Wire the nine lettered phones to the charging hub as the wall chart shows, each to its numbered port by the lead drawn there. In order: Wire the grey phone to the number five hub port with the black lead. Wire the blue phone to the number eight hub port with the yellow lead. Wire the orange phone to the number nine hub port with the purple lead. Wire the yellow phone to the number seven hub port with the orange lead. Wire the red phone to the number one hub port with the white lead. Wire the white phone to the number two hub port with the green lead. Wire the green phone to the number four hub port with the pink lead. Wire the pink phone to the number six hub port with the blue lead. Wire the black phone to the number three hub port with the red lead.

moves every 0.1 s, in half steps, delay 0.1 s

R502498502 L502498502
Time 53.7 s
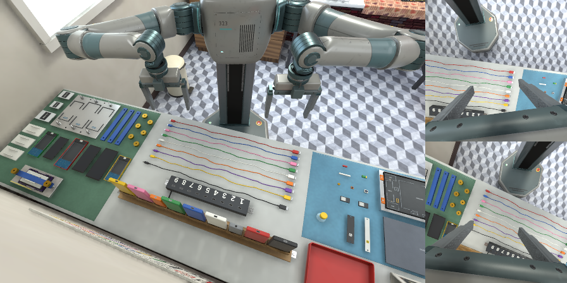C557 R450659397500600500600500493128e374604432 L559659381500600500600500493128e641607397

B503504495
B509513484
B519525469
B527536456
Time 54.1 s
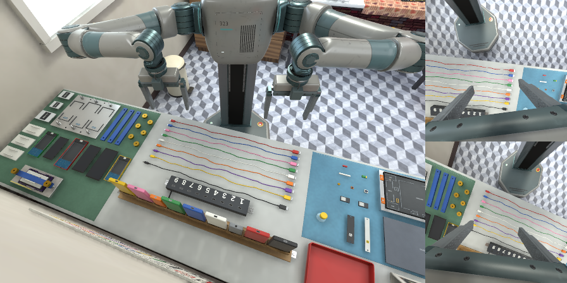C557 R449658397500600500599500488128e376604434 L557658376500600500599500488128e641607387

L507504495 B532542447
B534544444
B533542447
B528537454
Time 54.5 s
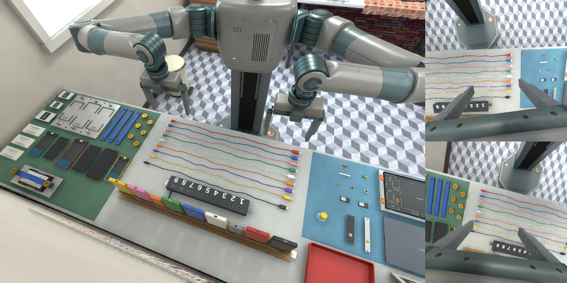C557 R451659392500600500596500472128e383604443 L554659354500600500596500472128e637607353

B521527465
B512515479
hold
hold
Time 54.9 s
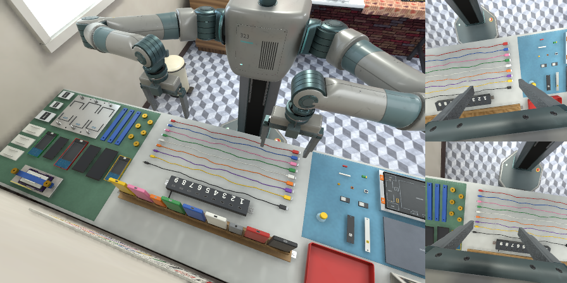C557 R451659391500600500594500465128e387604446 L550659345500600501594500466128e633607338

hold
hold
hold
hold
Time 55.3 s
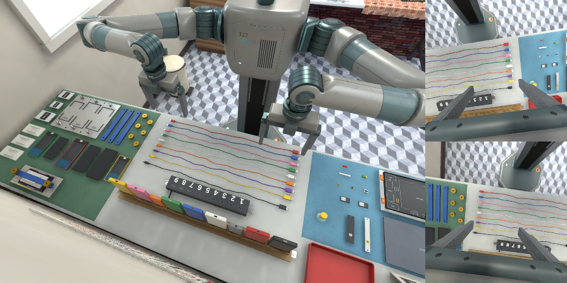C557 R450658392500600500594500466128e386604447 L550659347500600500594500466128e633607339

hold
hold
hold
hold
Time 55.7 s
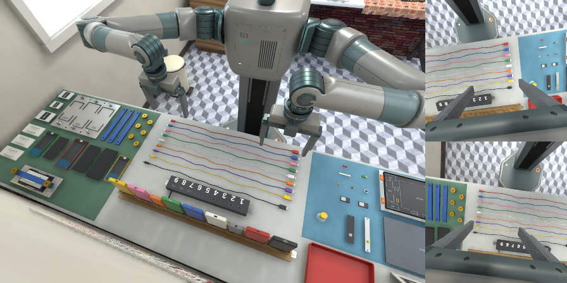C557 R450659392500600500594500466128e386604446 L550659346500600500594500466128e633607339

hold
R516496500499504494460 L495496509505496505460
R534494500500508484460 L487494521511490511460
R566486500502516468460 L471484539523480523460
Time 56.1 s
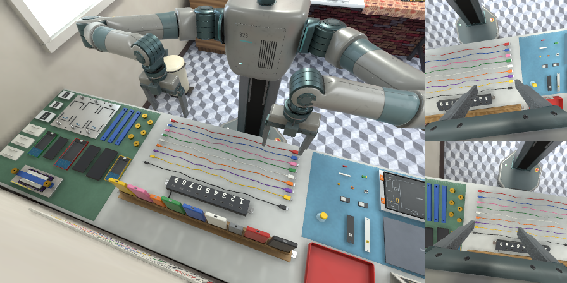C557 R452658392504600500593497464092e386605447 L549659347498600503595503468088e634607339

R597474496504524450460 L457472553536468533460
R628450488507536430460e495520507 L436446563551454545460
R646422474508548416469 L420418563564442554474
R646390458513560407500 L410386547571432559500e556536521
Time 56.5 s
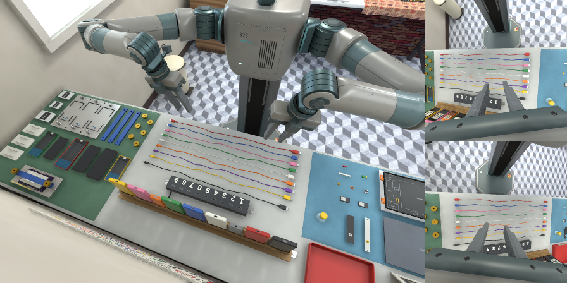C557 R468653390532595500582472450029e386607447 L541653355476595521596526490026e638610340

R632364440516566403500 L409360523577426562500e561534526
R605338420520570400500 L415336488579420564500e565532530
R572322404522572400500 L427318455581418564500e565530532
R532310387525574398500 L448306417585416565500e568528537
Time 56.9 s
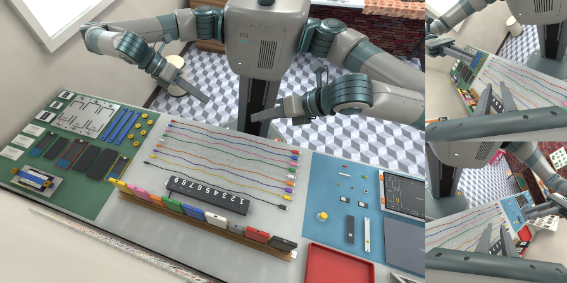C557 R489631380575565486533446423023e385611449 L526630358433565537574550546023e648616344

R495306374527576398500 L470300385587416565500e564516538
R454310365529578399500 L491304362589418565500
R418320363531576399500 L506318350587422563500
R398348379527568409500 L517350359580434556500
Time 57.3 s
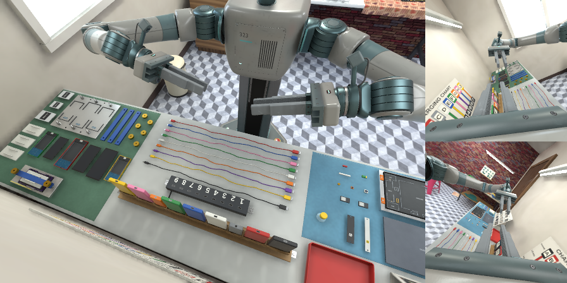C557 R488599358587521456466460415023e383613453 L520597339403520517522531592023e658618350

R390378398524560418500 L522384374571444549500
R392404414523552428500 L524410388563452544500
R402430431519544440500 L524436406554460535500
R418452450516536450500 L525456425545468528500
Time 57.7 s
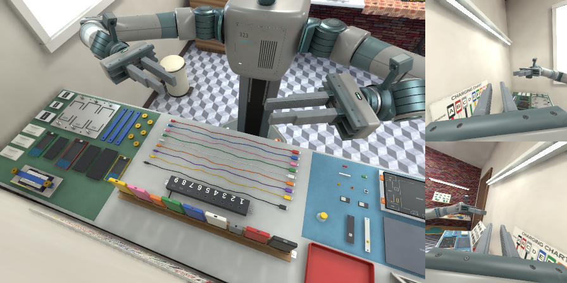C557 R470579340570492429429498430023e383609458 L523578317401491486487491599023e664613354

R426468461515530458500 L526472435538474523500
R432472465515526462500 L526478439536476521500
R432474465515526464500 L526480437536476521500e501410526
R420482462518530456500e512440514 L535488426544470521500e493406527
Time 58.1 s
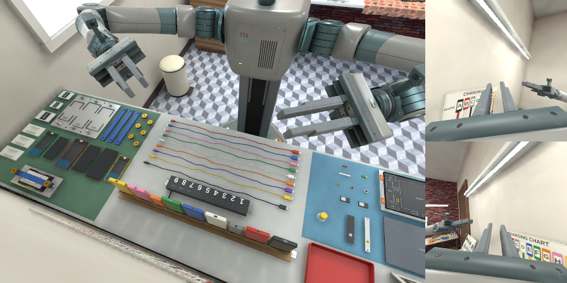C557 R458573333554484417421524444023e383600463 L527573305407483469476466591023e667599359

R400494460523536446500e514438514 L550500407553462525500e490406531
R383508455528542439500e517436512 L562514391563456528500e484404530
R367536453537550430500e522430505 L571548378575448529500
R357574452546558421500e527424493 L578586371587440529500
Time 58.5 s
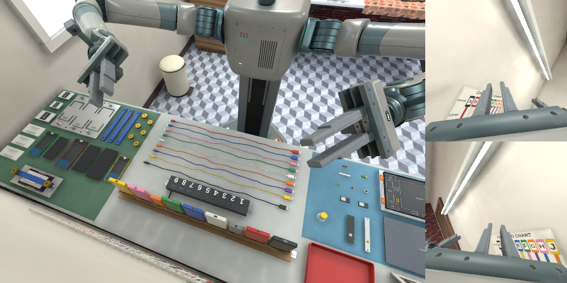C557 R441572325530482406424555465023e385590466 L535573289418483445467435568023e667584364

R359628454556564418500e533422476 L577640379598434524500
R367672464562566421500e540426455 L569682394601432516500
R394704481565566431500e544430439 L557710426596434506500e385408484
R418718498566564442500e544446423 L546722457591438497500e379438467
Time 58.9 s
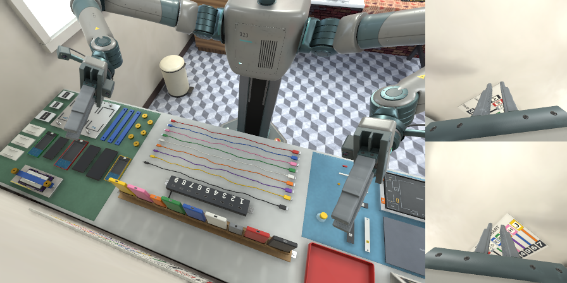C557 R417594317492509401455589512023e390579463 L547597269445513418464407510023e658567367

R443728519568562452500e529490411 L535732492586440488500e373464452
R465744542576562459500e516532399 L529744526585440478500e375504432
R482756568581562466500 L527750558585440468500e382546415
R498752600586564474500 L533742593582440458500e391584404
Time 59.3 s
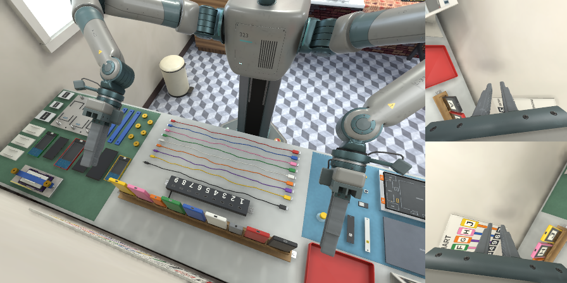C557 R407634321467552421494582557023e394575451 L554636267477557421465420452023e639561360

R508734628589564483500 L541728624581440449500e378592408
R521704654591564495500e544558374 L548696649574442441500e376606414
R528674665590560503500e529608381 L545662661565448433500e377632420
R536642650581546512500e532616385 L524628652552462434500e380648431
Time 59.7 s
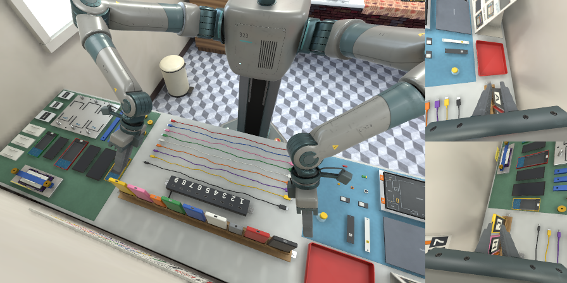C557 R408677345451585481531538587023e402585426 L562678290528587459473467410023e615580341

R542618620570532517500 L498606631540476438500e367636447
R545598576554516521500 L469592601526492449500e357608468
R545586542542504519500 L449586574515502460500e353590486
R542576519530494516500 L439578555510510471500e365576498
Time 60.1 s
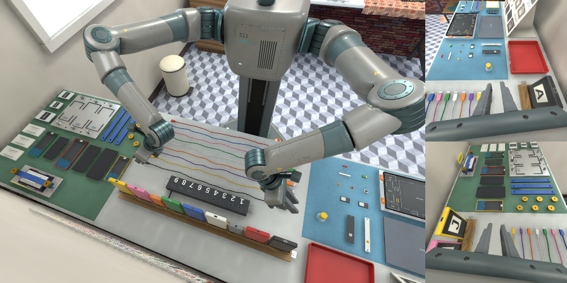C557 R415696361442579518541510591023e411599408 L558695308558579479475493403023e592599335

R535566508523492513500 L440570545505512478500
R530554506515492510500 L449556536504512484500
R524542503511492509500 L458544531501510490500
R518528502507494507500 L471530521501508494500
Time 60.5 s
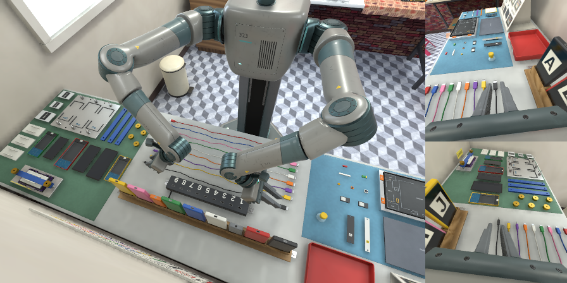C557 R420705362436573524537502593023e418606400 L550705314565572478469499405023e578608335

R514518502505496505500 L482520516
L491510507500502498500
hold
hold
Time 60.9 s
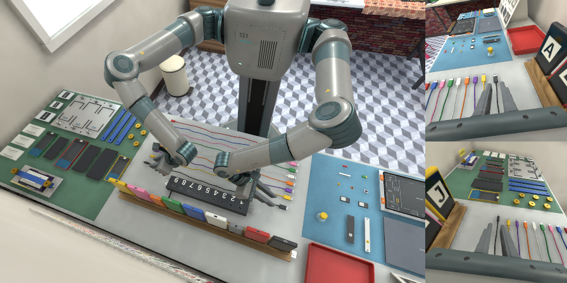C557 R422709362433570525535500594023e421610396 L546709317566571476466500406023e571612336

L502498502
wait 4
R502496502 L504496502
hold
hold
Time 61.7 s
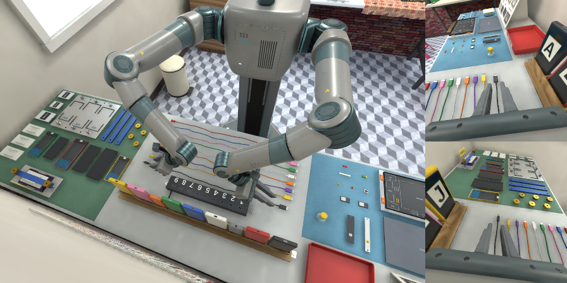C557 R422709362434571524534500594023e421610396 L546709317566571476466500406023e572612336

L502498502
R502498502
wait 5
R487504508 L512506497
R472514517 L525516493
R452524526 L542526489500502500500
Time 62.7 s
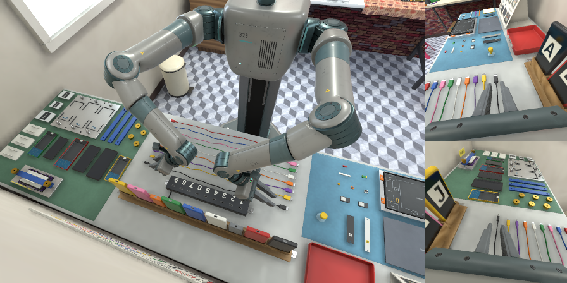C557 R422709362434571524534500594023e421610397 L547709317566571476466500406023e572612336

R444530531e453538537 L550534486
R446532530e453542539 L546534488
R457532525 L535532490
R472528515 L521526495
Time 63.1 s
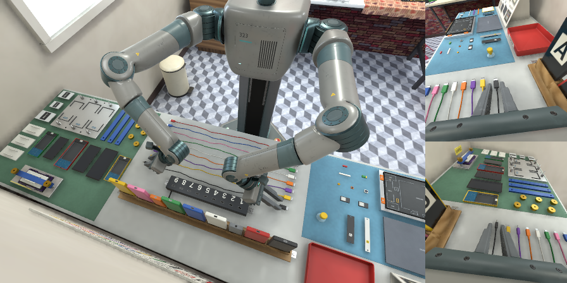C557 R413714367434571525535500594023e414614402 L554714314566571476465500406023e577615335

R485520508 L515518496
R493512505 L508510499
hold
hold
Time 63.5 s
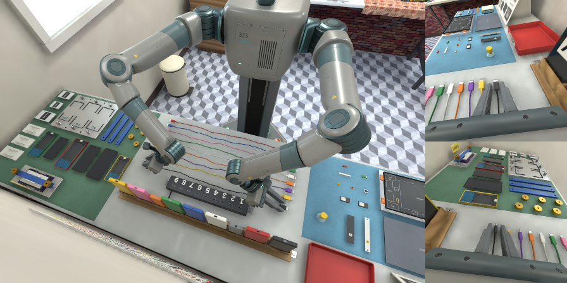C557 R409717368434571524534500594023e412617404 L556717314566571475465500406023e579617334

R496506503500500500477 L508508499500500500477
hold
hold
hold
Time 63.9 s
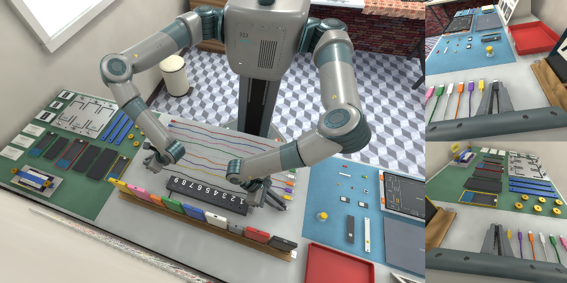C557 R410717369434571524534500594008e412617404 L556717314566571475465500406015e579617334

hold
R498500502 L506502499
R502490500498502500500 L506496501
R513476492492506497500 L506486499498498504500e502484500
R530456482485512494500 L504474499495494507500e516478498
R556438467475520489500 L504460497492486515500e535468496
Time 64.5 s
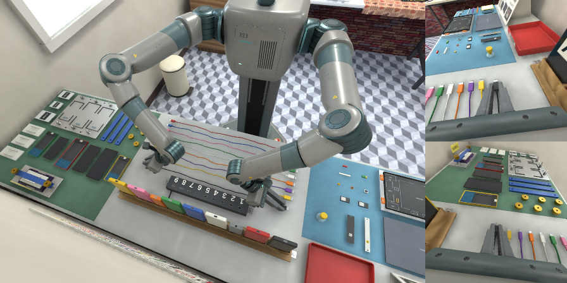C557 R410716367435572524536502593008e411615405 L557716313566571475466499406015e580615334

R576426453464528483500 L507452495489480525500e553462494
R594422437454536478500 L512452487486474533500e575456495
R604420426447542473500 L512450483483470540500e591456497
R610418421443544473500 L515450480480464546500e605456501
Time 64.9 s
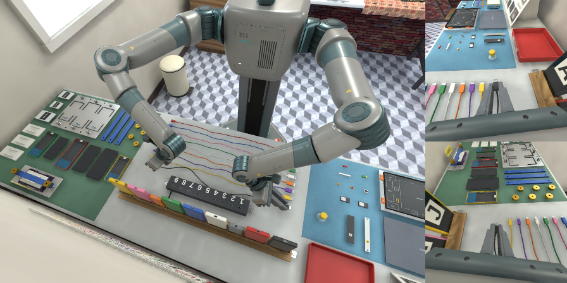C557 R423704359446582517552517583008e411608406 L558709312557579477478488403015e592607333

R613418419443544473500 L517450478478462548500
R613418417441544473500 L517450478478462550500
R613420415441546471500e515474492 L515448476478462550500
R617428414441546471500e522478485 L515448476478462550500
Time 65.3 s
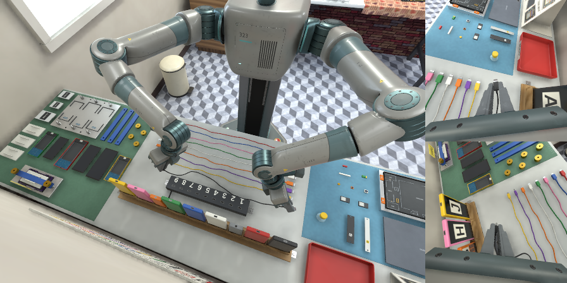C557 R442690345462593499575532558008e413602406 L560701308538590477505473404015e612600335

R623438414443544473500e531488474 L515446476478462550500
R630456413445542473500e543502461 L515448474476462549500
R636470412445542473500e554512450 L515450474478462550500
R640484410445542473500e568520442 L513454473478462550500
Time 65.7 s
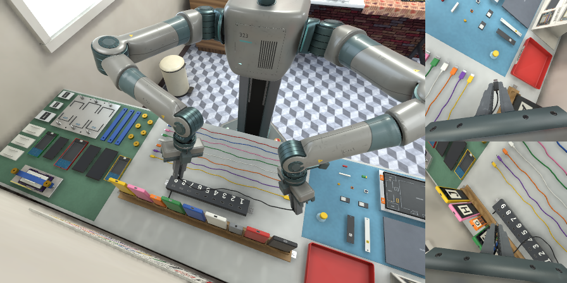C557 R463680329474593476592532524008e419600400 L563692303517594471536466413015e632598340

R644492411445540475500 L513456473478462550500
R648496411445540475500 L513462475478462550500
R646496413447540475500 L511462475478462550500
R633498416449538476500e605546436 L511464477478462550500
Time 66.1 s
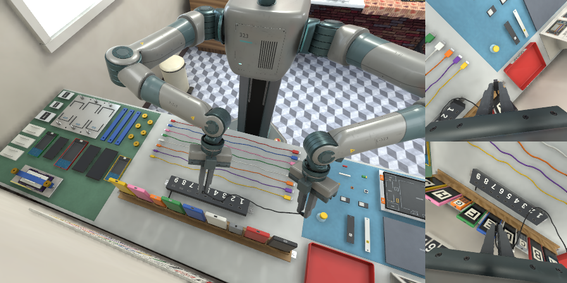C557 R485679315478587455597523496008e430604391 L565685299499592461560470426015e645600345

R617498418452534478500 L511464477476462549500
R586502422462526483500 L511462477476462547500
R559506431471520486500 L513462477478464546500
R527510443481512492500 L511466479481468542500
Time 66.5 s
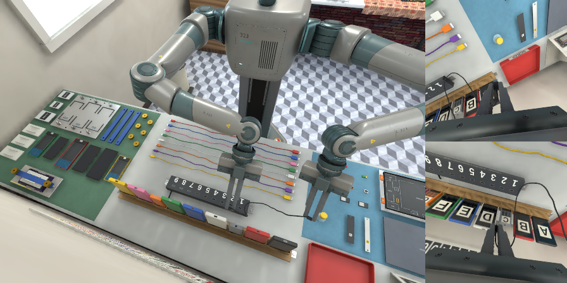C557 R506679301477575438596506472008e447611381 L567680294484583447582482446015e658606351

R505514458 L508472483484474534500
R495514473 L505478489487480527500e520514515
R494512487 L505484493490486519500e513512510
hold
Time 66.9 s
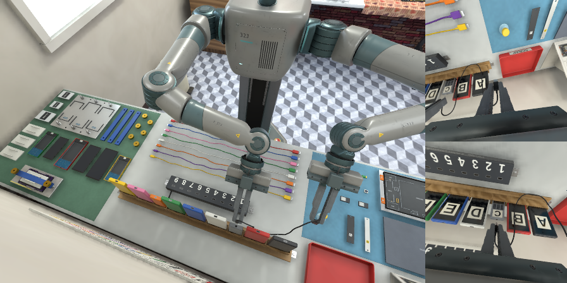C557 R510681292476571434594500466008e453616379 L569675290477573436593496462015e665610356

hold
R498498502 L500496502
hold
hold
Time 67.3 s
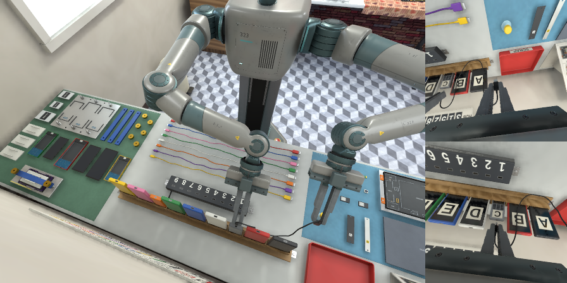C557 R509682291476571433594500466008e453617379 L570674290475571433594500465015e667611357

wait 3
R498498504 L496498503
hold
R496498503
hold
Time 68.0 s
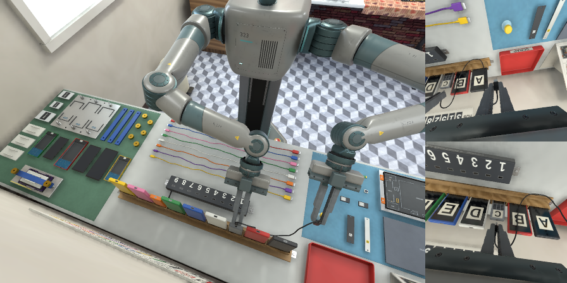C557 R509682291476571433594500466008e453617379 L569674290475571434594500465015e667611356

hold
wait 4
R502502502496502501500
R502508500494502503500
R502516502
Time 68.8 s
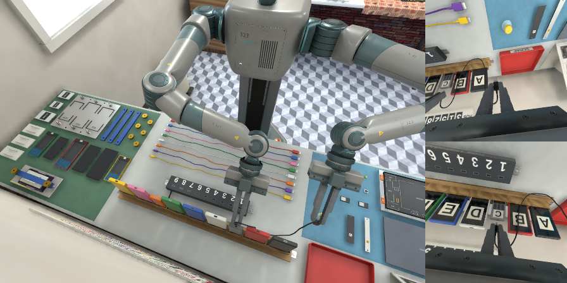C557 R509682291476570433594500466008e453617379 L569674290475571434594500465015e667611356

R500524502496500501500
R500534502e509520495
R500538502
R500536504
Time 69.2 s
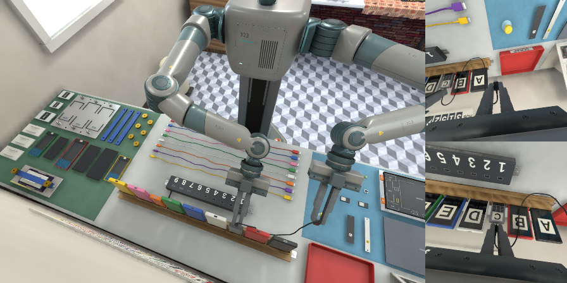C557 R509686291475568431594500466008e454620379 L569674290475571434594500465015e667611356

R500532504
R500518502
R500502504
R500500504
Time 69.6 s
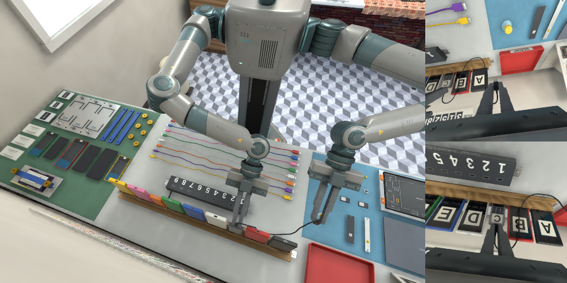C557 R509687291474566430594500466008e454621378 L569674290475570433594500465015e666611356

hold
hold
R500500504502500500514
hold
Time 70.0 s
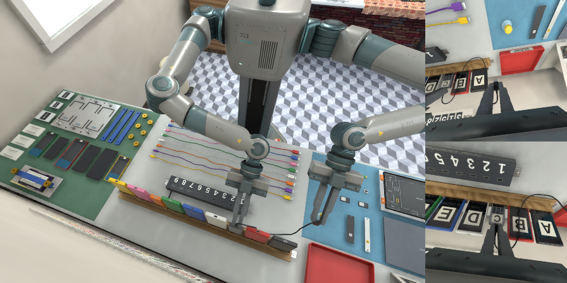C557 R509687291475568431594500466008e454620379 L569674290475571434594500465015e666611356

hold
hold
R500494504
R501490510 L498496504
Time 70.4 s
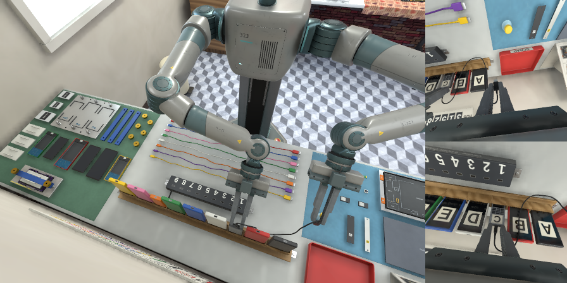C557 R509687291474568431594501466022e454620378 L569674290475571434594500465015e667611356

R502484518 L493498505
R500476532 L476498511
R494468546502498500500 L456500517
R476466562506496503500e458468515 L424500527500498500500e435490454
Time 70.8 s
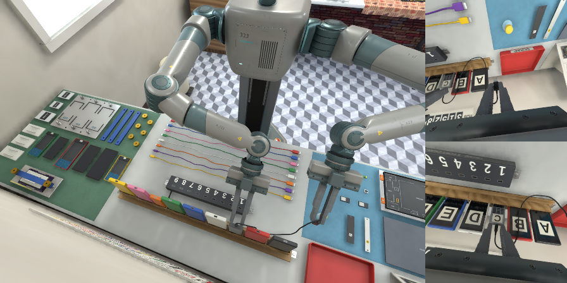C557 R510685294475568431594501466022e452618379 L567674291475571434594500465015e664611354

R455470575512492503500e441464525 L397502536e403488438
R429478588515490506500e417462538 L372502545e378490429
R407488597519488506500e399466550 L355504551e358494428
R391494601521486509500e389468563 L348504554e343498432
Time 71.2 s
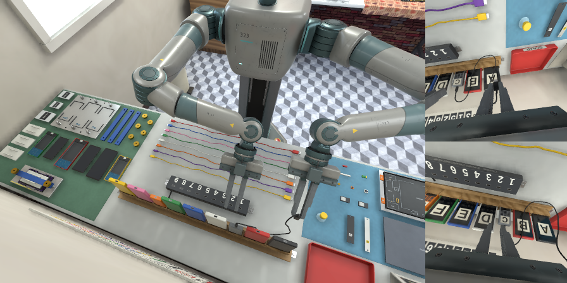C557 R501680307476572435595505470022e439611385 L550675296476571433594500466015e645609343

R382500604523484509500e384470572 L346504556e336500444
R380500604523484511500e387472583 L344502555e331500451
R378502604525484511500e390474589 L344504555e329504463
R378502604525484509500e396476596 L344504555e326508477
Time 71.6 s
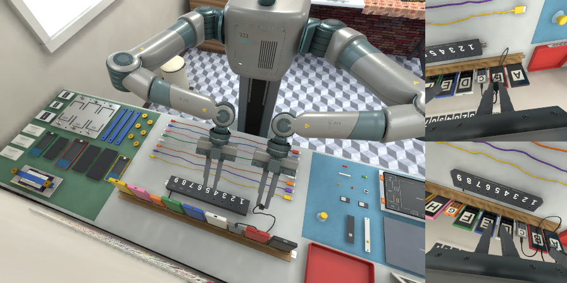C557 R482680324478578442597513481022e419606399 L523676305476571433594500466015e617609334

R378502606525484509500e398478604 L346504556e328512489
R378500606525484509500e404480611 L354512557e335516500
R380500606523484511500e411484614 L368524560e350526510
R383500602523486511500e419486617 L393544565e372540512
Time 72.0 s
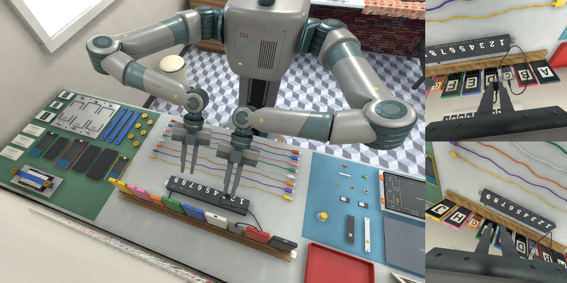C557 R464680339478584450598520491022e406603413 L500677313477571433594500466015e595610333

R389500597523486509500e429492616 L421564569e392554513
R403500585521488509500e443496602 L452584567e422566515
R421498571517490506500e457498587 L473592555e444570513
R445500552511492505500e472500561 L485586536e465564510
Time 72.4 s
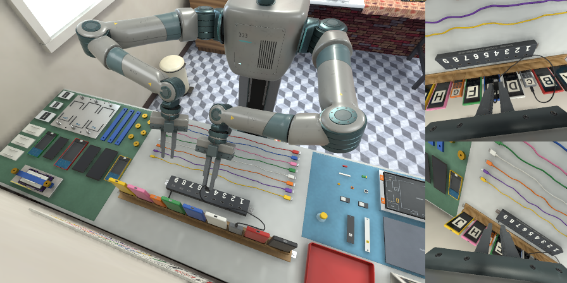C557 R444681356478588459597525503022e393601433 L484687324476571433594500466015e575617335

R464498534507496505500 L490572515e479556507
R482498518 L491550495e489538505
L492534483e494522503
R500498504502500500500 L496520483e498514502
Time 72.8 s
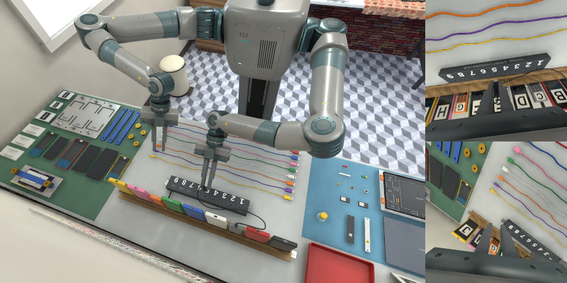C557 R436681363477590463596528507022e389601442 L481701327476571433594500466015e570628337

L497510488
hold
L502500498
hold
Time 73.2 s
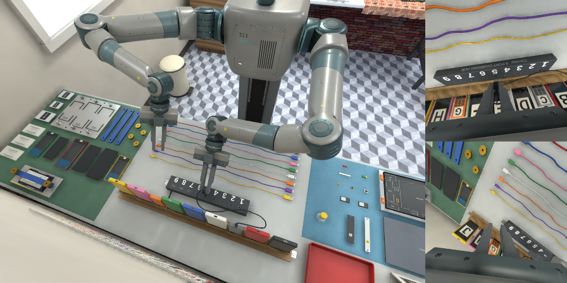C557 R435681363477590464596527508022e389601442 L480703325476571433594500466015e570629337

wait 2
R504498500
R506498499 L506498501
L506498499
hold
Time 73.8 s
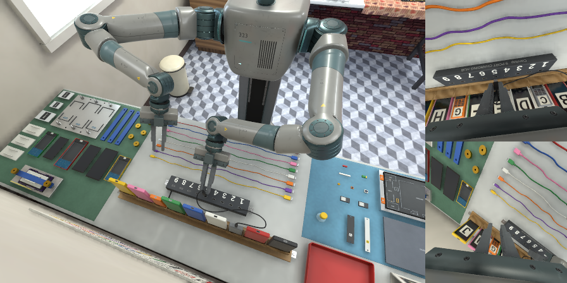C557 R436681363477590464596527508022e389601442 L481703325476571433594500466015e570629337

hold
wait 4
L502504502
L502510502
L502518502
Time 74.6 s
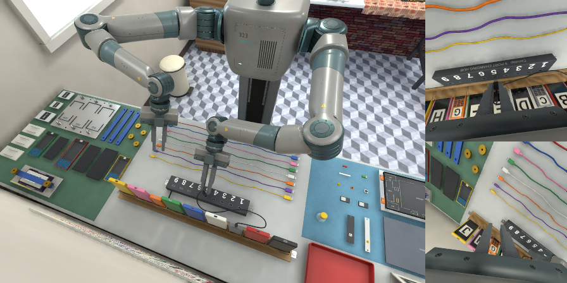C557 R436681363477590464596527508022e389601442 L481704325476571433594500466015e570629337

L502524502
L502534502
L502538502e493526505
L502536500e496520503
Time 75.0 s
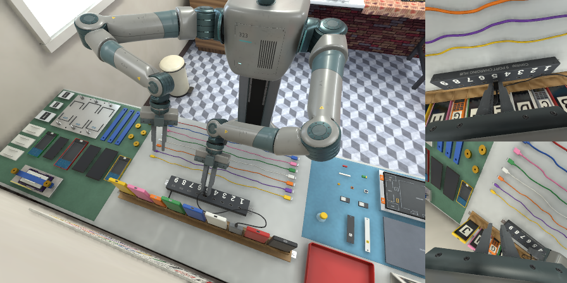C557 R436680363477590463596527508022e389601442 L481708325476569432594500466015e570633337

hold
L504514502
L504502502
L504500502
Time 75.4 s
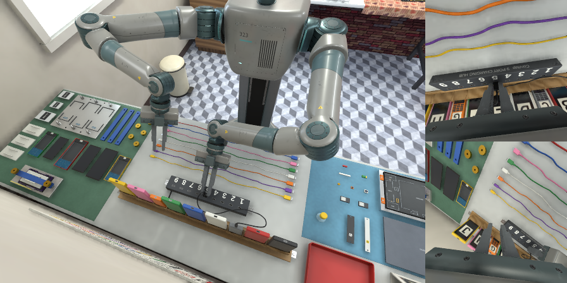C557 R436681363477590463596527508022e389601442 L481708325475569432594500466015e569633337

L504500502504500499500
hold
hold
hold
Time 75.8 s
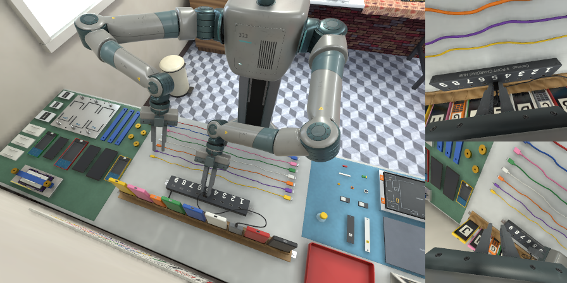C557 R436681363477590463596527508022e389601442 L481708325476570433594500466015e570632337

hold
L502500502502500500510
L502500502502500500508
hold
hold
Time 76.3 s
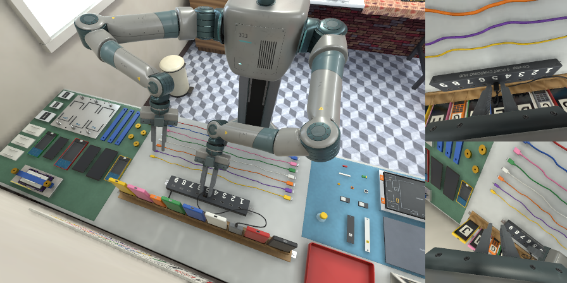C557 R436681363477590464596527508022e389601442 L481709325476571434594500466023e570633337

R502500502502498502500 L503494504
R502502502504496502500 L507486511
R501508504507494505500 L514478520500502498500
R501512506513490506500 L523470529503504492500
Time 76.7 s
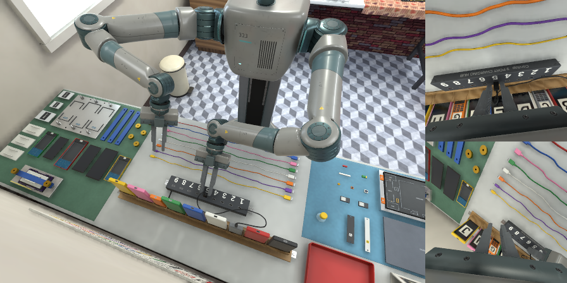C557 R436681363477591465595528510022e389601441 L481707327476571434594500466023e570632337

R499518510521484509500 L534468532506510485500e515458492
R497522510527480511500 L548472532511520475500e523444491
R494528513530476516500 L564484524517528464500
R494532513534472518500 L575496513522536454500
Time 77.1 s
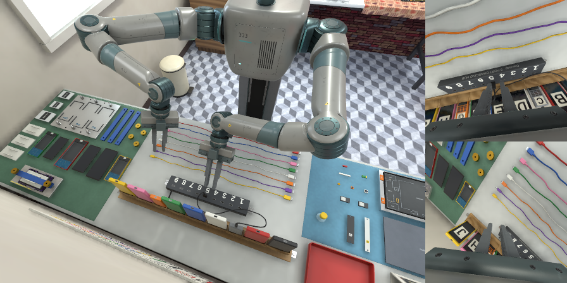C557 R435685364474593475592532524022e392600436 L488703332479577440589490456023e574623335

R492536515538470519500 L584506504527540447500
R492534515540470519500 L589512501527544443500
R490534515540470519500 L591514499529544441500
R490532515540468519500 L591512497529546441500
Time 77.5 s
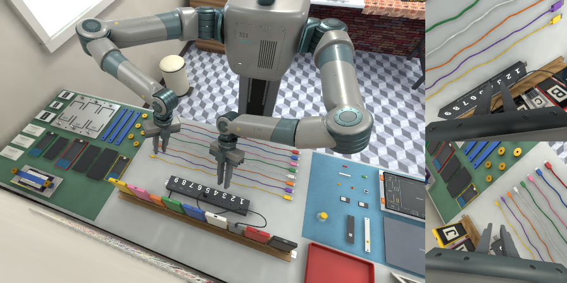C557 R433691366468594490583533545022e395600429 L501704332491588454573474436023e580616334

R490534515540468519500 L591510497529546441500
R490534515540468519500 L593510497527546441500e502474502
R490532515540470519500e546510435 L595508496527546441500e494478503
R488530515540470519500e548508437 L595506496527546441500
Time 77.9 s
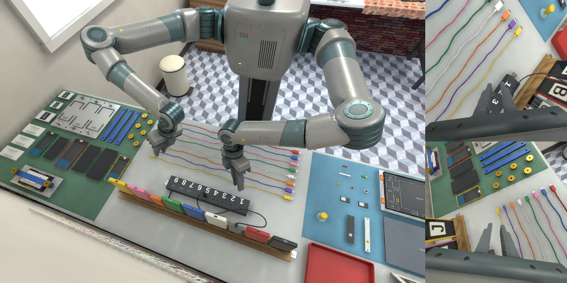C557 R431698369457590507567527569022e403601416 L518707331516594471537467413023e584609334

R488530515540468519500 L594504493529544441500
R488532513540468519500 L594504493527544441500
R491530511538470519500 L594502491527546441500
R491526511536472519500 L592502491527546441500
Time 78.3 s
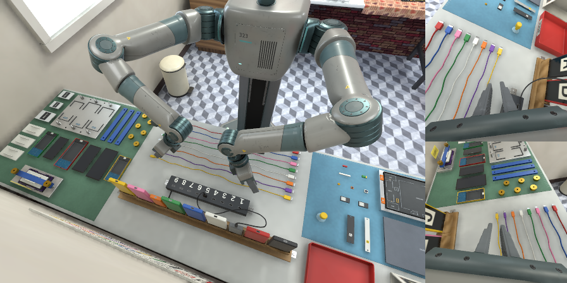C557 R429704371445581518550515585022e411604406 L534708329541588478502475403023e581608335

R491522509530476516500 L588500491527544443500
R493518507527478513500 L580500492524538449500
R493514505521484511500 L563498494519532458500e473508505
R497510506515488508500 L547498496514524469500
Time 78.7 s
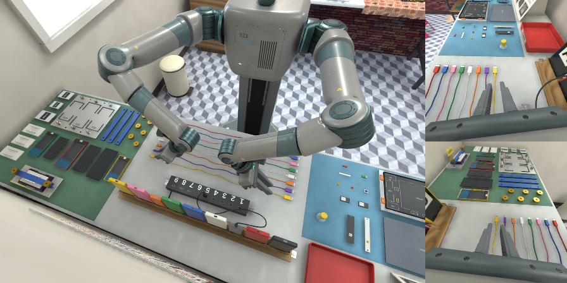C557 R427707372436574523538504592022e416607401 L547708328560577479476492403023e578610335

R498506504509492505500 L531498496508516481500
R500502504504496502500 L516498498503508490500
hold
R502498502
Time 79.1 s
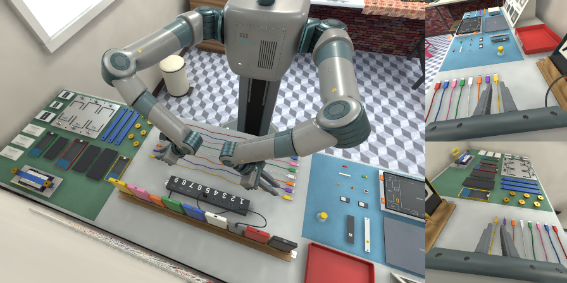C557 R427709373433570524534500594022e419609398 L552708327566571477467500406023e576610335

L500498502
hold
hold
hold
hold
L500500502
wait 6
R489504505 L514504498
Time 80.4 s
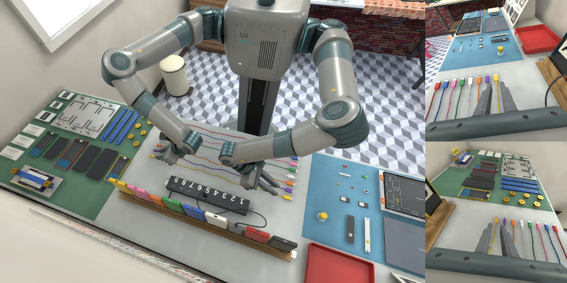C557 R427709373433571524534500594022e419609398 L551708327566571476467500406023e575611336

R474512511 L527512491
R456522517 L544522483
R447528522 L553530480
R451532520e464530530 L551532482
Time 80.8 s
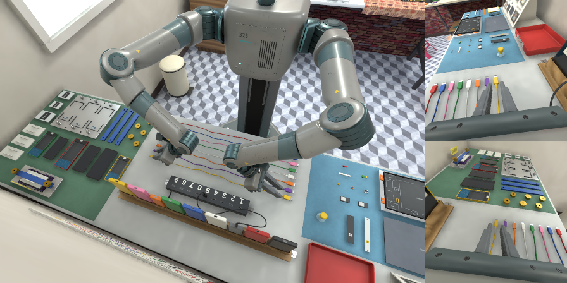C557 R420712375433571524534500594022e415611402 L557712325566571476467500406023e580612334

R464530516e466542528 L540530487
R477524509 L525524493
R487518506 L515518496
hold
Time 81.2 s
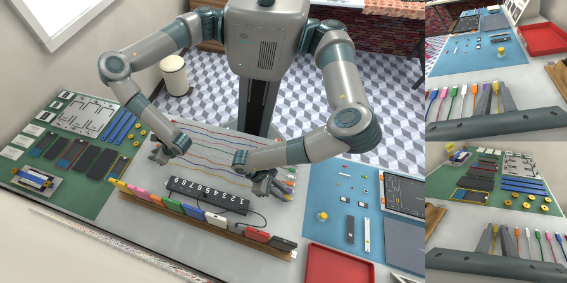C557 R415717377433571524534500594022e411616405 L562717323566571476467500406023e584615334

R500504502
hold
hold
R500500502500500500477 L502500502500500498477
hold
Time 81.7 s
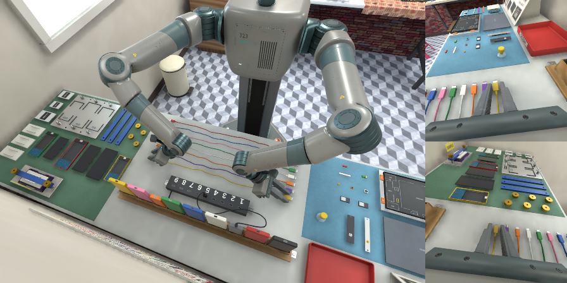C557 R415717377433570524534500594022e411617405 L563717322566571476467500406022e584616334

hold
hold
R502496500 L502498502
R502490500 L502492502
R509478495496502498500 L500484502500498504500
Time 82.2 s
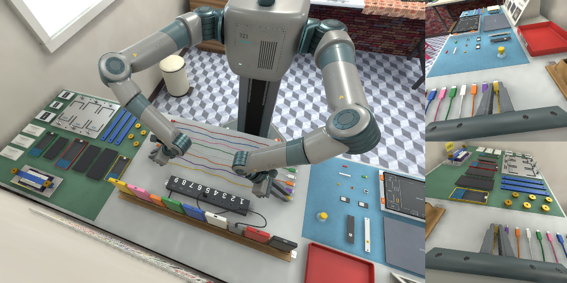C557 R415717377433571524534500594010e411617405 L563717322567570476467500406015e583616334

R516460488491506495500 L498474500497496508500
R527442477481514492500 L496466498494492513500e522470499
R537428464471522486500 L497458492490486519500e536464498
R549418450462532481500 L496454485487478527500e555458499
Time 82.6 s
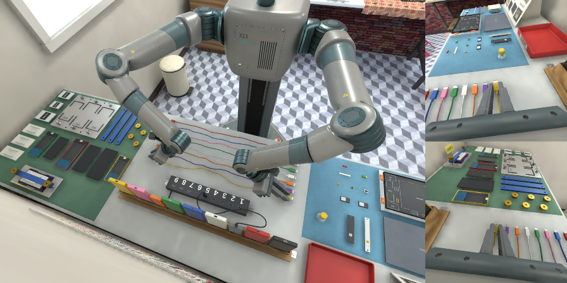C557 R417712375436573523537504593010e409613407 L562714322565572477469498405015e586613333

R556412436452538478500 L496452481483472536500e568458500
R563406427447542475500 L495450475481466542500
R564404425445544473500 L495450473478464548500
R564404423443544473500 L495450471478462550500
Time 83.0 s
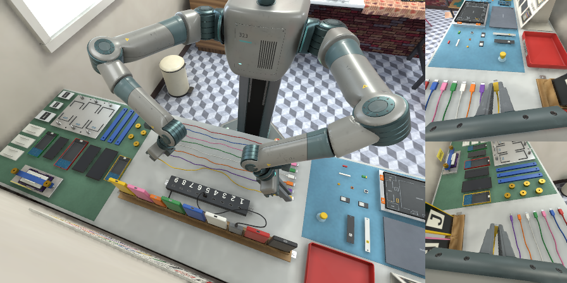C557 R427696363451587512560523577010e406602413 L561705318551583479488482402015e601603334

R564404423443544473500 L495450471478462550500
R566408419443544473500e496466516 L496450469478462550500
R568416420443544473500 L494450469476462549500
R573430418443544473500 L494450469476462549500
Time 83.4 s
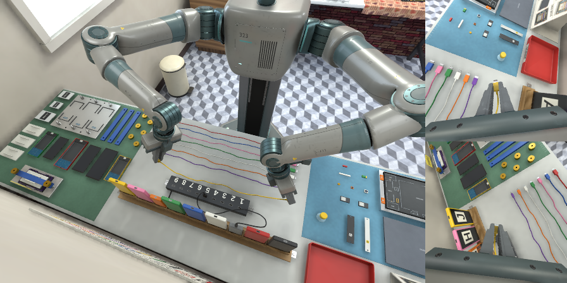C557 R437682351465594495579532552010e405598416 L560698314533591477514471405015e615600335

R579448417443544473500 L494452469476462549500
R585466416443544473500 L494454467478462550500
R591482416443542473500e524520465 L494456469478462550500
R595492417443542473500 L494460469478462550500
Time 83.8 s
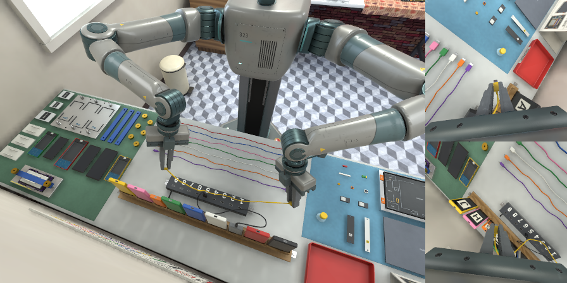C557 R449672336475592471593531518010e406596415 L559690308512594469544467416015e631599339

R595494417443544473500 L494462469476462549500e568516524
R591496418445542475500 L496464469476462549500
R578498419449538476500 L495464471476462549500
R560500425456532480500 L495464471478462548500
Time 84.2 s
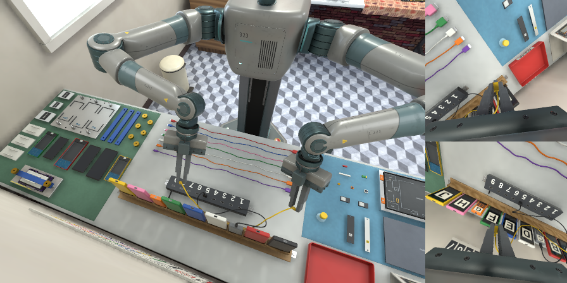C557 R465671322478582448597517485010e412601406 L558683302493590456570473434015e644601344

R541504430466524484500 L495466471478462548500
R519508442477516489500 L495466473479466544500
R506514454e521522480 L496470479481472538500
R496512469 L498474484484478530500
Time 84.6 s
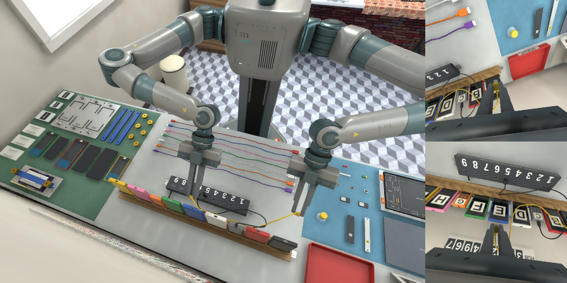C557 R474672309476572435595502467010e419609398 L558678297481579442588488454015e653607348

R494510483 L499480490489484523500
R495506493498500500500 L499486494492488515500
hold
hold
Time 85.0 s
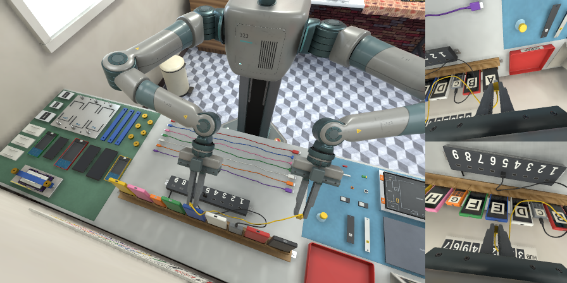C557 R474674304476571434594500466010e421610397 L558674294476571434594499465015e657611349

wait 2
L500498502
hold
R496498503
hold
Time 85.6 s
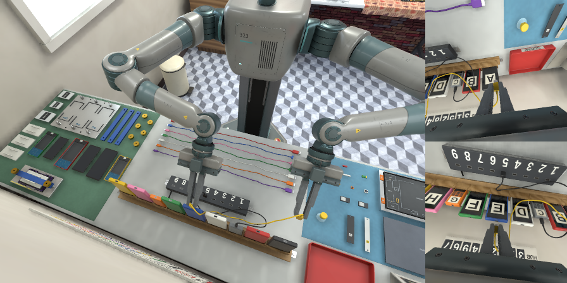C557 R473674304476571433594500466010e421611397 L558674294476571433594500466015e657611349

hold
hold
R500498504
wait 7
L498496504
hold
hold
hold
hold
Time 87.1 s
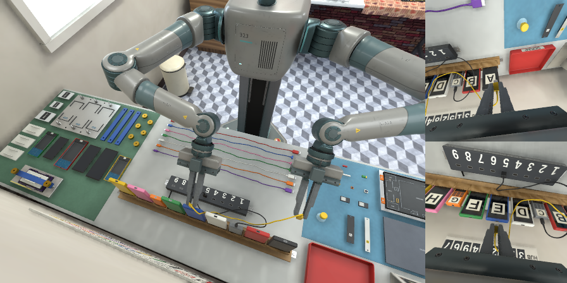C557 R473674305476571433594500466010e420611397 L557674294476571433594500466015e656611349

hold
R500504502
R500510502
R500518502
R500524502
R500532502
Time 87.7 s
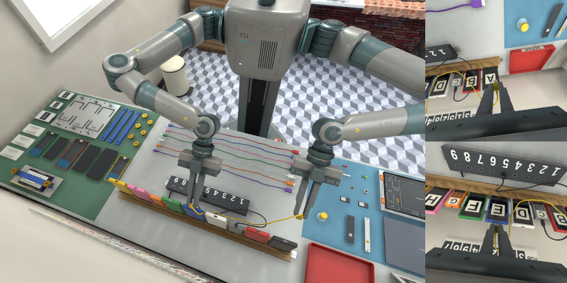C557 R473677304476571433594500466010e420613397 L557674294476571433594500466015e656611349

R500534504
R500532504502500500500
hold
R498514502
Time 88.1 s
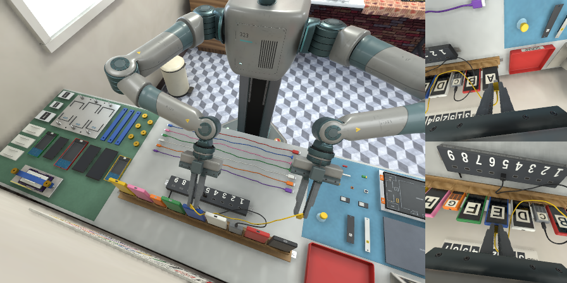C557 R473679304476569432594500466010e421615397 L557674295476571433594500466015e656611349

R498502502
R498500502
hold
hold
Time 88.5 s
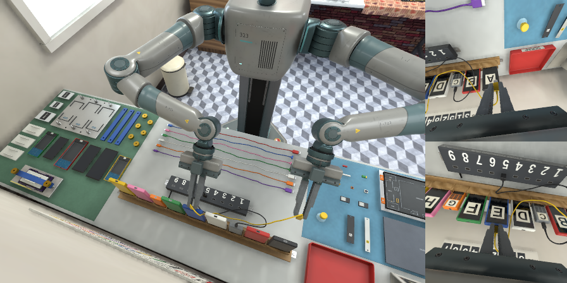C557 R473679304476570433594500466010e421615397 L557674294476571434594500466015e656611349

hold
hold
hold
R500500504500500500512
hold
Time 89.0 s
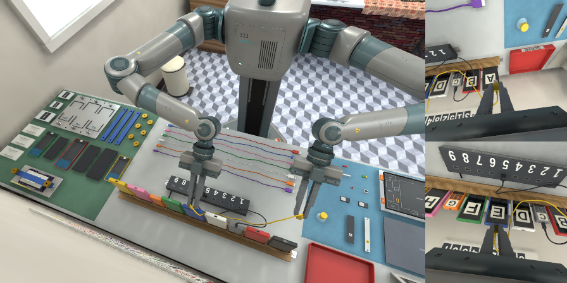C557 R473679304476571433594500466010e421614397 L557674294476571433594500466015e656611349

hold
hold
R499494506 L498496504
R501488510 L496498503
R502482518e498484504 L485498508e483490490
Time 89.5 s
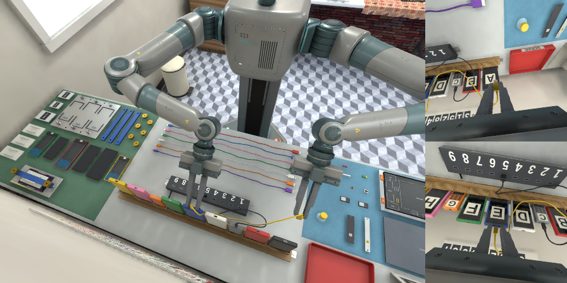C557 R473679305476571433594500466022e421614397 L557674294476571433594500466015e656611349

R501476528502500500500 L468500514e466494480
R493472541504498500500 L441498523e438494466
R481472556506496503500 L412502531e411498453
R465478568508494503500 L382502540e378494445
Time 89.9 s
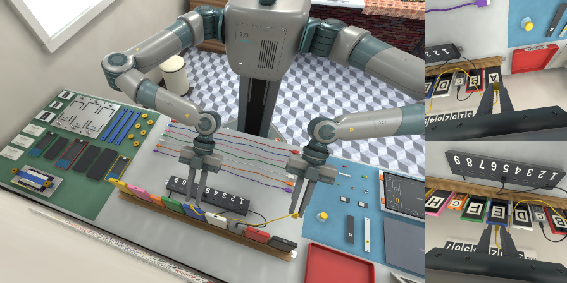C557 R473675310476571434594501467022e418610399 L551674296476571433594500466015e648610344

R446486578511490505500 L361502547e356498442
R429498586515488506500 L350504554e335500447
R414504592519486508500 L346504556e330500457
R406510595521486509500 L344504557e325504468
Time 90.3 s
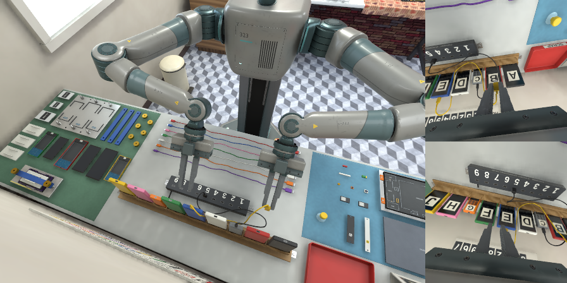C557 R466673320477574437596505472022e410607407 L531675303476571433594500466015e629609337

R402512595521484511500 L344502555e325510480
R400512594521484511500 L344502555e332508491
R400516594521484511500 L346504556e332512504
R400514594521484509500 L346504556e337512514
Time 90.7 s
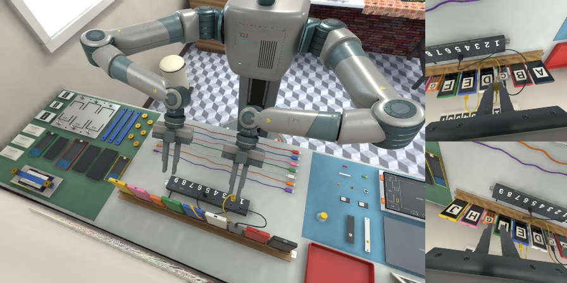C557 R449675336478580444597514482022e397604424 L504676312477571433594500467015e599610333

R400514594523486509500 L346504556e340518525
R402512595521484509500 L352508556e347522534
R402512593521484511500 L362516558e358522541
R408512589521486511500 L382532562
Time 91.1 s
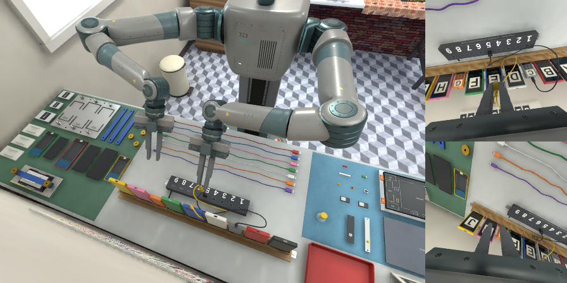C557 R429678354479586453598521495022e385604449 L474678322477571434594499467015e565613338

R415510582519488508500 L407552567
R429508570517490508500 L437572567
R443506555513490506500 L464590562500502502500e438564531
R461504540509494505500 L480590546
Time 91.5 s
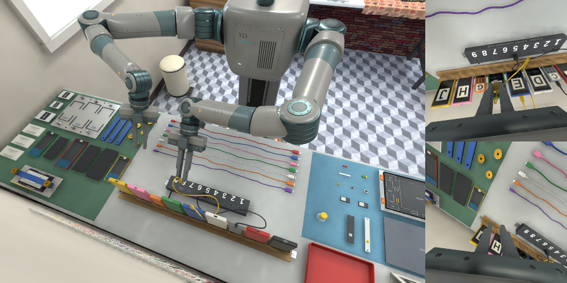C557 R414680368478589461596526505022e382607464 L459687333477571433594500467015e549621345

R475502525505496505500 L489580527
R488500515 L491562505
L491542489
L492526481
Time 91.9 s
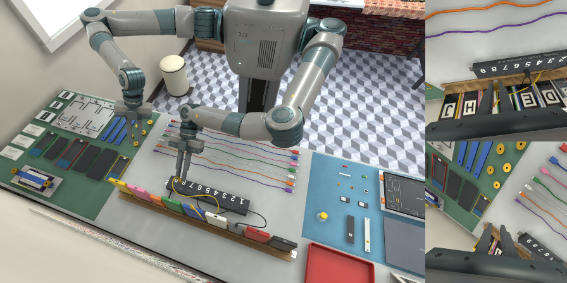C557 R410681372477590463596528508022e381607468 L456700337476571433594500466015e546628347

L496516485
L499508492
hold
hold
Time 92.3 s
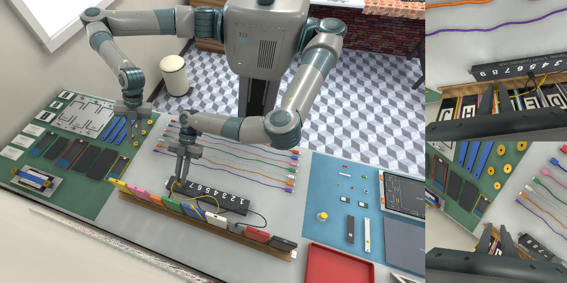C557 R410681372477590463596528508022e381607468 L455704334476571434594500466015e546631347

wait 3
R504498499 L504496500
R506498499 L506496501
hold
L504498500
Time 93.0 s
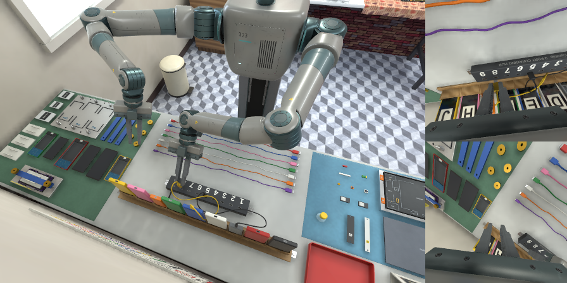C557 R410681372477590463596528508022e381607468 L455704334476571434594500466015e546631347

hold
hold
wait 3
L504504500
L504510500
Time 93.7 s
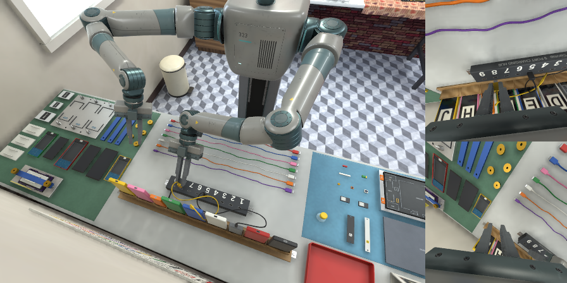C557 R410681372477590463596528508022e381607468 L455704334476571434594500466015e546631347

L504518500e496510503
L502524500e493512505
L502534502
L502538500
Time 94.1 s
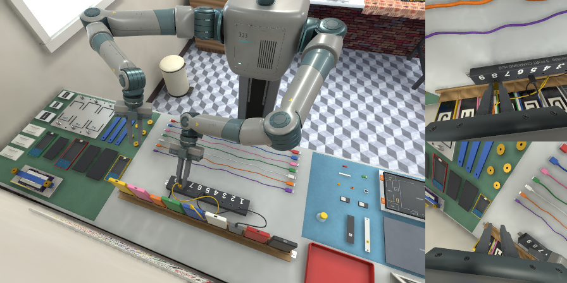C557 R410681372477590463596528508022e381607468 L455707334476570433594500466015e546633347

R502498500 L502538500
L502528500502500498500
L502514500
L502504500
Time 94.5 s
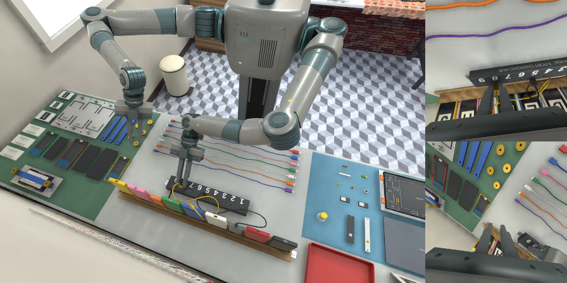C557 R410680372477590463596528508022e381607467 L455709334475568431594500466015e545635348

L502500500
hold
hold
hold
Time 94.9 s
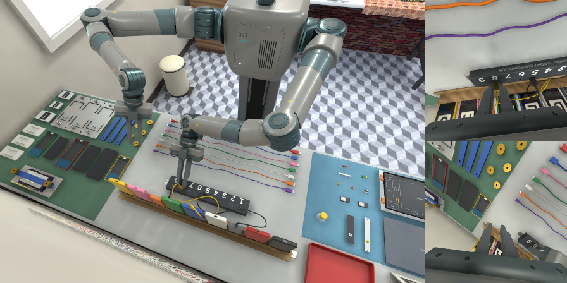C557 R410681372477590463596528508022e381608468 L455709334476570433594500466015e545634348

hold
hold
L502500500502500500510
L502500500502500500508
hold
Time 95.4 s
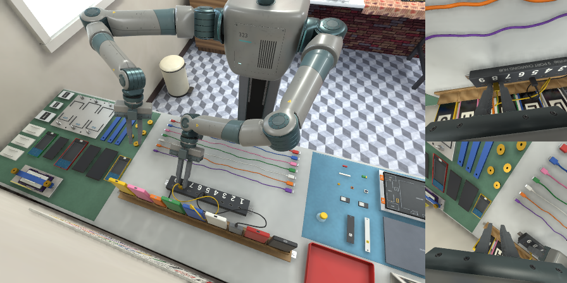C557 R410681372477590463596528508022e381607468 L455709334476571433594500466024e546634348

hold
R504498502502498500500 L505492507
R506502503504496500500 L506486513
R510506503510494503500 L514478520500502498500
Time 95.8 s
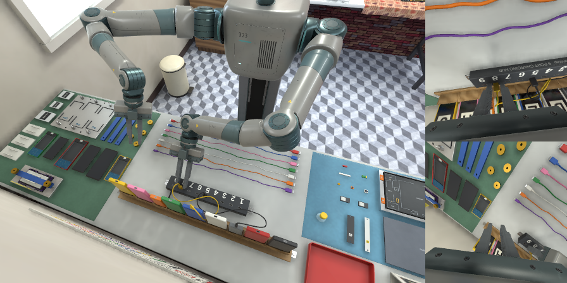C557 R410681372477590463596528508022e381607468 L455709334476571434594500466023e546634348

R513512506515490508500 L525470527503506492500e507474493
R517518508521484511500 L544470532506512485500e520460484
R519522508525480513500 L567474530511518475500e533452478
R523528511531476514500 L586484523517528464500e552448470
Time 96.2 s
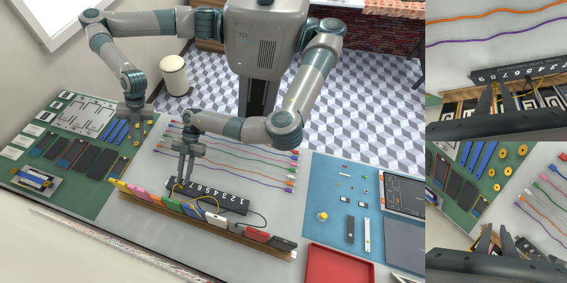C557 R412684373476592470593531518022e382606461 L460704339477573436592496462023e549628345

R527532511536474517500 L605496511522534452500
R529534512538470517500 L617506502527540447500
R529536512540470519500 L625512497529544443500
R527534513540468519500 L627512498529546441500e567458476
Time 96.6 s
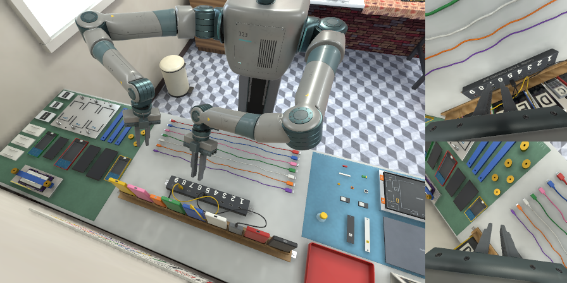C557 R416689374470594485586533539022e386603447 L477704341487585450579478443023e561620339

R526534515540470519500e542492404 L629510496530546439500e557460483
R526532515540470519500 L629510496530546439500e546466488
R527530513540470519500 L631508496530544439500
R527532511540468519500 L632508494530544439500
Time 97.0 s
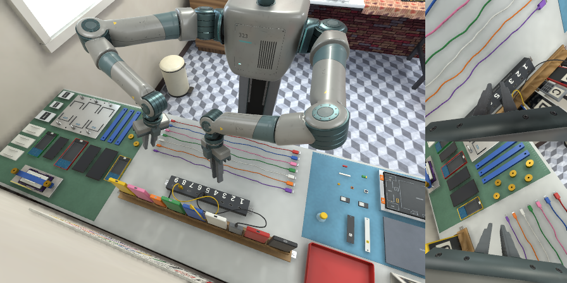C557 R420695376462593500575531559022e392602435 L496706340504593464554468422023e569615337

R527532511540468519500 L632506492528544439500
R527532511540468519500 L630506492527546441500
R527530511540470519500 L632504490527546441500
R525530509540472517500 L632502490529544441500e512496497
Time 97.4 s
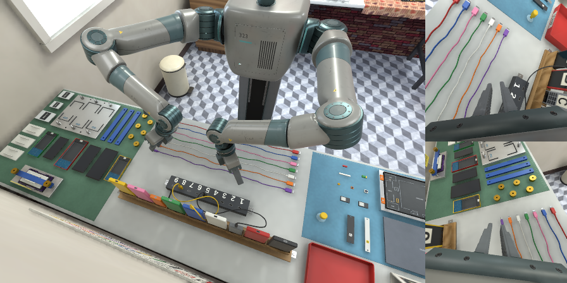C557 R424701378451586513559522578022e401604419 L518708338529592475519469407023e574612336

R523526507536472517500 L630500488530544439500
R521522507533476514500 L622500489527542443500
R517518506527478513500 L610500489524538449500
R513514506521484511500 L590498491519532458500
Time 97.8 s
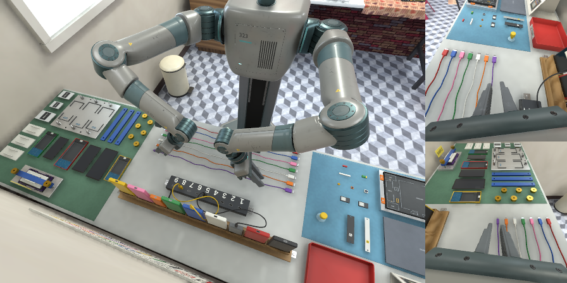C557 R428706379440577522543508590022e411608406 L540708336554582479485485402023e577612335

R509510505513488508500 L567498494514524469500
R508506503508494503500 L541496497508516481500
R504502502504496502500 L520498498
R502498502502498500500 L508498499500502496500
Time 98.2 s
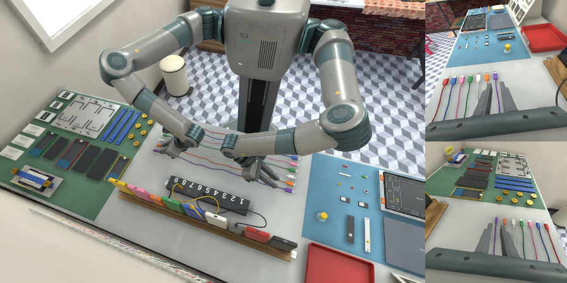C557 R430708380434571525536500593022e416611401 L553708335566572477468499405023e578613335

R502498502
L502498502
hold
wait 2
R500498502
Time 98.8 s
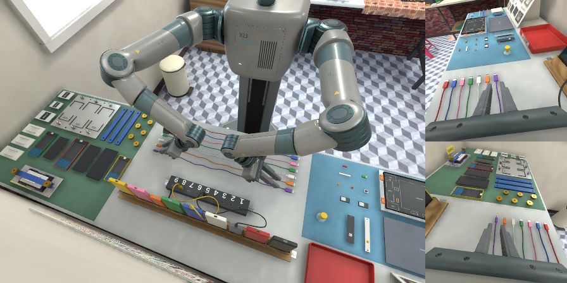C557 R430708380434571525535500594022e416611401 L554708335567571476467500406023e578613335

L500500502
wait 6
R489506507 L515504496
R474514511 L529512492
R457524519500498502500 L546524484500502500500
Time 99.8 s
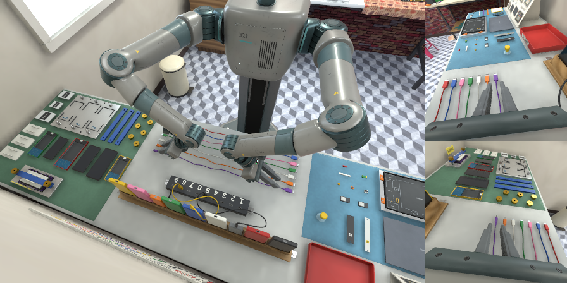C557 R429708380434571525535500594022e416611401 L554709334567571476467500406023e578613335

R449530522500496502500e473512523 L555530481e535512494
R451532520 L551532482e533512494
R464530516 L540530489e527516495
R477526509 L525526493e512518497
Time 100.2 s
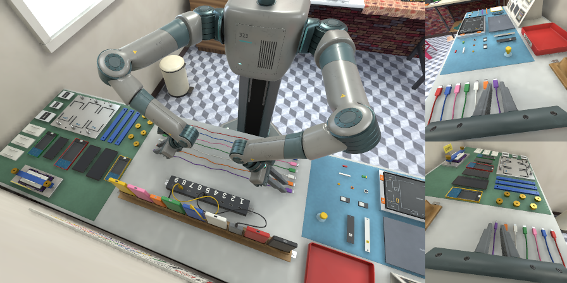C557 R421713383433570524533500594022e412613405 L562713331567570476466500406023e584615334

R487518506 L517520496e506514499
R496510503 Le500510500
hold
hold
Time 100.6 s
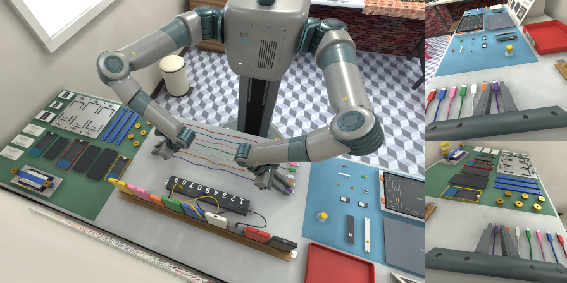C557 R418717384433570524533500594022e410615406 L565717330567570476466500406023e586617333

hold
hold
R500502502500500500477 L502500502500500500477
hold
hold
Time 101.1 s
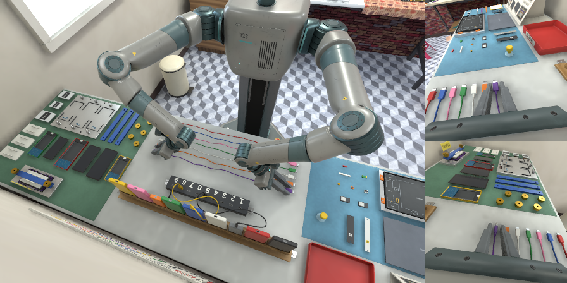C557 R418717384433570524533500594009e410615406 L565717330567570476466500406015e586617333

hold
R500498502 L502498502
R502492502498500498500 L502494502
R504480497496502498500 L498484502500498502500
R509464489491506495500 L492474499497496506500
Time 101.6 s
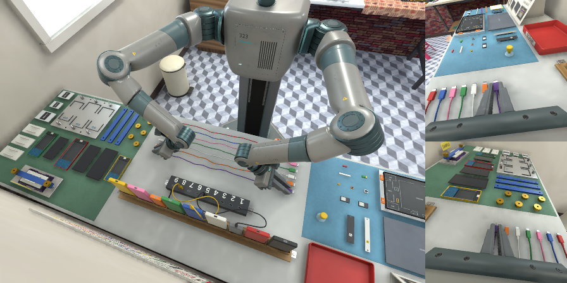C557 R418717384433571523533500594008e410615406 L565717330567570476466500406015e586617333

R513448477481514492500 L484464496494490513500
R516438466471524486500 L477458493492486519500
R520430450462532481500 L469454488486478529500
R522426438452538478500e470452545 L460452483483472536500
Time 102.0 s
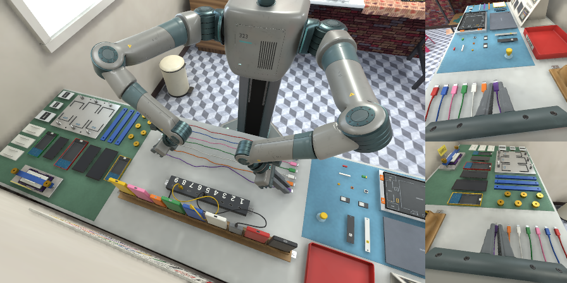C557 R420708380439577521542509590008e407610410 L562711329562575477472494404015e589613333

R523424430447542475500e468456550 L454452478481466542500
R523422426443542475500e467462552 L451450476478464546500
R523422426443544473500e467470554 L449452474478462550500
R521422424443544473500 L445450471476462549500
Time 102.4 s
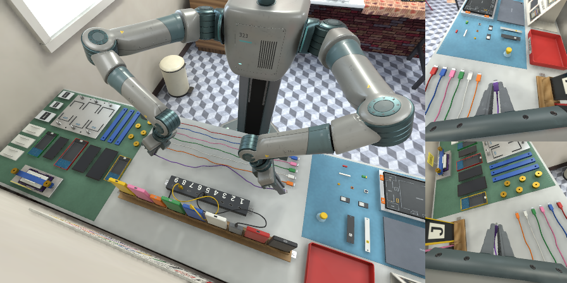C557 R424694366457590505568528568008e400601421 L553702324544587478498477403015e599605333

R521424424443544473500 L445450471476462549500
R523432424443544473500 L445450471476462549500
R525444425443544473500 L447450469478462550500
R529458425443544473500 L449452472478462550500
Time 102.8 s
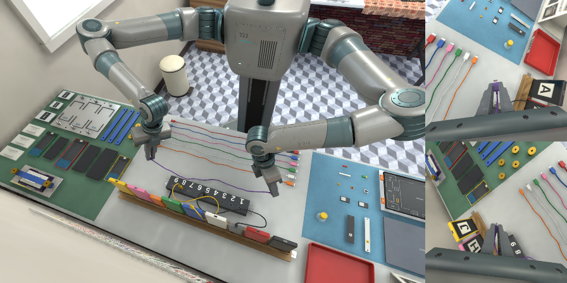C557 R427684354469594486585534540008e397599427 L545695320526593474525468409015e606602334

R533472426443544473500 L449454470478462552500
R535484426443544475500 L451456470476462551500
R535492426443544475500 L453460472476462549500
R537494426441544473500e497542490 L455462472476462549500e528510503
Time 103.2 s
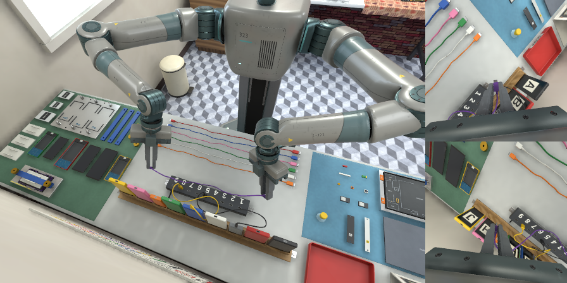C557 R432679341477590462596527505008e394602430 L536687314505593464554468422015e614601335

R533496427443542473500 L455466472478462550500e526514501
R529496429449538476500 L457466473478462550500
R520500432458532481500 L459466473478464550500
R510504435467524486500 L459464473476464549500
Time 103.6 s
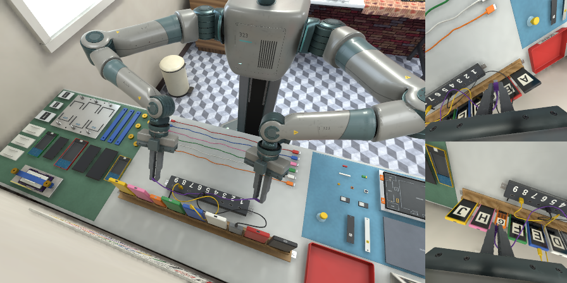C557 R438679327477576439596508473008e395611427 L527680309486585450580480444015e619604335

R501510446477516491500 L463466473478466546500
R495512457487508494500 L468470478481470540500
R493512471 L476476483486476531500
R496510483 L483482490489484523500
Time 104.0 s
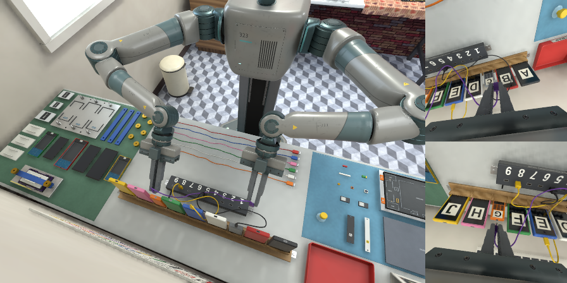C557 R437681318476571434594500466008e396617423 L521676304478574437592495461015e619609335

R499508492 L489488495492490513500
hold
L500496500498498504500
hold
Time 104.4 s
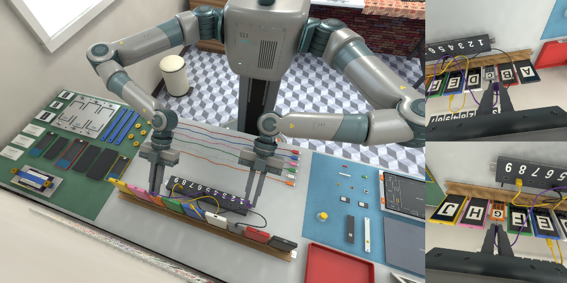C557 R437682317476571434594500466008e397618423 L520674303476571434594500466015e618611334

hold
hold
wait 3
R502502502
R502508502
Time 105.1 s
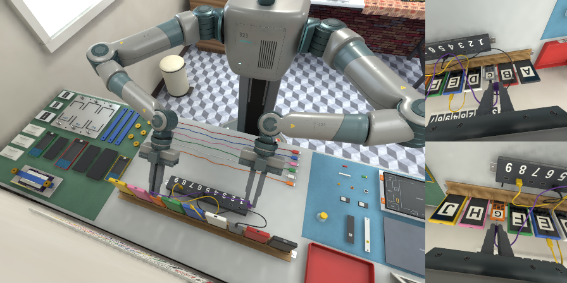C557 R437683317476571434594500466008e397618423 L520674303476571434594500466015e619611334

R502518502
R500524502e500512498
R500534502e503518494
R501538504e502522496
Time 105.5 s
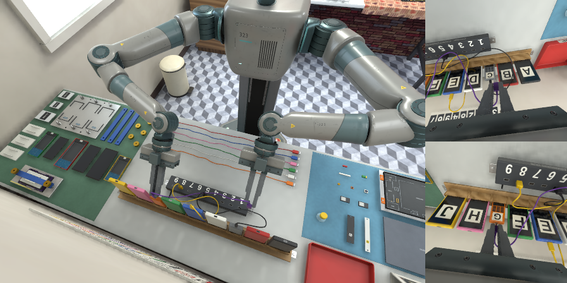C557 R437685317476570433594500466008e397619423 L520674303476571434594500466015e619611334

R501536504e505520493
hold
R500514502
R500504502
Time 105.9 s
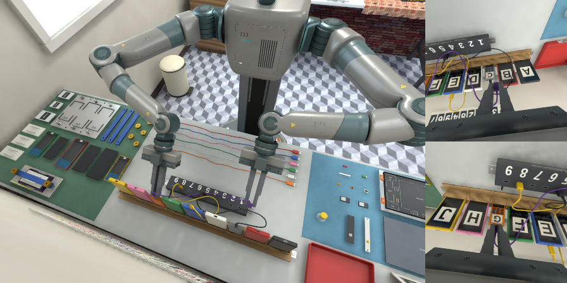C557 R437687317475569432594500466008e397621422 L520674304476571433594500466015e619611334

R500500502
hold
hold
hold
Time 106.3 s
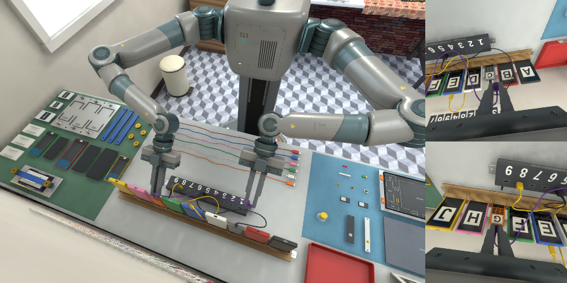C557 R437687317476570433594500466008e397620422 L520674303476571434594500466015e619612334

hold
hold
R500500502500500500514
hold
L500498502
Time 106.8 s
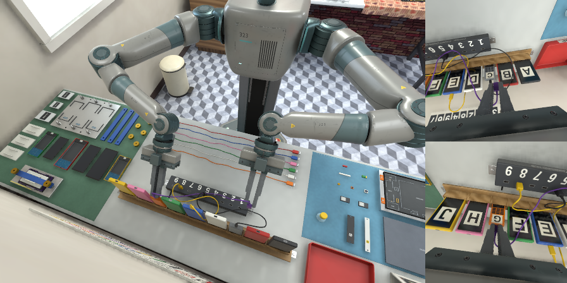C557 R437687317476571434594500466022e397620423 L520674303476571434594500466015e619611334

hold
R503494504
R505490509 L500498504
R506482517 L489500507e482494498
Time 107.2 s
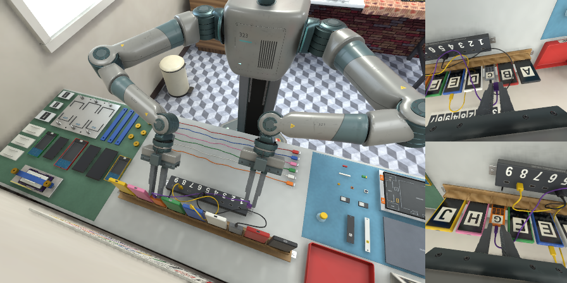C557 R437687318476571433594500466022e397620423 L520674303476571434594500466015e619611334

R505476527 L470500514
R499472542504496502500 L443500523
R489470557508494503500 L415502534
R477472574511490505500e471464553 L390504545e374508493
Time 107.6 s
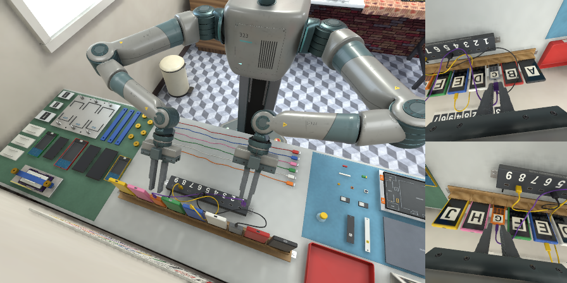C557 R438684322476571434594501467022e395618425 L514674306476571434594500466015e614611334

R463476586517488508500 L368506554e353508498
R448484596521484509500 L356504559e338508508
R435492603525482511500 L352506560e337512518
R425498606529480512500 L350506560500500500500e339512529
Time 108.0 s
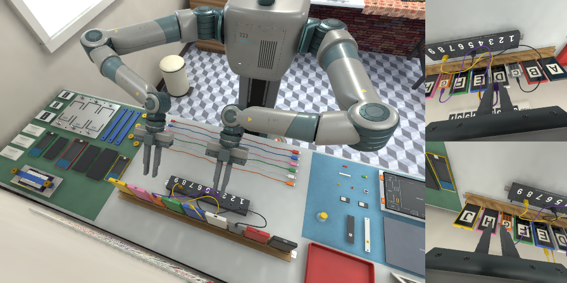C557 R430680337477576439596508475022e390612436 L491676314476571434594500466015e590611333

R422502609531478514500 L351506562e342514539
R422500609531478514500 L357510563e351520546
R422500609529478514500 L367516564e363528552
R427500602527480513500 L387534567e379538554
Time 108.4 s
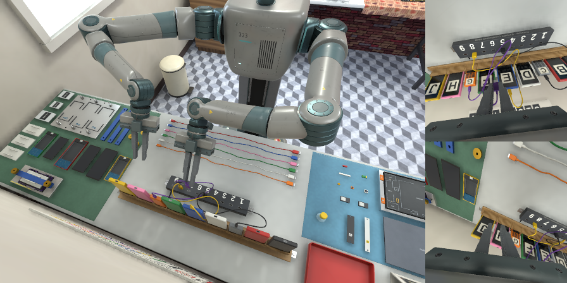C557 R415680357478585451598520492022e382608459 L463678326477571434594499466015e557614341

R434500593525482511500 L411556572e397550550
R446500578523484509500 L439576569e420560545
R456498563519488508500 L464590562e443564535
R470498545513490506500 L482588546e460560527
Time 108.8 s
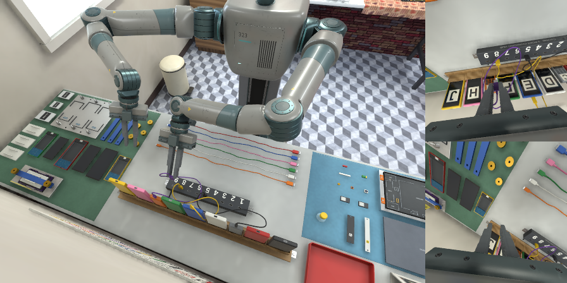C557 R405681371478589460597526504022e381608470 L450688336477571433594499466015e544621348

R483498526507494505500 L489578525
R492498515 L489560505
L492542487
L494526481
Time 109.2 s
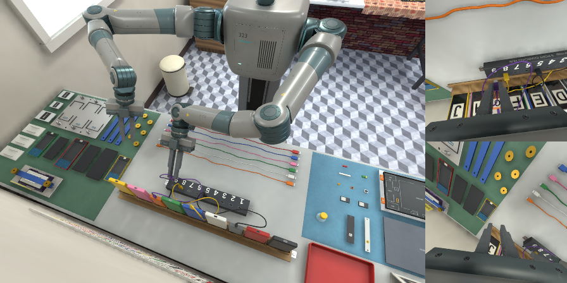C557 R402681375477590463596528508022e380609476 L448701340476571434594499466015e539630351

L496514485
L499508492
hold
hold
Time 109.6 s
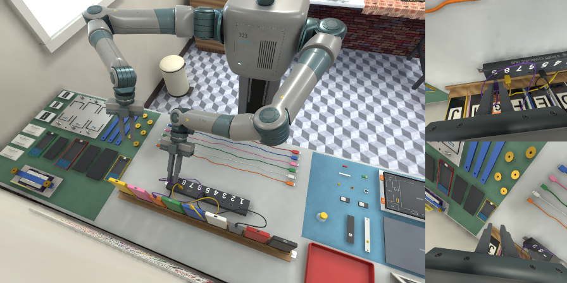C557 R402681375477590463596528508022e380609476 L447704337476571434594500466015e539633352

hold
hold
hold
L504496500
R504496500
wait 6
L504504500
L504510502
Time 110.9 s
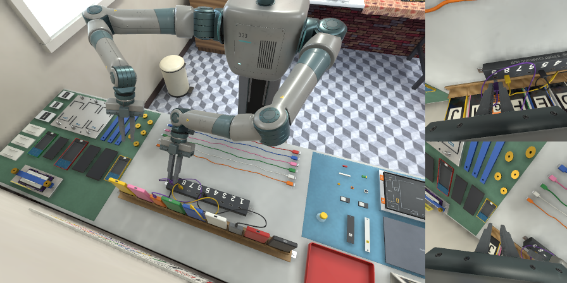C557 R402681375477590463596528508022e380609476 L447704337476571434594500466015e539633352

R502498500 L504518502
L504524502
L504532500
L504538500e495522507
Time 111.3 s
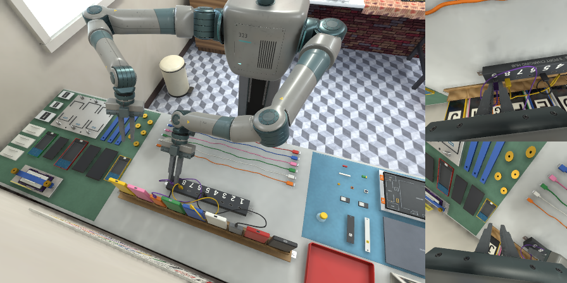C557 R402681375477590463596528508022e380609476 L447707337476570433594500466015e539635352

L504536500
L502528500
L502514500504500499500
L504502500
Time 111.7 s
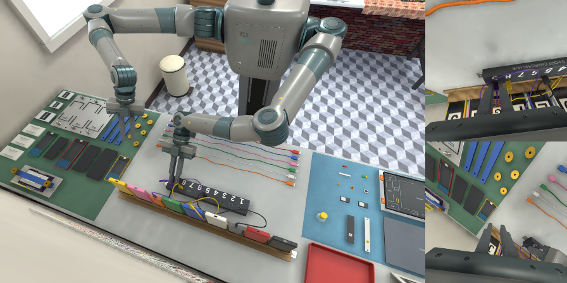C557 R402681375477590463596528508022e380609475 L447709337475569432594500466015e538636353

L504500500
hold
hold
hold
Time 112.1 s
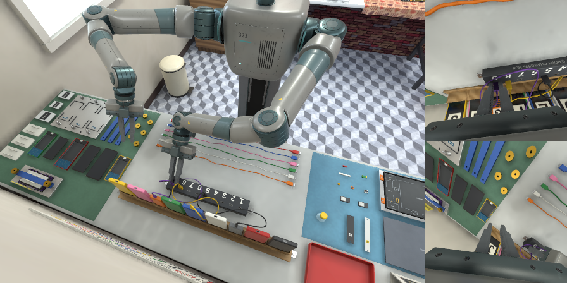C557 R402681375477590463596528508022e380609475 L447709337476570433594500466015e539636352

hold
hold
L504500502500500500510
L504500502500500500508
L502498500
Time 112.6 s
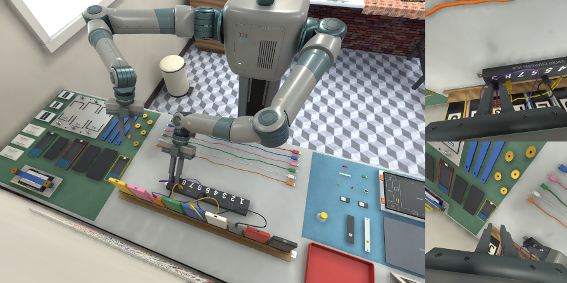C557 R402681375477590463596528508022e380609476 L447709337476570433594500466025e539636352

hold
R506498503502500500500 L503492504
R508502503504496502500 L506486513
R511506505509494505500 L515478522502502496500
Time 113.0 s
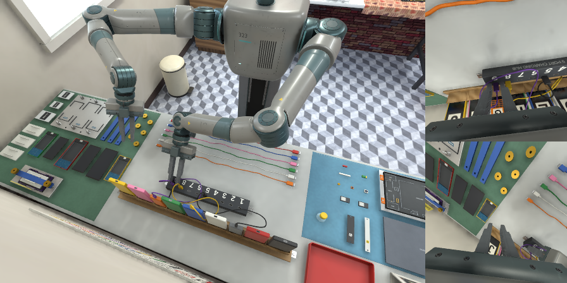C557 R402681375477590463596528508022e380609475 L447709337476570433594500466023e539636352

R517512508515488508500 L529470530505504493500
R523518511521484509500 L548468532508510485500e523464481
R529524512525480511500 L571472531511518475500e536454472
R535528514531476514500 L594484526517528464500e555450462
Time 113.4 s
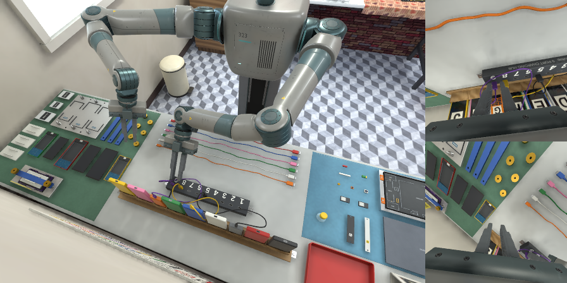C557 R404683376476592469594530516022e381608471 L451705342477573435593497463023e541632350

R540532517534472516500 L617498516522536454500e572454456
R542534519538470519500 L632508508525542447500
R542534519540470519500 L639510503527544443500
R542534519542470519500 L643512501530546439500
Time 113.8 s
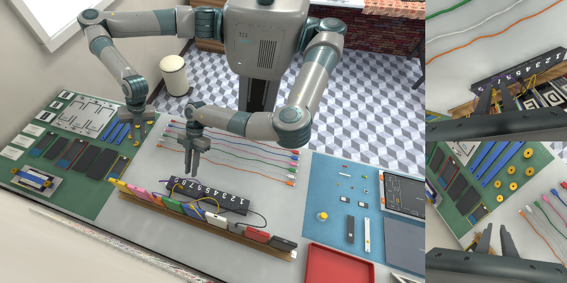C557 R410689379471594483587533536022e383605458 L468704345484584447581481445023e552624343

R540534519542470519500 L645512502530546439500
R540534519540468519500 L647512502530546439500e557466481
R540532517540468519500 L647510500528544439500
R540532519540468519500 L647508500528544439500
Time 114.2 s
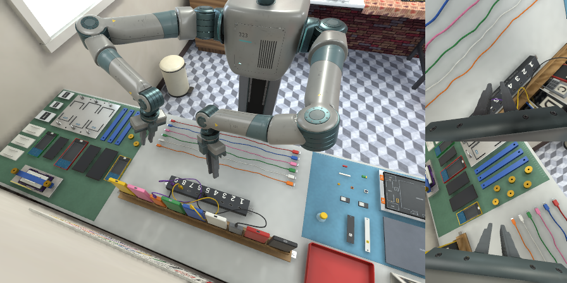C557 R417695381462593500575531559022e389604441 L492706345503593464554468422023e565618338

R540530517540470519500e555504394 L647506498530546439500
R540530517540470519500 L647504498530546439500
R542530515540470519500 L648504496530546439500
R540530515538470519500 L648504496528544439500
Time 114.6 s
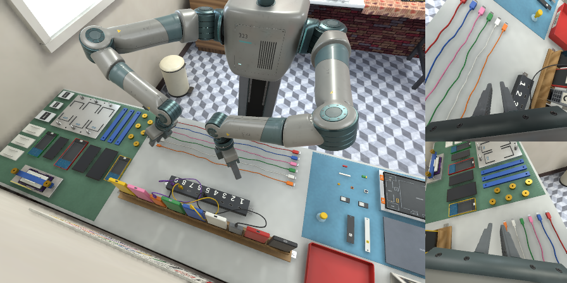C557 R423701384451586513559522578022e398604424 L517707344528593475519469407023e573614336

R537526513536472517500 L646502494528544439500
R531524512533474514500 L638500495525544443500e512502497
R527518511527478511500 L624498493525540447500
R521514509521484511500 L601498494520532456500
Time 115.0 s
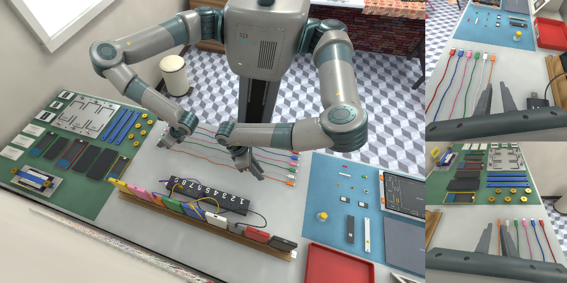C557 R430706386438576522541507591022e410610406 L544708343555580478481486403023e578614335

R515510506515488508500 L575498497514522467500
R511506505 L547498498508514481500
R506502503 L524498499
hold
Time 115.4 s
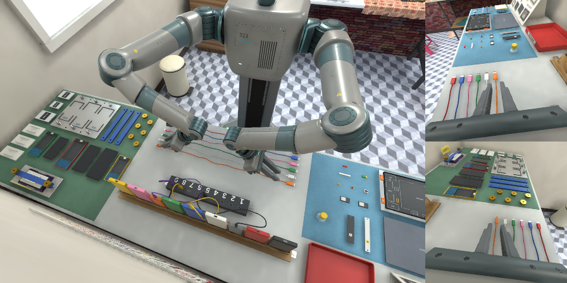C557 R432708387434571524535500594022e414612402 L556708342565572476467499406023e579615334

R502498502500500500500 L504498502500500498500
hold
hold
hold
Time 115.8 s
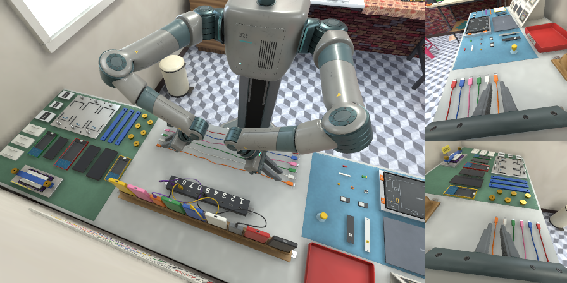C557 R432708387434571524534500594022e415612402 L557708342567571476466500406023e579615334

hold
R500498502 L500500502
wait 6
R489506507 L512506497
R474514511 L527512491
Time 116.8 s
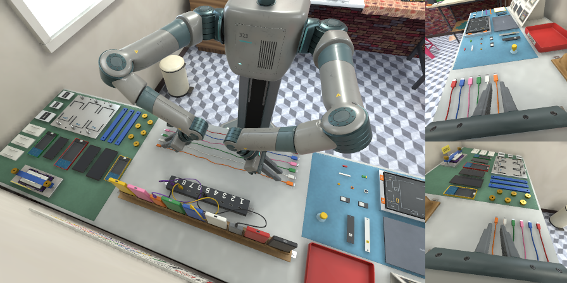C557 R432708387434571524534500594022e414612402 L557708342567571476466500406023e580615334

R455524519 L544524485
R447530522 L555530483
R451532520500498500500 L550532484500502500500
R464530516 L540530487
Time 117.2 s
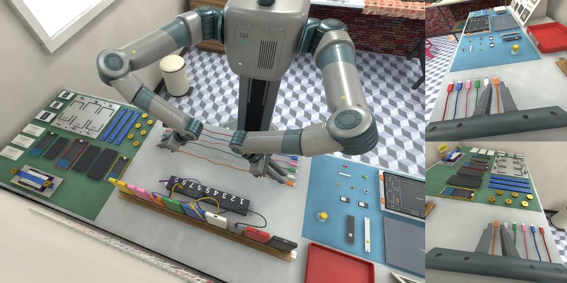C557 R425713390434571524534500594022e409615407 L564713339567571476466500406023e586618333

R477524509 L525524493
R487518506 L515520496
R494510503e502502496 L508510499
Re505498495
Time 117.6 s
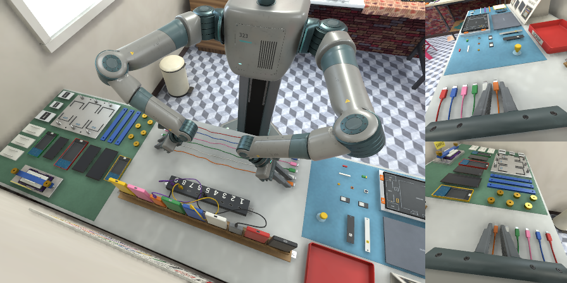C557 R421717392434571524534500594022e407616409 L568717338567571476466500406023e589620333

hold
hold
hold
R502502502500500500477 L502502500500500500477
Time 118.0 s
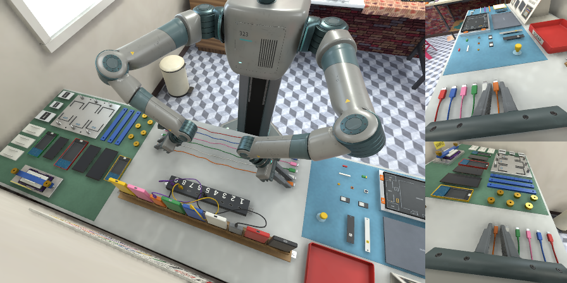C557 R420717392433571524534500594022e408616408 L568717338567571476466500406023e588620333

hold
hold
hold
R502498500 L500498502
R502494500 L500492502500500502500
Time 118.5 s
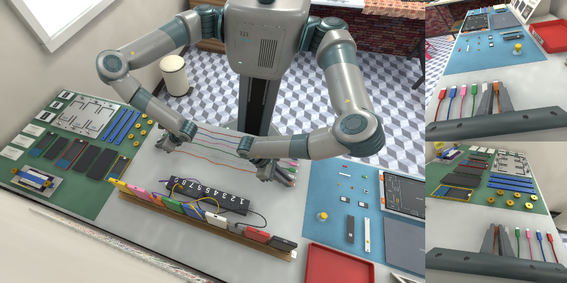C557 R420717392433570524534500594010e408616408 L568717338567570476466500406015e588620333

R502486498498502498500 L490480501497496506500
R503474494494504497500 L478466499495492511500
R503460488491508495500 L458454495492484519500
R500448480483514492500 L438448492486476529500
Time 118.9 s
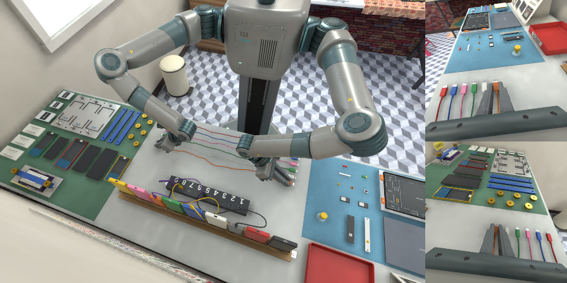C557 R420715391434572524535501594010e407615409 L566714337564573476468497405015e589618333

R495438471475520489500 L417444486481468540500
R493432461467526486500 L399442482478462550500
R489426454462530483500 L388442478475458555500
R486422448458532481500 L384442476473456557500e508464503
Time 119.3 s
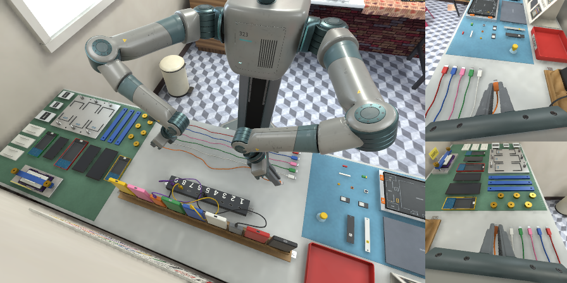C557 R419703384444581519549514586010e401605419 L548703334547586479494479402015e592610333

R487422444454534478500 L382442473473456559500
R485420444452536478500e465464572 L382442473473456559500
R485420442452538478500e469466569 L385442472473456559500
R485418440452538478500e474474563 L387444472473456559500
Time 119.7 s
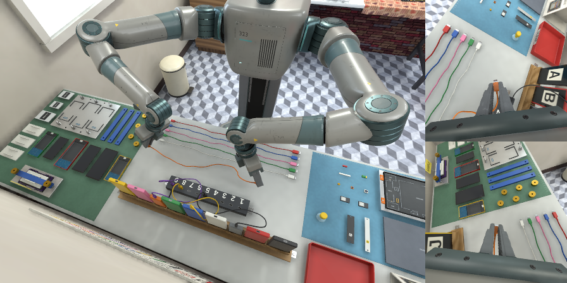C557 R417692376456590507566526571010e395600429 L530695330526593474524468408015e593605333

R485420440452536478500 L391446472473456559500
R485424440452536480500 L395450473473456559500
R483434441454536480500 L397454473473456559500
R483444441454536480500 L400456474473456559500
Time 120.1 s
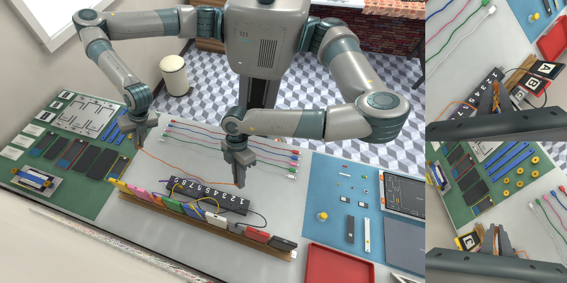C557 R414679365468594490583533546010e390596440 L512686325502593462558468425015e592604334

R485458444452536478500 L405458472473456559500
R485470446452536478500 L407458472473456559500e468522500
R484482448452536478500 L404462480475460555500e449524504
R484488448452536478500 L399468490478464550500e431530508
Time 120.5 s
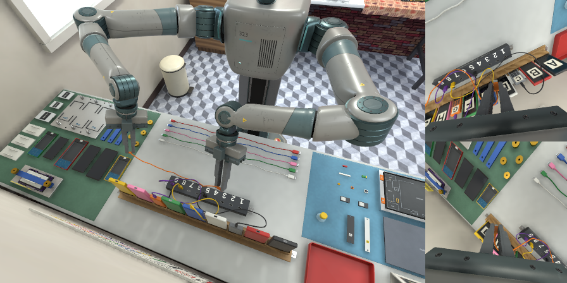C557 R410672354476592468595529514010e386600450 L492678320482581444586485451015e585607334

R484494450452536478500 L396484507481470540500e412536513
R484494450452536478500 L394504523486478529500e399542520
R484496452454534480500 L404530545490488519500e396550526
R482496451456532480500 L418558562e402556528
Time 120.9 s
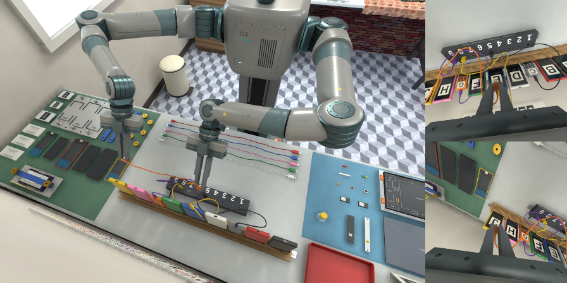C557 R407671345479583449598517486010e383605456 L474678322476572435594499465015e568614337

R482496449460530483500e495522507 L443582570e418564528
R482498449467524486500e499528494 L466594566500500502500e439568525
R484504454475518491500 L482594550e453568522
R487508458483512494500 L489582527e474558515
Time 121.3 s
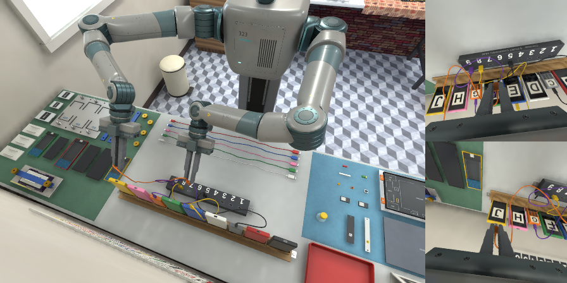C557 R403671337477573436595503469010e383610456 L466693333476571433594500466015e556625341

R488510464490508497500 L489562505
R491510473 L489542489
R496508481 L492526485
R499506490 L498514486
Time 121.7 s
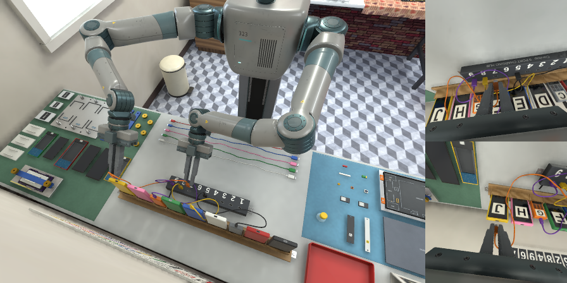C557 R401674331476571434594500466010e384612453 L464703332476571434594500466015e554631343

R500502496 L501508492
R502500500
hold
hold
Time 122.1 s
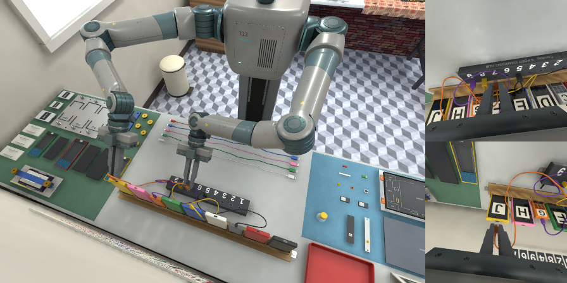C557 R401674331476571434594500466010e384612452 L464704331476571434594500465015e554632343

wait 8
R504502500498500500500 L504502500
R504510499 L504510500
R504518500 L504518500
R504524500 L504524500
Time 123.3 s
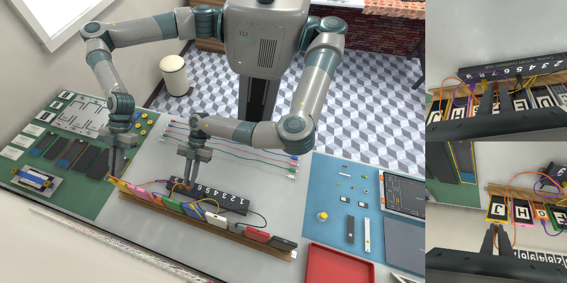C557 R401676330476571433594500466010e384613452 L464705331476571434594500466015e555632343

R504530500 L502532500
R502534500 L502538502e493524507
R502534502 L502536500
hold
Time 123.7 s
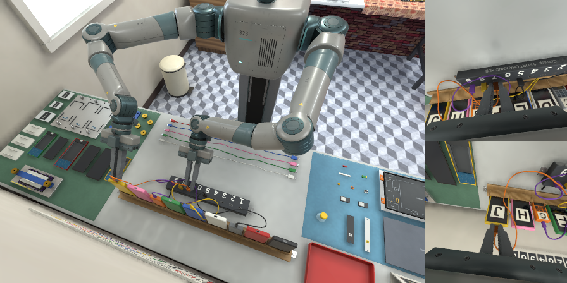C557 R402679331475569432594500466010e384616452 L464709331475569432594500466015e554636344

R502514500 L502512500
R502502500 L502502500
R502500500 L502500500
hold
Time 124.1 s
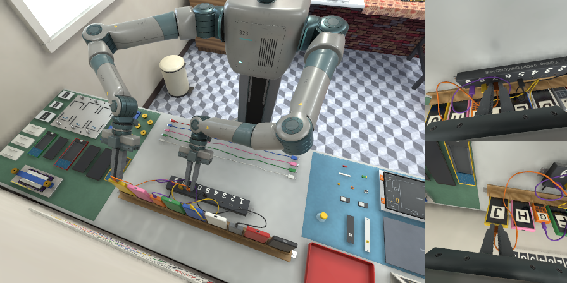C557 R401679330475569432594500466010e384616452 L464709331475570433594500466015e554635344

R504500502502500498500
R504500502 L504498500500498500500
hold
hold
L504498500500500500500
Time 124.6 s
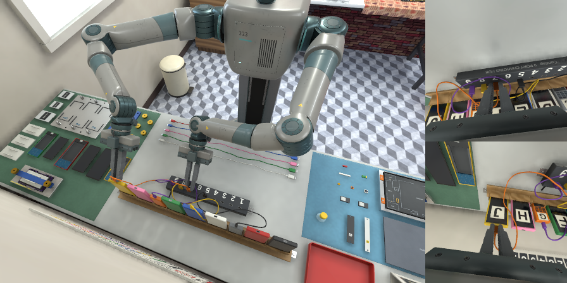C557 R401679330476570433594500466010e384615452 L464709331476570433594500466015e554635343

R502500502500500500512 L504498500500500500510
L504500500500500500508
hold
L502498502
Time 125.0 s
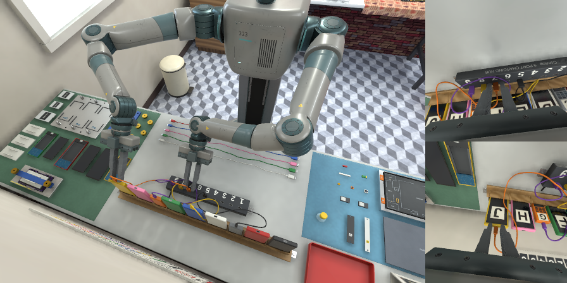C557 R401679330476570433594499466022e384616452 L464709331476571433594500466023e554635343

R505492505 L503492506
R506486513 L504486513
R513478524504498502500 L513478522500502498500
R517472538508494503500e496478518 L526470531503506494500e507476493
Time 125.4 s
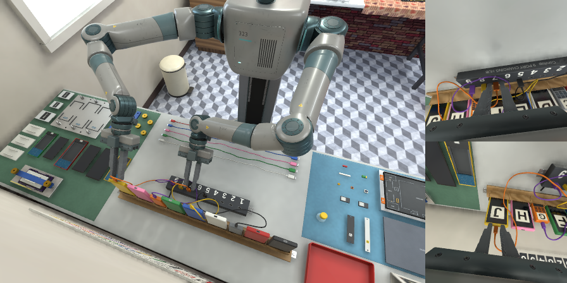C557 R402678331476570433594500466022e383615452 L464708332476570433594500466023e554635343

R528474552515488506500e498470518 L544468538508512485500e520462486
R534484565525480511500e498468516 L564472540511518475500e528452481
R542502572536472517500e502468502 L582484536517528464500e545448475
R545520576546464522500e508468485 L601496531522536454500e558446475
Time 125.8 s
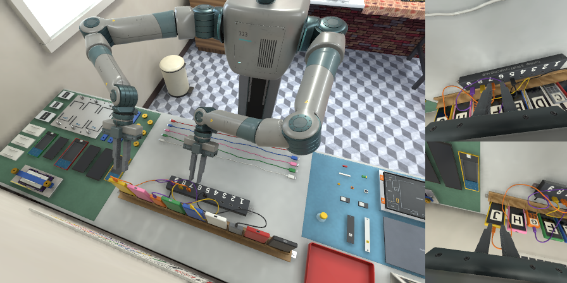C557 R407675342478577440597509476022e383610457 L474703339479577440589490456023e559627340

R547534576553458525500 L614506524527540447500
R547540578557456527500 L620512521527544441500
R547542578559454527500 L625514519530546439500
R545542580561454528500 L627514520530546439500
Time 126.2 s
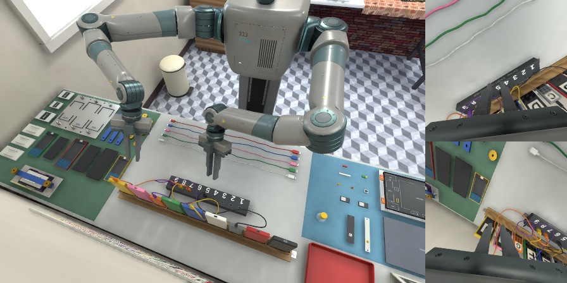C557 R414681353478588459597525503022e384606453 L491704342491588454573474436023e568620337

R545542580561454528500e532472423 L627510520530546439500e539464491
R545544580561454530500e537474416 L627510520530546439500e529470493
R543546580559454529500e541482410 L627508518528546439500e523476495
R541548580559454527500e546492405 L629508518528544439500e516486498
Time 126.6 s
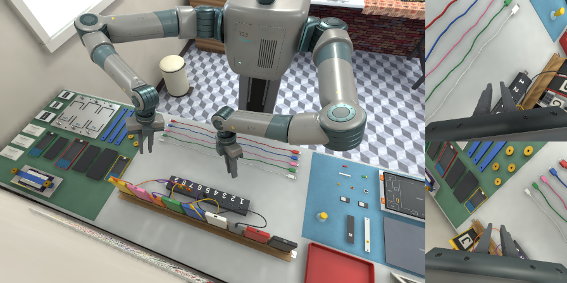C557 R422689368469594487584534543022e390600439 L514707346516594470537466413023e577613335

R539550577559456527500 L629506516528544439500e512490497
R539552575559456527500 L629504514528544439500e506498499
R539552575559456527500 L627504514530546439500e500500500
R539550575559454527500 L626502511529546441500
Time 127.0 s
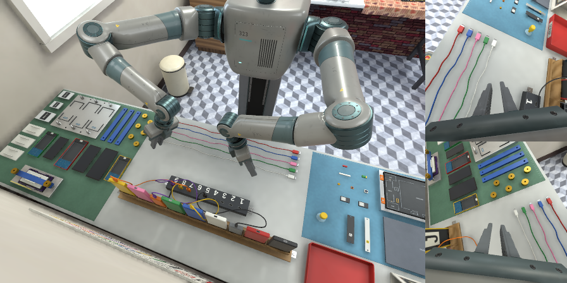C557 R427698380456590507566527570022e396600426 L533708348538589477505473404023e579611335

R538546571557456527500 L620500511527542443500
R535542563551462524500 L608498509522538448500
R528532550542468519500 L586498509519532458500
R520522537531478514500 L564498506514524469500
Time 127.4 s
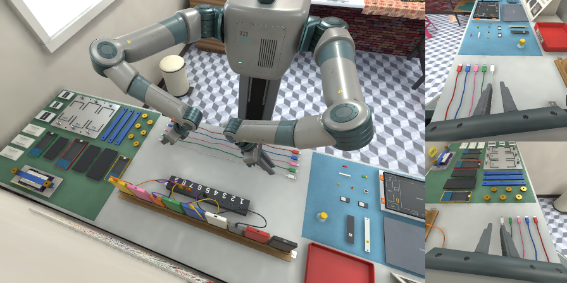C557 R434706392438575522540507591022e411607405 L554708349561576477473493404023e579613334

R513514524519486508500 L540498505508514481500
hold
R503502506 L508498501500502496500
L504498500500500498500
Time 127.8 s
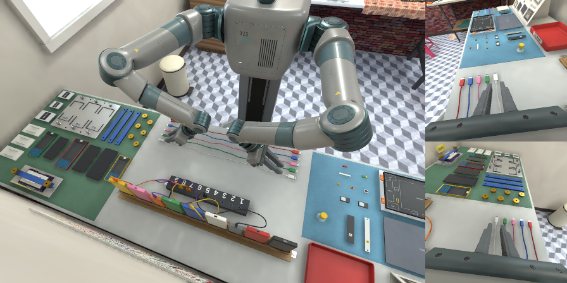C557 R435708395434571524534500594022e415610401 L559708350566571476466500406023e578614334

hold
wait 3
L500500502
hold
hold
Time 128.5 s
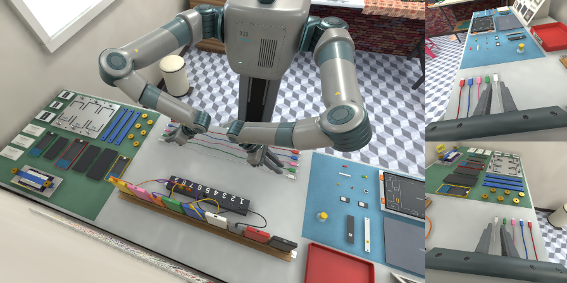C557 R435708395434571524534500594022e415610401 L559708349567571476466500406023e578614334

hold
L502500502
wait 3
R489506507 L512504497
R474512511 L527512491
R455522519500500502500 L544522485
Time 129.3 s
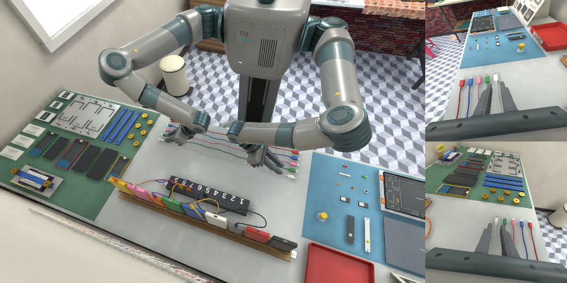C557 R434709395434571524534500594022e415610402 L560709349567571476466500406023e578614334

R445530521 L553530480500502500500
R451532520 L551532482
R462530515 L540532487
R477524509 L525524493
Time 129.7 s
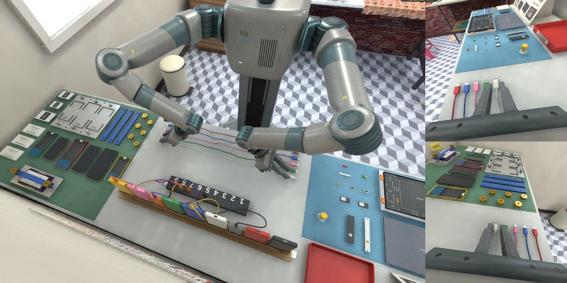C557 R425715399434571524534500594022e409614407 L569715346566571476466500406023e586617333

R485518506 L514518498
R494512503 L508510499
hold
hold
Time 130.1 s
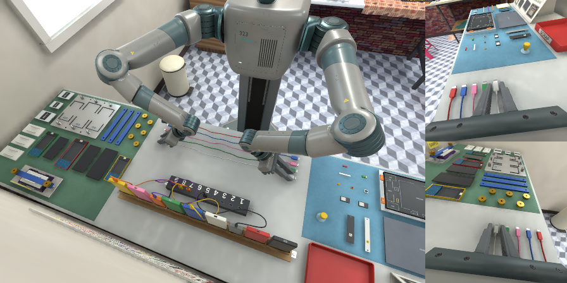C557 R423717399433571524534500594022e408615408 L571717345566571476466500406023e588619333

R502500502502500500477 L502500502500500500477
hold
hold
hold
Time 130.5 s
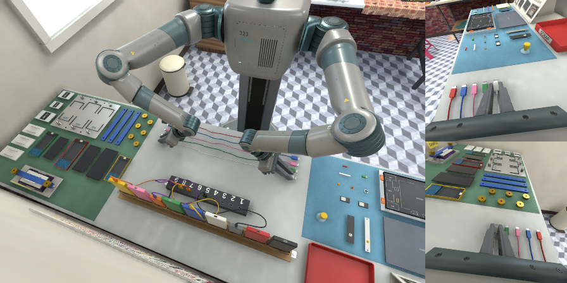C557 R423717399433570525535500594010e408615408 L571717345567571476466500406015e588619333

hold
R502494500 L500496502
R506486499498500500500 L500492502
R516470488494504497500 L500484500500498502500
R527456475487508494500 L502476496497496506500
R546440455479516491500 L507468491495490511500
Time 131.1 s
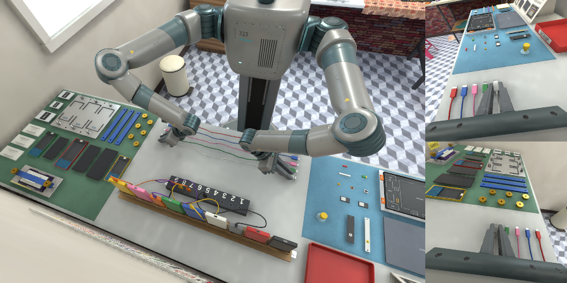C557 R424715398434571524535501593010e408614408 L571716345566571476466500406015e588618333

R560430437471522486500 L512464485492486517500
R577424415462530483500 L519460480489482523500
R587420400456534479500e513448496 L524458473486478531500
R592418392452536478500e517448492 L530456467484472534500
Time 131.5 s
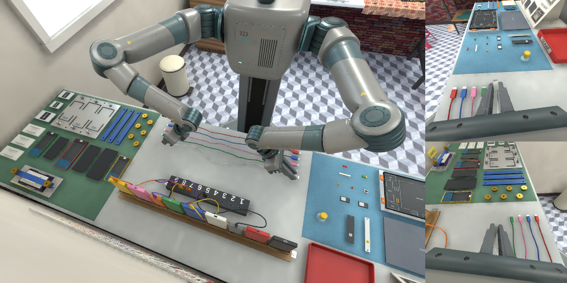C557 R435703386443580519549514586010e408607409 L572710342560577478475492404015e596612333

R594416391450538478500e519452490 L533456462481468540500
R594416389451538476500e524454489 L533456458479466542500
R592414388449538476500e526460487 L534458456479466542500
R593416386451538476500e528466483 L534458456479468542500
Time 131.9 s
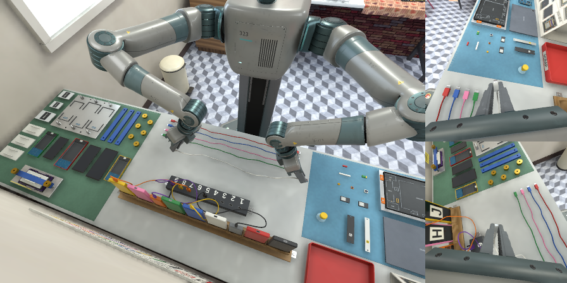C557 R452687365459591503571530563010e413596406 L579702334543588478500476403015e624604336

R595418387450538478500e533470478 L534456456480468544500
R599428387450538478500e542478469 L534456456480468544500
R602438390450536478500e549488462 L534454456479466544500
R610456391452534478500e558494455 L534456456479466542500
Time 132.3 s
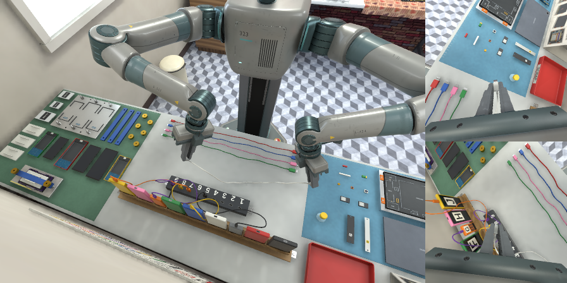C557 R469675345470594484587534536010e420591401 L584694326524594474526468409015e648602345

R616470391452534478500 L532458456479466542500
R622484392454534478500 L530460455479466542500
R626492393454534478500 L529462457479466544500
R628498393454532478500 L527464459479468544500
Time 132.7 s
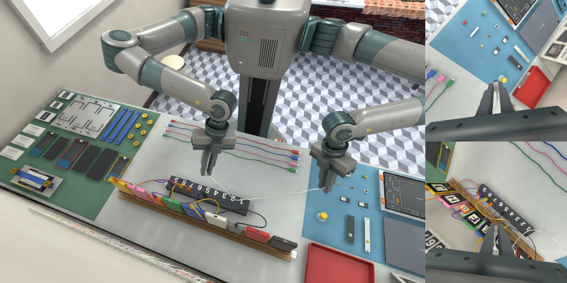C557 R487671328476591467595529512010e430591394 L589688319509594467548467419015e662604354

R628498395454532480500e606530439 L527466459479468544500
R626498395454532480500e614534441 L527466459479468542500
R624498396454532480500e619538446 L527468459481466542500
R613498399456530480500e617542454 L527468461480466544500
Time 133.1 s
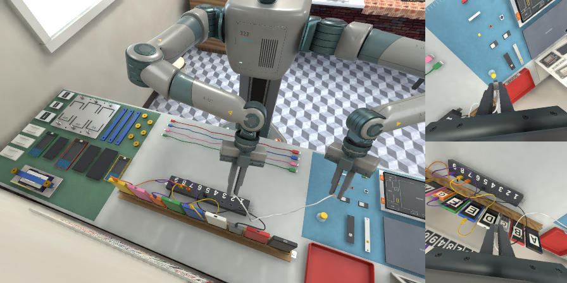C557 R509671310478583449597518486010e447596384 L594683312492589456571473434015e677609367

R596500405462526483500 L525468461479466544500
R569504414469520486500 L525468463479468542500
R544510425477514491500 L524468465481472538500
R519512442485508494500 L522472470484476532500
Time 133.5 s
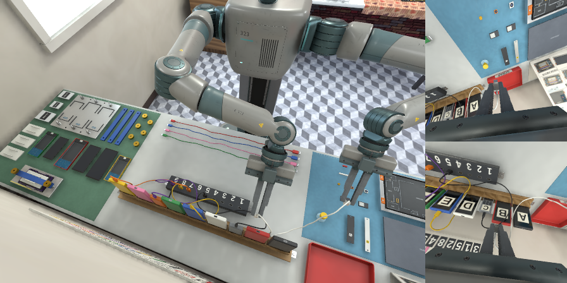C557 R525671293476574436595503469010e466603377 L599678305481580443587487453015e687614378

R501516458 L517478476487480527500
R493514475 L512482483489484521500
R494512487 L507486489492488515500
L505490495
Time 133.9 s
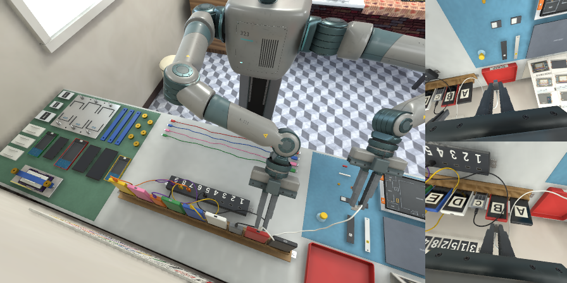C557 R526674285476571434594500466010e471609375 L602675300476572434594499465015e692617386

hold
hold
R498498504
hold
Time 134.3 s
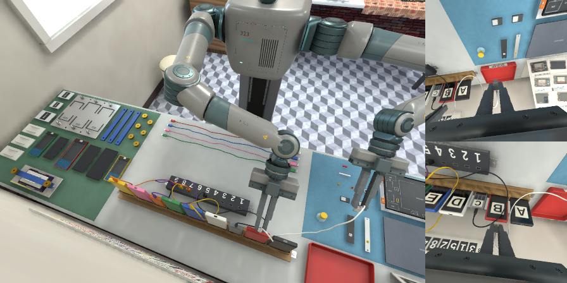C557 R526674285476571433594500466010e471609375 L603674300476571433594500466015e692617386

hold
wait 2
R496496503 L498496504
L496496503
hold
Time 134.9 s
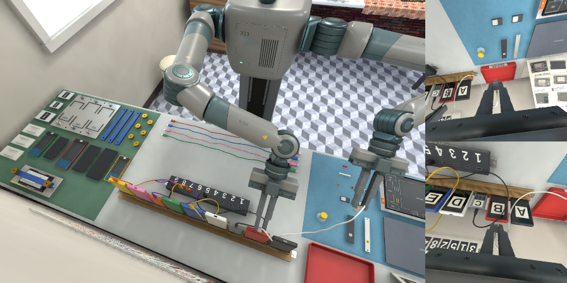C557 R526674285476571434594500466010e471609375 L603674300476571434594500466015e692617386

hold
hold
R500498504
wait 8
R502500502500502500500
R504504500
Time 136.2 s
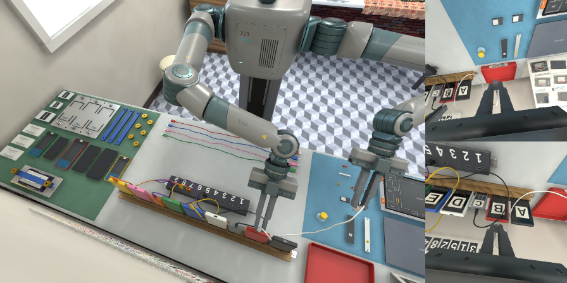C557 R526674285476571434594500466010e471609375 L602674300476571434594500466015e692617386

R504508500
R500510502
R498508504
R496504503
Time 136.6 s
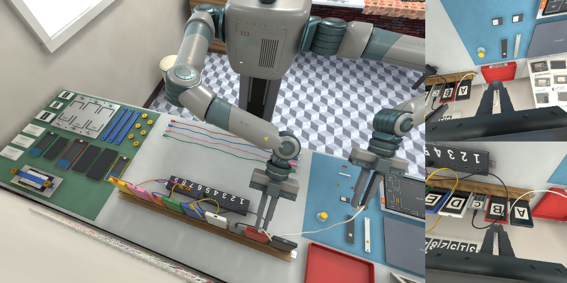C557 R526676285475571434594500466010e472610375 L602674300476571434594500466015e692617386

R493500505
R491498505
R495498505
R500498502e508498499
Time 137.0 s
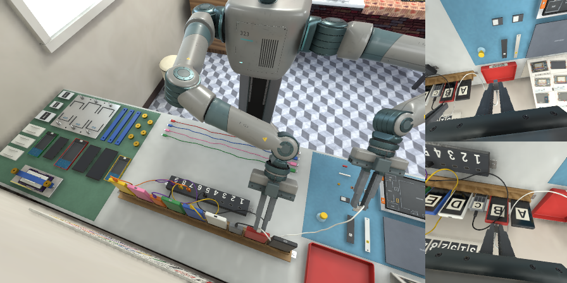C557 R525677285475571434594500466010e471610375 L602674300476571434594500466015e692617386

hold
hold
R500504502
R498512504
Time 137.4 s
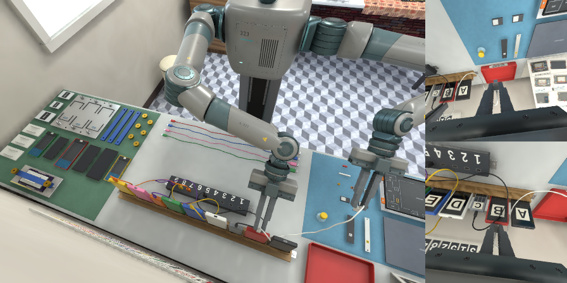C557 R526677285475571434594500466010e472610375 L602674300476571434594500466015e692617386

R498524504
R498532504
R498532504
R498524502
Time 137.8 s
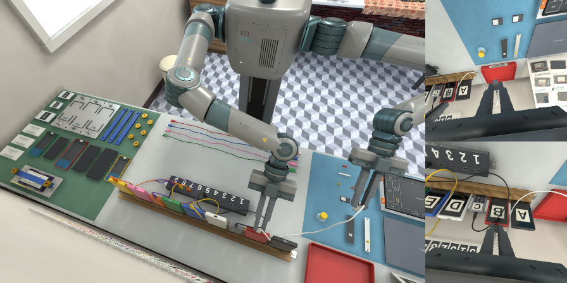C557 R526679285475570433594500466010e472611375 L602674300476571433594500466015e692617386

R498512502504500499500
R498502502
R498500502
hold
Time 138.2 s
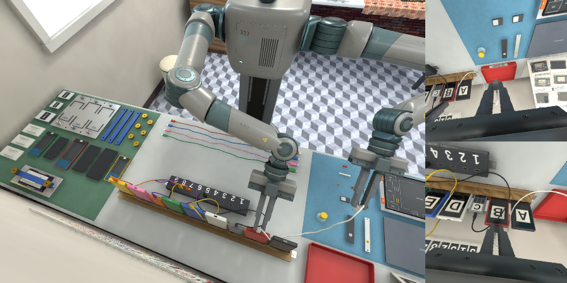C557 R526679285475570433594500466010e472612375 L602674300476571434594500466015e692617385

hold
hold
hold
hold
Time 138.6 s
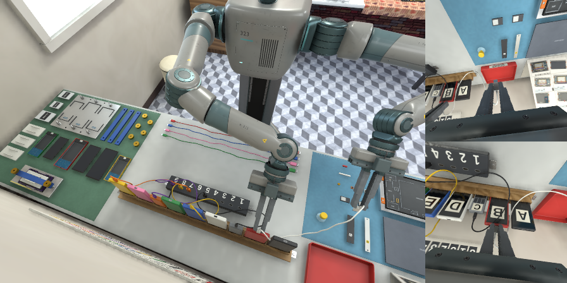C557 R526679285475570433594500466010e472612375 L602674300476571434594500466015e692617386

R500500504500500500512
hold
hold
R498496502
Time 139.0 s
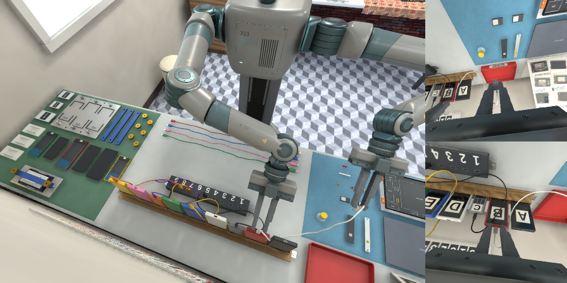C557 R526679285475570433594500465022e472612375 L602674300476571434594500466015e692617386

R499492506
R503484512 L498498504
R501476528e494478503 L489498507
R493468543502498500500 L476498511
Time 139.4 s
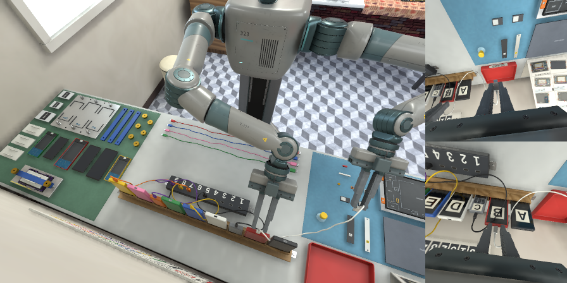C557 R526678286475570433594500466022e472611375 L602674300476571434594500466015e692617386

R474468563506496503500 L455496521
R450472578510494503500 L430496530e462480445
R420484591513490506500 L405496539
R393496598517488506500e380470540 L384496544
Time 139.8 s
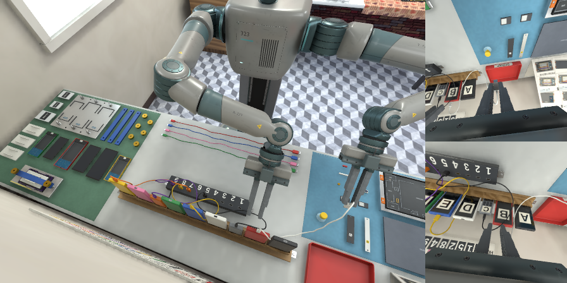C557 R519673299476573435595503469022e460604378 L592674304476571433594500466015e687615377

R374506603519486508500e369474550 L371498551
R364510606521486509500e368474560 L364498554
R362512608521486511500e366478570 L362500556
R362514608521486511500e369482579 L362500556
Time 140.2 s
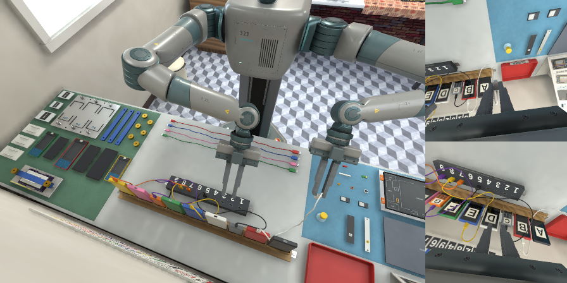C557 R500674314478577441597510477022e443600385 L572674311476571433594500466015e674611363

R362514608521486509500e374486587 L363506552
R362514608521486509500e377488596 L365516546
R360516608523486509500e382490604 L373534537500500502500
R360514608523484511500e390492611 L378552525
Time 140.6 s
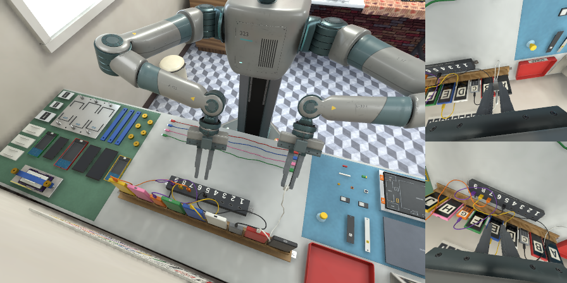C557 R477676331478583448598517487022e420597399 L549676319476571434594500466015e648609345

R362514608523484511500e395496620 L383568514
R364512608521484509500e402500629 L391582505
R370512603519486508500e414500628 L400586496
R382512592517488508500 L411582487
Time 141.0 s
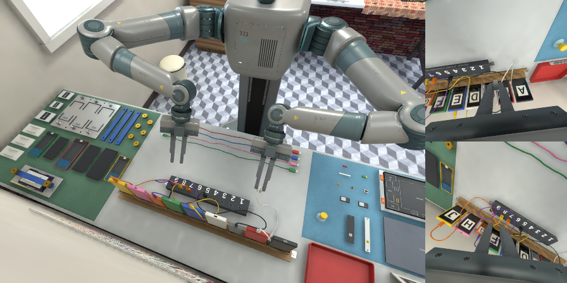C557 R450679352478588457597524501022e398596426 L527690320476571433594500466015e618619334

R404508575515490508500 L426570479
R431506556511494505500 L445556471
R457502535507496505500 L461540469
L479528471
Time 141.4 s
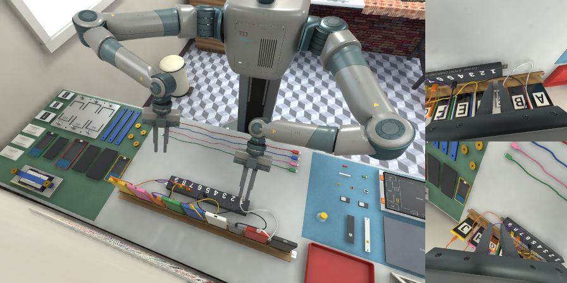C557 R436681362477590462596527507022e390597441 L516701316476571433594500466015e608627333

L489516478
L496510485
R502498502 L499506492
hold
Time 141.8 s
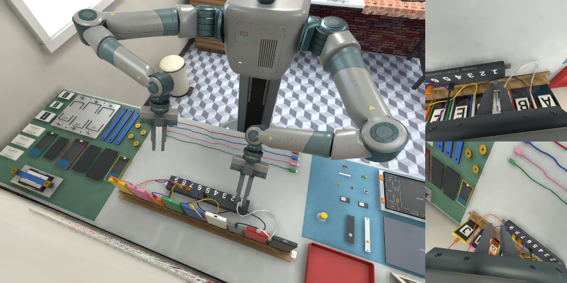C557 R435681363477590463596528508022e389597442 L514703313476571434594500466015e607628333

L502500500
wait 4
R504498500 L504498500
R506498499 L506498501
hold
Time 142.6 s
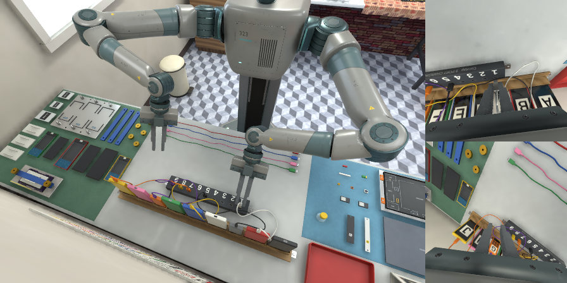C557 R436681363477590463596528508022e390597441 L514704313476571433594500466015e607629333

R504498500
hold
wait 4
L504500513e494494499
L509502525e496498500
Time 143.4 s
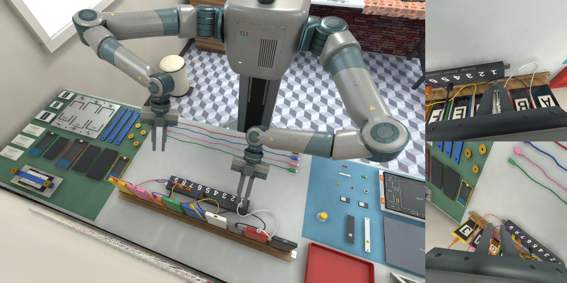C557 R436681363477590463596528508022e390597441 L515704313476571433594500466015e607629333

L509508525500500498500e496506500
L506512515e494514501
L500510496e498506500
L496504481
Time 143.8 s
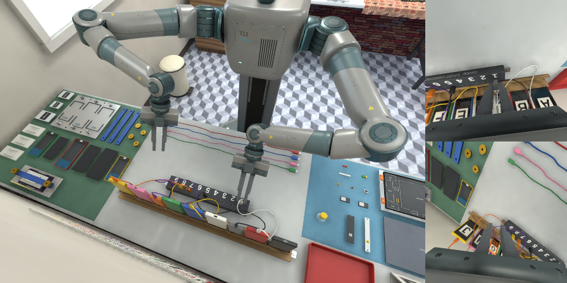C557 R436681363477590463596528508022e390597441 L516706316476571434594500466015e607630333

L491502473
L492500471
L493498479
hold
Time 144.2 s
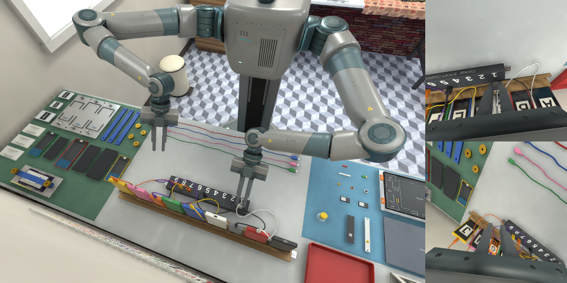C557 R436681363477590463596528508022e390597441 L514706311476571434594499466015e606629333

L503496506
L506496517
L506498517
L505500509
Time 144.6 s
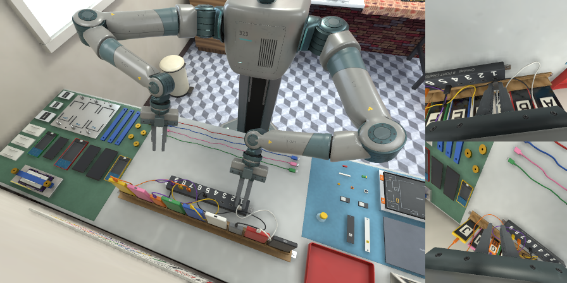C557 R436681363477590463596528508022e390597441 L514706312476571434594500466015e607630333

L503506504
L502514502
L502528502e494516501
L502538502e496522501
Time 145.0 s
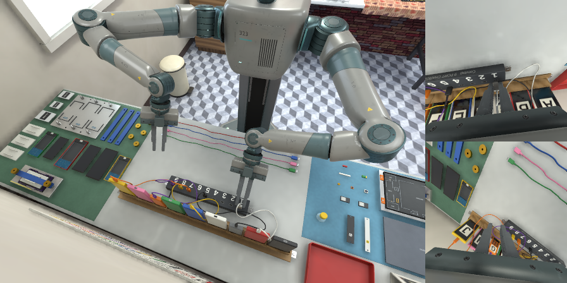C557 R436681363477590463596528508022e390597441 L514707313476571433594500466015e607630333

L502538502e496520501
hold
L502516500
L502502500
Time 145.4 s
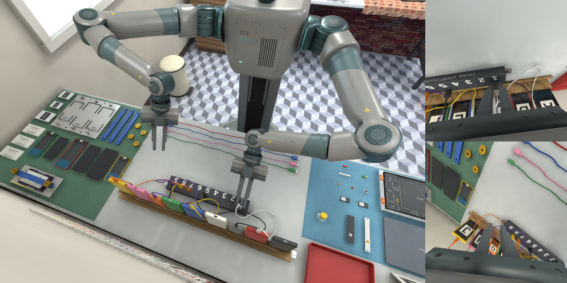C557 R436681363477590463596528508022e390597441 L514709313476569432594500466015e606632333

L502500502
hold
L502500502
hold
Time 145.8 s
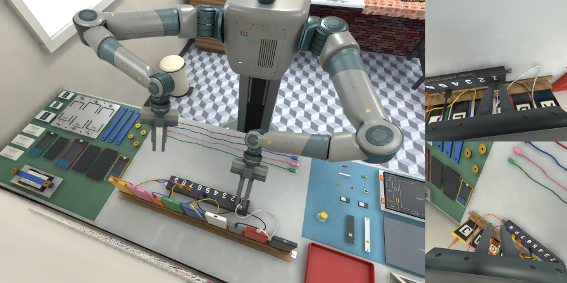C557 R436681362477590463596528508022e390597441 L514709313476571433594500466015e606632333

hold
hold
L502500502500500500510
L502500502500500500508
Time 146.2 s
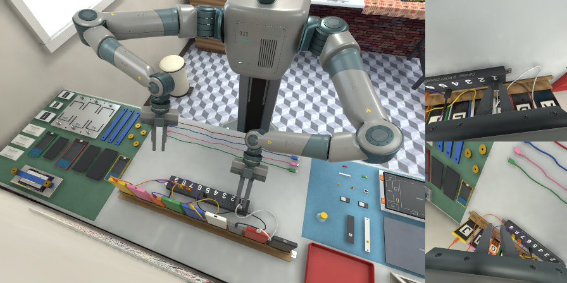C557 R436681363477590463596528508022e390597441 L514709313476571433594500466015e606632333

hold
hold
R501500504502500500500 L503494504
R501502508504496500500 L505486511
R503506512510492503500 L511478524502502498500
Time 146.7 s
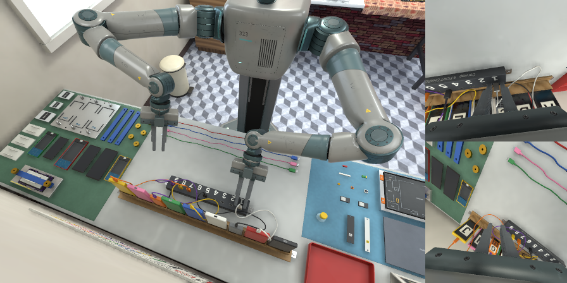C557 R436681363477590463596528508022e390597441 L514709313476571433594500466023e606632333

R504512519513488508500 L518470534503506494500e504472499
R505518527519484510500 L526468548508512485500
R506524535525480513500 L536474555511520475500
R505528543531476514500 L543484558517528464500
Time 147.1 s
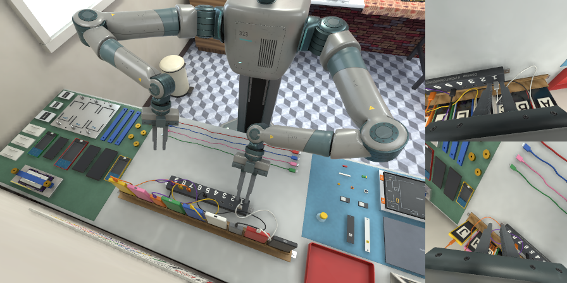C557 R436683365476592468594530516022e390597440 L517705318476573435593497463023e607628333

R506532549536474517500e523488457 L549496556522536454500
R506534553540470519500e526488451 L556506555525540447500
R506534553540470519500e531490445 L558512555527544443500
R505534555540468519500 L560514556529544441500
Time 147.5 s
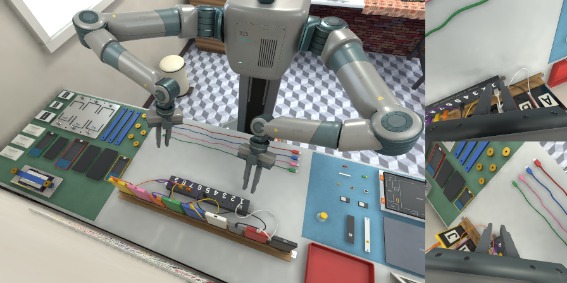C557 R437689373471594483587534536022e394595433 L525703327484584448581481445023e609617333

R503534555540468519500 L560512554529544441500
R503534555542468519500 L562510554530544439500
R503534555542470519500 L562508552528546439500e449460502
R504532553540470519500 L562506552529546441500e439468505
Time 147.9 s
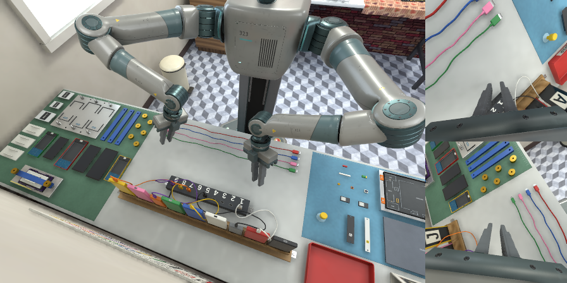C557 R437695382462593499574531559022e399595424 L535706336504593464554468422023e604608333

R504532553540470519500 L562506550529546441500
R504532553540468519500 L562504550527544441500
R502530551540468519500 L562504550527546441500
R502530549540470517500 L561502548527546441500
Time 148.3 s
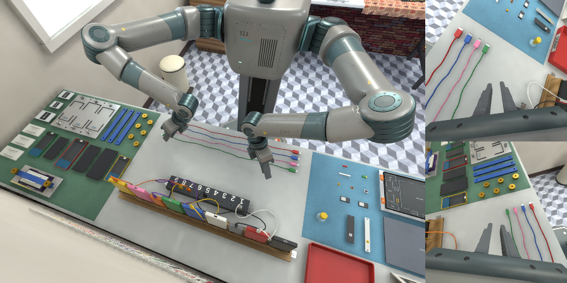C557 R437701391451586512558522578022e406597414 L545707345529593475519469407023e594603334

R503526545536472517500 L561502546527546441500
R501524540533476514500 L557500543527542443500
R502518532527480513500 L552500539522538448500
R503514527521484511500 L542498531519530458500
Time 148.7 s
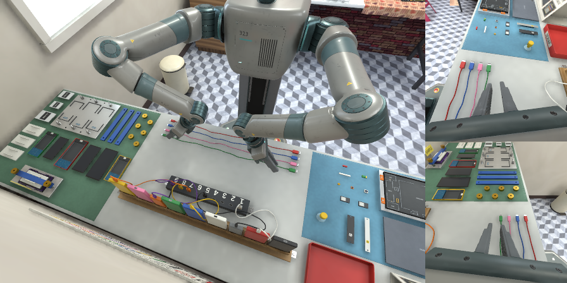C557 R437706399440577521542508590022e414603404 L555708352553582478484485402023e582605335

R502510518515488508500 L531498524514522469500
R502506514509492505500 L520498515508514481500
hold
hold
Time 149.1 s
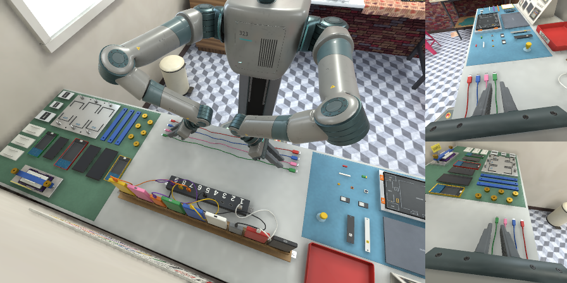C557 R438708402434571524534500594022e418607399 L561708357566572477468499405023e573608336

hold
L502498502500500500500
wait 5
R489506505 L515506496
R474514511 L529514492
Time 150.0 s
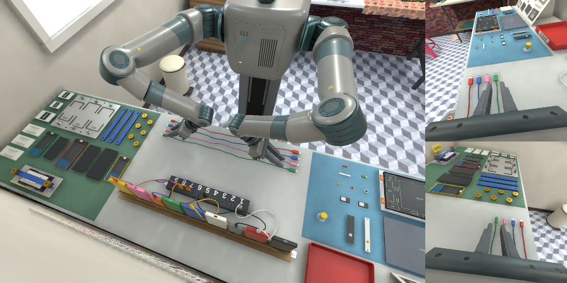C557 R437709403433571524534500594022e418607399 L562708357567571476467500406023e573609336

R456524517 L546526486500502500500
R447530522 L555532483
R451532520500502500500e452536543 L553534482
R464530516e452546543 L540532487
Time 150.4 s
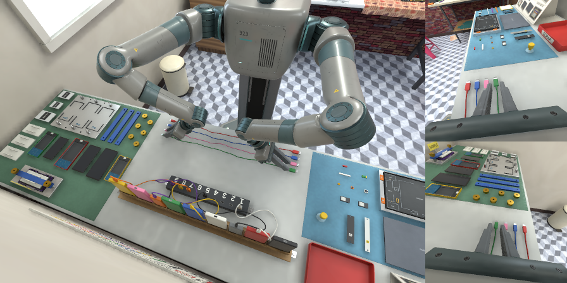C557 R430713405433571524534500594022e414609403 L569713354566571476466500406023e578611335

R476524511 L527526493
R485516506 L515518496
R493510505
hold
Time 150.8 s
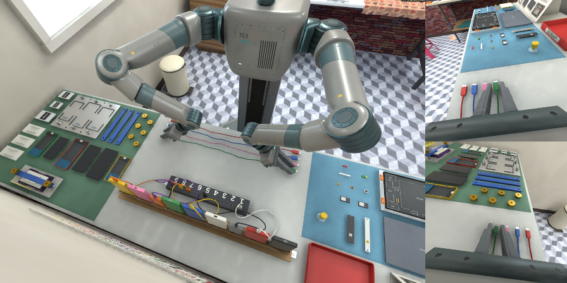C557 R426717407434571525535500594022e408616409 L573717353566571476466500406023e583615334

hold
R502500500500500500477 L504502500500500500477
hold
hold
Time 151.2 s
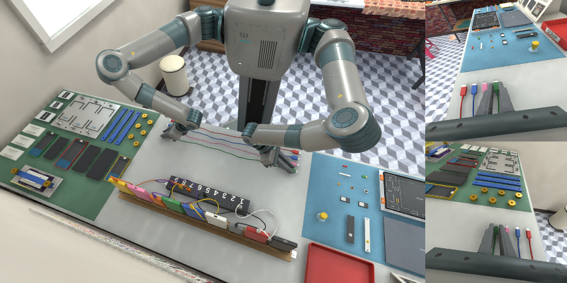C557 R426717407434571524534500594010e408616408 L573717353566571476466500406015e583615334

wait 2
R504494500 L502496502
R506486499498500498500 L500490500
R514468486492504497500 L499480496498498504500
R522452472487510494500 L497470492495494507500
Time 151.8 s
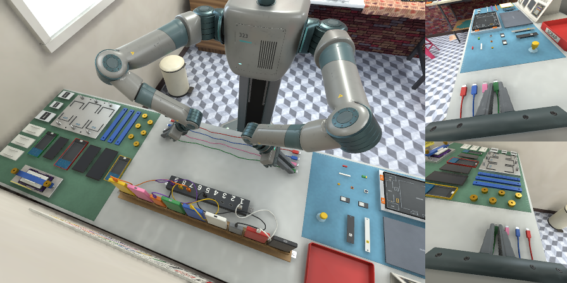C557 R426715406434572524535501594010e407614409 L573716352566571476466500406015e583614334

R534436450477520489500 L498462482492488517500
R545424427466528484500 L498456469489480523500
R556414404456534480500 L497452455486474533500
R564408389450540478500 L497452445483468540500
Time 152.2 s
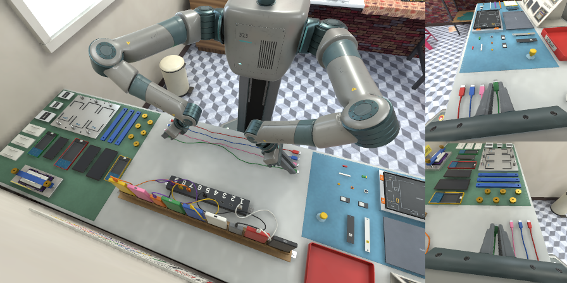C557 R433704394444580519548513586010e406605412 L573709348559577478476491403016e593606333

R567406379447542475500 L496452437478466546500
R568406375445544473500e502446514 L496452431476464547500e627454518
R568404375443542473500 L497452429476462549500e624462523
R568404375443542475500 L495450429476462549500
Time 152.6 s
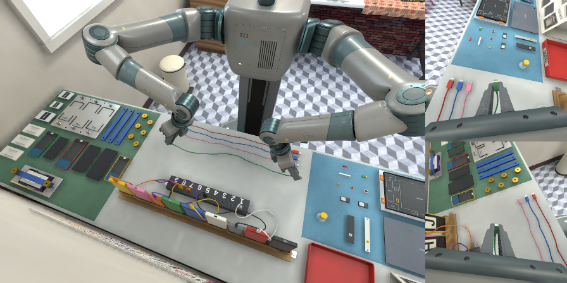C557 R444688373460591504571529564010e406595415 L572701336541588478502475403015e615597336

R572412374443542475500 L495450429478462550500
R576422372443544475500 L495448427478462550500
R584440371443544473500 L495450425476462549500
R593456370443544473500e540502457 L497452427476462549500
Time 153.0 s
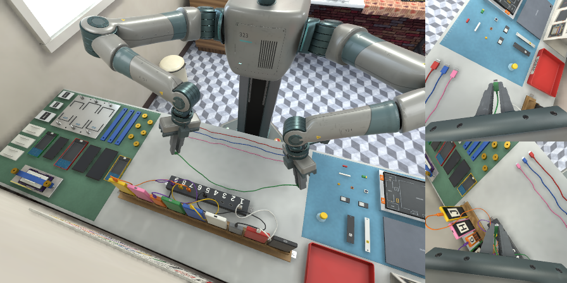C557 R455675354470594484587533536010e408591414 L571694325522594474528468410015e631595340

R603474370441544473500e551514442 L494454431476462549500
R609488370441542473500e563524431 L494456433476462549500
R613494369441542473500 L494460435476462549500
R611498371441542473500 L496464435476462549500
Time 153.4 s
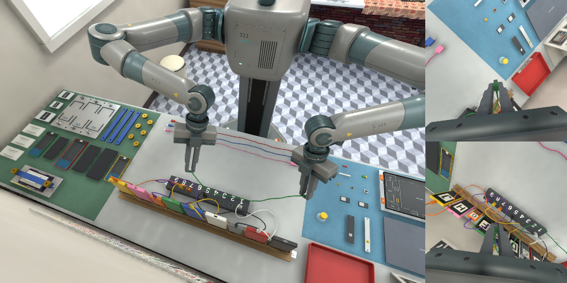C557 R473671331477589460597525501010e417592405 L570686313502593463557469424015e647597347

R602498376445540475500 L496464435476462549500
R589500384450536478500e583554430 L496464437476462549500e553530529
R565504399460528483500e571548444 L495464439476464547500
R541508412469520488500e560542457 L495464441478464546500
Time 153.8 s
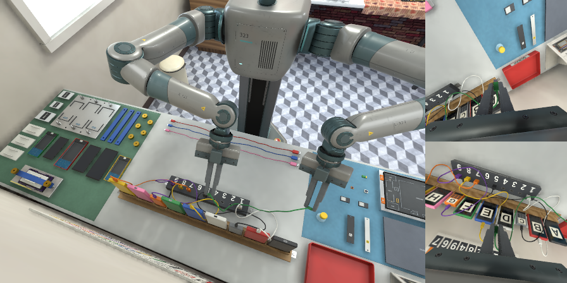C557 R491671308477575439596506471010e434601390 L570680300484584448582482446015e661603353

R518512436481512494500 L496466449481468542500
R502516454490506497500 L497470457481474536500
R495514473 L500478470487480527500
R494512487 L498484480490486519500
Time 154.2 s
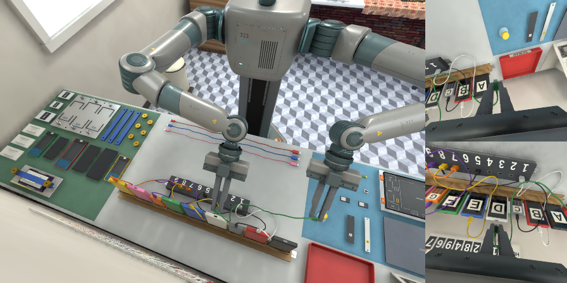C557 R493673298476571434594500466010e438605386 L569676292477574437592495461015e664607355

L499490490
hold
hold
hold
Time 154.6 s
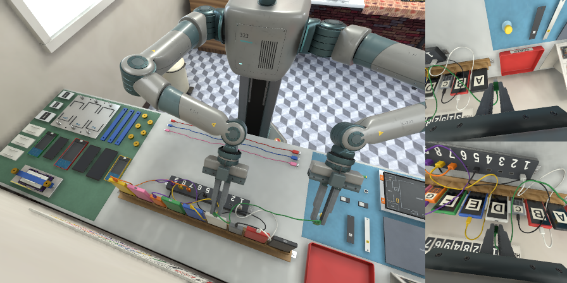C557 R493674297476571434594500466010e439607386 L569674290476571434594500466015e666609356

hold
hold
R498498504 L498498502
L496498503
R496498503
R498498504
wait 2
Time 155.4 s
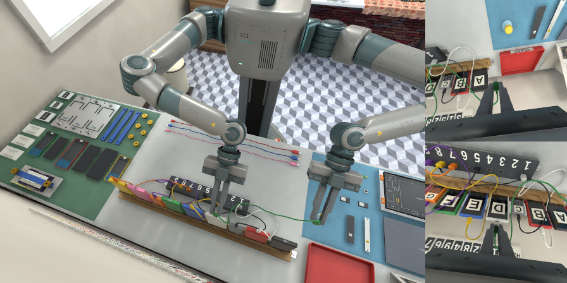C557 R492674297476571434594500466010e438607386 L569674290476571434594500466015e666609356

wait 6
R500504504
R500510504498500500500
R500520504
R500524504
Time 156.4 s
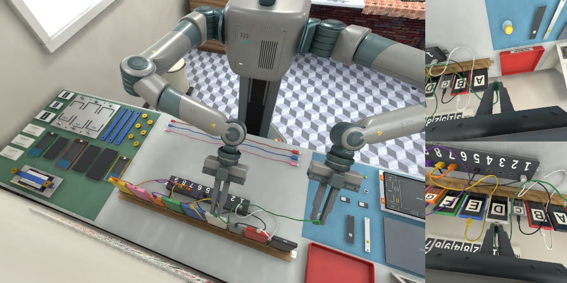C557 R493676297476571433594500466010e438608386 L569674290476571434594500465015e666609356

R500530502
R500536504
R500536504
R498530504
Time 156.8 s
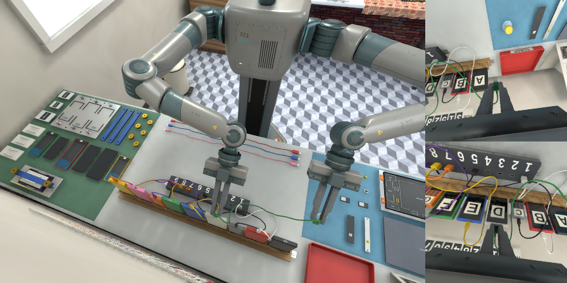C557 R493679297475569432594500466011e438610386 L569674290476571434594500465015e666609356

R498514504e500500500
R498502502e502490500
R498500502
hold
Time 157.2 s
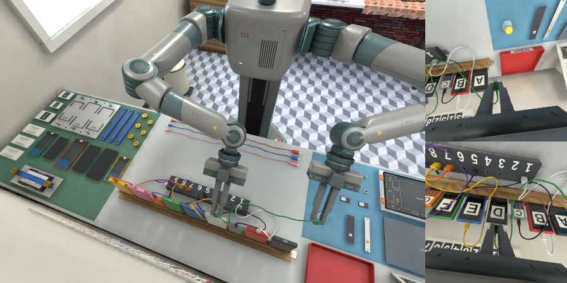C557 R493679297476569432594500466010e439610386 L569675290476571434594500465015e665609356

hold
hold
hold
hold
R500500504502500500512
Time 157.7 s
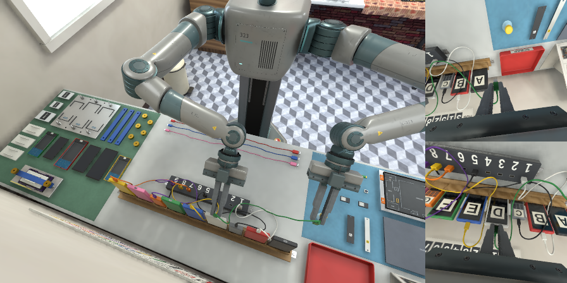C557 R493679297476570433594500466010e439609386 L569674290476571434594500465015e666609356

hold
hold
hold
R500496504
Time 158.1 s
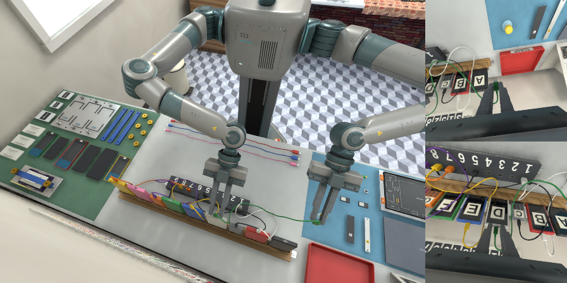C557 R493679297476571433594500466022e439609386 L569674290476571434594500465015e666609356

R501490510 L498498504
R502482518 L491498505
R500474536502498500500 L477498509
R489468553504496500500 L454500516498500502500
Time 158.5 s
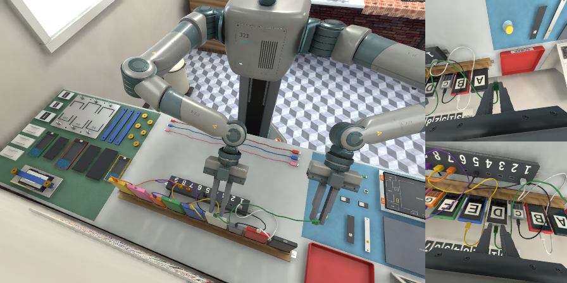C557 R493677300476571434594500466022e438608386 L568674290476571434594500466015e665609355

R469470573508494503500 L424502527496500501500e431498453
R447478590513490506500 L395502535e407496440
R421494603519486508500e416468562 L370504542494500501500e378496429
R400506613523482511500e402472579 L353506548e356502428
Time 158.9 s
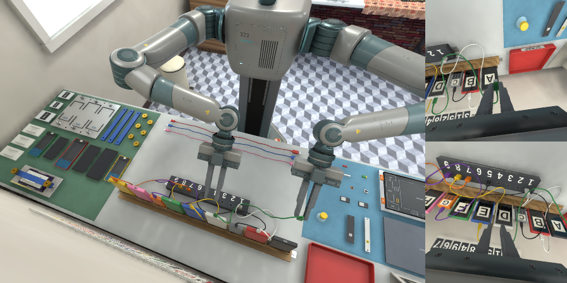C557 R486673314477574437596505472022e427602394 L552675295475569432594500466015e651609346

R385514617527480513500e396476590 L345506551494500503500e341506432
R380516620529480514500e397480600 L344506553494500503500e332510439
R380520622529480514500e400486607 L352514554e335518451
R380518622529480512500e405488613 L364524558496500503500e341526466
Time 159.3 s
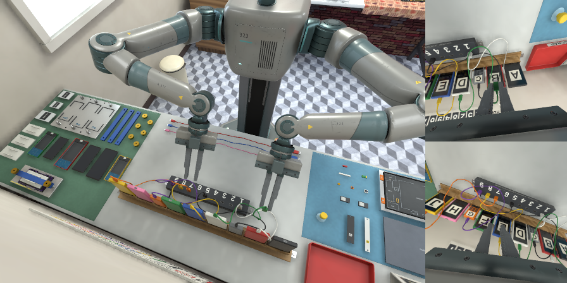C557 R469675331478580445597515483022e414599405 L529677302475567430594500466015e630609338

R378520622529480512500e411492620 L389544565496500501500
R381516618529480512500e421496621 L417564570496500501500
R392516608525482511500e434500613 L448584566
R410514594523484511500 L471594557
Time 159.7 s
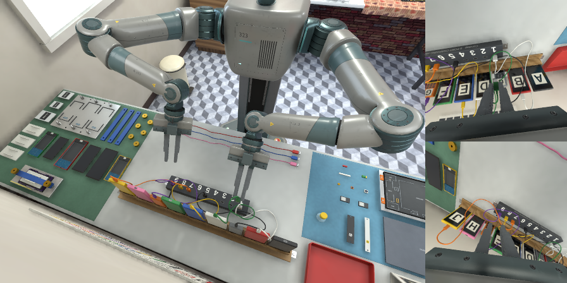C557 R448679351479587456597523498022e398597426 L511685313475565429594500466015e606614333

R433510570517488508500 L485588536
R454506549513492508500 L490574515
R475502527 L491552495
R490500513504498502500 L492534485e494520501
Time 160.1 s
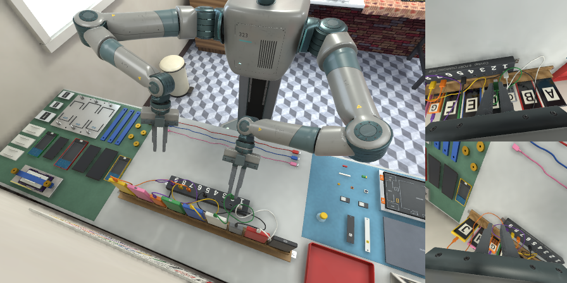C557 R436681363478590463596527508022e389598442 L507701318475565428594500466015e596629333

L496520483e496510501
L497512490e498502500
Le500504500
hold
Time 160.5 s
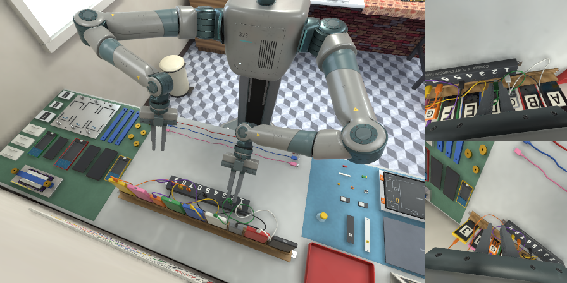C557 R435681363478590463596527508022e389598443 L506704316474565429594500466015e596630333

L502498500
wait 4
R504498499 L504498500
hold
L504498500
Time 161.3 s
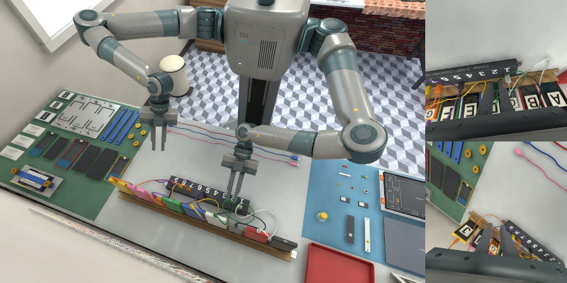C557 R435681363477590463596527508022e389598442 L506704316474565429594500466015e596630333

hold
R504498502
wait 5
L504504500
L504512500
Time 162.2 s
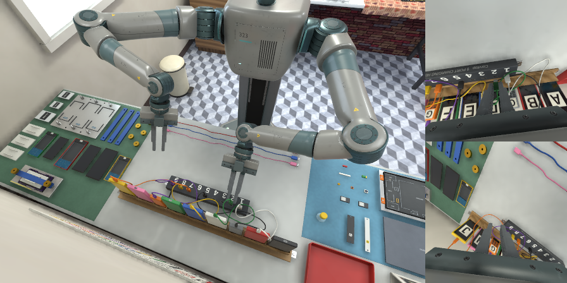C557 R436681363477590463596527508022e389598442 L506704316474565429594500466015e596630333

L504520500
L502526500
L502532502
L502538502e494524503
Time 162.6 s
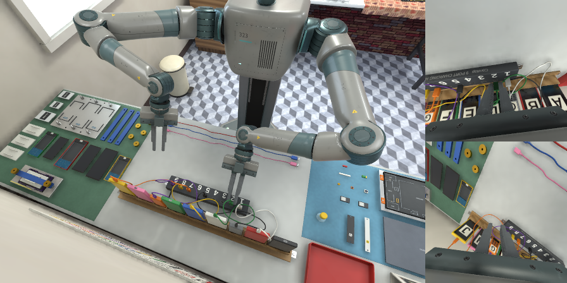C557 R436681363477590463596527508022e389598442 L506707316474565428594500466015e596632333

L502536500
hold
L502514500
L504504500506502497500
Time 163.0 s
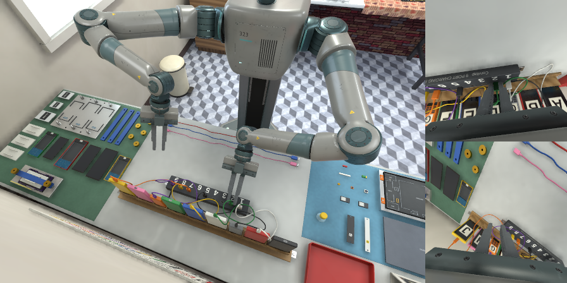C557 R436681363477590463596527508022e389598442 L506709316474563427594500467015e595634333

L504500500
hold
hold
hold
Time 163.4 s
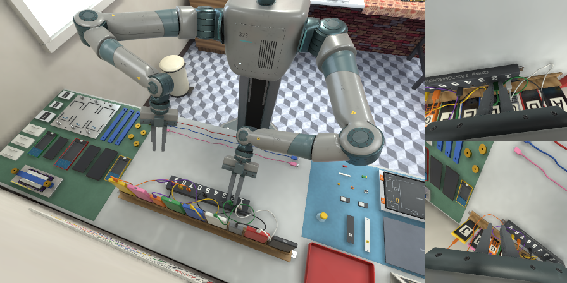C557 R436681363477590463596527508022e389598442 L506709315474565429594500466015e596633333

hold
hold
L502500502500500500510
L502500502500500500508
hold
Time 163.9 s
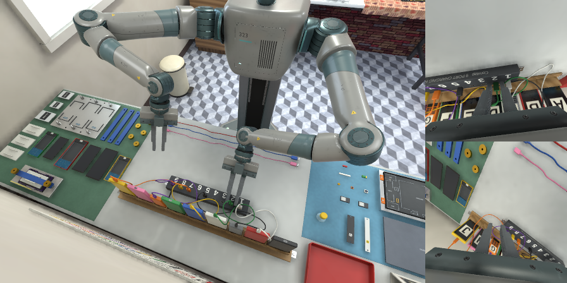C557 R436681363477590463596527508022e389598442 L506709316474565429594500466024e596633333

L502498500
R501498504 L503494504
R503502508504496502500 L506486513
R504506515509492505500 L513478526502502498500
R505512523515488508500 L521472539505504493500e504472497
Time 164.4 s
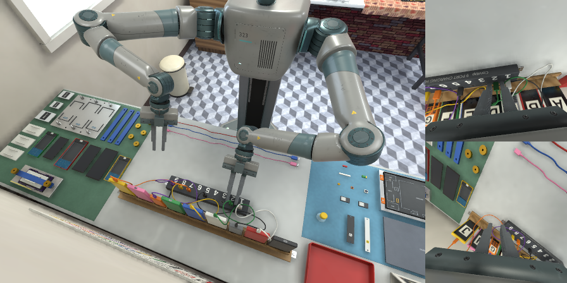C557 R436681363477590464596528510022e389598442 L506708317474565429594500465023e596633333

R508518531521486509500 L532472550508510485500e504458497
R509522541525482511500 L543476560511518473500e511446495
R508528549531476514500 L555486563517528462500e514436498
R509532558534472516500 L563498562522536450500
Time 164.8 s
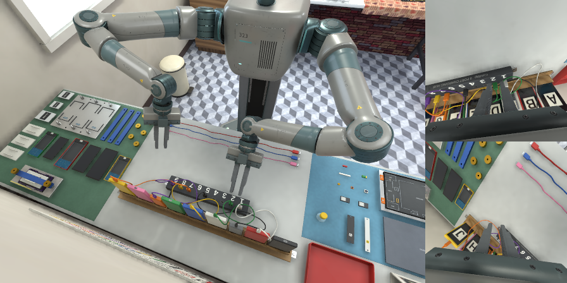C557 R436685369475593473592531522022e391597439 L512704325476571434591492459023e598627332

R511536562538470519500 L569508561527540443500
R508536563540470519500 L571512559530542439500
R508536563542468519500e533494444 L573514559530544439500
R508534563542468519500 L575512560530544437500e481436506
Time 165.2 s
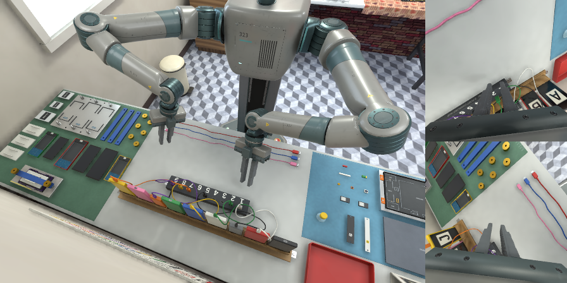C557 R438691379468594489583533545022e394596433 L523705335488586450572473436023e600615332

R508532563542468519500 L575510560530544437500
R506532563540470519500 L578508558530544437500
R506532563540470519500 L576508558530544437500
R506532563540470519500 L578506556530544437500
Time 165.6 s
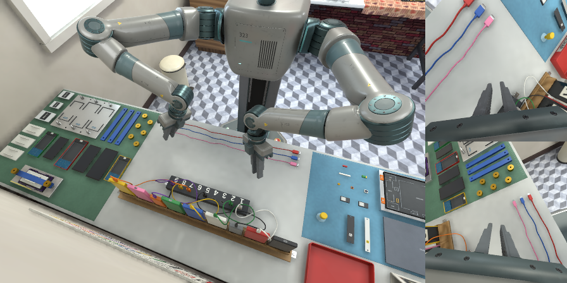C557 R439698391457590506567527569022e401597420 L538707346513594467536465414023e595604334

R507532561540468519500 L578504556530544437500
R507532561540468519500 L578502554530544437500
R505530557540470519500 L576502552528544439500
R506526553536472519500 L576500552528544439500
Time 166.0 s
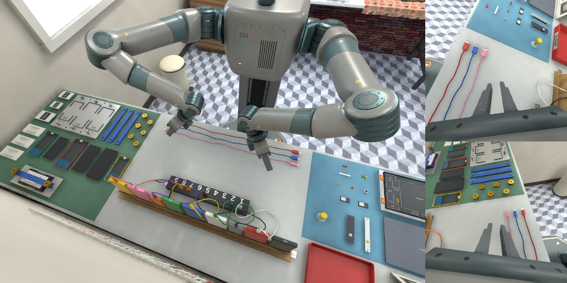C557 R440703400446583516552517584022e407600412 L549708354537590475504472404023e588603334

R506522547532476516500 L573500549527540441500
R505518541527480513500 L565498544525536447500
R504514533521484511500 L552498535520530456500
R503510523515488506500 L539496525514522467500e452516510
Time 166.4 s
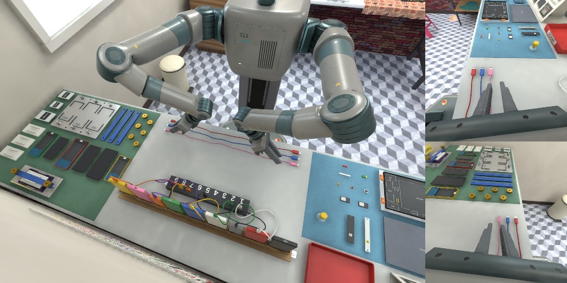C557 R440707408436573523537504593022e417607401 L562708363561576477472493404023e574607336

R502506514510494503500 L526496517509514479500e467510508
L513498510
R501500504
hold
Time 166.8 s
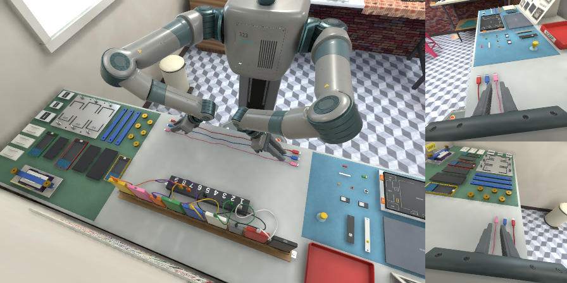C557 R440708410434571524535500594022e418609399 L565708365566571476466500406023e570608337

hold
L502498502500500500500
hold
hold
hold
L502500500
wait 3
R489506507 L512506497
R474514511500498502500 L527514491
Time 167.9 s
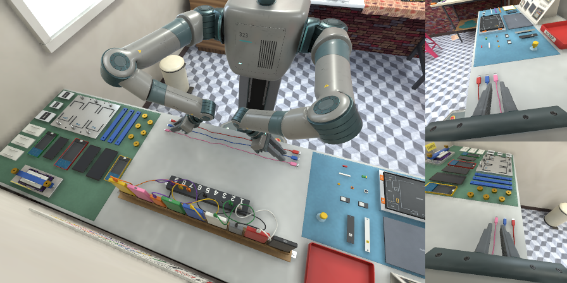C557 R440708410434571524535500594022e418609399 L565708365566571476466500406023e570608337

R457524519e475512521 L544524485
R449530522e464514530 L555530481
R453532520e457530537 L551532482
R464530516e455540539 L538530487
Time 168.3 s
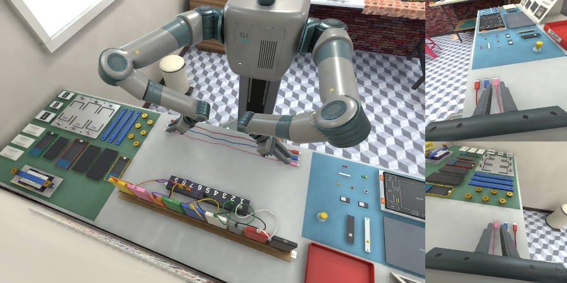C557 R433713413433571524534500594022e414611402 L572713362566571476466500406023e575610336

R476524511e468542530 L523526493
R485518506e484528516 L515518496
L508512499
hold
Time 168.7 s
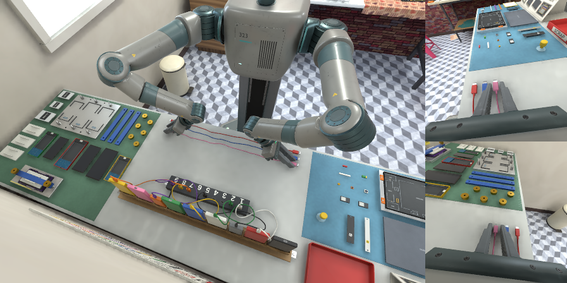C557 R429717414433571524534500594022e408617408 L576717360566571476466500406023e579614334

hold
hold
R502500502502500500477 L504500500500500500477
hold
hold
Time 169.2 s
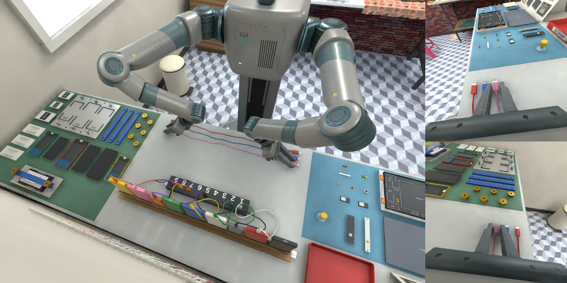C557 R429717414433570524534500594012e408617408 L576717360566571476466500406023e579614334

L502502500
L502500500
R502494500 L500496500
R504486499498500500500 L500490500
R508470487492504497500 L494480497500498504500
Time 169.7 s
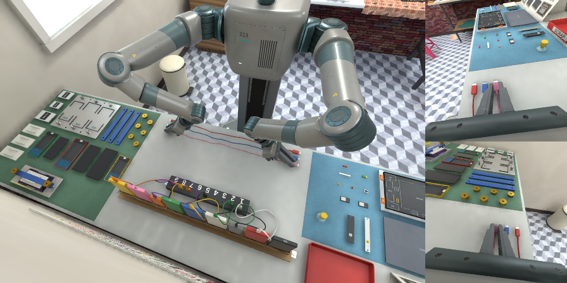C557 R429717414433570524534500594010e408617408 L576717360566571476466500406015e579614334

R511454473487510494500 L491470493497494508500
R516436450475518489500 L482462482492488515500
R519422430466526484500 L475456471489482523500
R521414408456534479500 L469452456484474532500
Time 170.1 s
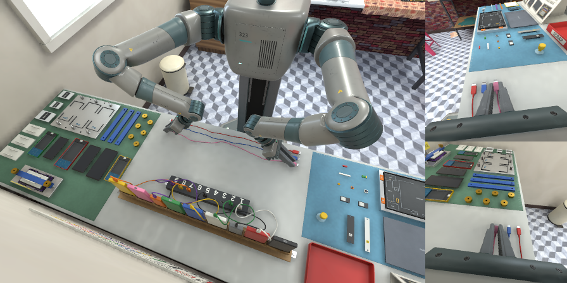C557 R431709408438575522540507591010e405608413 L574712358563574477470496405015e584607334

R523408392451540476500 L464452447481468540500
R527406382445542475500 L459452439478466546500
R525402378443544475500e479444554 L456452434478464550500
R525402376443544475500e482450548 L454450430478462550500
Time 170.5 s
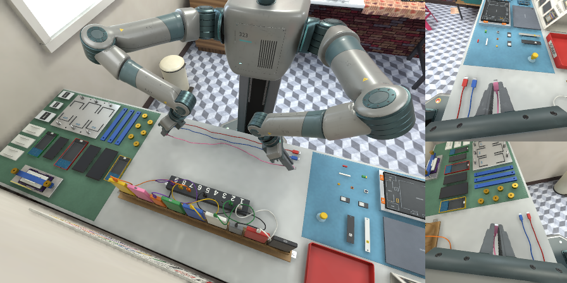C557 R434696393451586513559522577010e401599421 L568705350551583479488482402015e596599334

R525402376443544473500e487462541 L454450428476462549500
R527410376443544473500e490474529 L454448428476462549500
R529422377441544473500e494486517 L454450430476462549500
R535440377441544475500 L454450430476462549500
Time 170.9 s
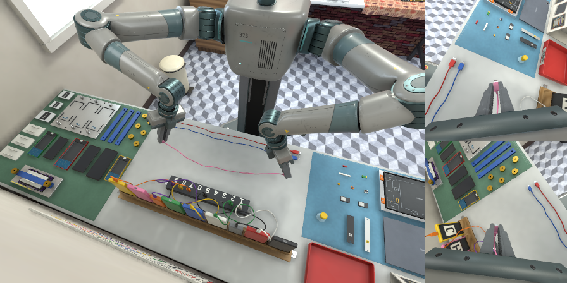C557 R439678368468594490583533545010e398590429 L559696336528593475521469407015e615592337

R539458380441542475500 L454452430476462549500
R545476381443542475500 L456456432478462550500e559500513
R549488381441542473500 L458458432478462550500
R551494383441544473500 L460460435476462549500
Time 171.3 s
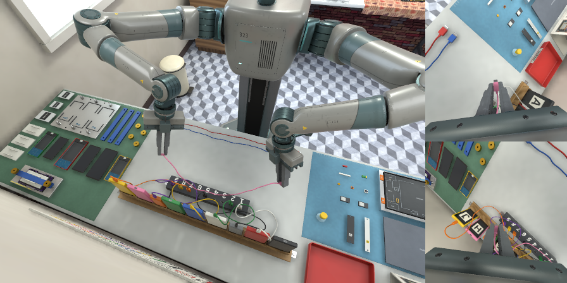C557 R444671350475592469594530514010e399592427 L552689325510594468547467418015e624592339

R548496385441542473500 L461462437476462549500
R544498391447540475500e527546445 L461464437476462549500
R535502395452534478500 L463464439476462551500
R526506406462528483500 L465464439476464549500
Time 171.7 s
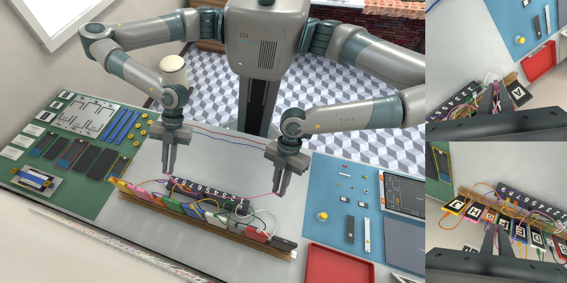C557 R453670328478579443597512479010e403600417 L545682313490588453575476439015e633596341

R514512421471520488500 L467464442476464547500
R503514440483512494500 L470468448481468542500e511534495
R495516457 L475472457484474534500e503530494
R493514475496502500500 L482478470487480527500e499520496
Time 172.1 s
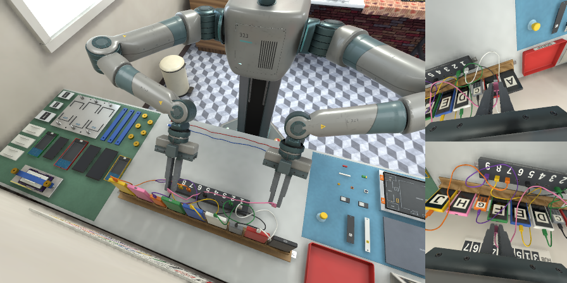C557 R455672315476572435594501467010e406606412 L540677303480578441589490456015e635601340

R495510489 L488484480490486519500
R498506498 L493490489
hold
hold
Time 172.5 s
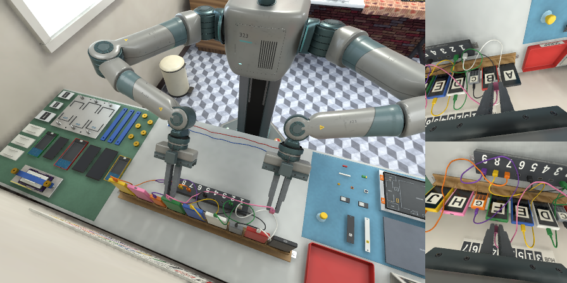C557 R454674311476571434594501466010e407608410 L537674299476571434594500465015e635604340

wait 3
L500498504
R500498504 L498498504
hold
hold
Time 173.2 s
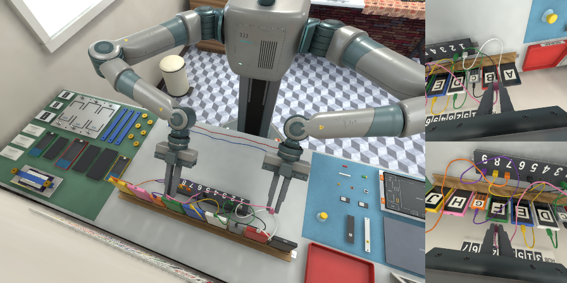C557 R454674312476571434594501466010e407608410 L537674299476571434594500466015e635604340

hold
R500498502
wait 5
R500504502
R500510500498500498500
R500518500
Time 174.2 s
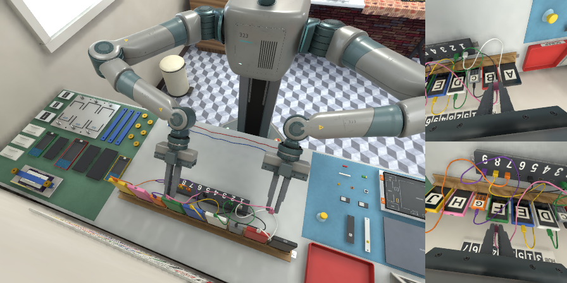C557 R454675312476571434594501466010e407608410 L537674299476571434594500466015e635604340

R500522502
R502528502e503516494
R502536502
R501536504
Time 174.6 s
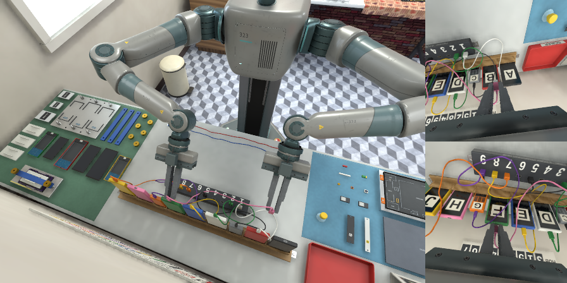C557 R454678311476569432594499466010e407611410 L537674299476571434594500466015e635604340

hold
R500514502
R500504502
R500500502
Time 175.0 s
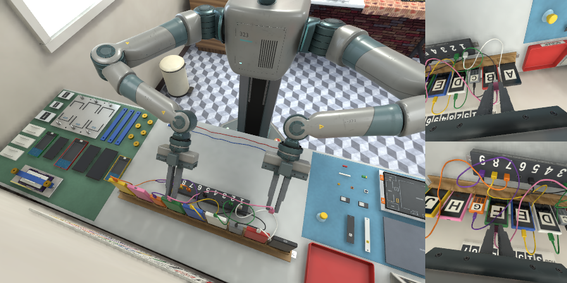C557 R454678312476569432594499466010e407612410 L537674299476571434594500466015e635604340

L500498502
hold
hold
R500500504502500500512
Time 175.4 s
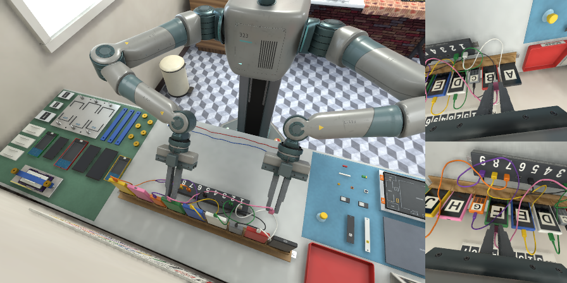C557 R454678311476570433594500466010e407611410 L537674299476571434594500466015e635604340

hold
hold
R502498502
R501494504
R505490511 L498498504
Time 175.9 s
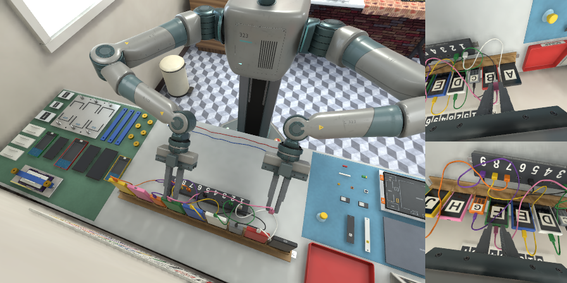C557 R454679311476571434594500466022e407611410 L537674299476571434594500466015e635604340

R504482521500498500500 L487498506
R504476533502498502500 L468500514
R498474552506494503500e485476522 L443502523
R491476571511490505500e477464536 L413506534
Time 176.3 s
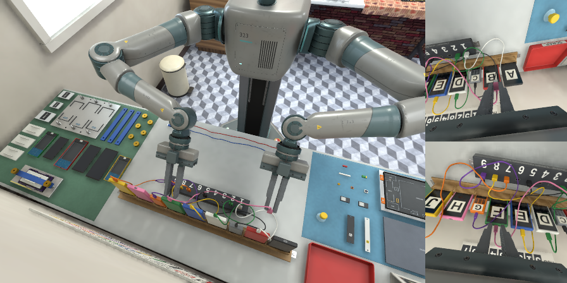C557 R455676315476571434594501467022e405608412 L534674300476571434594500466015e630604338

R479484590519486508500 L388508543e370504472
R467498607527480511500 L367510552e348504475
R455510619533476514500 L358512557498500502500e339512482
R446520628536472517500 L363522562e342524491
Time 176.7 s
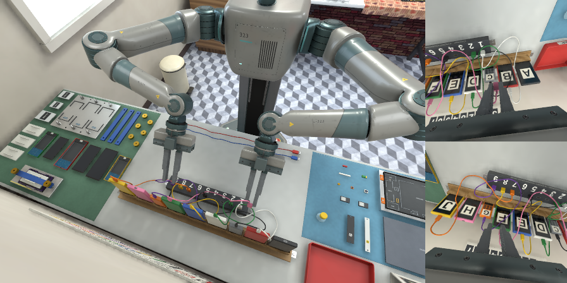C557 R452674328478576439596508474022e401603419 L518676306476571434594500466015e613604335

R444526628538470519500 L383538566e361536497
R444526624538472519500 L409558571e379546503
R452522609534474516500 L437578571
R461518590529480512500 L464592564
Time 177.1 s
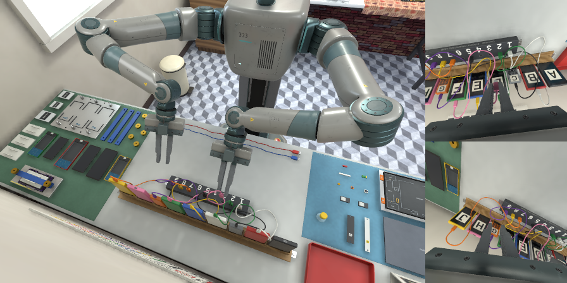C557 R442678349479585452598521494022e393599433 L496682316476571433594500466015e588609334

R472512565521486509500 L480590546
R483508542515490506500 L489580525e469560504
R491504525 L492562503
L491542489
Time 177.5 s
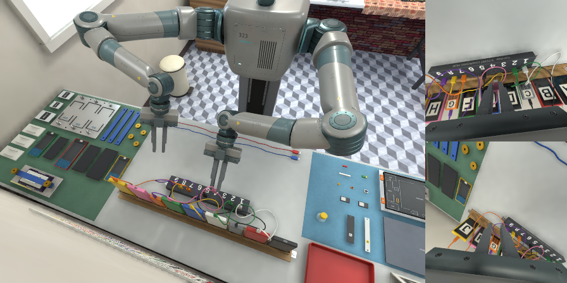C557 R436680362478590462596526507022e389599442 L491697325476570433594500466015e578620334

R501498506502500502500 L492526483
R502498502 L496514485
L499508492
hold
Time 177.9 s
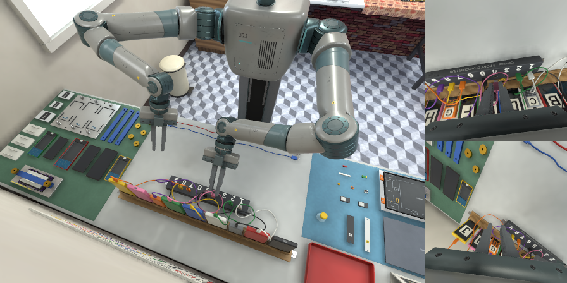C557 R435681363478590463596527508022e389599442 L489703323476570433594500466015e577624335

hold
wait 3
R504496500 L504498500
R506496499 L504496499
hold
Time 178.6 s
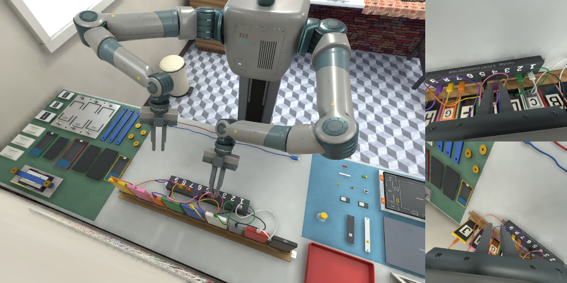C557 R435681363477590463596527508022e389599442 L489704322476570433594500466015e577625335

hold
hold
L502498502
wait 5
L504504502502500500500
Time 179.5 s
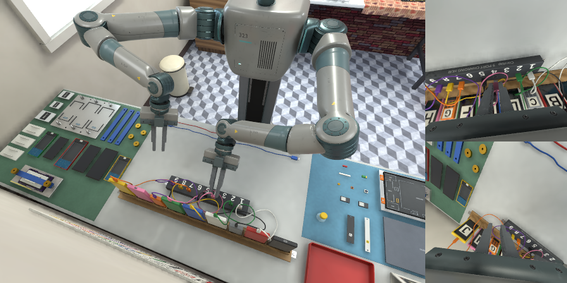C557 R436681363477590463596527508022e389599442 L489704322476570433594500466015e577625335

L504512502
L504520500
L502526500
L502534500e492518503
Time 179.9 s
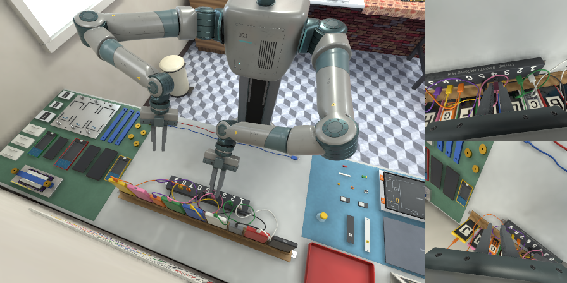C557 R436681363477590463596527508022e389599442 L489706322476571434594500466015e578626335

L502538502e494524503
L502536502
hold
L504514500
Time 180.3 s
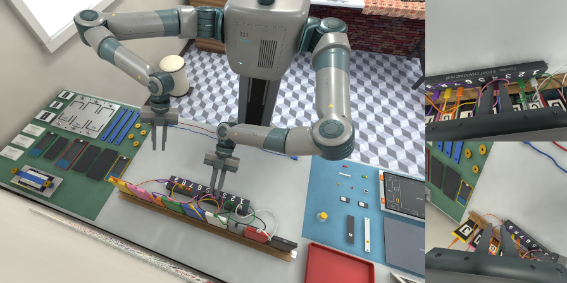C557 R436680363477590463596528508022e390598441 L489709322475569432594501466015e577629335

L504504500
L504502500
hold
hold
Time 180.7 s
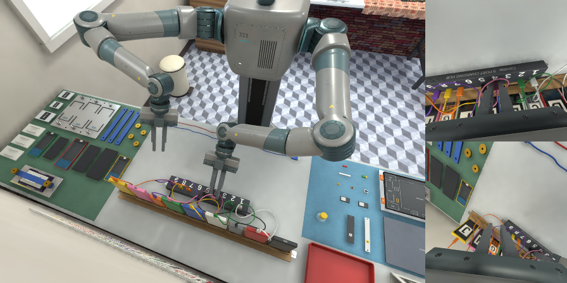C557 R436681362477590463596527508022e389599441 L489709322475570433594501466015e577628335

L504500502502500498510
L502500502500500498508
hold
L502498500500500500500
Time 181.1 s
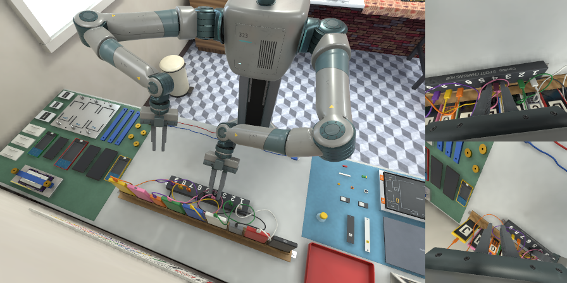C557 R436681363477590463596527508022e389598442 L489709322476571434594500466023e577628335

L504496502
R503500506502498502500 L507490509
R504504513506494503500 L510482517
R505510523511490505500 L518474530502502496500e502478498
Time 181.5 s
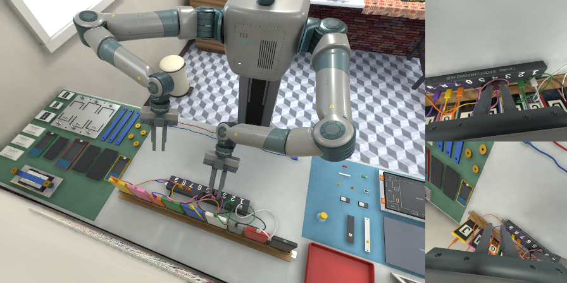C557 R436681363477590464595528510022e390598441 L490708323476571434594500466023e577628335

R508516533517486508500 L529468542505508491500e508466497
R511522544523482511500 L546470554509516479500e515450494
R512526554529478514500e506496483 L561478560514524469500e523444495
R513530562534474516500e516492466 L577492564519532458500e531438498
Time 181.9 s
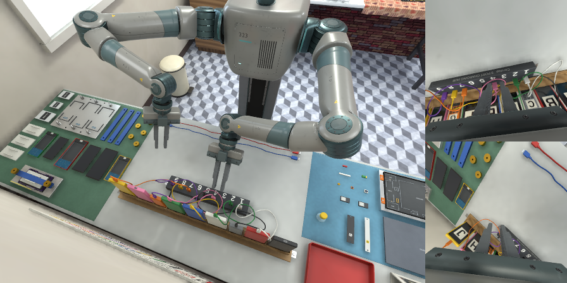C557 R437685370475593473592531523022e391598439 L496703331478576439591493458023e580620334

R512532568538472519500e521492458 L589502563524538451500e531438498
R511534572540470519500e526492451 L597508562527544443500
R513536574540470519500 L601514563527546441500
R511536574540470519500 L601512563527546441500
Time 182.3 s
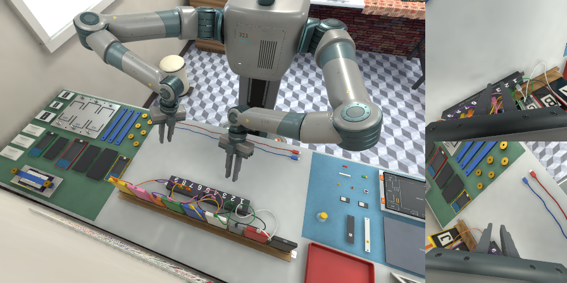C557 R439691382468594489583533546022e394596432 L511704341491588454572475436023e584610334

R511534574540468519500 L603512563530546439500
R511534574542468519500 L603510561530546439500
R511532572542468519500 L604510559530546439500
R511532572540470519500 L606508559528546439500
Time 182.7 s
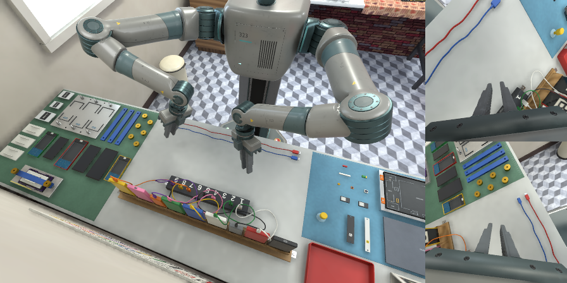C557 R440696392460591503570529565022e398597425 L526706350510594467545467417023e585605334

R511532572540470519500e549520427 L606508559528546439500
R509532572540470519500 L606506559528546439500
R510530570540470519500 L604504557530546439500
R508528565538470519500 L604502555530546439500
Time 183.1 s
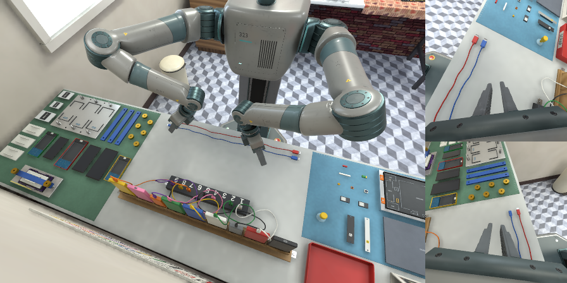C557 R442702404448584515554519582022e406600413 L544708360535591476509471405023e581603335

R509526560534472516500 L600502553527546441500e449522508
R508522549529478514500 L593500548525542447500e444524511
R507516541523482511500 L580498540522536452500
R504512531519486508500 L561498530517526464500
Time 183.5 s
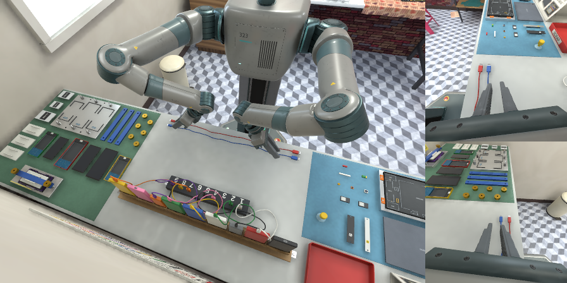C557 R443707414437575522539506592022e415607402 L560708369558579477476490403023e573606337

R503508523513490508500 L542498521511518475500
L525498513506510487500
L511498507
hold
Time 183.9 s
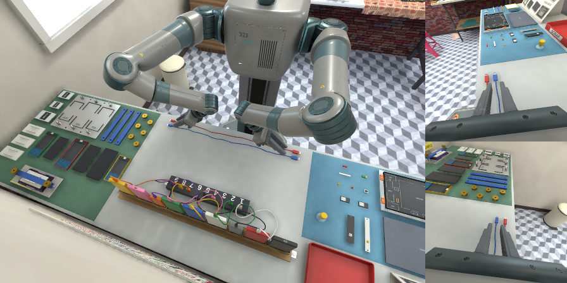C557 R443708417433571523533500594022e419612398 L567708372566571476465500406023e567609338

R502498502
L502500500500500500500
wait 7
L500500502
hold
hold
hold
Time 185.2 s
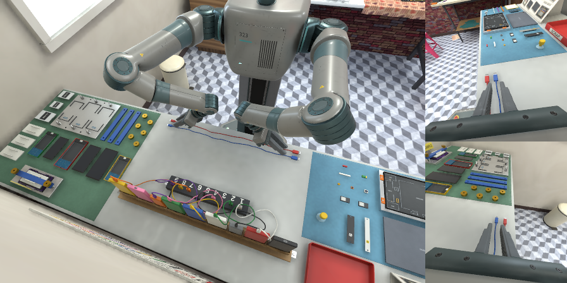C557 R443708417433571523534500594022e419612398 L567708372566571476465500406023e567610338

R489506507 L514506498
R474514513 L527514493
R457524519 L546524486
R447530522502502500500 L555528483500498498500
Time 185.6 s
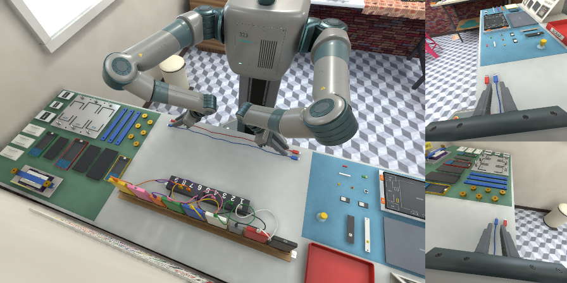C557 R440710418433571523534500594022e418612399 L570710371566571476465500406023e568610337

R451532520 L551532482
R464530516 L538530487
R478524511 L525524493498500500500
R487518506 L515518496
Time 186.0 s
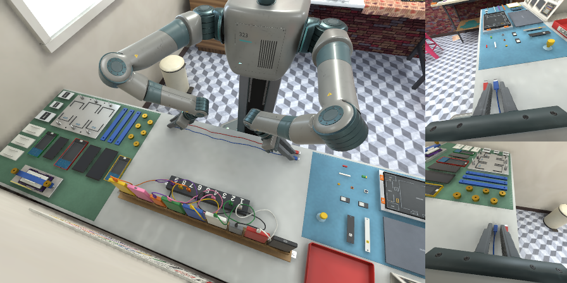C557 R432716422434570525535499594022e411616405 L578716368567570476466501406023e576615335

hold
L504506500
R500502502
hold
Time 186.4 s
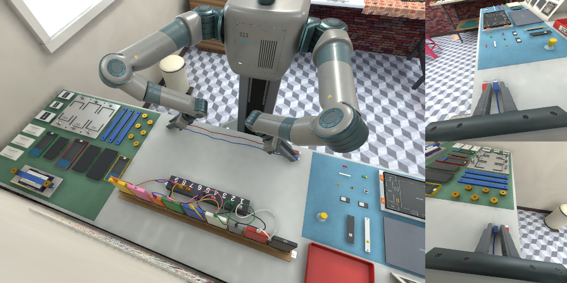C557 R431717422433570525534500594022e410617406 L579717368567570476466500406023e576616335

hold
R500502502500500498477 L502502502500500500477
hold
hold
R501502504500500500500
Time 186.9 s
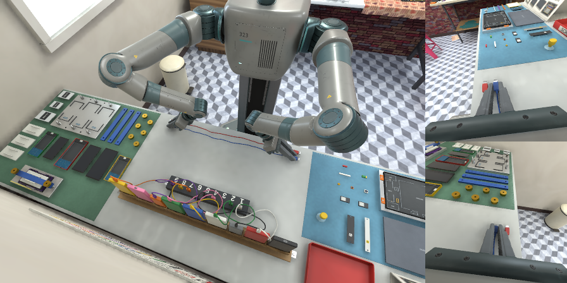C557 R431717421434571524534500594010e410617406 L579717368567570475466500406015e576616335

R501500504 L502498502
R501494504 L500492502
R504486500 L492480497500498504500
R503476494496504498500 L481468490497492510500
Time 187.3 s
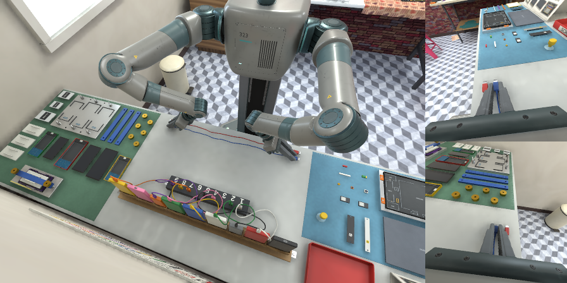C557 R431717422434571524534500594010e410617406 L579717368567570476466500406015e576616335

R504464482490506497500 L464456479492486519500
R502454470485512494500 L446450465486476531500
R499446456479516489500e466448550 L427446451481470540500
R497438443471522486500e447452574 L413444437478462550500
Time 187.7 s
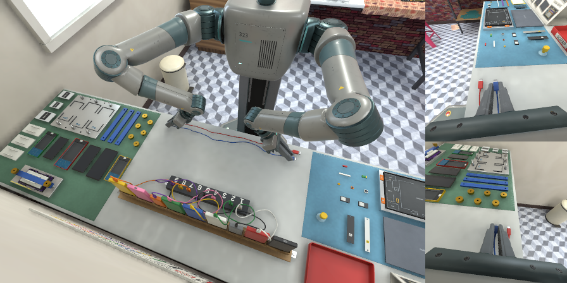C557 R431710417438575523540505592010e406609411 L570708362558578478478489403015e583605335

R495432429466526484500e445456584 L402444429475458553500
R492428420460530483500e449450586 L397442423473456557500
R491426412458534481500 L395442423471456557500
R491426408456534480500 L397440421471456559500e551462508
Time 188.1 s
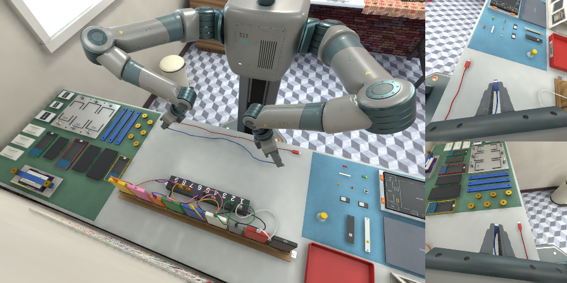C557 R430700406448584516554517583010e399603422 L555700351539589478506474404015e592597335

R489424406456534480500 L397442421473456559500e543472507
R489424406454534480500 L399444421473456559500
R489424406454534480500 L403448422473456557500
R489426406454534480500 L407450424473456557500
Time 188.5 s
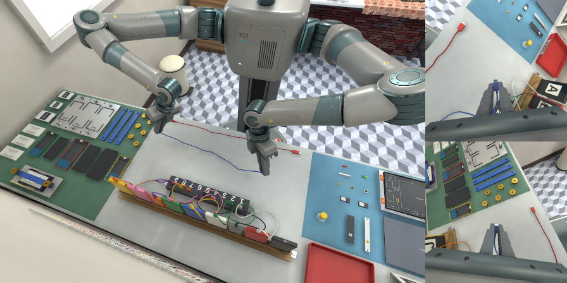C557 R428686388462593501574530560010e392594438 L535689336512594469545467417015e601591337

R489430406456534480500 L408454426473456559500
R491436406456534480500e488492533 L412456429471456559500
R493446408454534480500e491498525 L416458431471456559500
R495458411454534480500e492506517 L418458431471456559500
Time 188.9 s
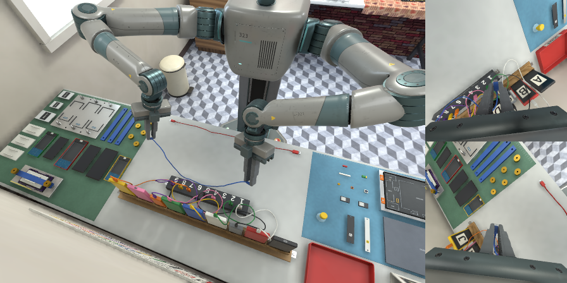C557 R426676373471595486586533539010e390593443 L521683325493589456571474435015e603592336

R495472413454534480500e490516513 L415462439473460555500
R494482415454534480500 L407466450476464549500
R496490415454534480500 L399476471481470540500e424534495
R498494417454534478500 L388486494484478530500e399532500
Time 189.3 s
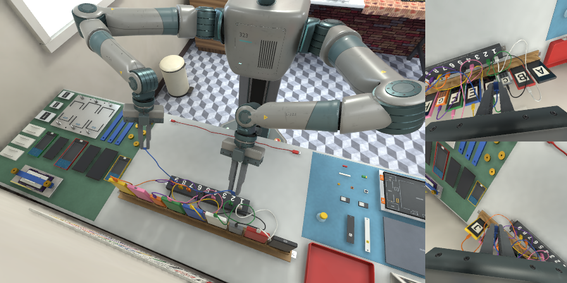C557 R425671358477591466595529511010e389595446 L506677314480577440590491458015e599597335

R498496417454534478500 L380502522489486521500e382532506
R498496419456534479500 L380518544e369534514
R496494421458532481500 L391540563e373544519
R495496423460530483500 L415562572e384554522
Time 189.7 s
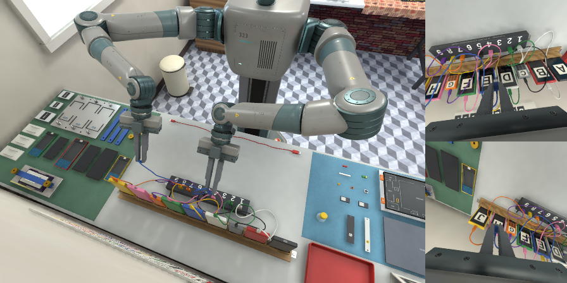C557 R424671343479583448598516485010e388600445 L485678318477571434594499466015e580602336

R495498429465524486500 L441582573e409562519
R494502433471520488500 L466594566
R491504440479514491500 L482590548
R492508451487510494500 L489580525
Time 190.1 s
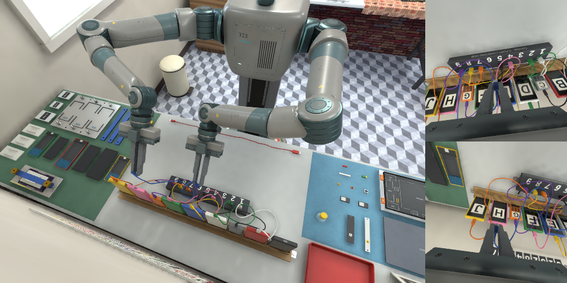C557 R423672330477573436595502468010e388607440 L475694330476571434594499466015e561615339

R492508463 L489560505
R495510475496502500500 L491542489e488528503
R496508483 L494524483
R499506492 L496514485
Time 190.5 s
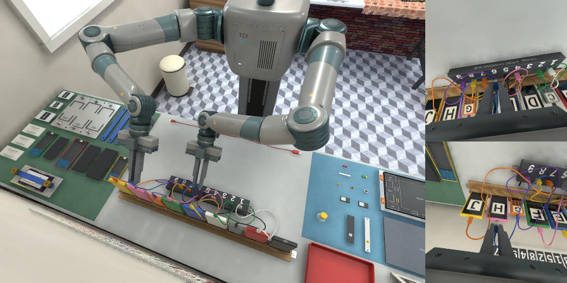C557 R421674324476571434594500466010e389610438 L473703329476571434594499466015e559621340

R500504496 L499508492
hold
hold
hold
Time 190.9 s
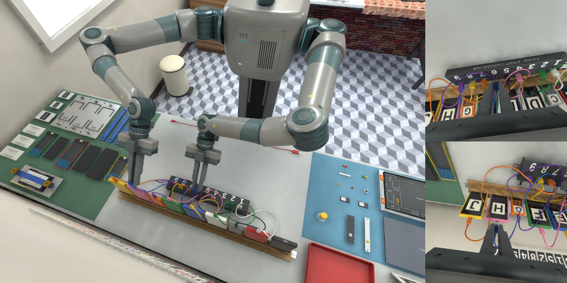C557 R421674324476571434594500466010e389610437 L472704328476571434594499466015e559622340

hold
hold
R502496502
L504496502
hold
hold
hold
L502498500
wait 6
L506500499500500502500
L510504497
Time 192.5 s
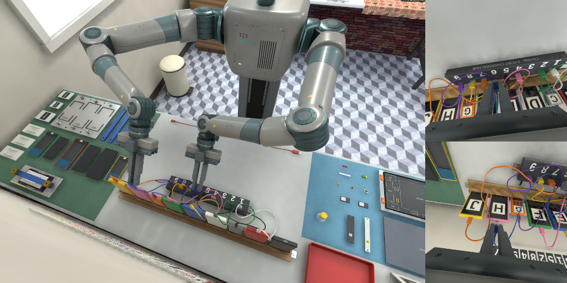C557 R421674324476571434594500466010e389610437 L472704328476571434594500466015e559622340

L512508497
L508510499
L502508502
L496504503
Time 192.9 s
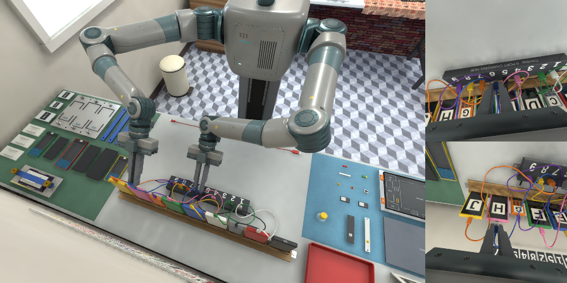C557 R421674324476571434594500466010e389610437 L474706328476571434594500466015e560623340

L493500505
L491498505
L496498503
L502498502
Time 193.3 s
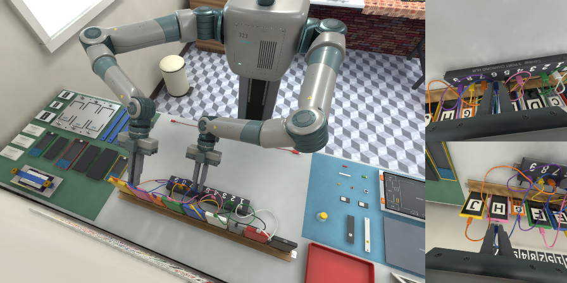C557 R421674324476571434594500466010e389610437 L472706328476571434594500466015e559624340

R504504500494500503500
R504510499487502506500e498514500
R504518500 L502504500
R504524500492500503500 L502512500
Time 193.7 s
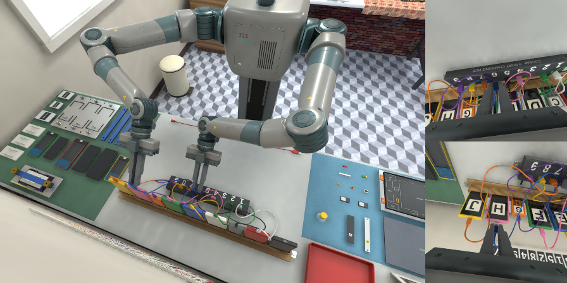C557 R421676323474567431594500465010e389612437 L472706328476571434594500466015e559624340

R504528500 L502526502e491520505
R504534502 L502536502e491524505
R504536502 L502536502
L502528500
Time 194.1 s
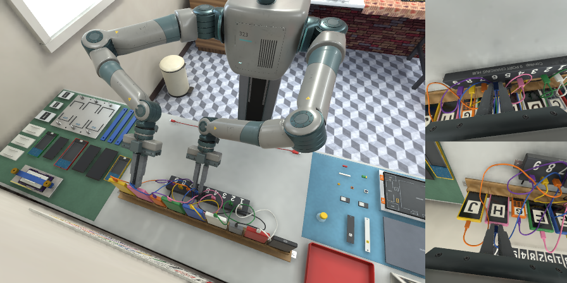C557 R421678324474564428594500466010e389614437 L472708328475569432594500466015e558625340

R502514498 L502514500
R502504500 L502502500
R502500500 L502500500
L502500502504500499500
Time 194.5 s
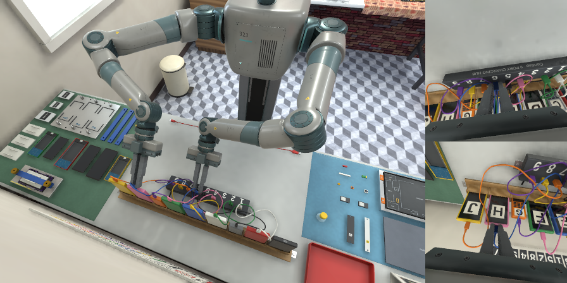C557 R421678323474565428594500466010e389615437 L472708328475570433594500466015e558626341

hold
hold
R504500502502500500512 L502500502500500500510
L502500502500500500508
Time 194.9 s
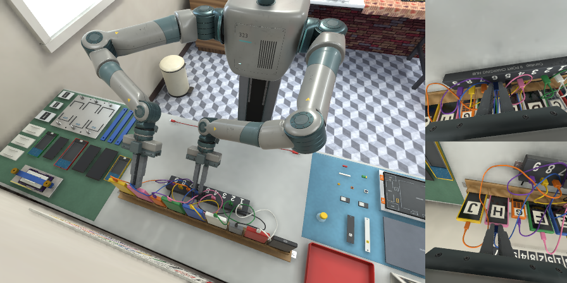C557 R421678323474565429594500466010e389614437 L472708328476570433594500466015e559626340

hold
hold
L504496502
R505490509 L507490507
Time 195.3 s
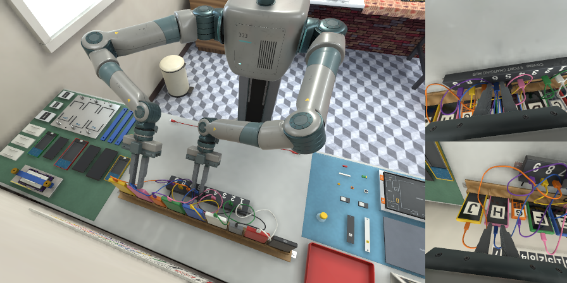C557 R421679323474566429594500466022e389614437 L472709328476570433594500466023e558626340

R508484519 L510482515
R515478538506498503500 L521472529502504496500
R521476557511492505500 L533468544505508491500e509466495
R529486578521484511500 L554470555510516481500
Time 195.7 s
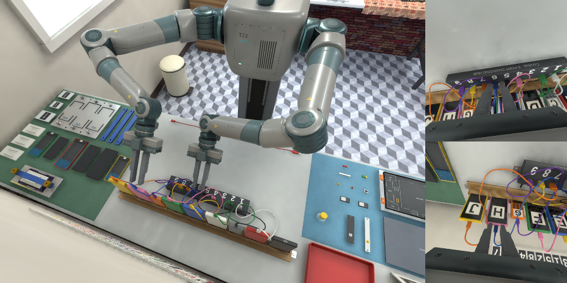C557 R423676329475568431595502467022e388612440 L475705332476572435593499464023e560623340

R533498595533476514500e492462529 L575478562514522469500
R537522609544468520500e498458520 L595490562519532458500
R536538617553462525500e505458505 L611502564524538449500
R535550623559458527500e506462497 L621512563527542443500
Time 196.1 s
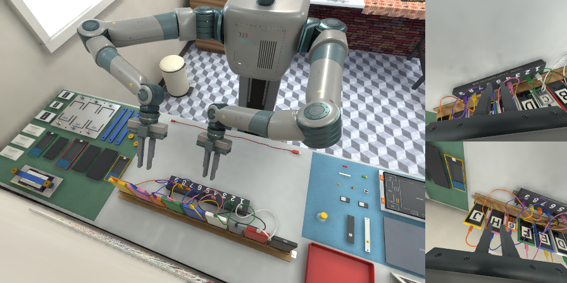C557 R427677343477577440597515482022e387607444 L486703341481580444586486451023e564616338

R535552627563456528500e512466483 L627514564527544441500
R534552629563456528500e518470470 L629514564530546439500
R533552629563456530500e523472457 L629512564530546439500
R533552629563456530500 L629512562530546439500
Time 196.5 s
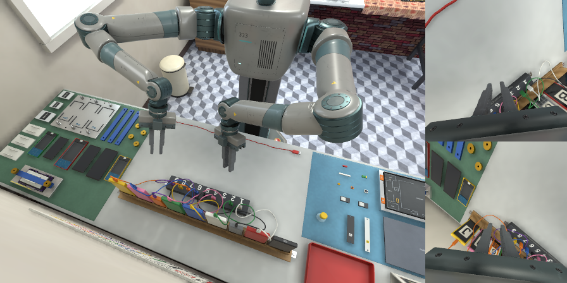C557 R434687367475591467592533520022e389600441 L510705353501593462558469425023e573605337

R531550629565456530500 L631510563530546439500
R531546629565456528500 L632508561530544439500
R529546628565456528500e549496411 L634508561528544439500
R529544628563456530500e557504400 L632506561528546439500
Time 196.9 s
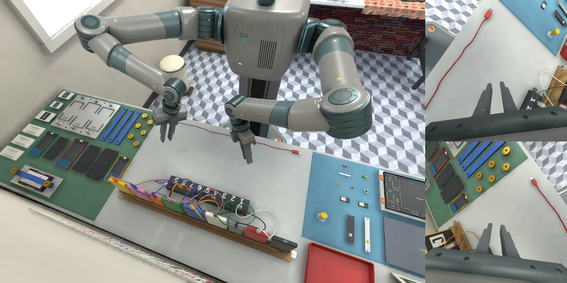C557 R438695386466593490579534551022e393598433 L529707362522594473529468410023e574603337

R527542626563456530500e566516391 L632504559528546439500
R527542624563456530500e581534381 L632502557530546439500
R528540620563456528500 L628502554530544439500
R525534610557460525500 L617502551527540445500
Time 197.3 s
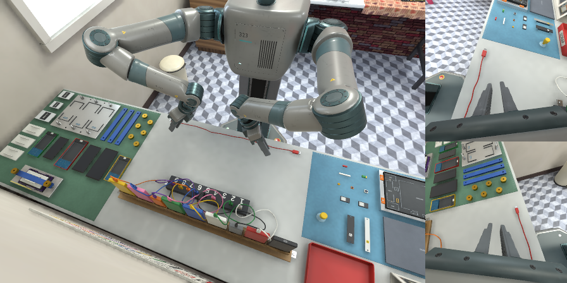C557 R442703407449585512556522580022e404600416 L551708372547586478493479402023e571604337

R523528595550466522500 L602500543522536452500
R517522575538474517500 L576498534517528464500
R512516554527482513500 L554498523511520473500
R506508531515490508500 L531498514
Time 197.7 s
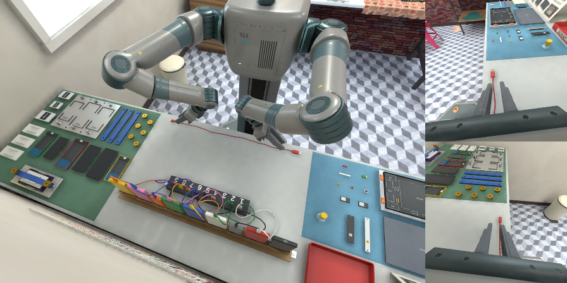C557 R446708422436573523537504593022e418611399 L567708379563574477470496405023e566610338

L515498508503504492500
hold
hold
R502498500
hold
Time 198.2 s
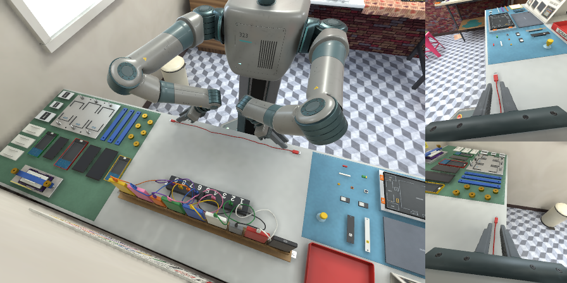C557 R446709425433570524534500594022e422615396 L570708380566571476467500406023e564611339

hold
hold
L500502502
hold
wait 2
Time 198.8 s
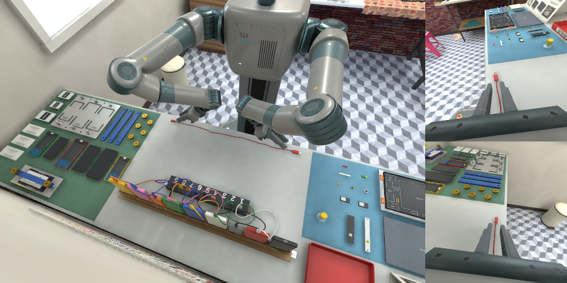C557 R446709425433570524534500594022e422615396 L570708380566571476467500406023e563612339

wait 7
R489506507 L515506496
R474514513 L529514492
R455524521500498500500 L548524486
R445528523 L559530481
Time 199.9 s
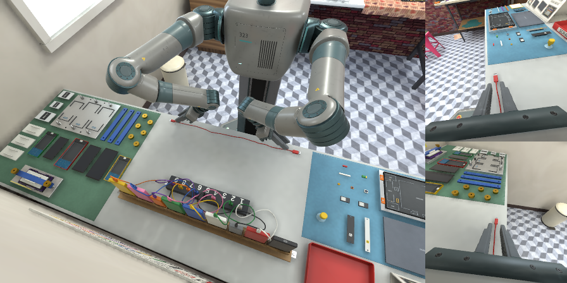C557 R443710426433570524534500594022e420615397 L572710379566571476467500406023e565613338

R451530520500498498500 L555532483500502500500
R464530516 L542530487
R476526511 L527526493
R487520506 L517520496e519526496
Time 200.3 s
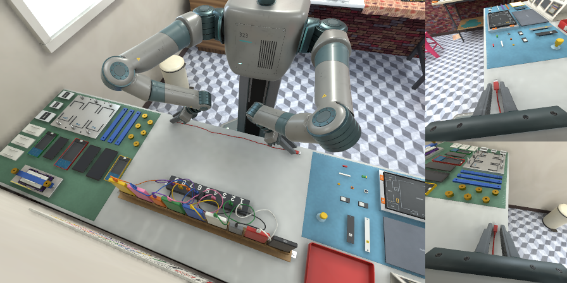C557 R435715429434571524533500594022e413618403 L581715376566571476466500406023e572616336

Le517520496
R500504502
hold
hold
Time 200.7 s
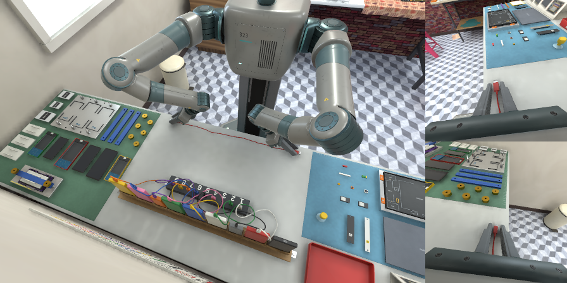C557 R434717430434571524533500594022e411620405 L582717375566571476466500406023e575619335

hold
R500502502500500500477 L502502502500500500477
hold
hold
hold
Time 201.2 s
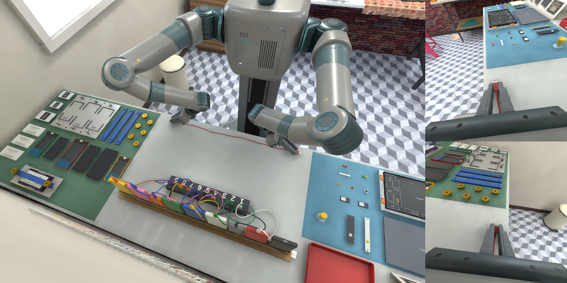C557 R434717430433571524533500594010e411620404 L582717376566571476466500406015e575620335

R502498500 L502500500
R502492500 L502496500
R509480491496502498500 L502490500500498500500
R519464478492506497500 L502484498500498502500
R533450458487512494500 L505478493497496506500
R548440435479518491500 L508472485495492509500
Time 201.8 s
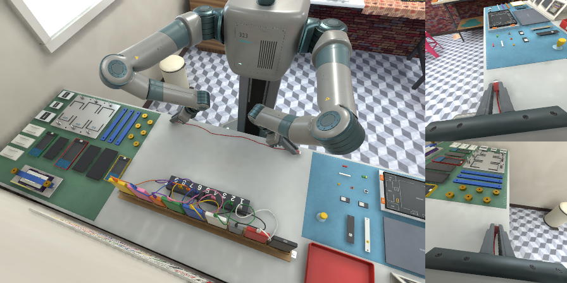C557 R436714427435572523535502594010e411617405 L582716375566571476467500406015e576618335

R561434411471522486500 L513468475492488515500
R574432390466526484500 L518464466492484519500e594450491
R581432379460530481500 L524462455489480525500e636462493
R584430373458532481500e520430500 L531462443486478531500e665462498
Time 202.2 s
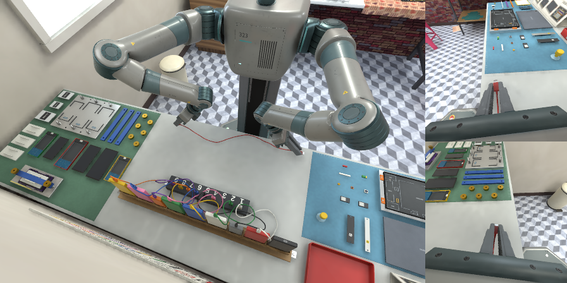C557 R446703411444581518548514587010e412605405 L584710370561576478474493404015e585611334

R584430371458532481500e522436499 L536464434482474534500e678458510
R583428369458532481500e525444495 L539462430481472536500e686458527
R583428369458532481500e525454493 L539462428481470536500e699480541
R581428369456532479500e527458491 L537462428481470538500e699492557
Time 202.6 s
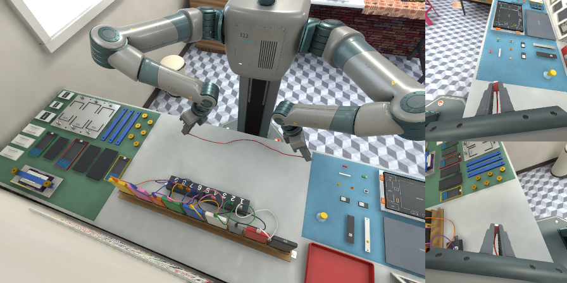C557 R462690386457590505568528568010e418592404 L591703357546586479495479402015e624603337

R583428369456532479500 L539462426481470538500
R581430369456532479500 L538460424479472538500
R583434369458532481500 L538460424479472538500e659512586
R588442372458532481500 L536458424479472538500e646532591
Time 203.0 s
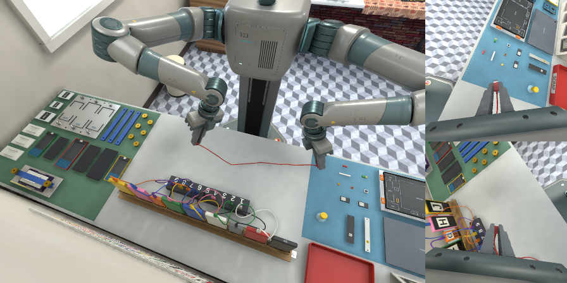C557 R474679366467594492581533548010e422587402 L596698346532592477515471405015e648602346

R596454373458530481500 L537460426481470538500
R604470376460530481500 L537460426481470538500
R610482378460528481500e587510444 L535462428481470538500
R614492379460528483500 L533464429481470538500
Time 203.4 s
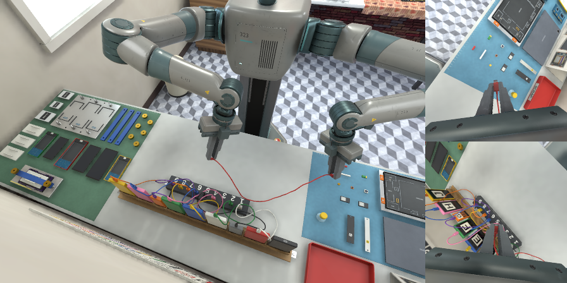C557 R494671341475593473593531521010e436585393 L604690331513595470541467415015e676608366

R617496381460528483500 L533466429479470538500
R617498381462528481500 L533468431479470538500
R619500382462528481500e611536447 L530470433481470538500
R617498381462528481500e619536452 L530470435481470538500
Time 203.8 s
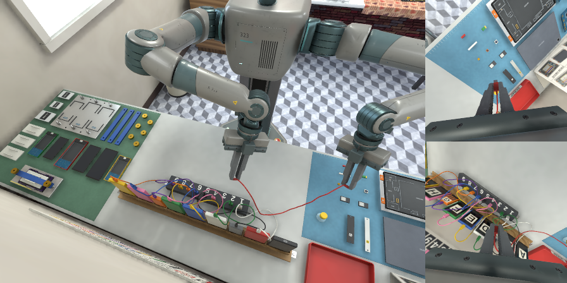C557 R511671323478589460597525501010e449588386 L609686320500593462560470426015e686612376

R617498383460528483500e626538457 L530472435481470538500
R617498383460528483500e632546462 L530472437481470538500
R611498387462526483500e633552468 L530472437481470538500
R600500389464524485500e628556477 L530470437481470538500
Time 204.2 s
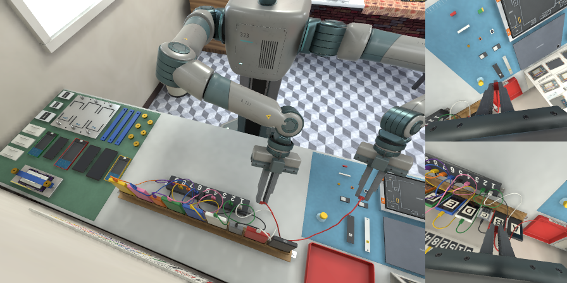C557 R531671302478581445597513480010e470594378 L614682309487587452578479441015e693617387

R579502399469520488500e617556484 L530472439481472536500
R555506410475514491500e596554490 L527472445482474532500
R531510427483510494500e571548495 L524476453484478528500
R509514447e547542496 L519478460487482525500
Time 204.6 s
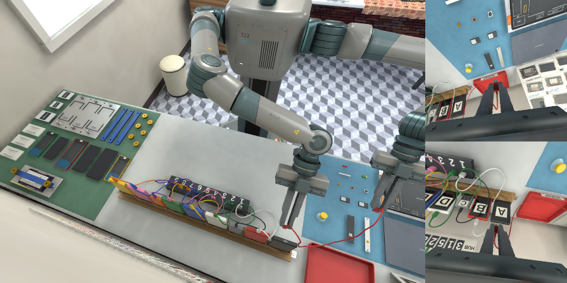C557 R545672283476572435594501467010e493604375 L620677297478576439591492458015e697621395

R498516466e526530499 L514482469490486519500
R494514481 L511486479492488513500
R495508491 L505490489495492509500
L505494495
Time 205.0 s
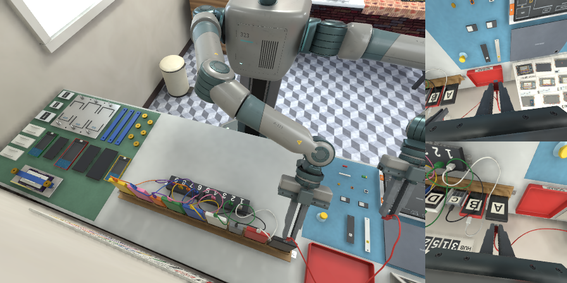C557 R545674278476571434594500466010e496607375 L622675292476571434594499465015e698622397

hold
hold
hold
hold
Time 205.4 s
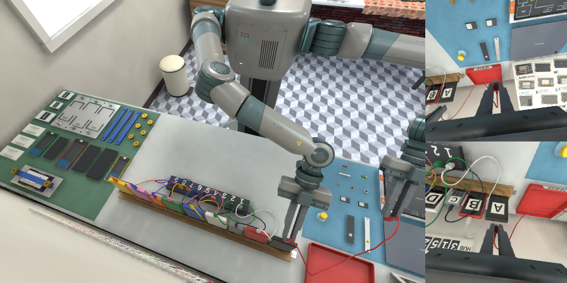C557 R545674278476571434594500466010e496607375 L622675292476571434594500466015e698622398

hold
R498498504 L496496503
R495498505 L494494503
hold
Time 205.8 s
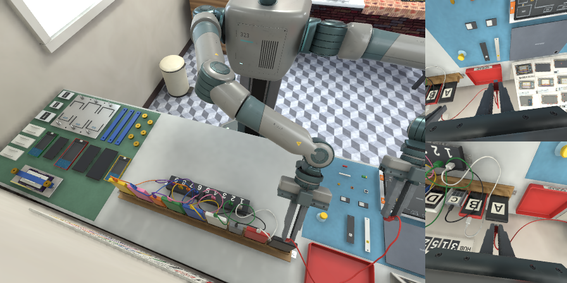C557 R545674278476571434594500466010e496608375 L622675292476571434594500466015e698622398

hold
R498496504
hold
hold
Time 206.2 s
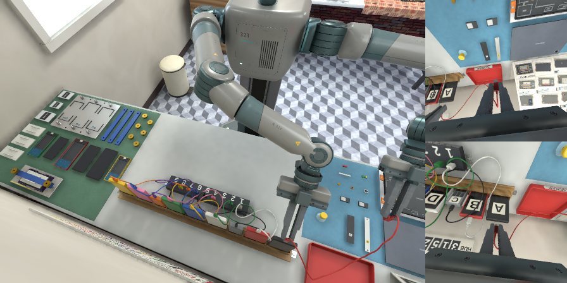C557 R545674278476571434594500466010e495607375 L622674292476571434594500466015e698622397

L500498504
hold
hold
hold
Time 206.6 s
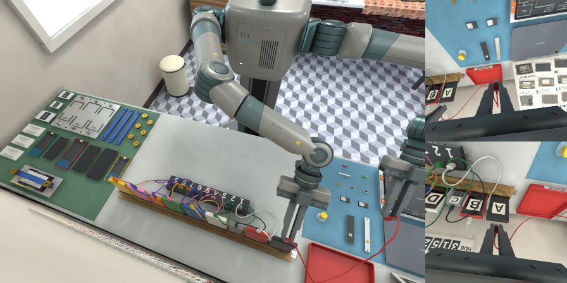C557 R545674278476571434594500466010e495607375 L622674292476571434594500466015e698622397

hold
hold
hold
hold
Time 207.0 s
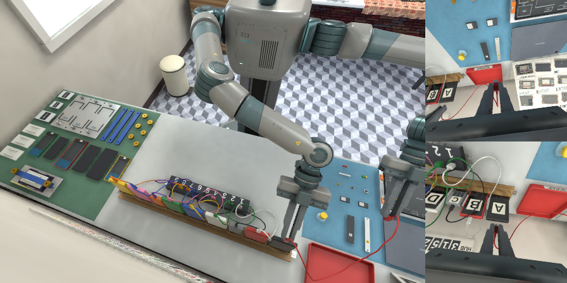C557 R545674278476571434594500466010e495607375 L622674292476571434594500466015e698622397

hold
hold
hold
R500504504498500498500
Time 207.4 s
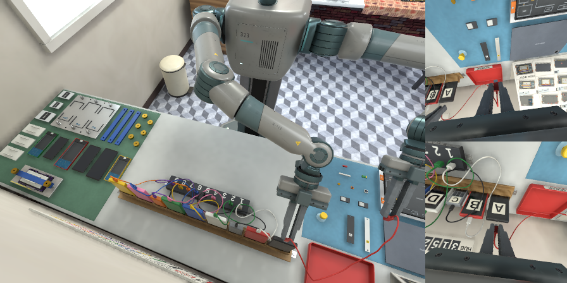C557 R545674278476571434594500466010e495607375 L622674292476571434594500466015e698622397

R502510502
R502518502
R500524502
R500530504
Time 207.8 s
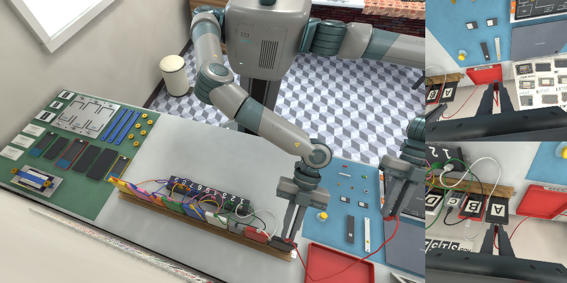C557 R545677278476571433594499466010e495609374 L622674292476571434594500466015e698622397

R500534504
R500532504
hold
R500514502
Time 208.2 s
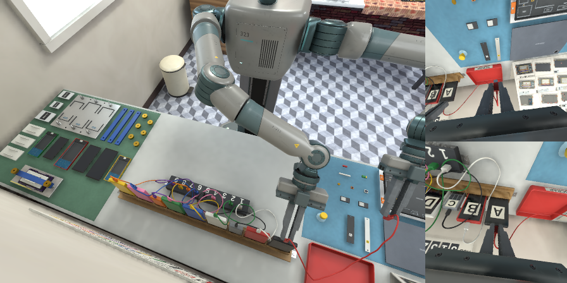C557 R545679278476569431594499466010e495611374 L622674293476570433594500466015e698622397

R500504502
R500500502
hold
R500500504
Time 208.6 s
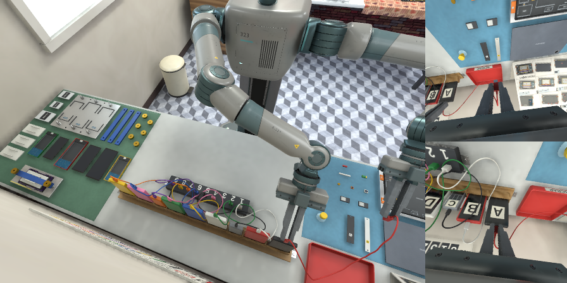C557 R545679278476570433594500466010e495611374 L622675292476571434594500466015e698622397

hold
hold
hold
R500500504500500500512
hold
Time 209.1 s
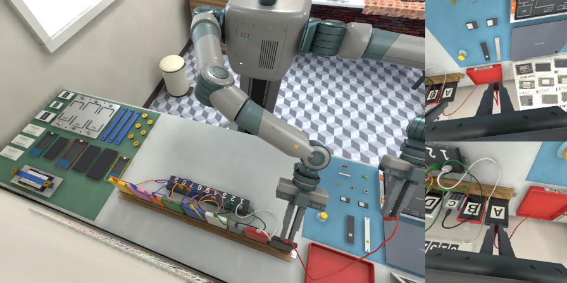C557 R545679278476570433594500466010e495611374 L622674292476571434594500466015e698622397

hold
hold
R499492506 L498496504
R500486514 L496496503
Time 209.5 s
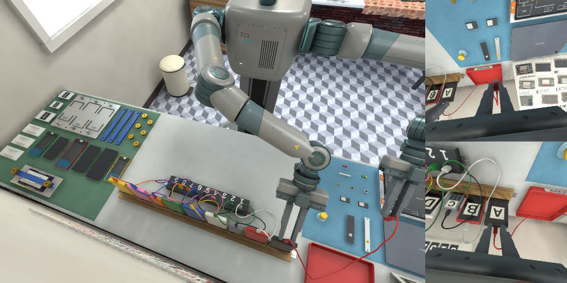C557 R545679278476570433594500466022e495611374 L622674292476571434594500466015e698622397

R499478526e496478501 L483496508
R495470540502498500500 L466496516
R479466556504496500500 L436496528
R455468571508494503500 L405496539
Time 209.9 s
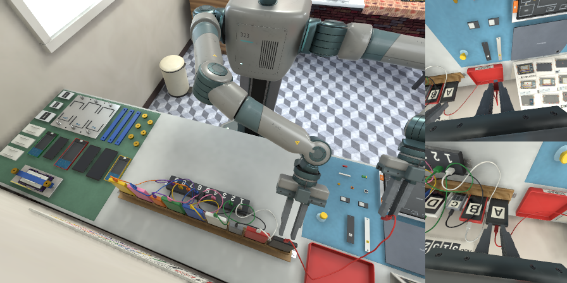C557 R545676282476570433594500466022e493607374 L620674293476571434594500466015e698622396

R425478582510494503500e404452510 L375496549
R398492588513492506500e385456516 L356498557
R380502592515490506500e370462522 L347498562e419454385
R369508597517488508500e361470531 L343498563
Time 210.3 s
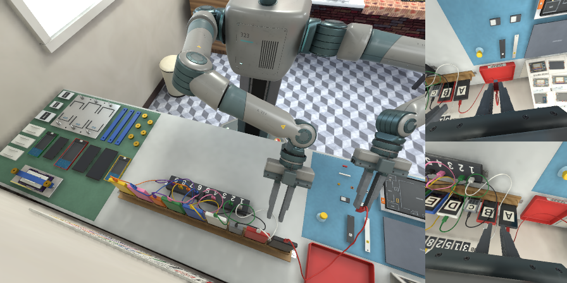C557 R535672294477573435595503470022e478599376 L601674300476571433594500466015e691617385

R363510596517488508500e362472539 L341496561
R363512598519488508500e363476548 L340498555
R363512598519488508500e368478554 L339500545
R363512598519488508500e369482563 L337502532
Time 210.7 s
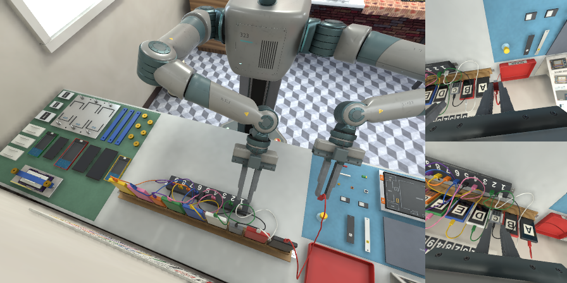C557 R510674312479578441597511479022e448592385 L571674311476571433594500466015e666608356

R361512598517488508500e372484571 L334504520
R361512598517488508500e378488578 L332506510500502500500
R363512598517488508500e381488586 L330508503
R363512598517488508500e386492593 L331506497
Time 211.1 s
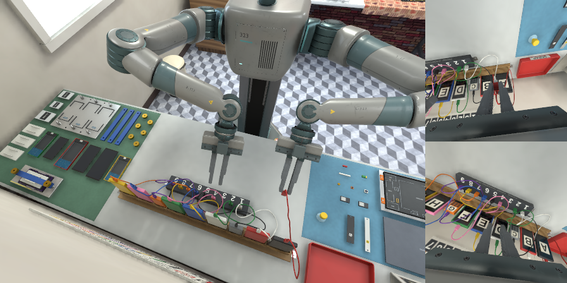C557 R487676328479583448598517488022e426589398 L542675313476571434594500466015e634604339

R363510596517488508500e389494601 L335510498
R363510598519488508500e392498610 L340514503
R365510596517488508500e401500615 L359530513
R367510595517488508500 L386550528
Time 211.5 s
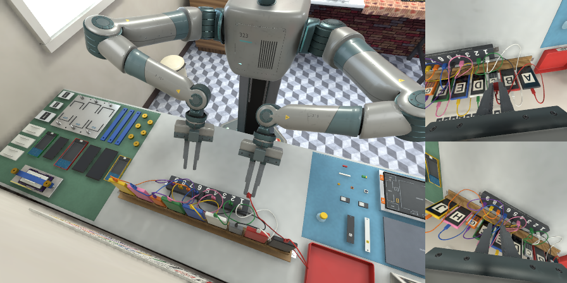C557 R466678342479586453598521496022e411588412 L517677313476571434594500466015e611605334

R376510590515490508500 L418572542
R393508580515492506500 L451590550
R416506564511494505500e453508585 L474594545
R440502545509494505500 L486586529
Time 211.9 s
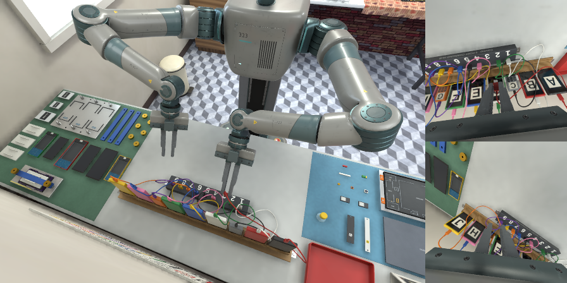C557 R444680357479589460597525505022e396590433 L501688319476571434594500466015e592614333

R464500528 L491568507e475548503
L491546489
R495500505 L492528483
L496518485
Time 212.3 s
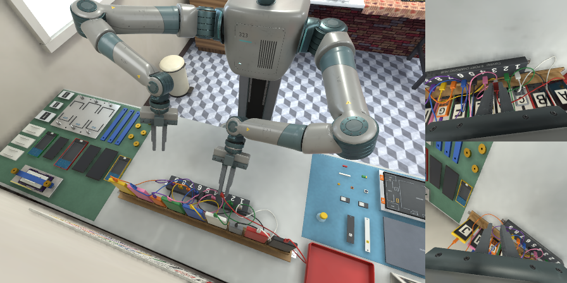C557 R436681363478590463596527508022e392590442 L498701321476571434594500465015e587623333

L499510492
hold
hold
L502498500
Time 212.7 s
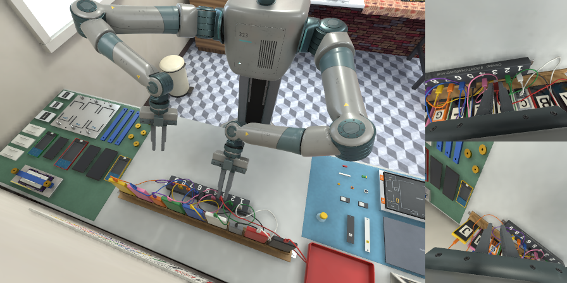C557 R435681363478590463596527508022e392590442 L497704319476571434594500465015e586625333

hold
L502498500500498500500
hold
hold
hold
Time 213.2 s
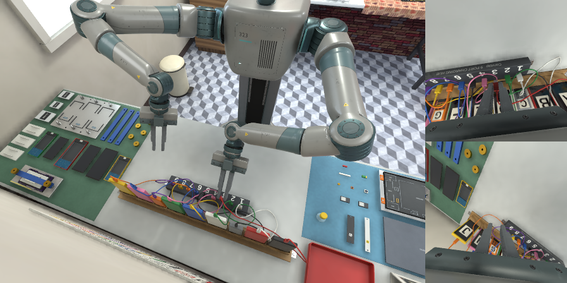C557 R435681363478590463596527508022e392590442 L497704319476571434594500466015e586625333

hold
R504496500 L504498502
R506496499 L506498501
hold
R506498501
hold
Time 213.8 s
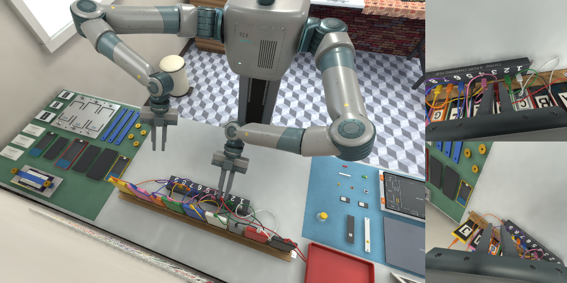C557 R436681363478590463596527508022e392590441 L498704319476571434594500466015e587625333

hold
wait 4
L496502503
L491504507
L491510507
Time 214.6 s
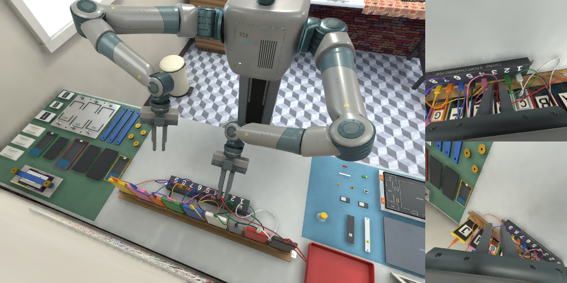C557 R436681363478590463596527508022e392590441 L497704319476571434594500466015e586625333

L495512505
L502510502
L508504499
L514500498
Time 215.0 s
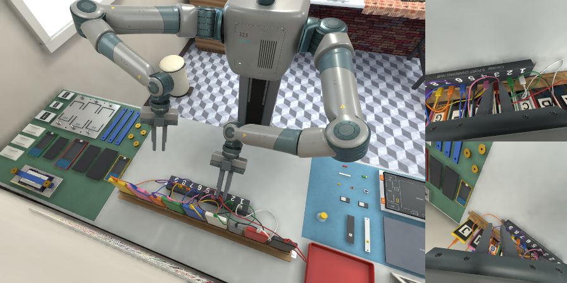C557 R436681363478590463596527508022e392590441 L496706319476571434594500466015e585627333

L515498496
hold
L504496500
hold
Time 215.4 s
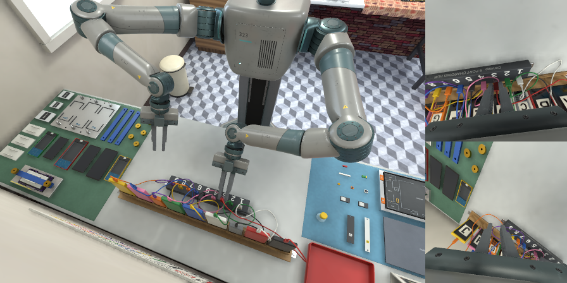C557 R436681363478590463596527508022e392590441 L498706319476571434594500466015e587627333

L502498502
L502504502e498500500
L502514500e494506501
L502526502
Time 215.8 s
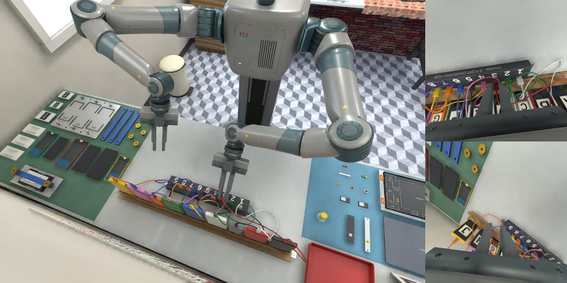C557 R436681363478590463596527508022e392590441 L498707319476571433594500466015e586627333

L504538502
L504538500
L504532500
L504514500
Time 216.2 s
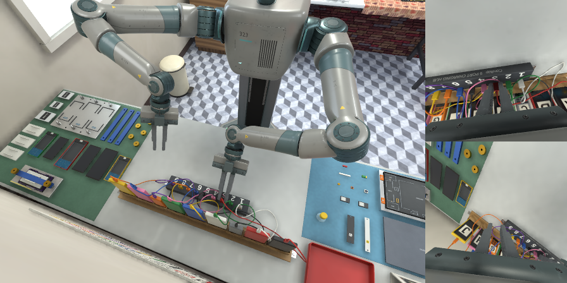C557 R436681363478590463596527508022e392590441 L498709319475569432594500466015e586630334

L504504500
L504500500
hold
hold
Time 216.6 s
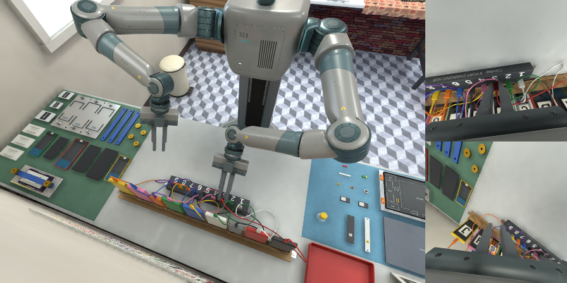C557 R436681363478590463596527508022e392590441 L498709319476570433594500466015e586629333

L504500502500500500500
hold
hold
L504500502500500500510
L504500502500500500508
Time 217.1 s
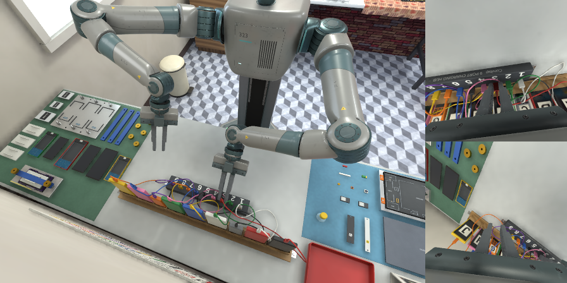C557 R436681363478590463596527508022e392590441 L498709319476570433594500466015e586629333

hold
L502498500
L503494504
L505486511e496486500
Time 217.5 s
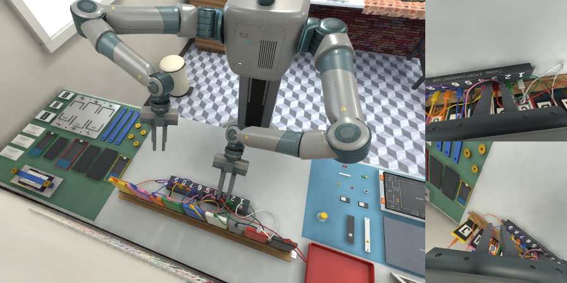C557 R436681363478590463596527508022e392590441 L498709319476570433594500466023e586629333

L509472523
L514456536
L520436551
L526418564e500452498
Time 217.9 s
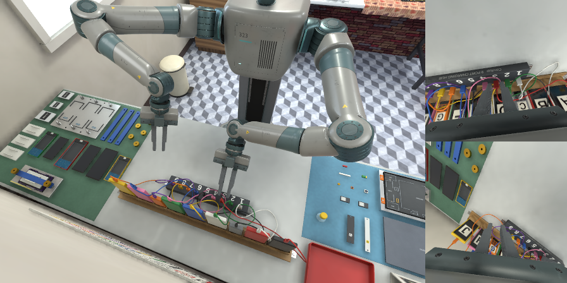C557 R436681363478590463596527508022e392590441 L499704323476570433594500466023e586626333

L526408568e498444500
L526410564e498442500
L522422553e496450501
L517440538
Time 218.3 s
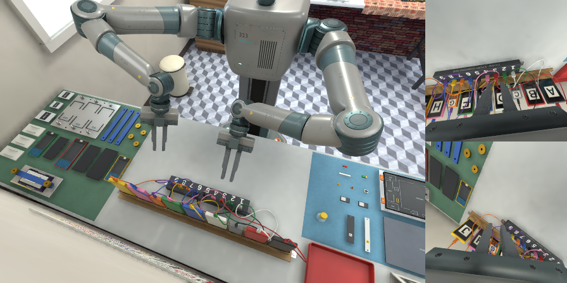C557 R436681363478590463596527508022e392590441 L504688335475570433594500466023e586616333

L511462526
hold
hold
hold
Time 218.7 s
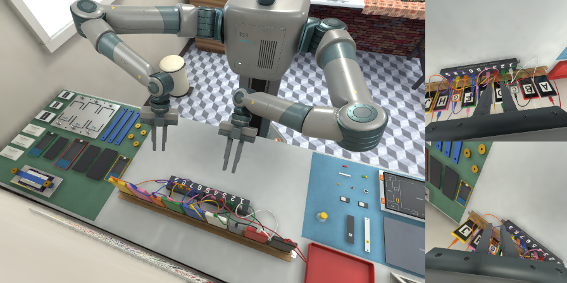C557 R436681363478590463596527508022e392590441 L505683338476570433594500466023e586613333

hold
hold
hold
hold
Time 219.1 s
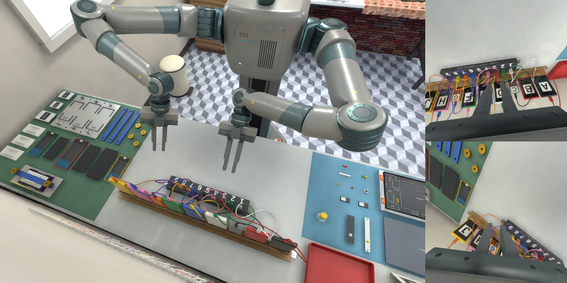C557 R436681363478590463596527508022e392590441 L505683338476570433594500466023e585613333

hold
hold
hold
hold
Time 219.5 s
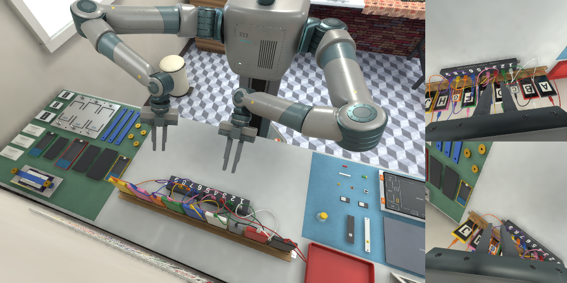C557 R436681363478590463596527508022e392590441 L505683338476570433594500466023e585613333

done
